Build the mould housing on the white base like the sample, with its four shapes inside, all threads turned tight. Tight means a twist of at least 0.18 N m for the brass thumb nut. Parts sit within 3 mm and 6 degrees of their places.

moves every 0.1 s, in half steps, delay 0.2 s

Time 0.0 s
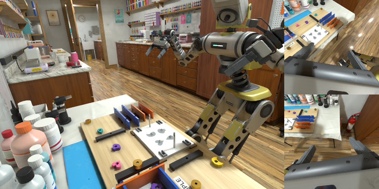C522 R519544542436564457436488576110e590564597 L579541397433567533550507586110e659560366

hold
B504500504
B515500514
B529501527
B542502539
R496502496 L500502498 B552502548
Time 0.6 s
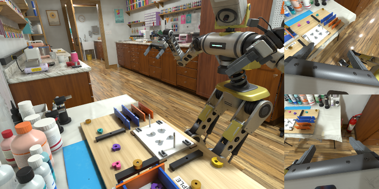C522 R511544536438564454433488573110e579564593 L577541393432567530546507588110e658560365

B558502553
B559503555
B557503553
B551502548
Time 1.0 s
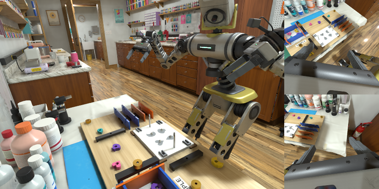C522 R481545508446564445423488562110e540564575 L569541378428567519532507595110e654560363

B541502539
R502498502 B528501527
B514501514
R502498506 L500498502
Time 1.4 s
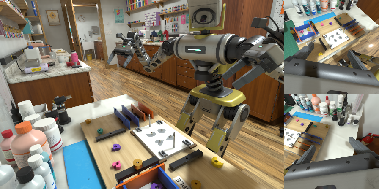C522 R461545483453564439416488552110e512564557 L564541364427567510520507598110e651560360

hold
hold
hold
hold
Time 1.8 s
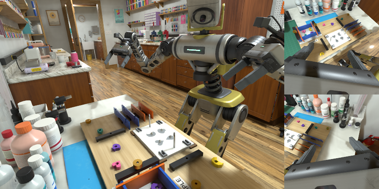C522 R461544482453564439415488552110e511564556 L565541364426567510519507598110e651560360

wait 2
L498500500500502500500
L496500502500504500500
L494500502500506500500e492502494
L490500502500508500500e490504490
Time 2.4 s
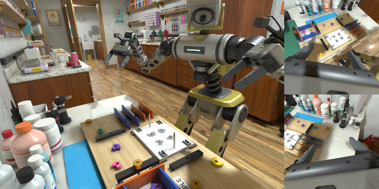C522 R461544482453564439415488552110e511564556 L564541364427567511521507598110e651560360

L488502504500510500500e488502490
L486502507498510500500e486502489
L484500507498512500500e481502485
L482502507498516500500e477500483
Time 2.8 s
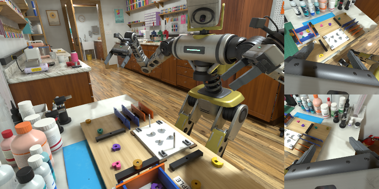C522 R461544482453564439415488552110e511564556 L562542365428567515528508596110e648560357

L480502507498518500500e479498483
L478502509498520500500e479496483
L476504509498520500500e475494481
L474504509496520500500e473494479
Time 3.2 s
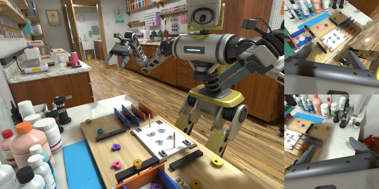C522 R461544482453564439415488552110e511564556 L557542367430567524540509591110e643559353

L474504509496522498500e471490477
L476506509494524498500e471488479
L476508509494522496500e473486479
L476510509494522496500e473482479
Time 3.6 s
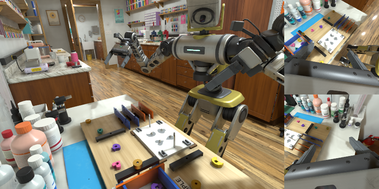C522 R461544482453564439415488552110e511564556 L552543369436569533555511583110e637557349

L476512507492524496500e473482481
L476512505492522494500e473476479
L478514503492522494500e475474481
L482516503490522494500e477474483
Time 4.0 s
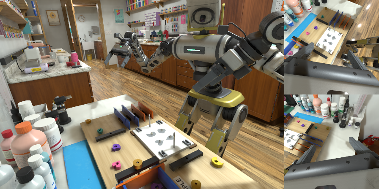C522 R461544482453564439415488552110e511564556 L547546370445574539569513571110e631553344

L484518499490520492500e479472483
L486520495490518490500e481470485
L488520490490518490500e485468487
L490522488490516492500e490468488
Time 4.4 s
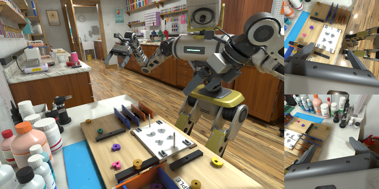C522 R461544482453564439415488552110e511564556 L543550370456580542580514558110e626547340

L493522484490514490500e492470490
L497522480490512490500e494468492
L499522478490512490500e496466492
L501522476492510490500e498470494
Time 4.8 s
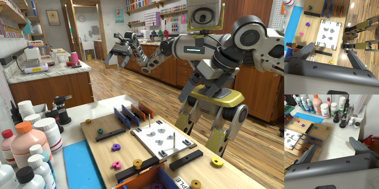C522 R461544482453564439415488552110e511564556 L541554367467586539587512548110e624539338

L505520472492508490500e500470496
L507522470492508490500e506474498
L509520470494506492500e502472498
L511518470494504492500e508476500
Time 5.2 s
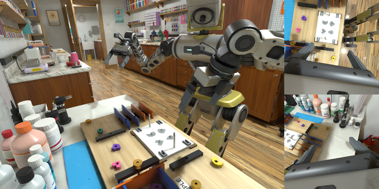C522 R461544482453564439415488552110e511564556 L542559361476590536591508540110e623533337

L513516469494504492500e506482500
L513516471494504492500e506480500
L513516471494502492500e506482500
Re500500500 L513514473496502494500e506484502
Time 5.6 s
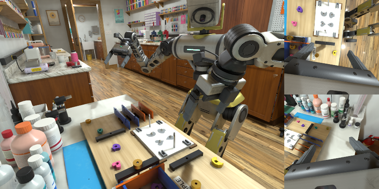C522 R461544482453564439415488552110e511564556 L545563354482593532593505537110e625528337

Re496500500 L515512475498502494500e508486502
L513510477498500496500e506488504
L511508480498500496500e504492502
L511508484498502496500e504494502
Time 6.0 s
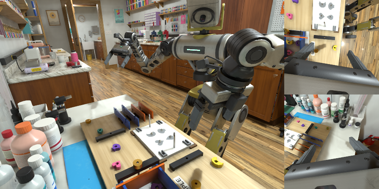C522 R461545482454564439415488552110e511564556 L548566348486594530593502536110e626525337

L509506486e502492502
L508504490498500498500e504492502
L506504494
L502502496
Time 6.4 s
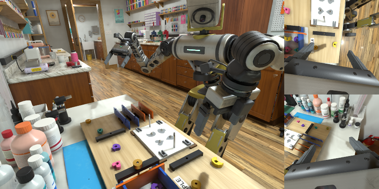C522 R461544482453564439415488552110e511564556 L550567345489595529594500535110e627523338

hold
L500500500
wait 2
L504512502500500500460
L510526504500500500460
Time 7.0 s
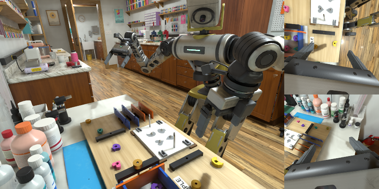C522 R461544482453564439415488552110e511564556 L550567345489595529594500535110e627524338

L518548505500500500460
L522568507500500500470
L522576509
L518572509
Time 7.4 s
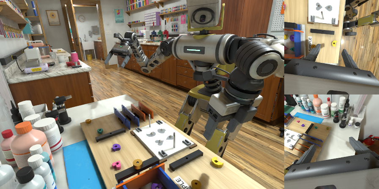C522 R461544482453564439415488552110e511564556 L553575346489595529594500535044e631526339

L510554510
L504534508
L500514504
hold
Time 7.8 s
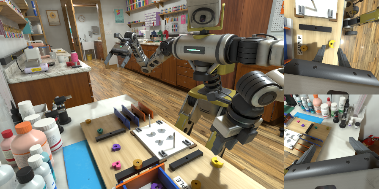C522 R461544482453564439415488552110e511564556 L556589348489595529594500535040e633528340

L500500500
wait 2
L496516502500504498500
L494534506500508498500
L494544510500506498500
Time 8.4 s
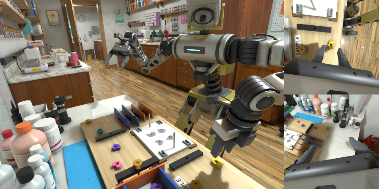C522 R461544482453564439415488552110e511564556 L556590348489595529594500535040e632528339

L494544512
L496536510
L498526508
hold
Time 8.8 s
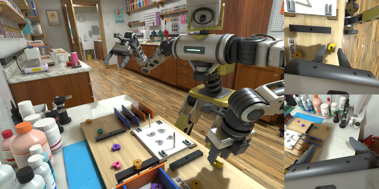C522 R461544482453564439415488552110e511564556 L555599350491595529595499532040e629530338

L500504502
L500500500
hold
L500500500500500500479
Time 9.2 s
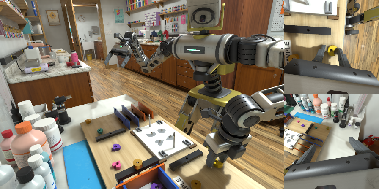C522 R461544482453564439415488552110e511564556 L555602351491595529595499532040e629531338

hold
hold
hold
L500496500
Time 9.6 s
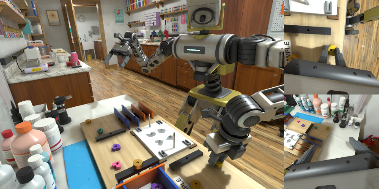C522 R461544482453564439415488552110e511564556 L555602351491595529595499532022e629531338

L500474500500500500496
L498448500500498500500
L488430508500484500500
L475424519500468500500
L450438540500448500500e480482493
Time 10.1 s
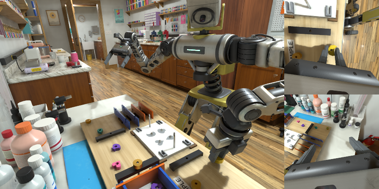C522 R461544482453564439415488552110e511564556 L554594351490595529594499534022e630529339

Re504498498 L424458561500430500500e455484486
Re500500500 L415474567500422500500e437488484
L419484565502420502500
L422490561500418502500
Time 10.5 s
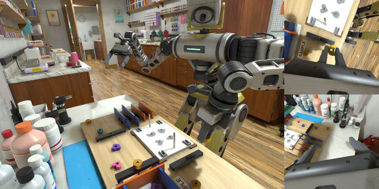C522 R461544482453564439415488552110e511564556 L541582361480595522571499570022e622526336

L424498561500418502500
L424502561500420500500
L422510561500418500500
L420516563500418502500e359522534
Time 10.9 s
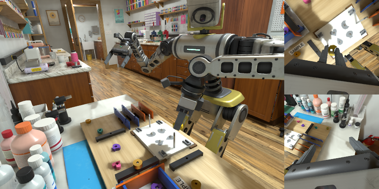C522 R461544482453564439415488552110e511564556 L524581375470595506519500598022e599525335

L430534559500426502500e377530539
L446552546502440502500
L469554527500462502500
L490546510500484500500
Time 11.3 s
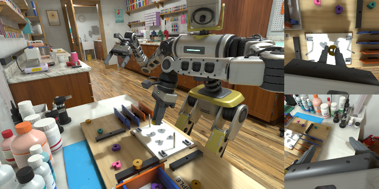C522 R461544482453564439415488552110e511564556 L508586388472595488463500593022e572531343

L500528502
hold
hold
hold
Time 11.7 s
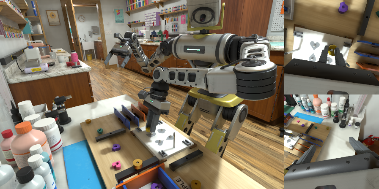C522 R461544482453564439415488552110e511564556 L506595390473595485452500588022e569534345

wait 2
L502502498502506500500
L506502498502510500500
L506506498502508500500
L502510500
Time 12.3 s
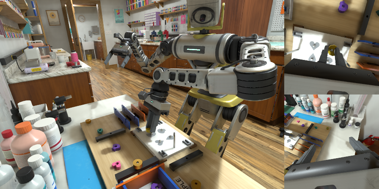C522 R461544482453564439415488552110e511564556 L506595390473595487455499589022e570534345

L498512500
L498514500
L500516500
L500514500
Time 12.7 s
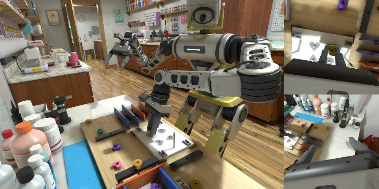C522 R461544482453564439415488552110e511564556 L507597390472595488457499590022e571536345

L500508500
hold
hold
L500500500
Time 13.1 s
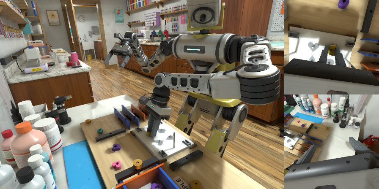C522 R461544482453564439415488552110e511564556 L507599390472595488457499590022e571537345

hold
hold
hold
L500500500500500500522
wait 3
L500494500
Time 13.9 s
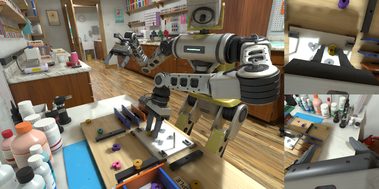C522 R461544482453564439415488552110e511564556 L507599390472595488457499590044e571537345

L500476498
L491456484
L474444459498502502500
L459442436
L449450418498504502500
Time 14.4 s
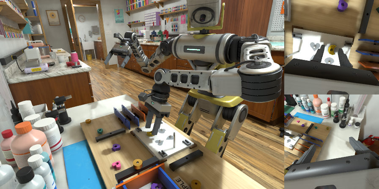C522 R461544482453564439415488552110e511564556 L505592388472595488457499590044e572532344

L438464408498504504500
L434482405496504504500
L436500410496504504500
L443520426498504504500
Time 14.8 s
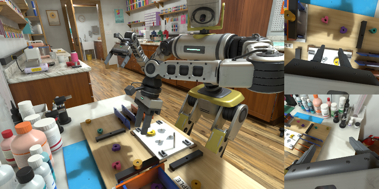C522 R461544482453564439415488552110e511564556 L493583369470594487460499592044e573529343

L454534448
L471536473498500502500
L486528491
hold
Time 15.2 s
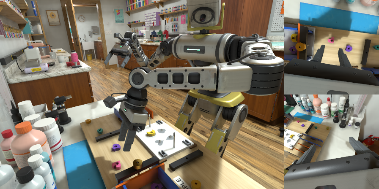C522 R461544482453564439415488552110e511564556 L482587355468594487462499592044e569532345

L500504500
hold
hold
hold
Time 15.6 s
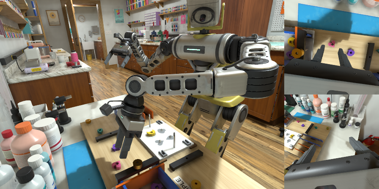C522 R461544482453564439415488552110e511564556 L481590354467593486462500592044e569533345

L496516500
L492534498
L488546494e484516511
L484546493e482514513
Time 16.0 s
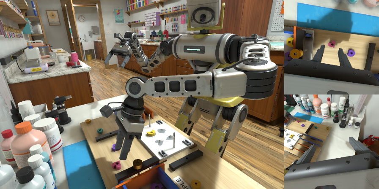C522 R461544482453564439415488552110e511564556 L480594354467593486462500592044e568535346

L486536497
L492524498
L496510498
hold
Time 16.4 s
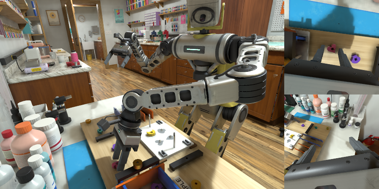C522 R461544482453564439415488552110e511564556 L477602353467594486462500592044e565538348

L500500500
hold
L500500500500500500479
hold
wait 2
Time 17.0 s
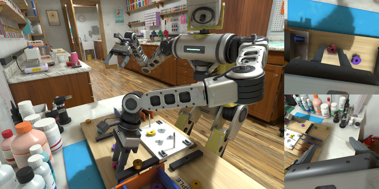C522 R461544482453564439415488552110e511564556 L477602353467593486462500592027e565538348

L502496500
L506480504500504500495
L514462509500510500500
L537448525500520500500
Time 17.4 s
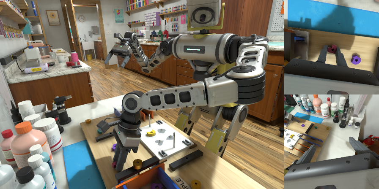C522 R461544482453564439415488552110e511564556 L478600353467593487463500593027e566537348

L562446542500530500500
L582452553500540500500
L592464560502544498500
L597480564502546498500
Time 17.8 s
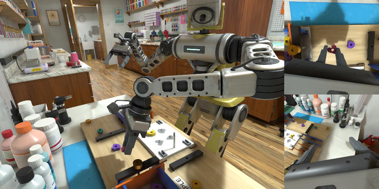C522 R461544482454564439415488552110e511564556 L490589361464593494483500599027e577532341

L597496564500544498500
L580520553500536498500
L558538538502526498500
L531542521502514500500e520510497
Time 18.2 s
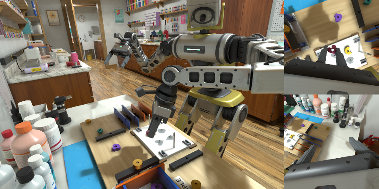C522 R461544482454564439415488552110e511564556 L510588374465593505514501599027e592532337

L510534506500506500500
L500518500
L500506500
hold
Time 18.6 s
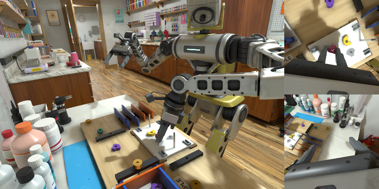C522 R461544482454564439415488552110e511564556 L513595377465594508521500598027e594534336

hold
hold
L500504500500504500500
L500508502500508500500
L500514502
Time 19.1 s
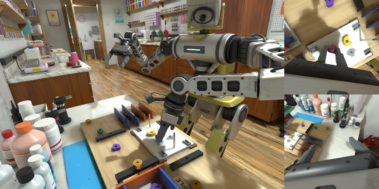C522 R461544482453564439415488552110e511564556 L513595377465593508522500597027e594534336

L500516500
L500516500
L500514500
L500510500
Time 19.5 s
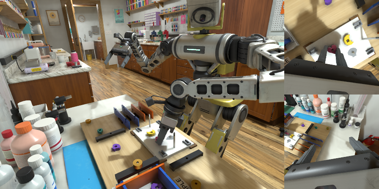C522 R461544482453564439415488552110e511564556 L514598377466594509525500597027e594535336

hold
hold
L500500500
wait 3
R500500500500500500460 L500500500500500500510
R500500500500500500460
R500500500500500500460
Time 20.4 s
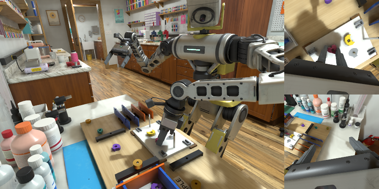C522 R461544482453564439415488552110e511564556 L513599377466593509525500597027e594536336

R500500500500500500461
hold
hold
R498504492 L500494500
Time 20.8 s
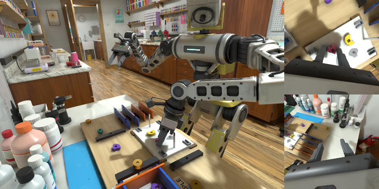C522 R461544482453564439415488552041e511564556 L514599377466593509525500597037e594536336

R493512472 L504476498500496500500
R486522449 L514454487498490500500
R479532421 L535436471496480500500
R479534413 L547438462494476500500
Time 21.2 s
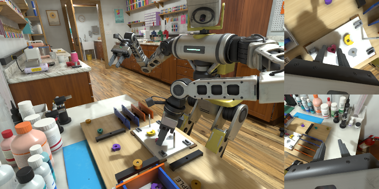C522 R460546478454564439415488552041e509561557 L514595376465594508522500597037e596533336

R485526437502498500500 L539458468496482498500
R488518460502496500500 L525476479498486498500
R491514468502496500500 L519484481498488498500
R493514470504496500500 L519484481498490498500
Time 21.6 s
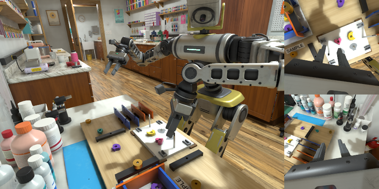C522 R456553463454565439415487550041e500548558 L522584370465594500508503600037e605529335

R493514470504496500500e476446497 L521484483498490498500
R493514472e477480487 L521484483496488500500
R491514470502496500500e473524469 L523482481496488500500
R490522456510486498500e457562436 L533478473496484498500
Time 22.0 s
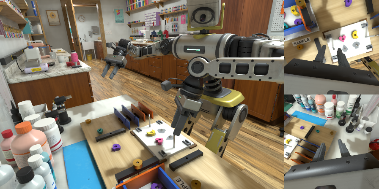C522 R454556456456567440413486548041e495538556 L527581366466594495500505600037e610527335

R490532440520476495500 L545472462496476496500
R489536430526470495500 L552468456496472496500
R489544420530458493500 L564466447494468496500
R486554406534444491500 L580464437494462496500
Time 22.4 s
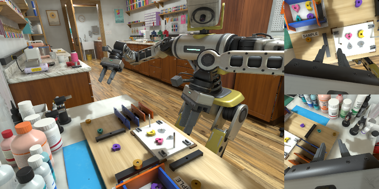C522 R452562446465574442408484535041e485552539 L535575359469594487485509598037e619525336

R488562398534438489500 L583472435494464494500
R490564400532436487500 L578488441496470494500
R492566410524442487500 L556502456496478496500
R497568422516450487500 L533516473498488498500
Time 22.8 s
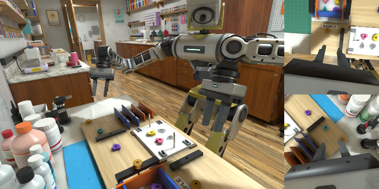C522 R449574425494589454401488490041e475554508 L552568346477594476460514591037e636524341

R500564444510464490500 L514518489500494498500
R501548468506482496500 L504510496
R502530488502494500500 L500502500
hold
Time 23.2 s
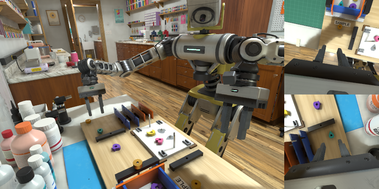C522 R449587410516593467410500457041e475553489 L558571341480594473452515587037e640525343

R500504500
hold
hold
hold
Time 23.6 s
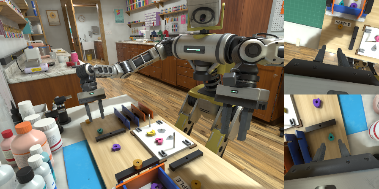C522 R449590409516593467410500456041e475554488 L558571341480594473453515587037e640525343

R504514494500496498500
R507532486500492498500
R509544482
R509546484500498500500
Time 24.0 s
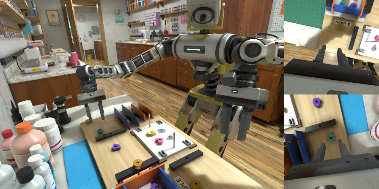C522 R450593408518593468412501453041e476554487 L558571341480594473453515587037e640525343

R508536488
R504524492
R502512496
hold
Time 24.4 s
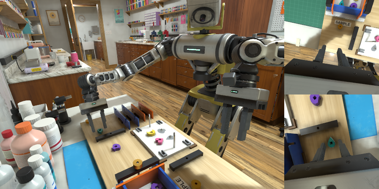C522 R451601405518593468412501452041e478557484 L558571341480594473453515587037e640525343

hold
R500500500500500500478
hold
hold
hold
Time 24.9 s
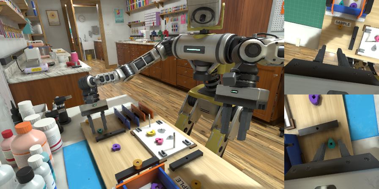C522 R451602405518593468412501453024e478557484 L558571341480594473453515587037e640525343

R502496500500502500500
R510480498500508500495
R526464491500516500500
R555456482500532500500e505514514
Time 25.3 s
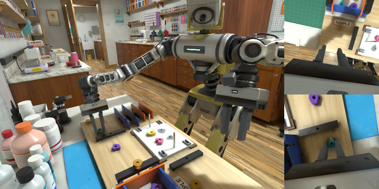C522 R452600404517593467411501455023e478557485 L558571341480594473453515587037e640525343

R585456473500548500500e510524510
R603462468500560500500e514526497
R613470466500568500500e519526477
R615476463500576500500e528526453
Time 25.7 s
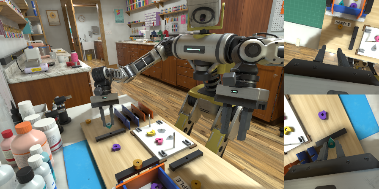C522 R469591399505593463401500486023e479561487 L558571341480594473453515587037e640525343

R615480465500580498500e535520433
R615486467500580498500e529496421
R617490467500578500500e523466411
R617496467500574500500e526450403
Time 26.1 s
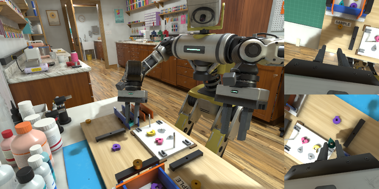C522 R494586391484593466410500543023e486564474 L558571341480594473453515587037e640525343

R615506469500568498500e538446400
R599520476500556498500e543456416
R579532481500544500500e542466436
R546538488500526498500e525476463
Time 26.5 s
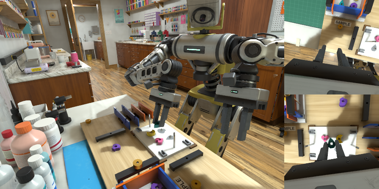C522 R519588385470593478441500581023e493554453 L558571341480594473453515587037e640525343

R516534495500512498500e504482488
R500520500e496488498
Re494488500
hold
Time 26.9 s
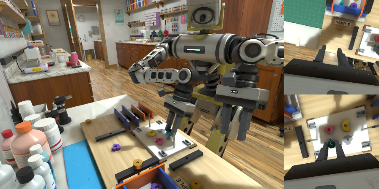C522 R525595383467593482452500588023e496550448 L558571341480594473453515587037e640525343

R500500500
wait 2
R502502500
R504506502498498498500
R504512502
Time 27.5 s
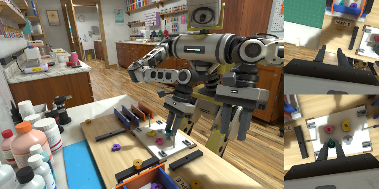C522 R525595383468593482452500588023e496549448 L558571341480594473453515587037e640525343

R500516500
R500516500
R500514500
R500508500
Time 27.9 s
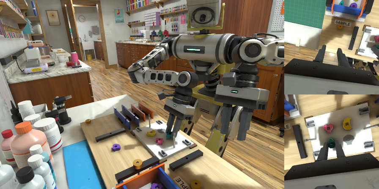C522 R525598384469593481451501587023e496550449 L558571341480594473453515587037e640525343

hold
hold
R500502500500500500526
hold
hold
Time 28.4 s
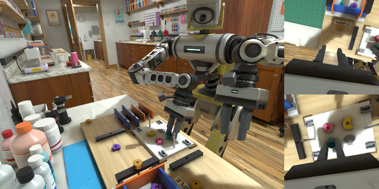C522 R525599384469593481451501587023e496551449 L558571341480594473453515587037e640525343

hold
R498488500
R494466500500504500500
R472448495500512500500e488460494
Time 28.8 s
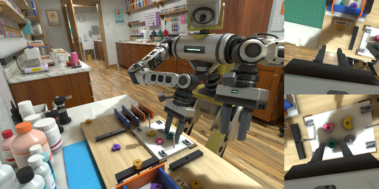C522 R525599384469593481451501587049e496551449 L558571341480594473453515587037e640525343

R437440486500522500500e478442499
R407444482500530500500e478448503
R391458478502536500500
R383472479502540500500
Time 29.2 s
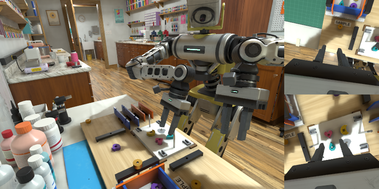C522 R515587382466593485462501592049e492541449 L558571341480594473453515587037e640525343

R379486479500540502500
R385504481500536502500
R399522484500530502500
R428534489498520500500
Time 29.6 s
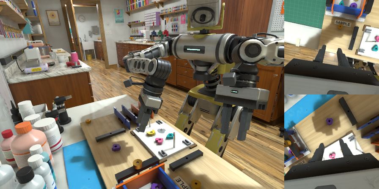C522 R490583377464593497491500600049e491536448 L558571341480594473453515587037e640525343

R460536494498510500500
R484528499500504502500
hold
hold
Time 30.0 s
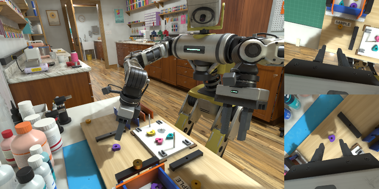C522 R476589375464593501504500600049e494538447 L558571341480594473453515587037e640525343

hold
hold
hold
R496518498
R490534498500498498500
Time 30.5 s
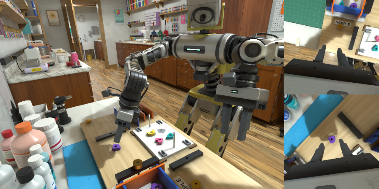C522 R476590375463593502504500600049e494538447 L558571341480594473453515587037e640525343

R486544499
R482546501
R486538501
R490524500
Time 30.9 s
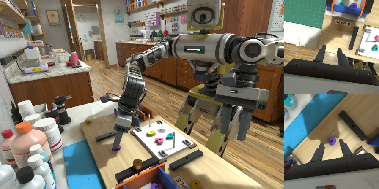C522 R474597375464593501503500600049e495542446 L558571341480594473453515587037e640525343

R496510498
hold
R500500500
hold
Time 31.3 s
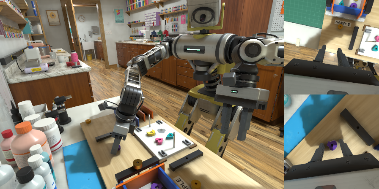C522 R472602375464593501503500600049e496543446 L558571341480594473453515587037e640525343

R500500502500500500479
R500500500
hold
hold
R500498500500496500500
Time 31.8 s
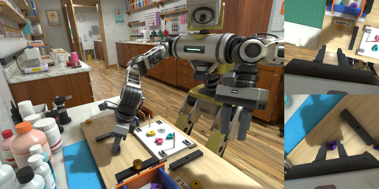C522 R472602375464593501503500600032e496543446 L558571341480594473453515587037e640525343

R506482502500482500495
R512464504500464500500
R528456509500440500500
R545458514500420500500
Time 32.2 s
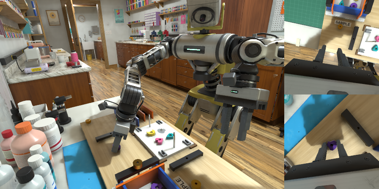C522 R473599375464593498493500600032e492542450 L558571341480594473453515587037e640525343

R555466520500410498500
R559472522500404498500
R559478520500402500500
R559482520500404500500
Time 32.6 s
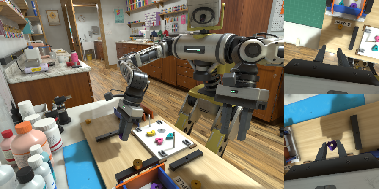C522 R483591379472593477438500578032e480539463 L558571341480594473453515587037e640525343

R559486522500404498500
R561488524500404498500
R561492528500404500500
R563496530500402500500
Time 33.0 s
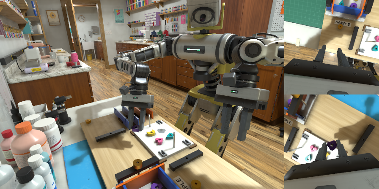C522 R496587384494593464401500516032e475538473 L558571341480594473453515587037e640525343

R565500531500402500500
R565504533500404500500
R561518534500410500500
R553532530500420500500
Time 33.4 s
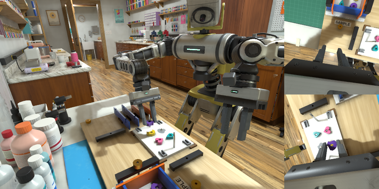C522 R510586390520593469416500446032e475540475 L558571341480594473453515587037e640525343

R531538519500446500500
R510534508500472500500
R500522502
R500508500500498500500
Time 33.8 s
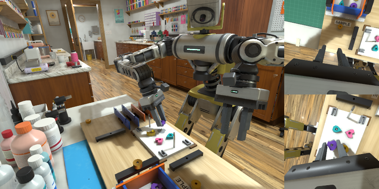C522 R519593395532593482452500412032e476544473 L558571341480594473453515587037e640525343

hold
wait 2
R498504500
R496510500502502500500
R496516500
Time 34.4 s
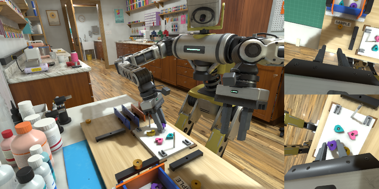C522 R519595396533593483454500411032e477544473 L558571341480594473453515587037e640525343

R500516500
R502516500
R500516500
hold
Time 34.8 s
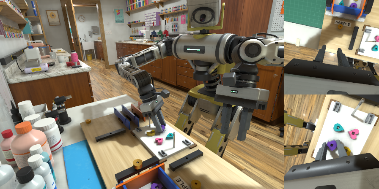C522 R519598396533593484453501412032e477546473 L558571341480594473453515587037e640525343

hold
hold
R500500500
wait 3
R500500500500500500510
R500500500500500500506
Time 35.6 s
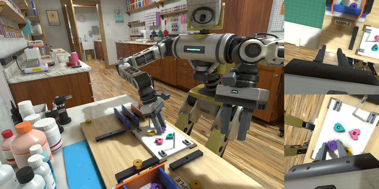C522 R519599396533593483453501412032e477546473 L558571341480594473453515587037e640525343

hold
hold
R498494500
R494476504500504500500
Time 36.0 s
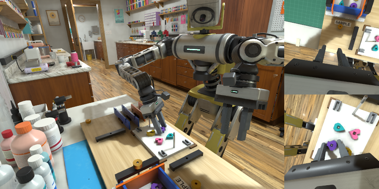C522 R519599396533593483453501412038e477546473 L558571341480594473453515587037e640525343

R482456513500508500500
R455444532500516500500
R430444549500524500500
R414452559500530500500
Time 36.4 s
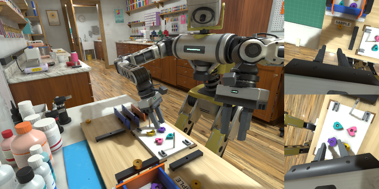C522 R514590399531593481448500415038e474542478 L558571341480594473453515587037e640525343

R408460564500532500500
R405468568502534502500
R401476568502534502500
R401486566502534500500
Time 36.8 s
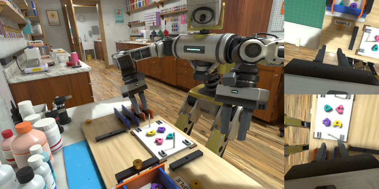C522 R494581413525593474429500430038e470537498 L558571341480594473453515587037e640525343

R408498562502530500500
R426516547500522502500
R451530528500514502500
R478534507
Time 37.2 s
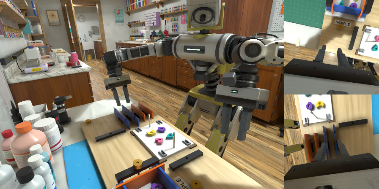C522 R475581426519593470415500447038e471536514 L558571341480594473453515587037e640525343

R498526496502502500500
R502514496
hold
hold
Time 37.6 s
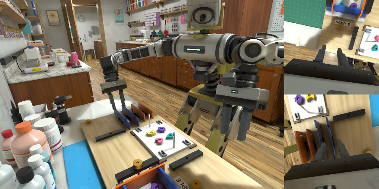C522 R472586427518594470413500450038e471538515 L558571341480594473453515587037e640525343

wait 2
R508514494498504500485
R514530489
R514542487500502500500
R509544486500502500500
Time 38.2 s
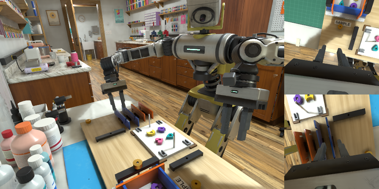C522 R473589426517594469413500452023e471539514 L558571341480594473453515587037e640525343

R506538488
R504526492
R502512496
hold
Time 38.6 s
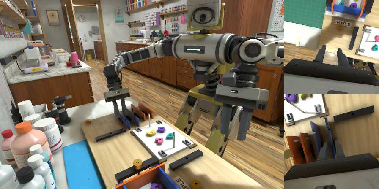C522 R475597423517594469412500452023e472543512 L558571341480594473453515587037e640525343

R500500500
hold
R500500500500500500478
hold
hold
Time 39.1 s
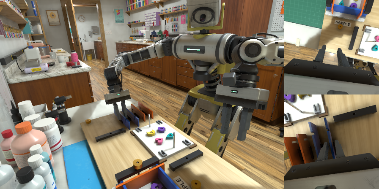C522 R475598423517594469412500452020e472543512 L558571341480594473453515587037e640525343

hold
R500496500
R502478498e496484496
R506458490
R523448465
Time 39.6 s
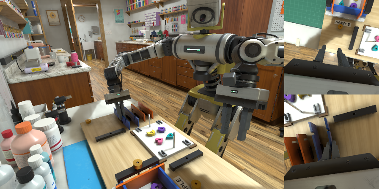C522 R475597423517594469412500452005e471542512 L558571341480594473453515587037e640525343

R544446438
R557452418
R560464410
R564476403500498500500
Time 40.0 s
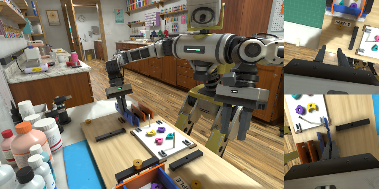C522 R482586413517594469412500452005e470538499 L558571341480594473453515587037e640525343

R566484401
R568494401
R564506405
R555524422
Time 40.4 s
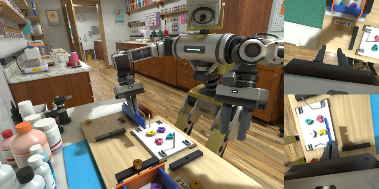C522 R496581392517594470413501452005e474536476 L558571341480594473453515587037e640525343

R540538442
R521540469
R506532490
R500518500
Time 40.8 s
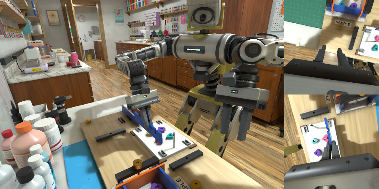C522 R507587376517594470412500452005e481539463 L558571341480594473453515587037e640525343

R498506500
hold
hold
hold
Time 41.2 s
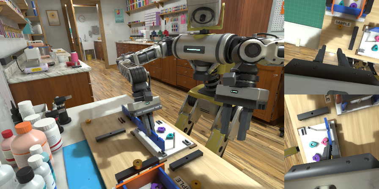C522 R507590376517594469412500452005e481541463 L558571341480594473453515587037e640525343

R500504502
R498510502
R498516502
R498518502
R500516500
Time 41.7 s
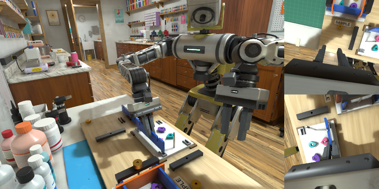C522 R507592376517594469412500452005e481542463 L558571341480594473453515587037e640525343

R500514500
R498512500
R498506502
hold
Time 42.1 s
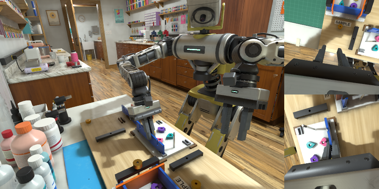C522 R507595376517593469412500452005e481543464 L558571341480594473453515587037e640525343

hold
R500500500500500500500
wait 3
R500500500500500500518
hold
hold
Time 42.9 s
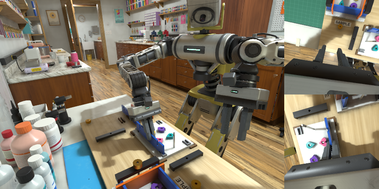C522 R507595376517593469412500452005e481543464 L558571341480594473453515587037e640525343

hold
R498492502
R496474506
R489458524502500502500
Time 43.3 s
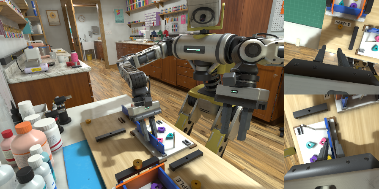C522 R507595376517593469412500452023e481543464 L558571341480594473453515587037e640525343

R474448557
R461450586
R454458602
R450468610502498500500
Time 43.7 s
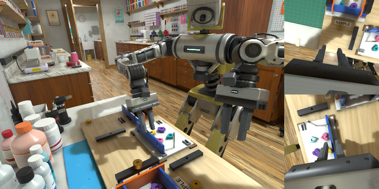C522 R502585385516594469412499452023e475538474 L558571341480594473453515587037e640525343

R450476614
R451486616
R449494618504500500500
R452506610
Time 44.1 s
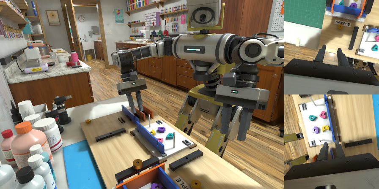C522 R492579409516594470413499451023e469535499 L558571341480594473453515587037e640525343

R461522588502498500500
R474534561
R491536524
R500530502
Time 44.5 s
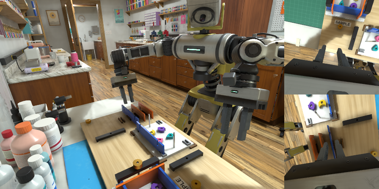C522 R483581430516594471413500451023e472536519 L558571341480594473453515587037e640525343

hold
hold
hold
hold
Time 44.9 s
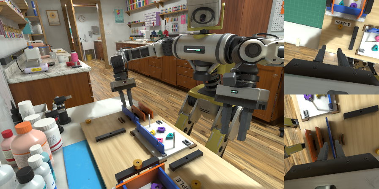C522 R482586432516594471413500451023e472538519 L558571341480594473453515587037e640525343

hold
R506516496500502500500
R512532492
R514544487502502500500
R510546488
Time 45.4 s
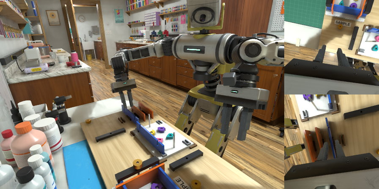C522 R483589431516594471413500451023e472539518 L558571341480594473453515587037e640525343

R506538490
R504526492
R502514496
hold
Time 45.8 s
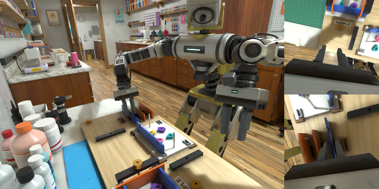C522 R485598428516595472412500452023e472543516 L558571341480594473453515587037e640525343

hold
hold
R502500500500500500477
hold
R500500500
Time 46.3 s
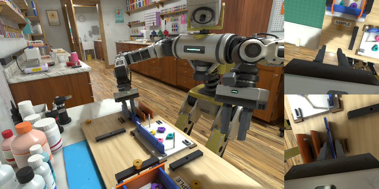C522 R485598428516595472412500452021e472543515 L558571341480594473453515587037e640525343

hold
R500486500
R500464500e496480502
R502440498e492466500
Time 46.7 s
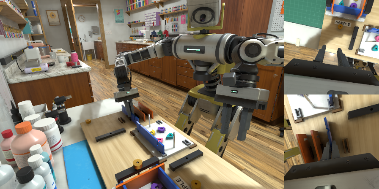C522 R485598428516595472412501452005e472543516 L558571341480594473453515587037e640525343

R504420496e492464494
R521422481
R552438454
R577460431
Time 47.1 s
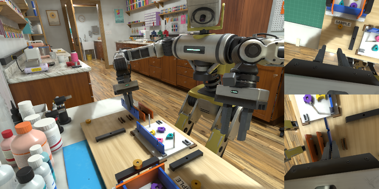C522 R486584427516595472412500452005e470536513 L558571341480594473453515587037e640525343

R589476420
R595488416
R597498416
R595510416498500500500
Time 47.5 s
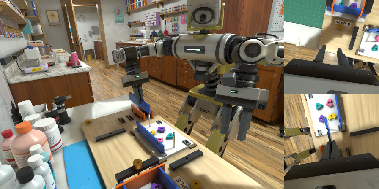C522 R503576412516595472412500452005e470534491 L558571341480594473453515587037e640525343

R593522418
R581536431
R558554450
R533558471
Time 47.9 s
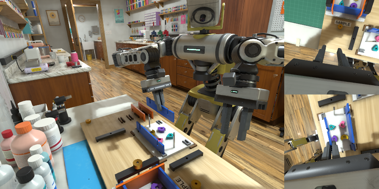C522 R524579394516595472412500452005e477536468 L558571341480594473453515587037e640525343

R512548490
R502530498
hold
R498502500
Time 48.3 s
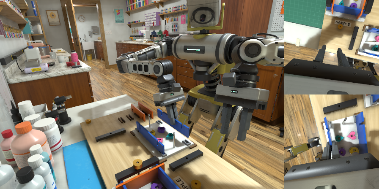C522 R530590389516595472412500452005e481542464 L558571341480594473453515587037e640525343

hold
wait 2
R498504502
R498508502
R500514502
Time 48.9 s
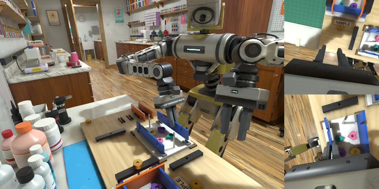C522 R530591389516595472412500452005e480542464 L558571341480594473453515587037e640525343

R500516500
R500516500
R500516500
hold
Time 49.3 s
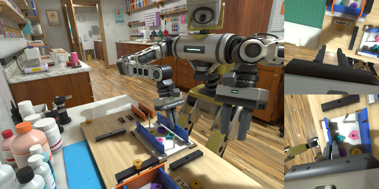C522 R530594389516595471412500452005e481543464 L558571341480594473453515587037e640525343

hold
R498504502500500500517
hold
R500502500
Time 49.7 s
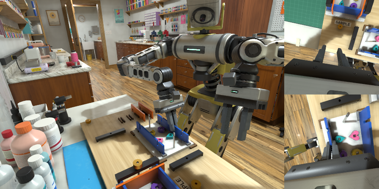C522 R530595389516595471412500452005e481544464 L558571341480594473453515587037e640525343

hold
R500494500
R498478504
R492458512
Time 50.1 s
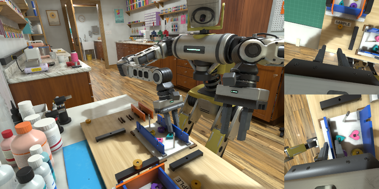C522 R530596389516595472412500452022e481544465 L558571341480594473453515587037e640525343

R480448541
R465446569e462464564
R454454590502500502500
R448462600
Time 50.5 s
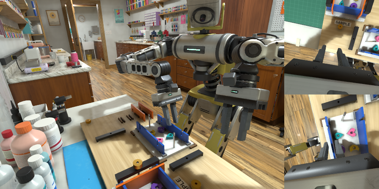C522 R527587395516594471412500452022e475538472 L558571341480594473453515587037e640525343

R444472606
R444480608
R444490608504498500500
R446500604
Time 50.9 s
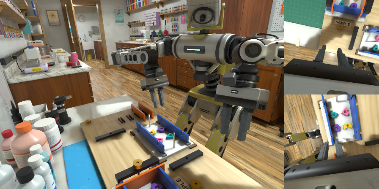C522 R515579417515595471412499452022e469534498 L558571341480594473453515587037e640525343

R457516586
R470530561
R485536531
R496532506
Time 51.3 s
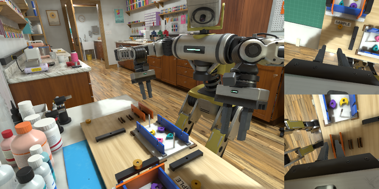C522 R505580437515595473413500451022e472535521 L558571341480594473453515587037e640525343

R502520496
hold
hold
hold
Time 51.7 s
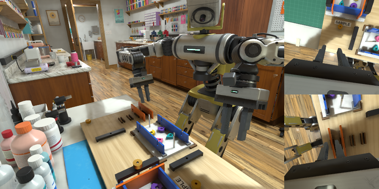C522 R504585439515595473413500451022e473537522 L558571341480594473453515587037e640525343

hold
R506514496500502500500
R512532492
R512542490
R508544488e499516484
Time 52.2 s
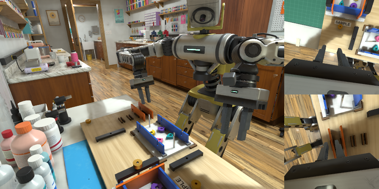C522 R505589438515595473412500452022e473538521 L558571341480594473453515587037e640525343

R506538490
R504526492
R502514498
hold
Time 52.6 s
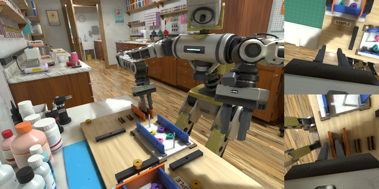C522 R506597436515595473412500452022e473542518 L558571341480594473453515587037e640525343

hold
hold
R500498498500500500478
hold
R500500500
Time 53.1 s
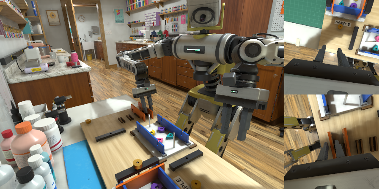C522 R507597436515595473412500452021e473542518 L558571341480594473453515587037e640525343

hold
R500488500500502500500
R500464500500506500500
R497442484500526500500
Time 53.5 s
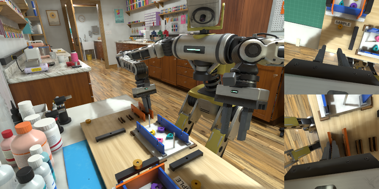C522 R507596436515595473412500453005e472542518 L558571341480594473453515587037e640525343

R492428458500554500500
R489428436500576500500
R489440422500588500500
R489454418500592500500e495472386
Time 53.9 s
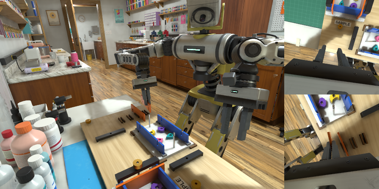C522 R505582428504595470401500487005e470537508 L558571341480594473453515587037e640525343

R487464416500592500500
R487474416500592500500
R489484412500590500500
R489502422500580502500
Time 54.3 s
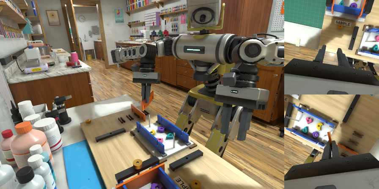C522 R502574410484595475415500553005e471532483 L558571341480594473453515587037e640525343

R494530444498564502500
R495546468498542500500
R498544488498518500500
R500530498
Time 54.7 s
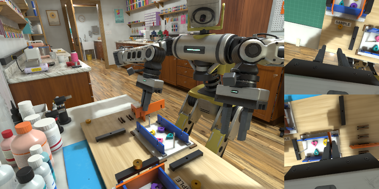C522 R501579397474595485450500587005e478534466 L558571341480594473453515587037e640525343

R502514502500500500500
hold
hold
hold
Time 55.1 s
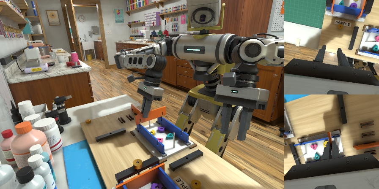C522 R501583397473595485452500588005e478536466 L558571341480594473453515587037e640525343

hold
R500502500
R500506500500500498500
R500508500
R500510500
R500512500
R500512500
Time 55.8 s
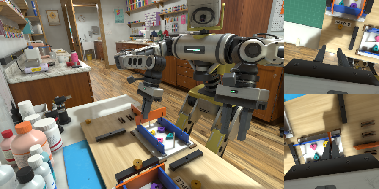C522 R501584396474595485452500588005e478537466 L558571341480594473453515587037e640525343

R502510500
R502510500
R500512500
R500512500
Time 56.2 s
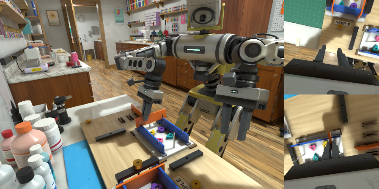C522 R501586396474595485452501588005e478538467 L558571341480594473453515587037e640525343

R500510500
R500510500
R500512500
R500512500
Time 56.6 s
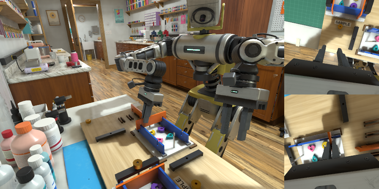C522 R501589396474595485452500588005e478539467 L558571341480594473453515587037e640525343

R500512500
R500510500
R500510500
R500512500
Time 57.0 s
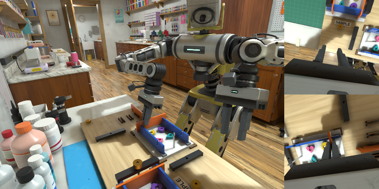C522 R501592396474595485452500588005e478540467 L558571341480594473453515587037e640525343

R500512500
R500510500
R500508500
hold
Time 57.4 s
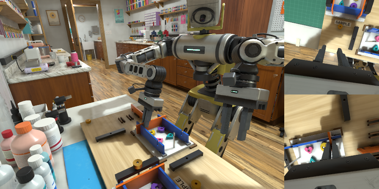C522 R501594396474595485452500588005e479542467 L558571341480594473453515587037e640525343

hold
R500500500500500500500
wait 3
R500500500500500500518
hold
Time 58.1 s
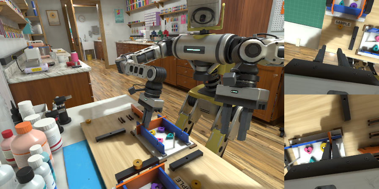C522 R501594396473595485452501588005e479542467 L558571341480594473453515587037e640525343

hold
hold
R500492500500498500500
R500474500500494500500
R498454510500482500500
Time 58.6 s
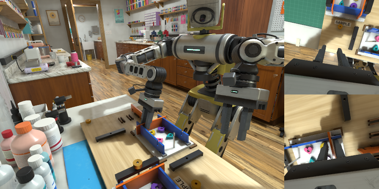C522 R501594396474595485452500588023e479541467 L558571341480594473453515587037e640525343

R493442532500456500500
R486442553500434500500
R483456567500420500500
R483470573498412500500
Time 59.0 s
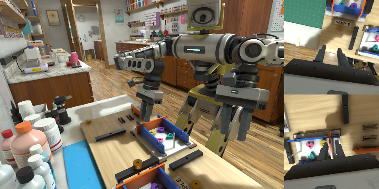C522 R500584401478595479432501574023e473535477 L558571341480594473453515587037e640525343

R483480577498410500500
R483488579498412502500
R485496583498412500500
R487508581500416500500
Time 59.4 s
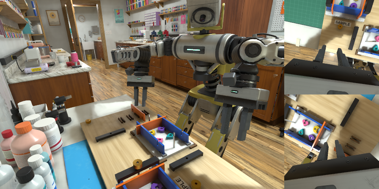C522 R496577417495595468402500518023e469533504 L558571341480594473453515587037e640525343

R489524568500428500500
R494536548500446500500
R499536518500468500500
R504528500500484500500
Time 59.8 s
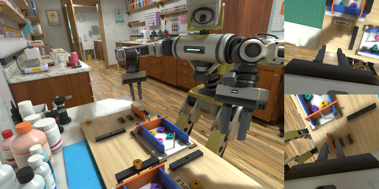C522 R493580433513594469408500461023e472535522 L558571341480594473453515587037e640525343

R504516496
hold
hold
hold
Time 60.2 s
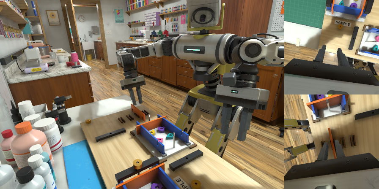C522 R494585434517594471413500451023e472537521 L558571341480594473453515587037e640525343

hold
R504514494
R510530488500502500500
R511544486e497512484
R510546488e499514484
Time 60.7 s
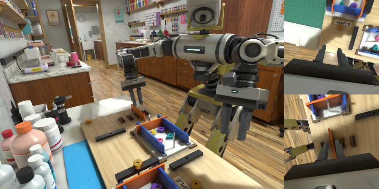C522 R495589433516594471412500452023e472538520 L558571341480594473453515587037e640525343

R506536490
R504526492
R502514496
hold
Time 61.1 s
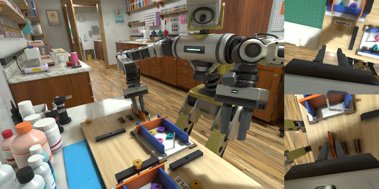C522 R496597430516594471412500452023e472541517 L558571341480594473453515587037e640525343

hold
hold
R500498500500500500477
hold
hold
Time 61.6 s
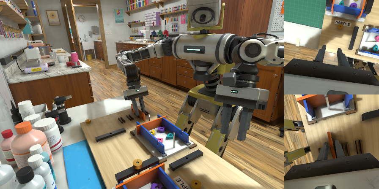C522 R497597430516594471412500452023e472541517 L558571341480594473453515587037e640525343

hold
R500488500
R500464500
R502442492500508500500
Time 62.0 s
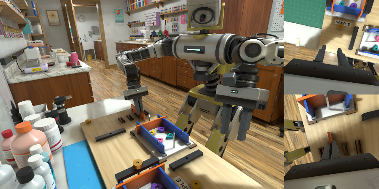C522 R497596430516594471412500452005e472541517 L558571341480594473453515587037e640525343

R505428482500520500500
R512428455500536500500
R523440421502554500500
R532456397502570500500
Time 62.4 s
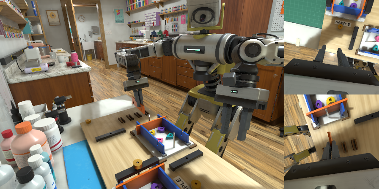C522 R498582426512594468406500466005e470536512 L558571341480594473453515587037e640525343

R536466387500582502500
R535476383498588502500e526472345
R535484383498590500500
R537492384498588500500
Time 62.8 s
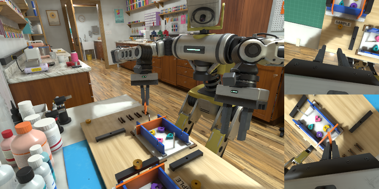C522 R505574401492594468403500524005e472531480 L558571341480594473453515587037e640525343

R537500384498584500500
R536514395498574500500
R532530411500560500500
R522540439500540500500
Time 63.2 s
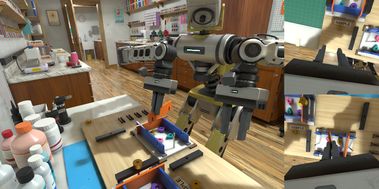C522 R513574377475594478435500576005e489528450 L558571341480594473453515587037e640526343

R509540474498522500500
R500530494
R498516500
hold
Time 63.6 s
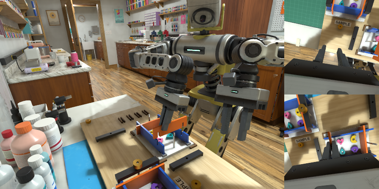C522 R516582369471594484452500588005e498532442 L558571341480594473453515587037e640526343

hold
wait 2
R500502500
R500506502500502500500
R500510502
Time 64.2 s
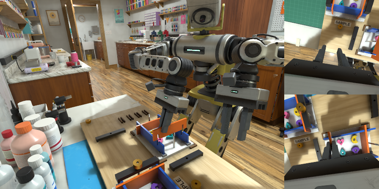C522 R516582369471594483451500587005e498532442 L558571341480594473453515587037e640526343

R500512502
R500512500
R500512500
R500512500
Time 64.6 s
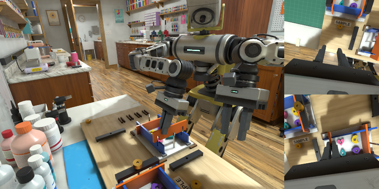C522 R516585369471594484452500588005e498533442 L558571341480594473453515587037e640526343

R500510500
R500510500
R500512500
R500512500
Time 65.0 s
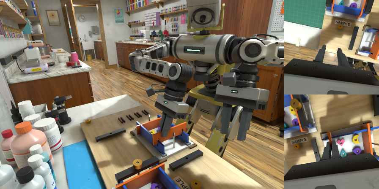C522 R516587369471594484452500588005e498534442 L558571341480594473453515587037e640526343

R500510500
R500510500
R502512500
R502512500
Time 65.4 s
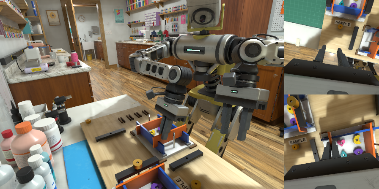C522 R516590369471594484452500588005e498536442 L558571341480594473453515587037e640526343

R500510500
R500510500
R500512500
R500512500
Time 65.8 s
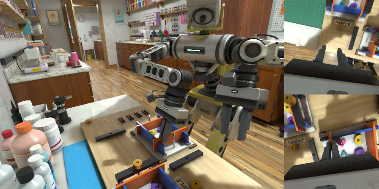C522 R516592369471594484452500588005e499537442 L558571341480594473453515587037e640526343

R500510500
R500508500
hold
hold
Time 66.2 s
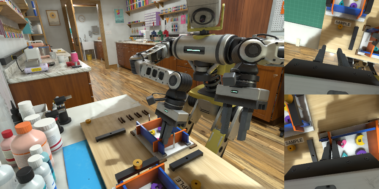C522 R516594369471594484452500588005e499538442 L558571341480594473453515587037e640526343

R500500500
hold
hold
hold
R500500500500500500532
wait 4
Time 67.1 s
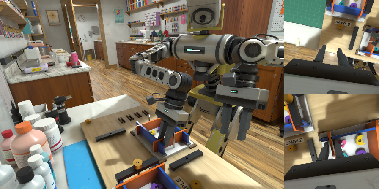C522 R516594369471594484452500588037e499538442 L558571341480594473453515587037e640526343

R500484500
R498464502
R481450515
R455444532
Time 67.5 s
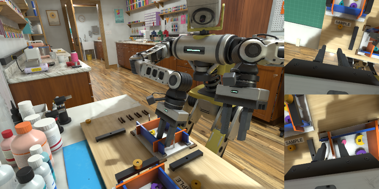C522 R516592369471594484452500588037e498536442 L558571341480594473453515587037e640526343

R428452549
R412466562
R405480566500500502500
R403490566
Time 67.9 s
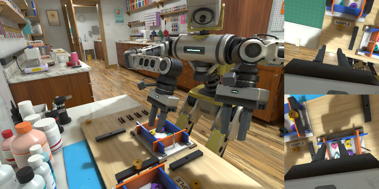C522 R504581377471594483452500588037e486531453 L558571341480594473453515587037e640526343

R400502564
R400512562
R410528552500498500500
R423540539
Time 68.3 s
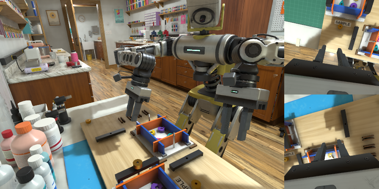C522 R483580392470594483452500588037e475531471 L558571341480594473453515587037e640526343

R451540520500500502500
R476532503
R492518496
R498508498
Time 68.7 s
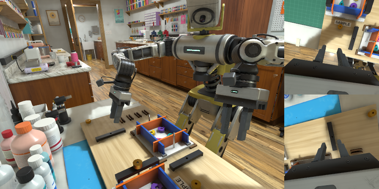C522 R469587398470594483451500587037e473535479 L558571341480594473453515587037e640526343

hold
R500500500
hold
hold
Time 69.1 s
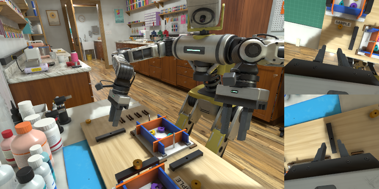C522 R468589398469594483451500587037e473535479 L558571341480594473453515587037e640526343

R496514496
R490532492500502500500
R488544492
R486544493
R490536494
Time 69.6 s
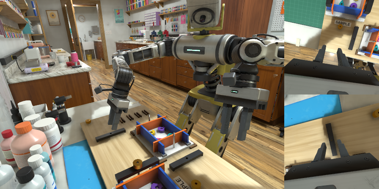C522 R466595397469594483452500588037e473538477 L558571341480594473453515587037e640526343

R492524494
hold
hold
hold
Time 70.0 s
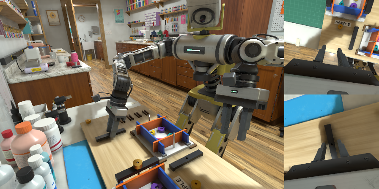C522 R464601396469594483452500588037e474541476 L558571341480594473453515587037e640526343

R500500500
R500500500500500500463
hold
hold
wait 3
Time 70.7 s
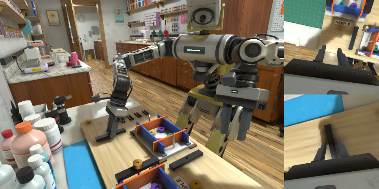C522 R464601396469594483452500588019e474541476 L558571341480594473453515587037e640526343

R500496500
R506478502
R516456503
R542438508
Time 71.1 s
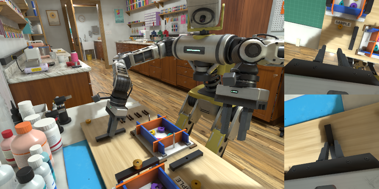C522 R465599396469594483452500588019e474540477 L558571341480594473453515587037e640526343

R569428513
R587426519
R599434522
R609446522
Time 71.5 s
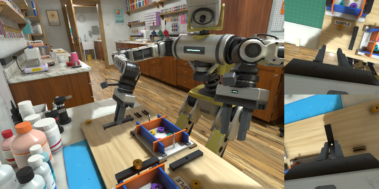C522 R478584399469593483452500588019e473534477 L558571341480594473453515587037e640526343

R609460522e511474468
R593486520e513486467
R571514515e509508478
R538530508500498498500
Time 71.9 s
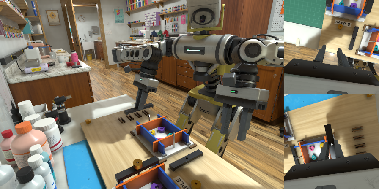C522 R500575403469593483452500588019e475529471 L558571341480594473453515587037e640526343

R514532501
R502522500
hold
hold
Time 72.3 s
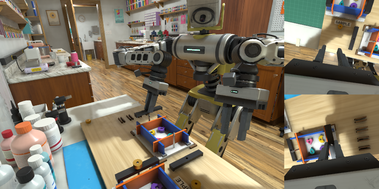C522 R505581404470594483451501587019e476532469 L558571341480594473453515587037e640525343

R498500500
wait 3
R500502500
R502506502502502502500
R502510502
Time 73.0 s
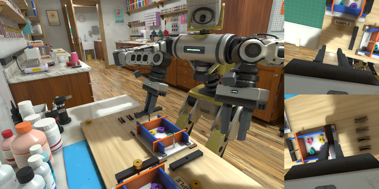C522 R505581404470594482451501587019e476533470 L558571341480594473453515587037e640525343

R500512502
R500512500
R500512500
R500510500
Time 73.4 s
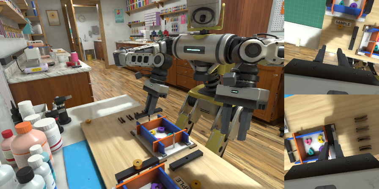C522 R505583405469594484452499588019e476534469 L558571341480594473453515587037e640525343

R500510500
R500512500
R500512500
R500512500
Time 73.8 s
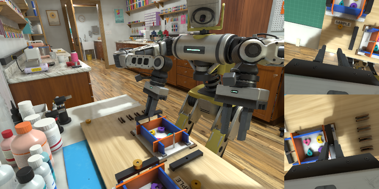C522 R505586405469594484452499588019e476535469 L558571341480594473453515587037e640525343

R500512500
R500510500
R500506500
hold
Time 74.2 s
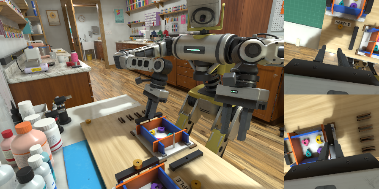C522 R505588405469594484452499588019e477536469 L558571341480594473453515587037e640525343

hold
R500500500
hold
hold
hold
R500500500500500500524
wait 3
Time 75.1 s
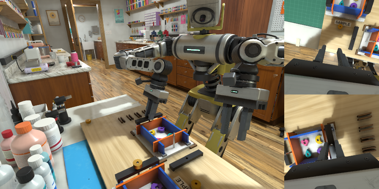C522 R505589405469594484452499588043e477536469 L558571341480594473453515587037e640525343

R500496500
R500478500500498500500
R492458502500490498500
R464452509502472496500
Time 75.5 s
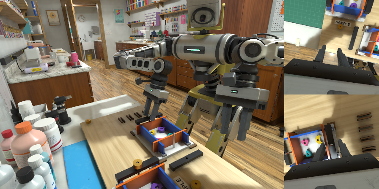C522 R505587405469594483452499587043e476535469 L558571341480594473453515587037e640525343

R437458517506452494500
R415470523508436492500e470466593
R405480526510426492500
R405490528512420492500
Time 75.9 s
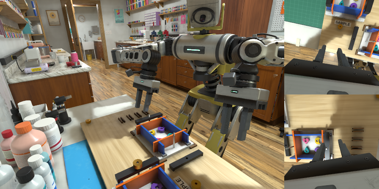C522 R493578408480595478426499567043e471529484 L558571341480594473453515587037e640526343

R409496528512418494500
R411500528512418498500
R409502528514416499500
R405506530514412501500
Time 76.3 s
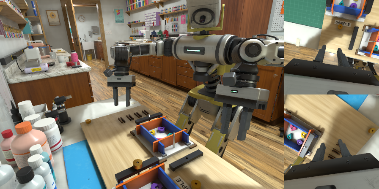C522 R473576414497598480401500513043e469528497 L558571341480594473453515587037e640526343

R401510532514410503500
R397514534514410507500
R391520534512412510500
R395530532510420510500
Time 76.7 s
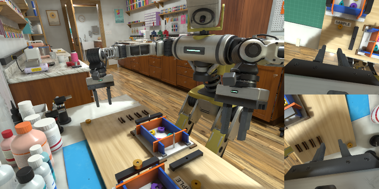C522 R451578421505600492414500450043e469528494 L558571341480594473453515587037e640526343

R405542528508432510500
R435544519506452508500
R470540507502474506500
R494526500500490504500
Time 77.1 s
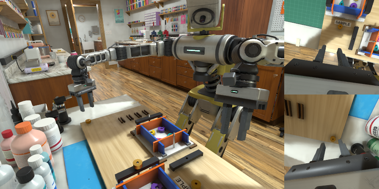C522 R432586427502600500448501415043e470530488 L558571341480594473453515587037e640526343

R500512500
hold
hold
hold
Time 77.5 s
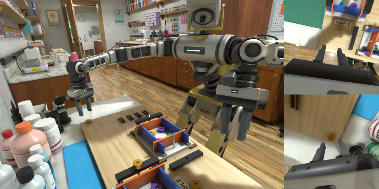C522 R431590427500600500452500412043e470532487 L558571341480594473453515587037e640526343

R504516500
R506534500
R504546502
R502548500
R500538500
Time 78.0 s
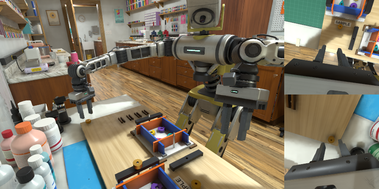C522 R432596427500600500452500413043e470534488 L558571341480594473453515587037e640526343

R500528500
R500514500
hold
hold
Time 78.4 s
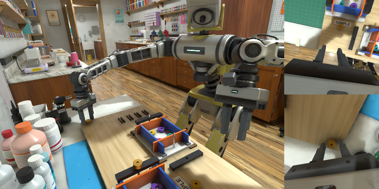C522 R432602427500600500452500412043e471537487 L558571341480594473453515587037e640526343

hold
R500500500500500500460
R500500500500500500460
R500500500500500500462
hold
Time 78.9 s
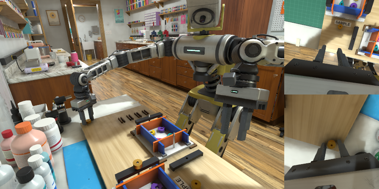C522 R432602427500600500452500412025e471537487 L558571341480594473453515587037e640526343

R506488498500494500500
R518466495500484500500
R543448486500464500500
R575438475500440500500
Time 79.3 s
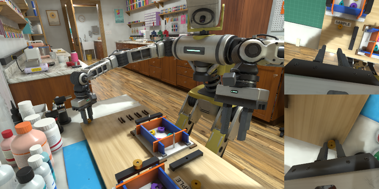C522 R433599427500600500457500410025e470536488 L558571341480594473453515587037e640526343

R599440470500420500500
R609446468500410500500e498472504
R611454468502404498500e500470490
R609462468502402498500e503478480 Le500498500
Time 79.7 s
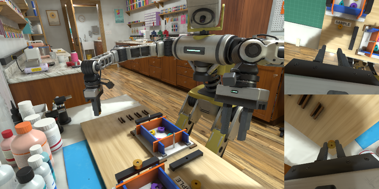C522 R453586421499600500511500401025e469530491 L558571341480594473453515587037e640526343

R609466468500402498500
R609468466500404498500
R615476465500404500500
R621478463500404500500
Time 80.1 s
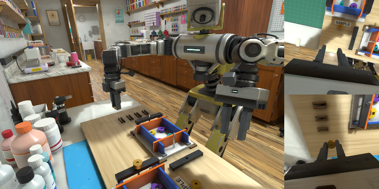C522 R477578414500600500575500434025e470526485 L558571341480594473453515587037e640525343

R615490465500414500500
R601506470500432500500
R571522479500454498500
R534532489500474498500
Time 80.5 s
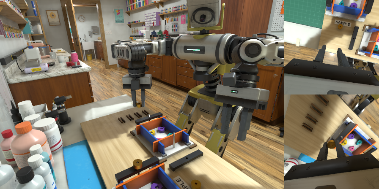C522 R502576406499600500600501492025e474525473 L558571341480594473453515587037e640525343

R510530498
R500514500500498500500
hold
R500500500
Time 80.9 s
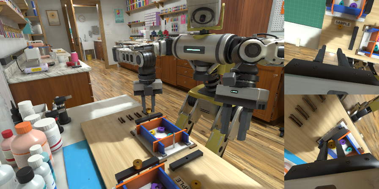C522 R506582405500600500600500504025e475528470 L558571341480594473453515587037e640525343

hold
R500500500
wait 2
R500502500
R500504498
R500506498
R502508500
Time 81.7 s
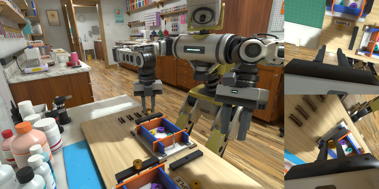C522 R506582405500600500600500504025e475528470 L558571341480594473453515587037e640525343

R500510500500500498500
R500510500
R500510500
R500510500
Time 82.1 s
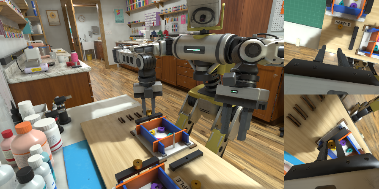C522 R506584405501600500600499504025e475529470 L558571341480594473453515587037e640525343

R500508500
R500504500
R500502500
hold
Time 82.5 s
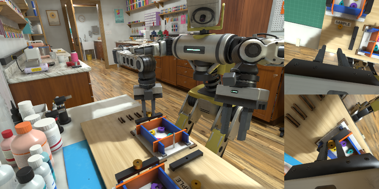C522 R506586405501600500600499504025e475530470 L558571341480594473453515587037e640525343

hold
R500502500500512500500
R500502500500528500500
R500502500500560500500
R500502500500594500500
R500502500500612500500
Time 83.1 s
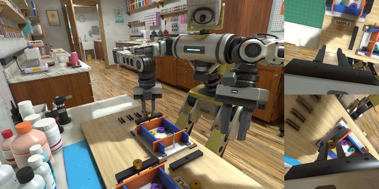C522 R506586405500600500598500481025e475530470 L558571341480594473453515587037e640525343

R500502500500618500500
R500502500500618500500
R500502500500618500500
R500502500500620500500
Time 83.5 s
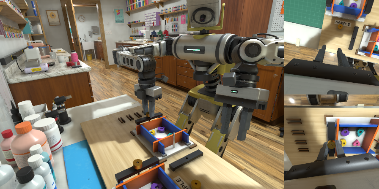C522 R506586405500600499549499413025e475531470 L558571341480594473453515587037e640525343

R500502500500620500500
R500502500500620500500
R500502498500620500500
R500502498500618500500
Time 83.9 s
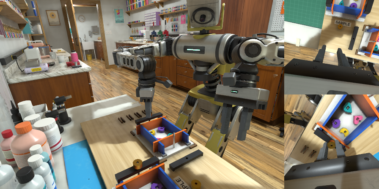C522 R506586405500600499463499407025e475532471 L558571341480594473453515587037e640525343

R500502500500618500500
R500502500500620500500
R500502500500620500500
R500502498500620500500e502500496
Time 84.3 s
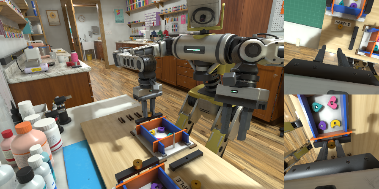C522 R506586405500600500405499470025e476534471 L558571341480594473453515587037e640525343

R500502498500620500500
R500502498500618500500
R500502500500618500500
R500504500500620500500
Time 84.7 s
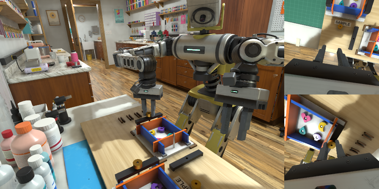C522 R506586405500600500417500555025e476534470 L558571341480594473453515587037e640525343

R500504500500620500500
R500504500500620500500
R500504500500618500500
R500504500500612500500
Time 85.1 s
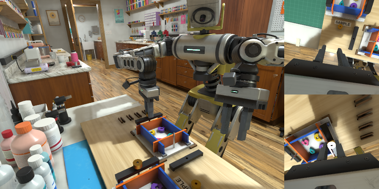C522 R506586405500600500491500600025e476536470 L558571341480594473453515587037e640525343

R500504500500598500500
R500504500500560500500
R500504500500522500500
hold
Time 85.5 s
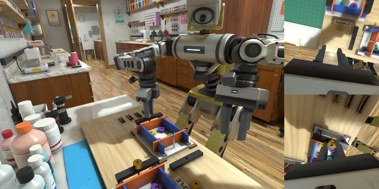C522 R506586405500600500555500584025e476538470 L558571341480594473453515587037e640525343

hold
R500500500
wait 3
R500502500500490500510
R500502500500472500500
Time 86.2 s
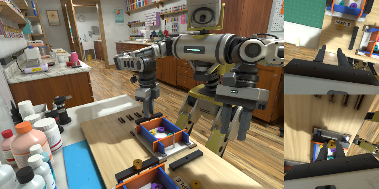C522 R506586405500600500556500583025e476538470 L558571341480594473453515587037e640525343

R498502500500438500500
R498500500500406500500
R500500500500390500500
R500500500500384500500
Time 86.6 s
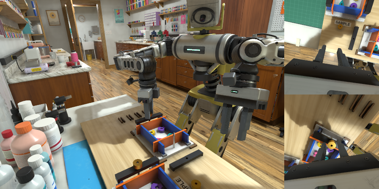C522 R506586405500600500515500599035e476537470 L558571341480594473453515587037e640525343

R500500500500382500500
R500500500500382500500
R500500500500382498500
R500500500500382498500
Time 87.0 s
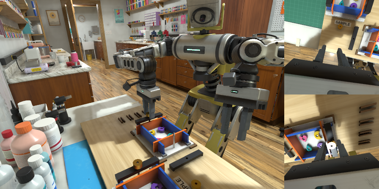C522 R506586405499600500433499575035e476535470 L558571341480594473453515587037e640525343

R500500500500382500500
R500500500500382500500
R500500500500382500500
R500498500500382498500
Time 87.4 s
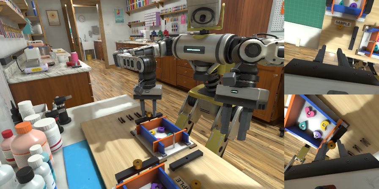C522 R506586405500600500400500495035e476534470 L558571341480594473453515587037e640525343

R500498500500382498500
R500500500500382500500
R500500500500382500500
R500500500500382500500
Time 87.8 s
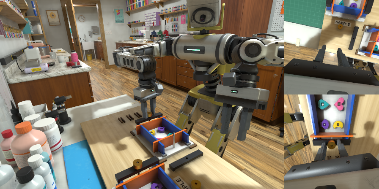C522 R506586405500600500441500419035e476532470 L558571341480594473453515587037e640525343

R500500500500382500500
R500500500500382500500
R500500498500382498500
R500500500500382498500
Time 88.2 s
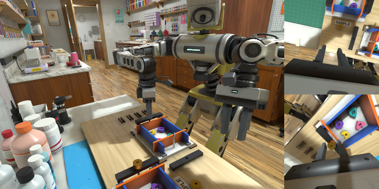C522 R506586405500600500526500403035e476531470 L558571341480594473453515587037e640525343

R500500500500382500500
R500500500500384500500
R500500500500390500500
R500500500500402500500
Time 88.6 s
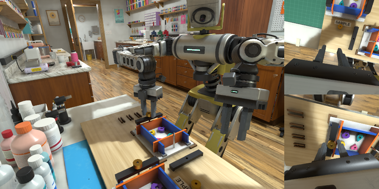C522 R506586405500600500591500459035e475530470 L558571341480594473453515587037e640525343

R500500500500440500500
hold
hold
hold
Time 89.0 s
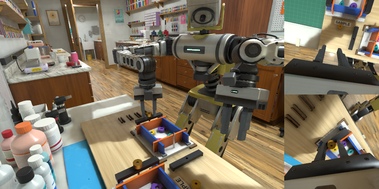C522 R506586405500600500600500504035e475530470 L558571341480594473453515587037e640525343

R500500500500510500465
R500500500500528500500
R500500500500562500500
R500500500500594500500
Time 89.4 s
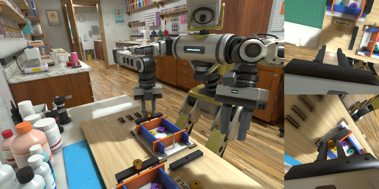C522 R506586405500600500600500494025e475530470 L558571341480594473453515587037e640525343

R500500500500610500500
R500500500500616500500
R500500500500618500500
R502500500500618500500
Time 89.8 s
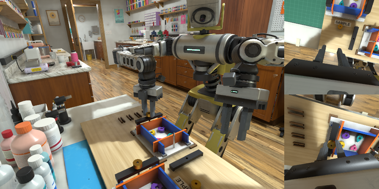C522 R506586405500600500567500426025e475531470 L558571341480594473453515587037e640525343

R502500500502618500500
R502500500502618500500
R500500500500618500500
R500500500500618500500
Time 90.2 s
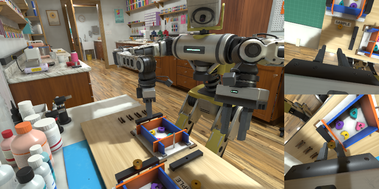C522 R506586405500600500485500401025e476532470 L558571341480594473453515587037e640525343

R500500500502618500500
R500500498502618500500
R500500498500620500500
R500500500500620500500
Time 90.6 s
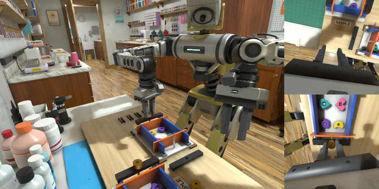C522 R506586405500600500414500450025e476533470 L558571341480594473453515587037e640525343

R500500500500618500500
R500500500500618500500
R500500500500618500500
R500500500500618500500
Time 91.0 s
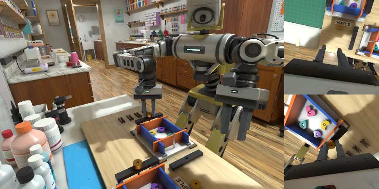C522 R506586405500600500407500536025e476535470 L558571341480594473453515587037e640525343

R498500500500618500500
R498500500500618500500
R498500500500618500500
R498500500500616500500
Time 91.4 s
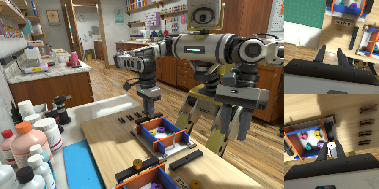C522 R506586405500600500469500595025e476537470 L558571341480594473453515587037e640525343

R498502500500612500500
R498502500500598500500
R498500502500560500500
hold
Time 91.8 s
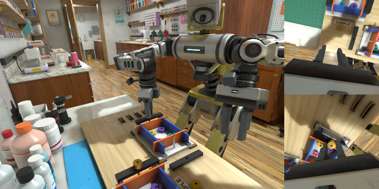C522 R506586405500600500548500588025e477539470 L558571341480594473453515587037e640525343

hold
hold
R500500500500490500510
R500500500500472500500
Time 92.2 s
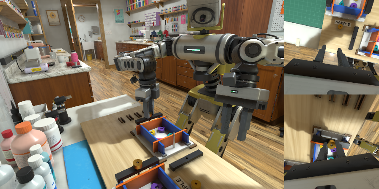C522 R506586405500600500556500583025e477539470 L558571341480594473453515587037e640525343

R500500500500438500500
R500500500500406500500
R500500500500388500500
R500500500500384500500
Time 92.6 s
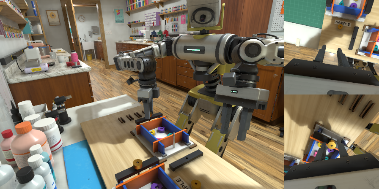C522 R506586405500600500516500599035e476538470 L558571341480594473453515587037e640525343

R500500500500382500500
R500500500500382500500
R500500500500382500500
R500500500500382500500
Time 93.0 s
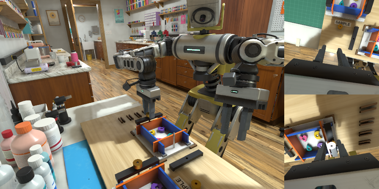C522 R506586405500600500433500575035e476536470 L558571341480594473453515587037e640525343

R500500500500382500500
R500500500500382500500
R500500500500382500500
R500500500500382500500
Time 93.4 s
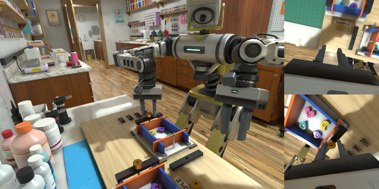C522 R506586405500600500400500495035e476534470 L558571341480594473453515587037e640525343

R500500500500382498500
R500500500500382498500
R500500500500382500500
R500500500500382500500
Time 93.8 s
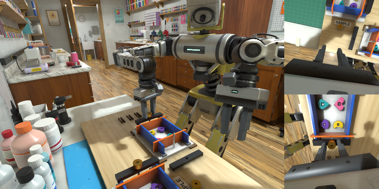C522 R506586405500600500441500419035e476533470 L558571341480594473453515587037e640525343

R502500500500382500500
R500500498500382500500
R500500498500382500500
R500500500500382500500
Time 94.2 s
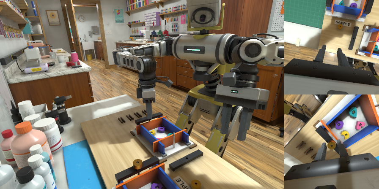C522 R506586405500600500526500403035e476532470 L558571341480594473453515587037e640525343

R500500500500382500500
R500500500500384500500
R500500500500390500500
R500500502500402500500
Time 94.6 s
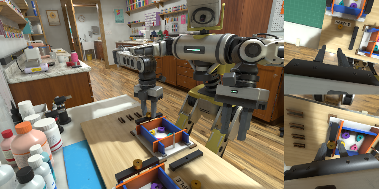C522 R506586405500600500591500459035e476531470 L558571341480594473453515587037e640525343

R500500502500440500500
R500500500
hold
hold
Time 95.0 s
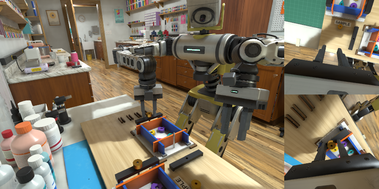C522 R506586405500600500600500504035e475530470 L558571341480594473453515587037e640525343

R500500500500512500465
R500500500500528500500
R500500500500562500500
R500500500500594500500
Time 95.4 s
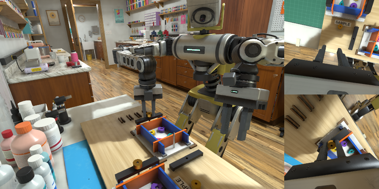C522 R506586405500600500600500494025e475530470 L558571341480594473453515587037e640525343

R500500500500610500500
R500500500500616500500
R500500500500618500500
R500500500500618500500
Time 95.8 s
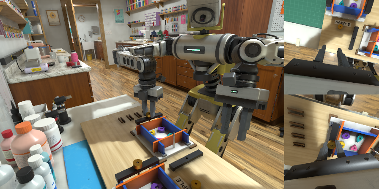C522 R506586405500600500567500426025e476531470 L558571341480594473453515587037e640525343

R500500500500618500500
R500500500500618500500
R500500500500618500500
R500500500500618500500
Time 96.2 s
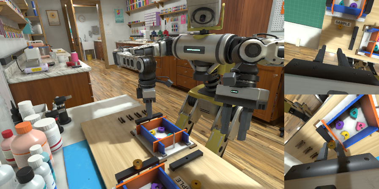C522 R506586405500600500484500401025e476532470 L558571341480594473453515587037e640525343

R500500500500618500500
R500500500500618500500
R500500498500618500500e500500500
R500500498500618500500
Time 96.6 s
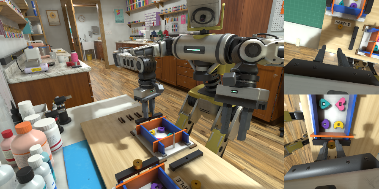C522 R506586405500600500413500450025e476534470 L558571341480594473453515587037e640525343

R500500498500618500500
R500500500500618500500
R500500500500618500500
R500500498500618500500
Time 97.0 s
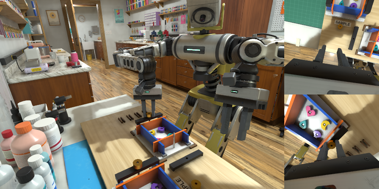C522 R506586405500600500407500536025e476534470 L558571341480594473453515587037e640525343

R500500498500620500500
R500500500500620500500
R500502500500618500500
R500502500500616500500
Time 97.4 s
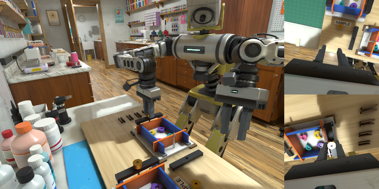C522 R506587405500600500470500595025e476536470 L558571341480594473453515587037e640525343

R500502500500610500500
R500502500500598500500
R500502500500560500500
hold
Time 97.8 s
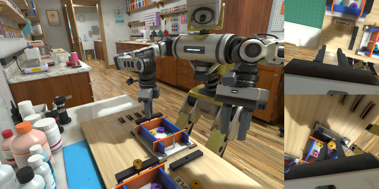C522 R506587405500600499548501587025e476538470 L558571341480594473453515587037e640525343

hold
hold
R500500500500490500510
R500500500500472500500
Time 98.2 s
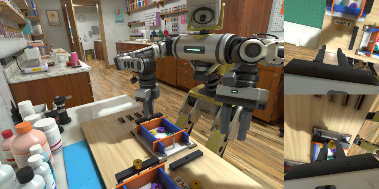C522 R506587405500600499556500583025e476539470 L558571341480594473453515587037e640525343

R500500500500438500500
R500500500500406500500
R500500500500388500500
R500500500500384500500
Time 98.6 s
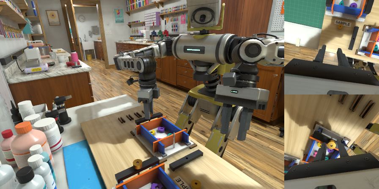C522 R506587405500600500515500599035e476538470 L558571341480594473453515587037e640525343

R500500500500382500500
R500500500500382500500
R500500500500382500500
R500500500500382500500
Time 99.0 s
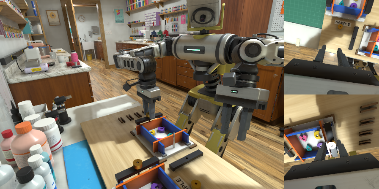C522 R506587405500600500433500575035e476536470 L558571341480594473453515587037e640525343

R500500500500382500500
R500500500500382500500
R500500500500382500500
R500500500500382500500
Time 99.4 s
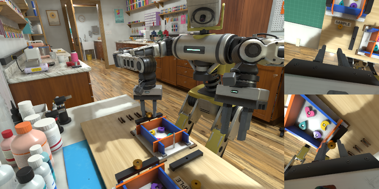C522 R506587405500600500400500495035e476534470 L558571341480594473453515587037e640525343

R500500500500382498500
R500500500500382498500
R498500500500382500500
R500500500500382500500
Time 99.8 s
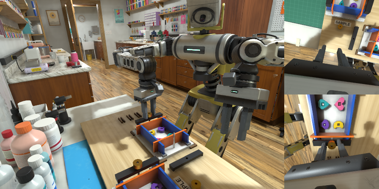C522 R506587405500600500441500419035e476533470 L558571341480594473453515587037e640525343

R500500500500382500500
R500500498500382500500
R500500500500382500500
R500500500500382500500
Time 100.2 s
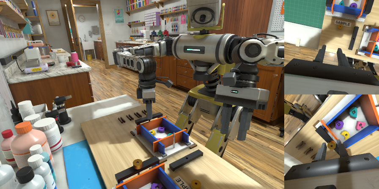C522 R506587405500600500526500403035e476531470 L558571341480594473453515587037e640525343

R500500500500382500500
R500500500500384500500
R500500500500390500500
R500500500500402500500
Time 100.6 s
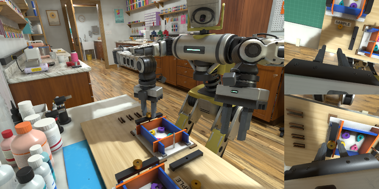C522 R506587405500600500591500459035e476530470 L558571341480594473453515587037e640525343

R500500500500440500500
hold
hold
hold
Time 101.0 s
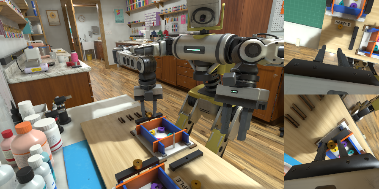C522 R506587405500600500600500504035e475530470 L558571341480594473453515587037e640525343

R500500500500512500465
R500500500500528500500
R500500500500562500500
R500500500500594500500
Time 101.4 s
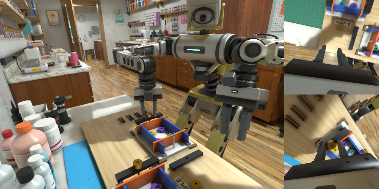C522 R506587405500600500600500494035e475530470 L558571341480594473453515587037e640525343

R500500500500610500500
R500500500500616500500
R500500500500618500500
R500500500500618500500
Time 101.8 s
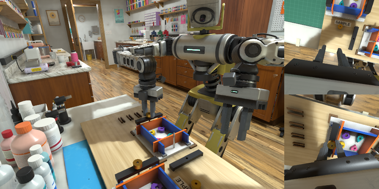C522 R506587405500600500567500426025e476531470 L558571341480594473453515587037e640525343

R500500500500618500500
R502500500500618500500
R502500500500618500500
R500500500500618500500
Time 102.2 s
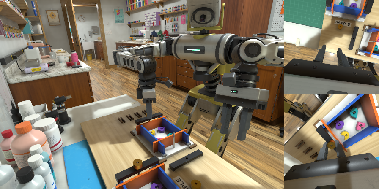C522 R506587405500600500484500401025e476532470 L558571341480594473453515587037e640525343

R500500500500618500500
R500500500500618500500
R500500498500618500500
R500500498500618500500
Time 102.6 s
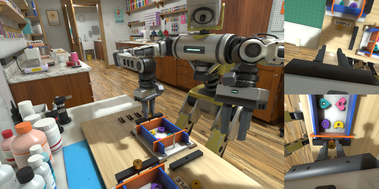C522 R506587405500600500413500450025e476534470 L558571341480594473453515587037e640525343

R500500500500618500500
R500500500500618500500
R500500500500618500500
R500500500500618500500
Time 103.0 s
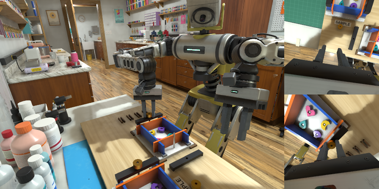C522 R506587405500600500407500536025e476535470 L558571341480594473453515587037e640525343

R500500500500618500500e500500500
R500500500500618500500
R498502500500618500500
R498502500500618500500
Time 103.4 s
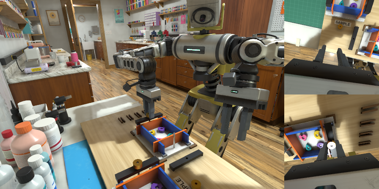C522 R506587405500600499469501595025e476536470 L558571341480594473453515587037e640525343

R498502500502612500500
R498502500502598500500
R498502500500560500500
hold
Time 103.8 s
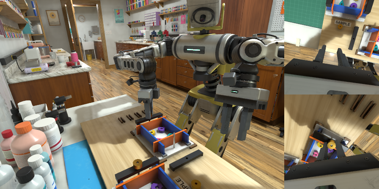C522 R506587405500600499548500588025e476538470 L558571341480594473453515587037e640525343

hold
hold
R498500502500488500510
R498500502500472500500
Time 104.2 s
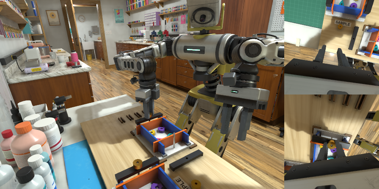C522 R506587405500600499556500583025e476538470 L558571341480594473453515587037e640525343

R500500500500438500500
R502500500500406500500
R502500500500388500500
R500500500500384500500
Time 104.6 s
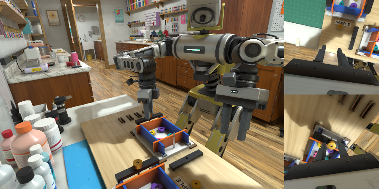C522 R506587405500600500516500599035e476537471 L558571341480594473453515587037e640525343

R500500498500382500500
R500500500500382500500
R500500500500382500500
R500500500500382500500
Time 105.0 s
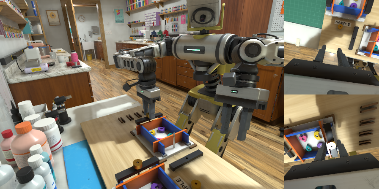C522 R506587405500600500433500575035e476535470 L558571341480594473453515587037e640525343

R500500500500382500500
R500500500500382500500
R500500500500382500500
R500500500500382498500
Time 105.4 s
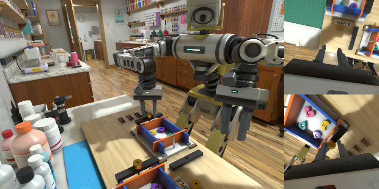C522 R506587405500600500400500495035e476534470 L558571341480594473453515587037e640525343

R500500500500382498500
R500500500500382500500
R500500500500382500500
R500500500500382500500
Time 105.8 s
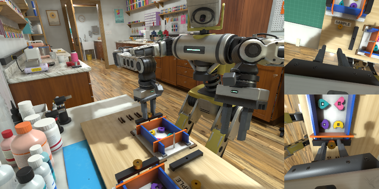C522 R506587405500600500441500419035e476532470 L558571341480594473453515587037e640525343

R500500500500382500500
R500500500500382500500
R500500500500382500500
R500500500500382500500
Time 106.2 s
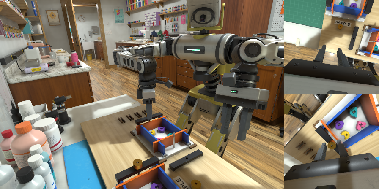C522 R506587405500600500526500403035e476531470 L558571341480594473453515587037e640525343

R500500500500382500500
R500500500500384500500
R500500500500390500500
R500500500502402500500
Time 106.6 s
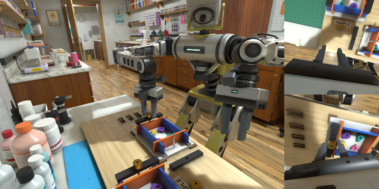C522 R506587405499600500591500459035e475530470 L558571341480594473453515587037e640525343

R500500500502440500500
hold
hold
hold
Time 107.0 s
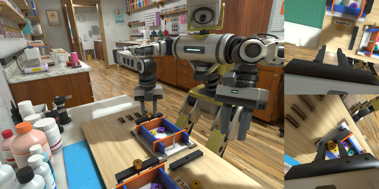C522 R506587405500600500600500504035e476530470 L558571341480594473453515587037e640525343

R500500500500510500465
R500500500500526500500
R500500500500556500500
R500500500500586500500
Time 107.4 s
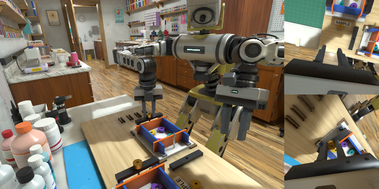C522 R506587405500600500600500495025e476530470 L558571341480594473453515587037e640525343

R500500500500602500500
R500500500500608500500
R500500500500608500500
R498500500500608500500
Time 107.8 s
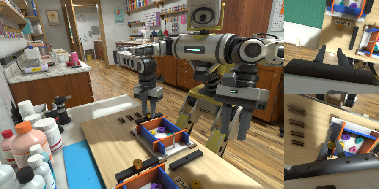C522 R506587405500600500572500431025e476531470 L558571341480594473453515587037e640525343

R498500500500608502500
R498500500500608502500
R500500500500608500500
R500500500500608500500
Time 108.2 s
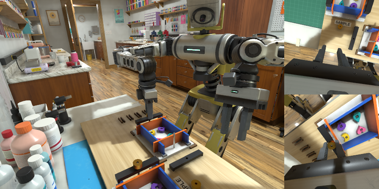C522 R506587405500600500499500400025e476532470 L558571341480594473453515587037e640525343

R500500500500608500500
R500500500500608500500
R500500500500608500500
R500500500500608500500
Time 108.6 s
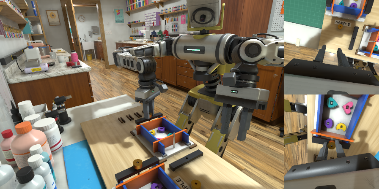C522 R506587405500600500427500432025e476533470 L558571341480594473453515587037e640525343

R500500502500610500500
R500500502502608500500
R500500500502602500500
R500500500500588500500
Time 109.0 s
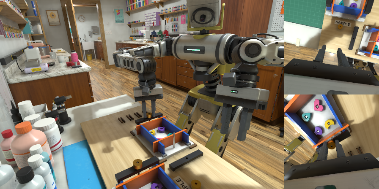C522 R506587405500600500400500507025e476534470 L558571341480594473453515587037e640525343

R500500500500554500500
hold
hold
hold
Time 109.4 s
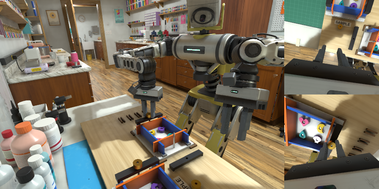C522 R506587405500600500412501548025e476535470 L558571341480594473453515587037e640525343

R500500500500510500500
R500500500500526500500
R500500500500558500500
R500500500500586500500
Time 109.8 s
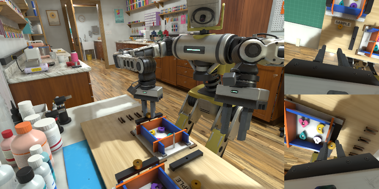C522 R506587405500600500417501556025e476535470 L558571341480594473453515587037e640525343

R500500500500602500500
R500500500500608500500
R500500500500608500500
R500500500502608500500
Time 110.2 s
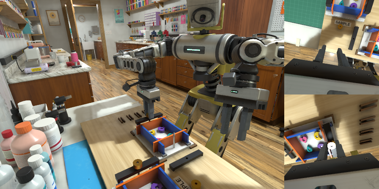C522 R506587405500600499474501597025e476537471 L558571341480594473453515587037e640525343

R500500500502604500500
R500500500500592500500
R500500498500556500500
R500500498500522500500
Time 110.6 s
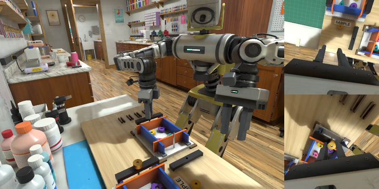C522 R506587405500600500547500589025e476539471 L558571341480594473453515587037e640525343

hold
hold
R500500498500488500510
R500500498500472500500
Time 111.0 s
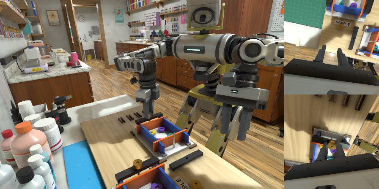C522 R506587405500600500555500584025e477539470 L558571341480594473453515587037e640525343

R500500500500440500500
R500500502500410500500
R500500502500394500500
R500500500500388500500
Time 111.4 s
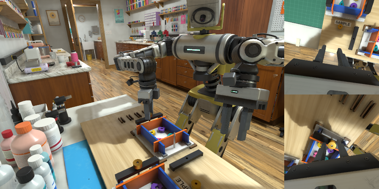C522 R506587405500600500515500599035e476538470 L558571341480594473453515587037e640525343

R500500500500392500500
R500500500500406500500
R500500500500444500500
R500500500500480500500
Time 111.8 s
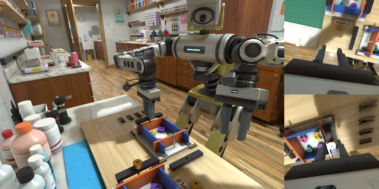C522 R506587405500600500441500580035e476536470 L558571341480594473453515587037e640525343

hold
hold
R500500500500512500465
R500500500500528500500
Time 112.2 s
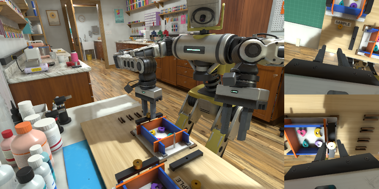C522 R506587405500600500434500575035e476536470 L558571341480594473453515587037e640525343

R500500500500562500500
R500500500500500500500
hold
hold
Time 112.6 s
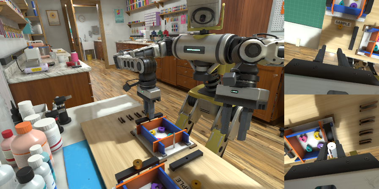C522 R506587405500600500447500585025e476536470 L558571341480594473453515587037e640525343

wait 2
R500500500500500500500
R500500500500512500500
R500500500500524500500
R500500500500530500500
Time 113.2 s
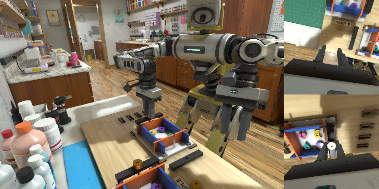C522 R506587405500600500442500582025e476536470 L558571341480594473453515587037e640525343

R500500500500528500500
R500500500500520500500
hold
hold
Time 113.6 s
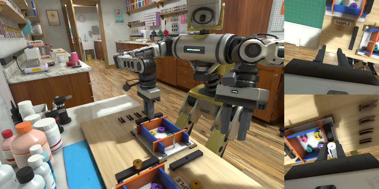C522 R506587405500600500458500591024e476537470 L558571341480594473453515587037e640525343

R500500500500502500514
hold
hold
hold
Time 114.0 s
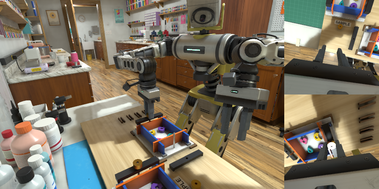C522 R506587405500600500460500592038e476537470 L558571341480594473453515587037e640525343

R500496500 L498502502
R496478504498500502500 L483508515502500502500
R490456512492500506500 L463516533506500504500
R473438535480500513500 L440528552510500506500
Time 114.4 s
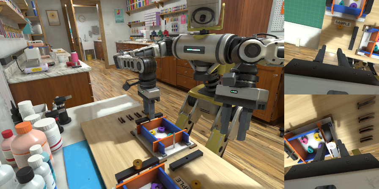C522 R506585405499600499461500592038e476536471 L557572342480594473452514587037e638525342

R458430558473502517500 L424540563512500508500
R449440572471504519500 L422552559514500507500
R451460572473504519500 L436560545512500508500
R464486551480502513500 L459554522508500506500
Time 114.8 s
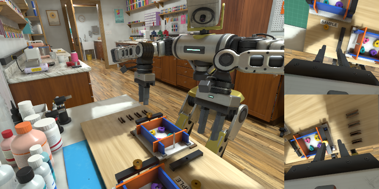C522 R498572416487597481461512591038e470530489 L542580354475595482452504588037e622528337

R481508529490502506500 L480538505
R492512512 L494520498
hold
hold
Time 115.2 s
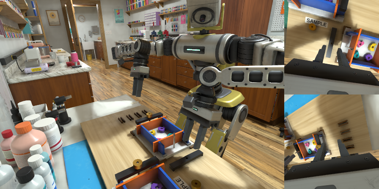C522 R493571424481594472462519590038e469530502 L536589357473595485452500588037e617532336

hold
hold
L494514494
L488530490
L486542491500502500500e488508498
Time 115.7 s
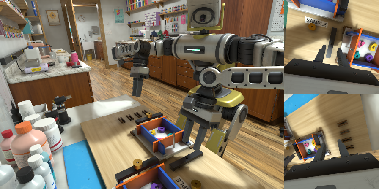C522 R493571424481594472462519590038e469531502 L536590356473595485452500588037e616532336

L488546490e490508498
L490536494
L494526496
L496514498
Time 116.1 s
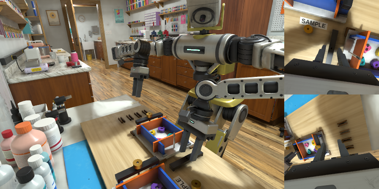C522 R493571424481594472462519590038e469531502 L533599355473595485453500588037e614534336

hold
hold
hold
L500498500500500500463
hold
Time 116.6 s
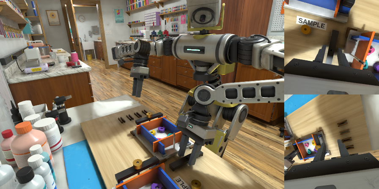C522 R493571424481594472462519590038e469531502 L532601354473595485453500588037e613535336

hold
hold
L500490500
L500470502
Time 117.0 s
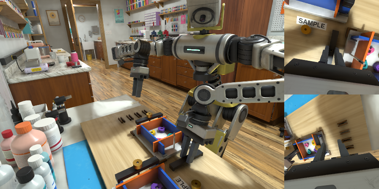C522 R493571424481594472462519590038e469531502 L532601354473595485453500588019e613535336

L494448512
L483430531
L476424545
L474428551
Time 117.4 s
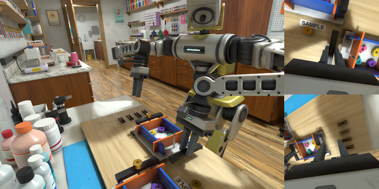C522 R493571424481594472462519590038e469531502 L531590358473595486453500588019e611532335

L476446547
L481472535e460486502
L487496521502498500500e476492501
L494514508
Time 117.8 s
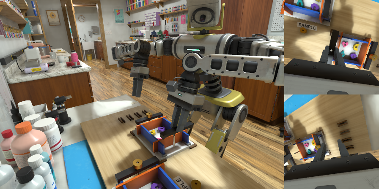C522 R493571424481594472462519590038e469530502 L526579367473595485453500588019e601528335

L500518502500500500500
L500510500
L500504500
hold
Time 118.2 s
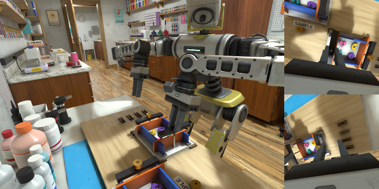C522 R493571424481594472462519590038e469531502 L525581368473595486452500588019e599529335

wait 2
L500502500
L498506500
L498510498
L498512498498502500500
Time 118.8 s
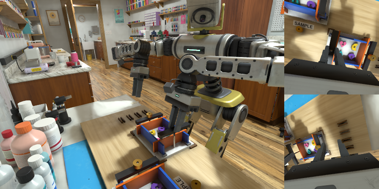C522 R493571424481594472462519590038e469531502 L525582368473595486452500588019e599529335

L500512500
L500512502
L500510500
L500510500
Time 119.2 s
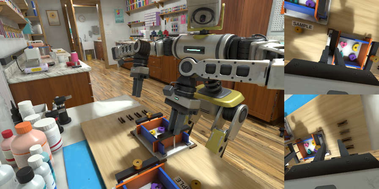C522 R493571424481594472462519590038e469531502 L525584368473595485453501588019e599531335

L500510500
L500512500
L500512500
L500512500
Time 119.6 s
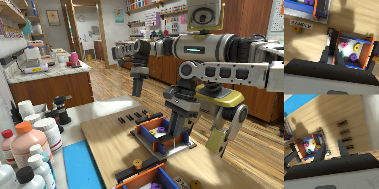C522 R493571424481594472462519590038e469531502 L525587368473595485453501588019e599532335

L500510500
L500508500
hold
L500500500
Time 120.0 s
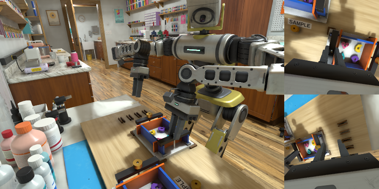C522 R493571424481594472462519590038e469531502 L525589368473595485453500588019e599533335

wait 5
L500500500500500500524
hold
hold
hold
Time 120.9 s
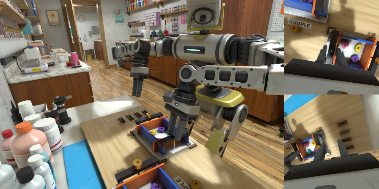C522 R493571424481594472462519590038e469531502 L525589368473595485453500588043e599533335

hold
L500486500500498500500
L500466498502496500500
L505452482504486496500
L512448455506472492500
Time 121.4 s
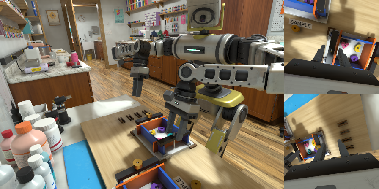C522 R493571424481594472462519590038e469531502 L525585368473595485452500587043e599531335

L517462425512456488500
L522480401515442483500
L524502391519434483500
L524518393521434485500
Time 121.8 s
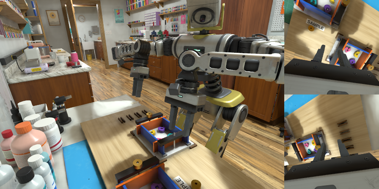C522 R493571424481594472462519590038e469531502 L528577353487598487427499568043e603528335

L520536409520442489500
L515550431516454493500
L508550460510472496500
L501538484504488498500
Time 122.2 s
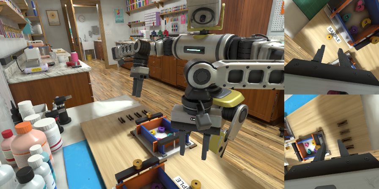C522 R493571424481594472462519590038e469531502 L533584333499600499405499530043e605530335

L500522498500496500500e498500500
hold
hold
hold
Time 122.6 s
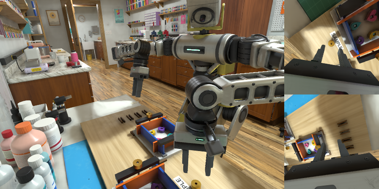C522 R493571424481594472462519590038e469530502 L533590331500600501403499524043e605531335

hold
L500516498
L500534496498500498500
L500548498
L500550500
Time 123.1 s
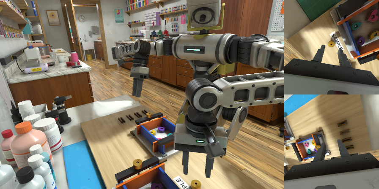C522 R493571424481594472462519590038e469530502 L533593331500600500403500524043e605532335

L500538500
L500526500
hold
L500504500
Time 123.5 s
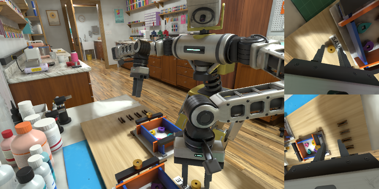C522 R493571424481594472462519590038e469530502 L533602331500600500403501524043e604536335

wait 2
L500500500500500500460
L500500500500500500460
L500500500500500500469
hold
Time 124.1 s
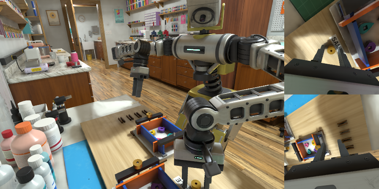C522 R493571424481594472462519590038e469530502 L533602331500600500403501524025e604536335

L500488502500498500500
L498468508500492500500
L495446526500478500500
L490432552502462500500
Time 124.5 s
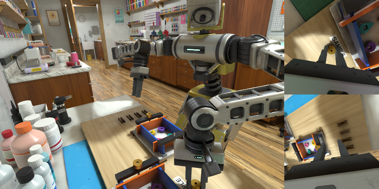C522 R493571424481594472462519590038e469530502 L533600331500600500403500523025e604535335

L485426575502450500500
L481428589500442500500
L480438597500438500500e462476502
L480448603502438500500
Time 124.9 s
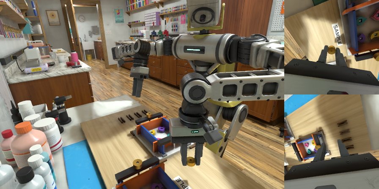C522 R493571424481594472462519590038e469530502 L530586344500600500400500493025e601531335

L482470595502448500500
L485498575500462500500
L490520546500474500500
L497530518502486500500
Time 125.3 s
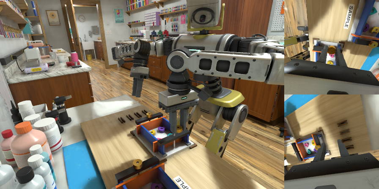C522 R493571424481594472462519590038e469531502 L526577365500600500412500453025e591528336

L500524504
L500512500
hold
hold
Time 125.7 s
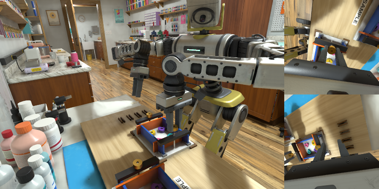C522 R493571424481594472462519590038e469531502 L526582369500600501416500445025e590530337

L500500498
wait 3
L500502500
L502504500498500500500
L502506500
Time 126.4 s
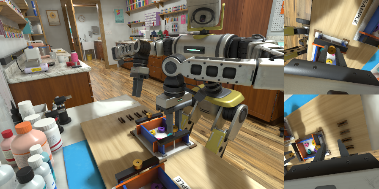C522 R493571424481594472462519590038e469531502 L525582369500600501416500446025e590530337

L500508500500500498500
L500510500
L500512500
L500510500
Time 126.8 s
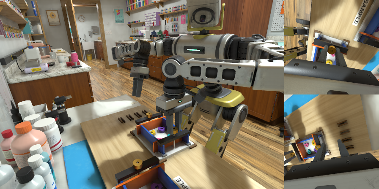C522 R493571424481594472462519590038e469531502 L526584369501600500416501446025e590531337

L500510500
L500508500
hold
hold
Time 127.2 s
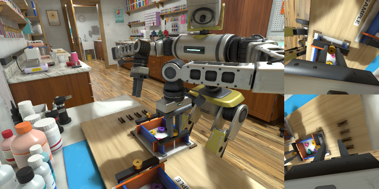C522 R493571424481594472462519590038e469531502 L526586369501600500416500446025e590532337

L500502500500510500500
L500502500500528500500
L500502500500562500500
L500502500500594500500
L500502498500612500500e504492498
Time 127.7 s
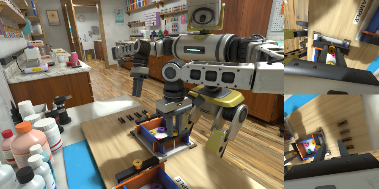C522 R493571424481594472462519590038e469531502 L526586369501600500409501459025e590532337

L500504498500618500500
L500504498500618500500
L500504498500618500500
L500504498500618500500
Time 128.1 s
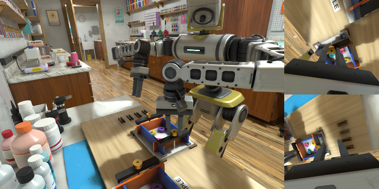C522 R493571424481594472462519590038e469531502 L526586369500600500408500540025e590531337

L500504498500618500500
L500504498500618500500e500494500
L500504498500618500500
L500504498500618500500
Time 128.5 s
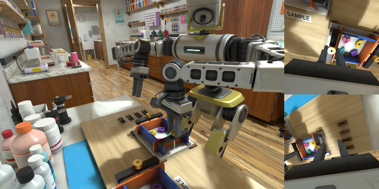C522 R493571424481594472462519590038e469531502 L526586369500600500473500596025e590530337

L500504498500618500500
L500504498500618500500
L500504498500620500500e500494500
L500504498500620500500
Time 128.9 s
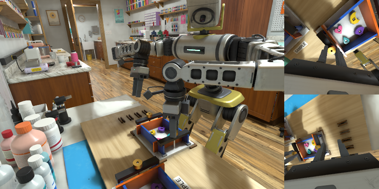C522 R493571424481594472462519590038e469531502 L526586369500600500558500581025e590530337

L500504498500618500500
L500504498500618500500
L500504498500618500500
L500504498500618500500
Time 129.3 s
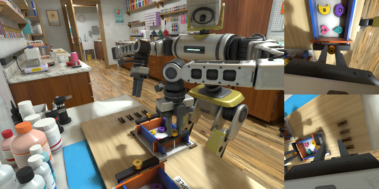C522 R493571424481594472462519590038e469531502 L526586369500600501600500506025e591530337

L498504498500618500500e498496500
L498504498500618500500
L498504498500618500500
L498504498500612500500
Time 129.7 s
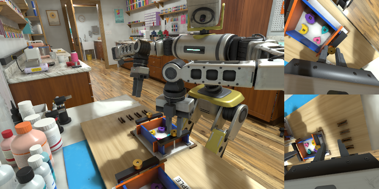C522 R493571424481594472462519590038e469531502 L526586369500600501567500426025e590529337

L498504498500598500500
L498504498500558500500
L498504498500520500500
hold
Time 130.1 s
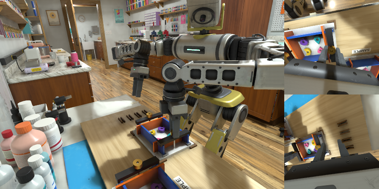C522 R493571424481594472462519590038e469531502 L526586369501600500498501400025e590529337

hold
L500500500500500500500
hold
hold
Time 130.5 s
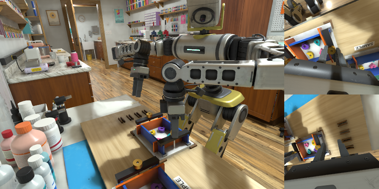C522 R493571424481594472462519590038e469531502 L526586369501600500494500400025e590529337

hold
L498502498500488500510
L498504498500472500500
L498504500500438500500
L500500500500406500500
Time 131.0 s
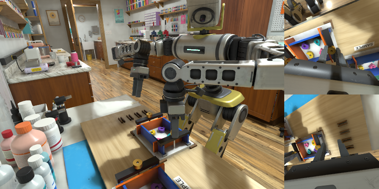C522 R493571424481594472462519590038e469531502 L526586369501600500500500400035e590529337

L500498500498390500500
L500500500498384500500
L500500500500382500500
L502500500500382500500e506498498
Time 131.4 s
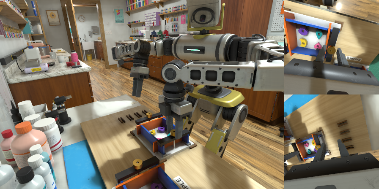C522 R493571424481594472462519590038e469531502 L525586369500600500565500424035e590530337

L502500500500382500500
L500500500500382500500
L500500500500382500500
L500500500500382500500
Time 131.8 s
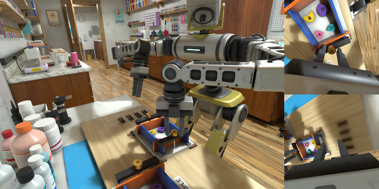C522 R493571424481594472462519590038e469530502 L526586369500600500600500503035e590531337

L500500500500382500500e500498500
L498500500500382500500
L498500500498382500500
L500500500500382500500
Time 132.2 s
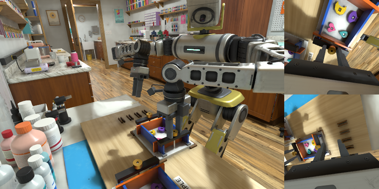C522 R493571424481594472462519590038e469530502 L526586369500600500561499579035e590531337

L500500500500382500500
L502500500500382500500
L500500500500382500500e500498500
L500500500500382500500
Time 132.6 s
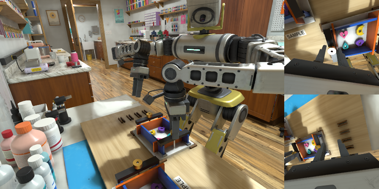C522 R493571424481594472462519590038e469530502 L526586369500600500477500597035e590533337

L500498500500382500500
L500500500500382500500
L500500500500382500500
L500500500500384500500
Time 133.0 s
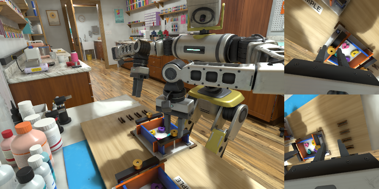C522 R493571424481594472462519590038e469530502 L526586369500600500410500543035e591533337

L500500500500390500500e500500500
L500500500500402500500
L500500500500440500500
hold
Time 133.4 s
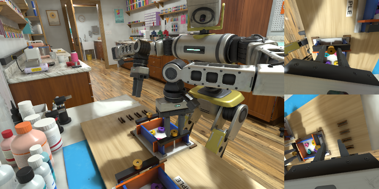C522 R493571424481594472462519590038e469530502 L526586368500600500408500461035e591533337

hold
L500500502500500500500
hold
L500500500
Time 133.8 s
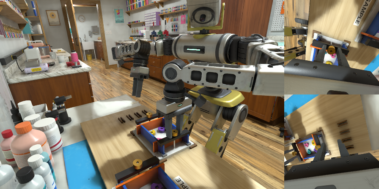C522 R493571424481594472462519590038e469530502 L526586369500600500416500445035e591534337

L500500498500502500465
L500500500500512500500
L498500498500526500500
L498500500500560500500
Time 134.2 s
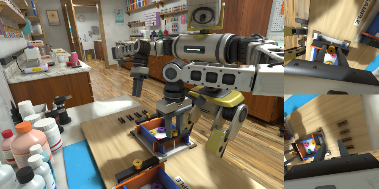C522 R493571424481594472462519590038e469530502 L526586369500600500415500447025e591534337

L498500500500594500500
L498500500500612500500e502492498
L498500500500616500500
L500500500500618500500
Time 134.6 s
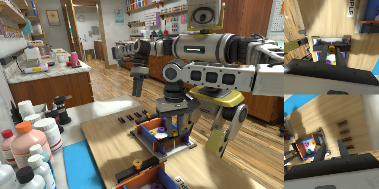C522 R493571424481594472462519590038e469530502 L526586369500600500400500497025e590533337

L500500500500618500500
L500500500500618500500
L500500500500618500500
L500500498500618500500e498492500
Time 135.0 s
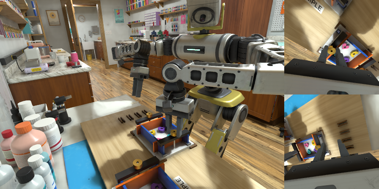C522 R493571424481594472462519590038e469530502 L526586369500600500434500575025e590533337

L500500498500618500500
L500500498500618500500
L500500498500618500500
L500500498500618500500
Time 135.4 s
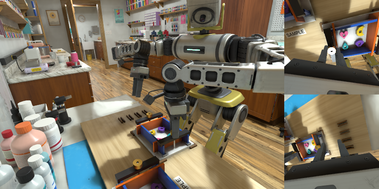C522 R493571424481594472462519590038e469530502 L526586369500600500517500598025e590532337

L500500498500618500500
L500500498500618500500e498490500
L500500498500618500500
L500500498500618500500
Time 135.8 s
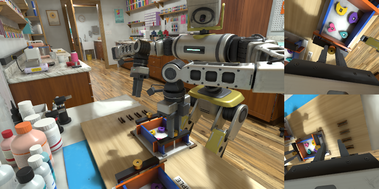C522 R493571424481594472462519590038e469531502 L526586369500600500588500548025e590531337

L500500498500618500500
L498500498498618500500
L498500498498618500500
L498500498500618500500
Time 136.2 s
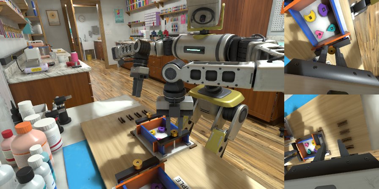C522 R493571424481594472462519590038e469531502 L526586369500600500593500462025e590530337

L498500498500618500500e500494500
L498500498500612500500
L498500498500596500500
L498500498500558500500
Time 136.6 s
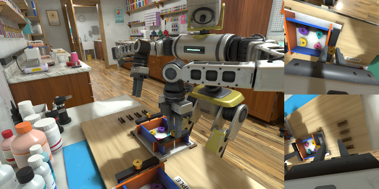C522 R493571424481594472462519590038e469530502 L526586369500600500529500404025e590530337

hold
hold
L498500498500500500500
hold
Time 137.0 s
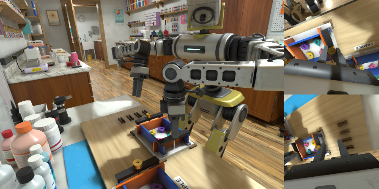C522 R493571424481594472462519590038e469530502 L526586369500600500494500400025e590530337

hold
L500500500500500500500
hold
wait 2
L498500498500488500510
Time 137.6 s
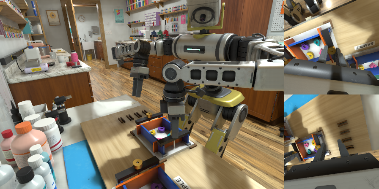C522 R493571424481594472462519590038e469530502 L526586369500600500493500400025e590530337

L498500498500470500500
L500500500500438500500
L500500500500406500500
L500502500500388500500
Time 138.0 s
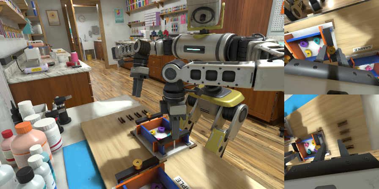C522 R493571424481594472462519590038e469530502 L525586368500600500518500402035e590530337

L500502500500384500500
L500500500500382500500
L500498500500382500500e500500500
L500500500500382500500
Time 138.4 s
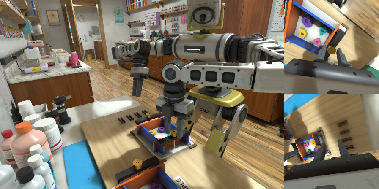C522 R493571424481594472462519590038e469530502 L525586368500600500586500450035e590531337

L500500500500382500500
L500500500500382500500
L500500500500382500500e500500500
L500500500500382500500
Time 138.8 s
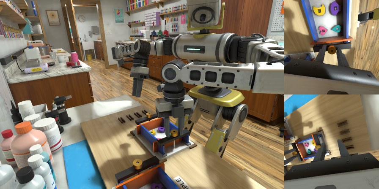C522 R493571424481594472462519590038e469530502 L525586368501600500594499535035e590532337

L500500500500382500500
L502500500500382500500
L500500500500382500500
L500500500500382500500e500498500
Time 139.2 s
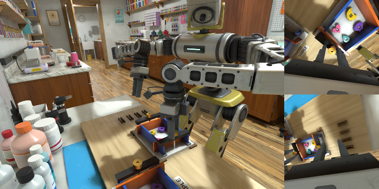C522 R493571424481594472462519590038e469530502 L526586368500600500531499595035e590533337

L500500500500382500500
L500500500500382500500
L500500502500382500500
L500500500500382500500
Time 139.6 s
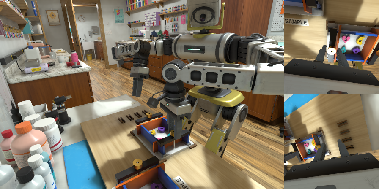C522 R493571424481594472462519590038e469530502 L526586368500600501446499584035e591533337

L500500500500382500500
L500500500500382500500e500500500
L500500500500384500500
L500500500500390500500
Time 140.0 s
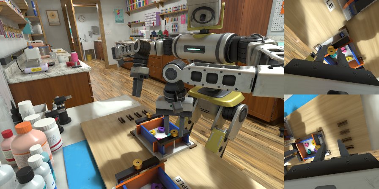C522 R493571424481594472462519590038e469530502 L526586369500600500401499511035e591534337

L500500500500402500500
L500500500500440500500
hold
L500500500
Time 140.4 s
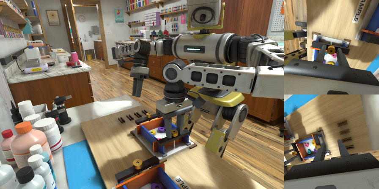C522 R493571424481594472462519590038e469530502 L526586369499600500416499446035e591535337

hold
L500500500500502500465
L500500500500512500500
L500500500500526500500
L498500500500560500500
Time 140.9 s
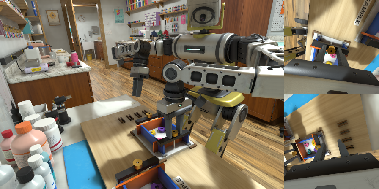C522 R493571424481594472462519590038e469530502 L526586369500600500415500447025e591535337

L498500500500594500500
L498500500500612500500e500488498
L498500500500618500500
L500500500500618500500
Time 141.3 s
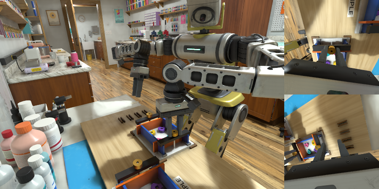C522 R493571424481594472462519590038e469530502 L526586369500600500400500497025e591534337

L500500500500618500500
L500500500500618500500
L500500500500618500500
L500500500500618500500
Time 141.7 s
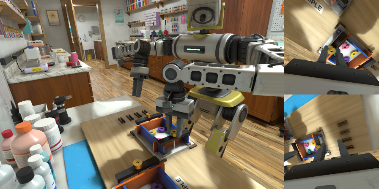C522 R493571424481594472462519590038e469530502 L526586369500600501435500576025e590533337

L500500498500618500500
L500500498500618500500e498492500
L500500498500618500500
L500500498500618500500
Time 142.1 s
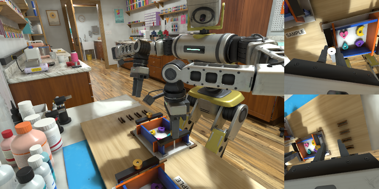C522 R493571424481594472462519590038e469530502 L526587369500600500518499598025e590533337

L500500498500618500500
L500500498500618500500
L500500498500618500500e498492500
L500500498500618500500
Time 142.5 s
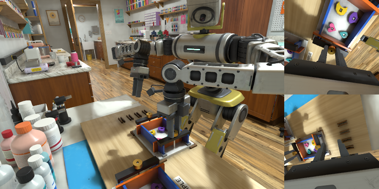C522 R493571424481594472462519590038e469530502 L526587369501600500588499548025e590532337

L500500498500618500500
L498500498500618500500
L498500498500618500500
L498500498500618500500
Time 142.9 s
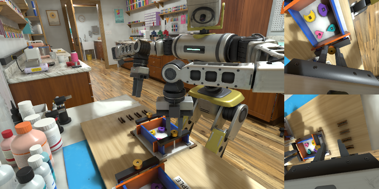C522 R493571424481594472462519590038e469530502 L526587369500600500593500462025e590531337

L498500498500616500500e504490498
L498500498500610502500
L498500498500598502500
L498500498500560500500
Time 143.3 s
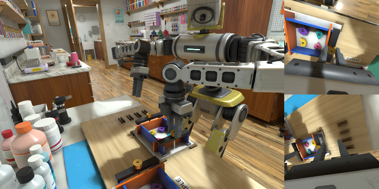C522 R493571424481594472462519590038e469530502 L526587369500600500530500405025e590530337

hold
hold
hold
L498500498500488502510
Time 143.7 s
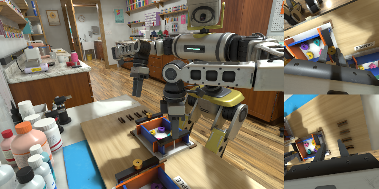C522 R493571424481594472462519590038e469530502 L526587369500600500494500400025e590530337

L498500498500472502500
L498500500500438500500
L500502502500406500500
L500500500500388500500
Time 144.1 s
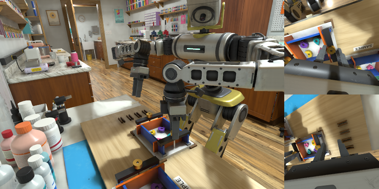C522 R493571424481594472462519590038e469530502 L526587368499600500509500400035e590530337

L502500500500384500500e498496500
L500500500500382500500
L500500500500382500500
L500500500502382500500
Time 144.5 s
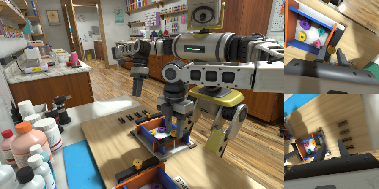C522 R493571424481594472462519590038e469530502 L526587369500600499580499440035e590530337

L500500500500382500500
L500500500500382500500
L500500500500382502500
L500500500500382500500
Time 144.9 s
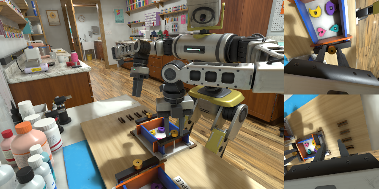C522 R493571424481594472462519590038e469530502 L526587369501600500597499525035e590532337

L500500500500382500500e500500500
L500500500500382500500
L500500500500382500500
L500500500500382500500
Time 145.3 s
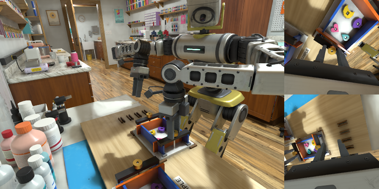C522 R493571424481594472462519590038e469530502 L526587369501600500542500591035e590533337

L500500500500382500500
L500500500500382500500e500500500
L500500500500382500500
L500500500500382500500
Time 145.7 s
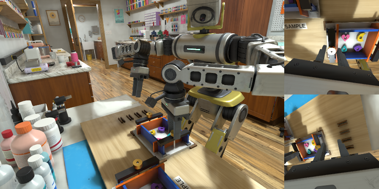C522 R493571424481594472462519590038e469530502 L526587369500600501456500590035e590534337

L500500500500382500500
L500500500500382500500
L500500500500384500500e500500500
L500500500500390500500
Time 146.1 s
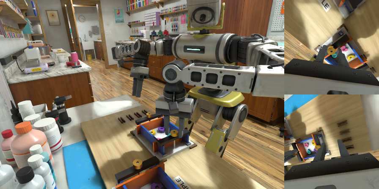C522 R493571424481594472462519590038e469530502 L526587369500600501402500522035e591535337

L500500500500402500500
L500500500500440500500
hold
hold
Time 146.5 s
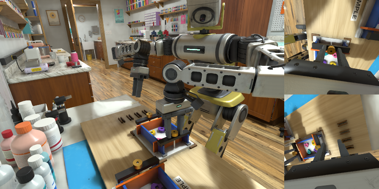C522 R493571424481594472462519590038e469530502 L526587368499600500414499448035e591535337

hold
L500500500500512500465
L500500500500528500500
L500500500500560500500
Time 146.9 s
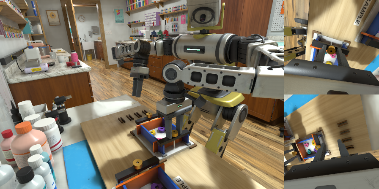C522 R493571424481594472462519590038e469530502 L526587368499600500416499446035e591535337

L498500500500594500500
L498500500500612500500
L498500500500616500500e502490498
L500500500500618500500
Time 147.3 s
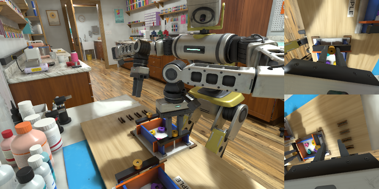C522 R493571424481594472462519590038e469530502 L526587369500600500400500497024e591535337

L500500500500618500500
L500500500500618500500
L500500500500618500500
L500500500500618500500
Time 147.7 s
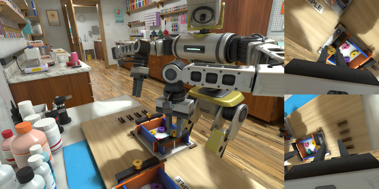C522 R493571424481594472462519590038e469530502 L526587369500600501434500576024e590534337

L500502498500618500500
L500502498500618500500e502490498
L500502498500618500500
L500502498500618500500
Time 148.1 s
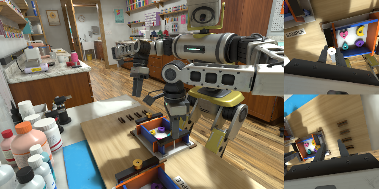C522 R493571424481594472462519590038e469530502 L526587369501600500518500598024e590533337

L500502498500618500500
L500502498500618500500
L500502498500618500500
L500502498500618500500
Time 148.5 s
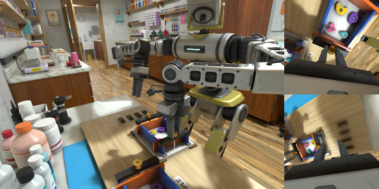C522 R493571424481594472462519590038e469530502 L526587369501600500588500548024e590532337

L500502498500618500500e498490500
L498502498500618500500
L498502498500618500500
L498502498500618500500
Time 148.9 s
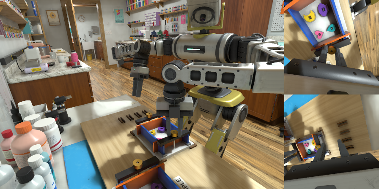C522 R493571424481594472462519590038e469530502 L526587369500600500593500462024e590531337

L498502498500616500500
L498502498500610500500
L498502498500598502500
L498502498500560502500
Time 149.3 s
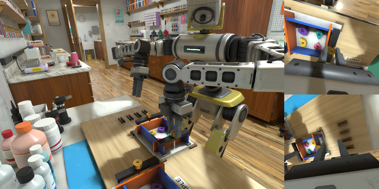C522 R493571424481594472462519590038e469530502 L526587369500600500530500405024e590531337

hold
hold
L498502498500500500500
hold
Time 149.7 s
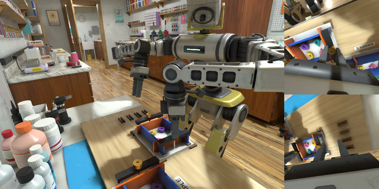C522 R493571424481594472462519590038e469530502 L526587369500600500494500400024e590531337

hold
L500500500500500500500
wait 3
L498500498500488500511
L498502498500470500500
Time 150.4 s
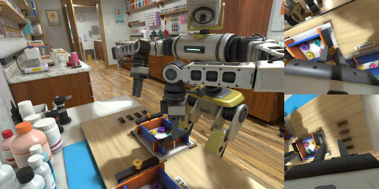C522 R493571424481594472462519590038e469530502 L526587369500600500493500400024e590531337

L498502500500436500500
L500500500500406500500
L500500500500390500500
L500500500500384500500
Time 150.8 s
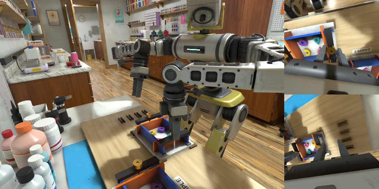C522 R493571424481594472462519590038e469530502 L525587369500600500528500404035e590531337

L500500500500382500500
L502500500500382500500e500498500
L500500500500382500500
L500500500500382500500
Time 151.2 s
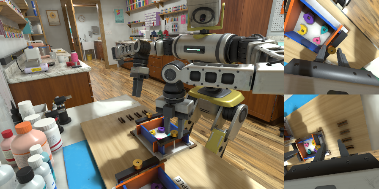C522 R493571424481594472462519590038e469530502 L526587368500600499591499459035e590532337

L500500500500382500500
L500500500500382502500
L500500500500382500500
L502500500500382500500
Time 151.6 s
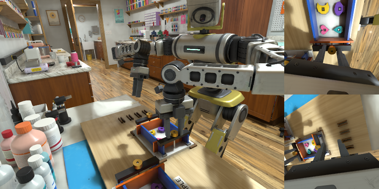C522 R493571424481594472462519590038e469530502 L525587368501600500589500546035e590533337

L500500500500382500500e500498500
L500500500500382500500
L500500500500382500500
L500500500500382500500
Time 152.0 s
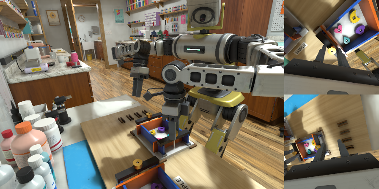C522 R493571424481594472462519590038e469530502 L526587368501600500521500598035e590534337

L500500500500382500500
L500500500500382500500
L500500500500382500500
L500500500500382500500e500500500
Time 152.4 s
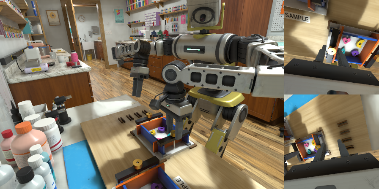C522 R493571424481594472462519590038e469530502 L526587369500600501437500578035e591535337

L500500500500382500500
L500500500500384500500
L500500500500390500500
L500500502500402500500
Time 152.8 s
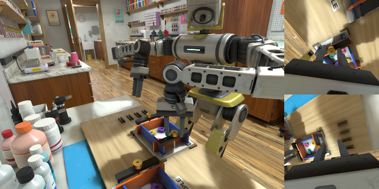C522 R493571424481594472462519590038e469530502 L526587368499600500400499500035e591536337

L500500502500440500500
hold
hold
hold
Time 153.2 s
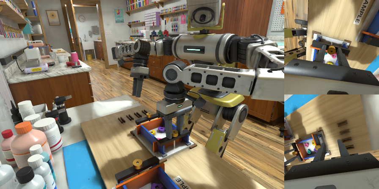C522 R493571424481594472462519590038e469530502 L526587369499600500416499445035e591537337

L500500500500510500465
L500500500500526500500
L498500498500556500500
L498500498500586500500e496490500
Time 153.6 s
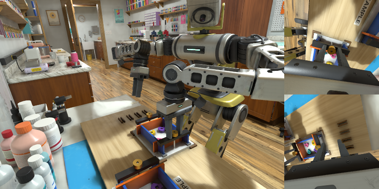C522 R493571424481594472462519590038e469530502 L526587369499600500413499450024e591537337

L498500500500602500500
L500500500500608500500
L500500500500608500500
L500500498500608500500
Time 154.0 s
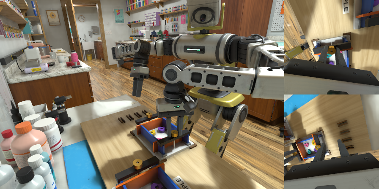C522 R493571424481594472462519590038e469530502 L526587369500600501401500512024e591536337

L500500498500608500500
L498500498500608500500
L500500500500608500500e496490500
L500500498500608500500
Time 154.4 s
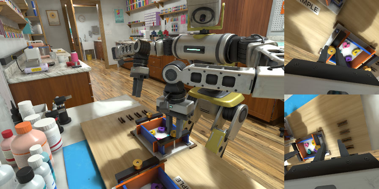C522 R493571424481594472462519590038e469530502 L526587369500600501441499581024e591535337

L500500498500608500500
L500500498498608500500
L500500498500608500500
L500500498500608500500
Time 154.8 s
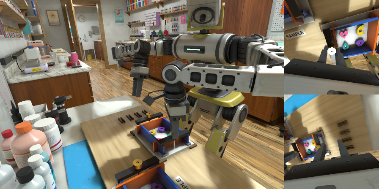C522 R493571424481594472462519590038e469530502 L526587369501600501519499598024e590534337

L500500498500608500500
L500500498500608500500e498492500
L500500498500602500500
L500500498500590500500
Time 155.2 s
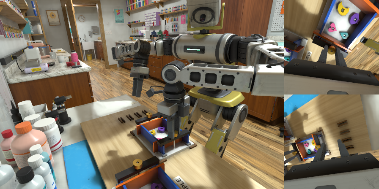C522 R493571424481594472462519590038e469530502 L526587369501600500584499554024e590533337

L500500498500554500500
hold
hold
L498500498500500500500
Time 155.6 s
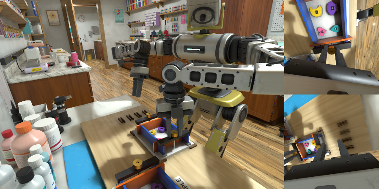C522 R493571424481594472462519590038e469530502 L526587369501600500600499504024e590533337

hold
L500500498500502500500
L500500498500510500500
L500500498500524500500
L498500498500556500500
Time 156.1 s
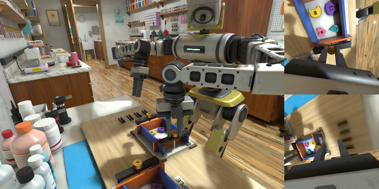C522 R493571424481594472462519590038e469530502 L526587369501600500600499502024e590533337

L498500498500582500500
L498500498500572500500
L498500498500550502500
L498500498500538502500
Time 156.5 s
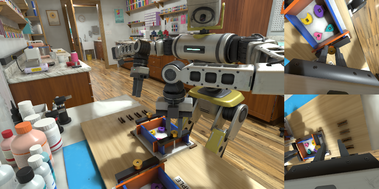C522 R493571424481594472462519590038e469530502 L526587369501600500591499459024e590532337

L500500500500494500500
hold
hold
hold
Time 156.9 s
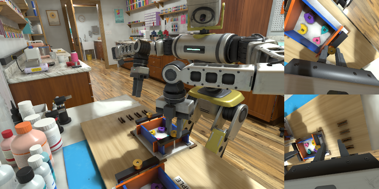C522 R493571424481594472462519590038e469530502 L526587369500600500586500449024e590533337

hold
L500500500500506500500
L500500500500518500500
L500500500500542500500
L500500500500566500500
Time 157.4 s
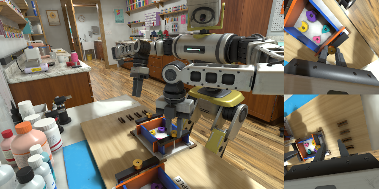C522 R493571424481594472462519590038e469530502 L526587369500600500585500447024e590533337

L500500500500578500500
L500500500500580500500
L500498500500578500500
L500498500500570500500
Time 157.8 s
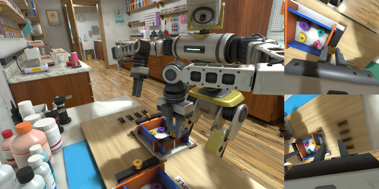C522 R493571424481594472462519590038e469530502 L526587369500600500551500414025e590532337

L500498498500542500500
hold
L502500498498504500500
hold
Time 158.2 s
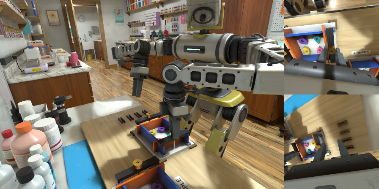C522 R493571424481594472462519590038e469530502 L526587369500600500515500401025e590532337

hold
L502500498500502498521
hold
L500500500
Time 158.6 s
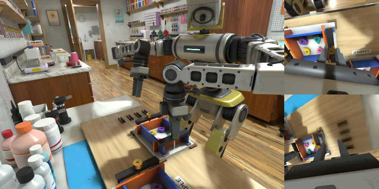C522 R493571424481594472462519590038e469530502 L526587369500600500514500401036e590532337

hold
L500496500498498502500
L500478496500494504500
L498460490500484506500
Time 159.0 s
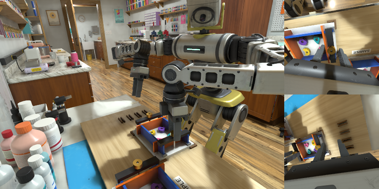C522 R493571424481594472462519590038e469530502 L526587368500600500514500401045e591532337

L491446466501464514500
L485438437499442522500
L483442417497428528500e552476492
L482454409493426528500
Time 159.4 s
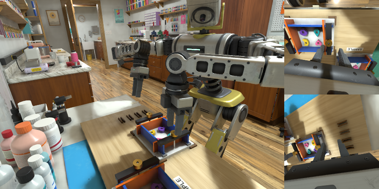C522 R493571424481594472462519590038e469530502 L524576361490599498539502408045e596528336

L484472407491432524500
L485486413489442520500
L492504440491460514500
L497516470494478508500
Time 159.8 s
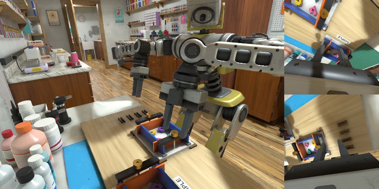C522 R493571424481594472462519590038e469530502 L520569341476595483578509439045e603526335

L500514488498490502500
hold
hold
hold
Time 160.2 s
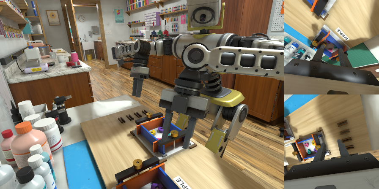C522 R493571424481594472462519590038e469530502 L520571337475594478584510447045e604527335

hold
hold
hold
hold
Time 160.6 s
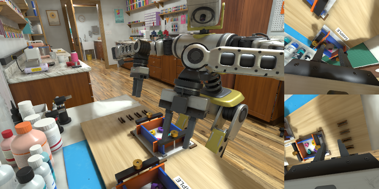C522 R493571424481594472462519590038e469530502 L520571337475594478584510447045e604527335

hold
hold
hold
hold
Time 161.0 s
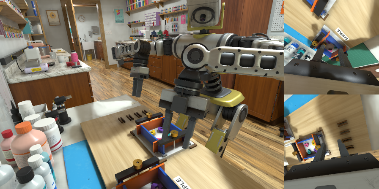C522 R493571424481594472462519590038e469530502 L520571337475594478584510447045e604527335

done
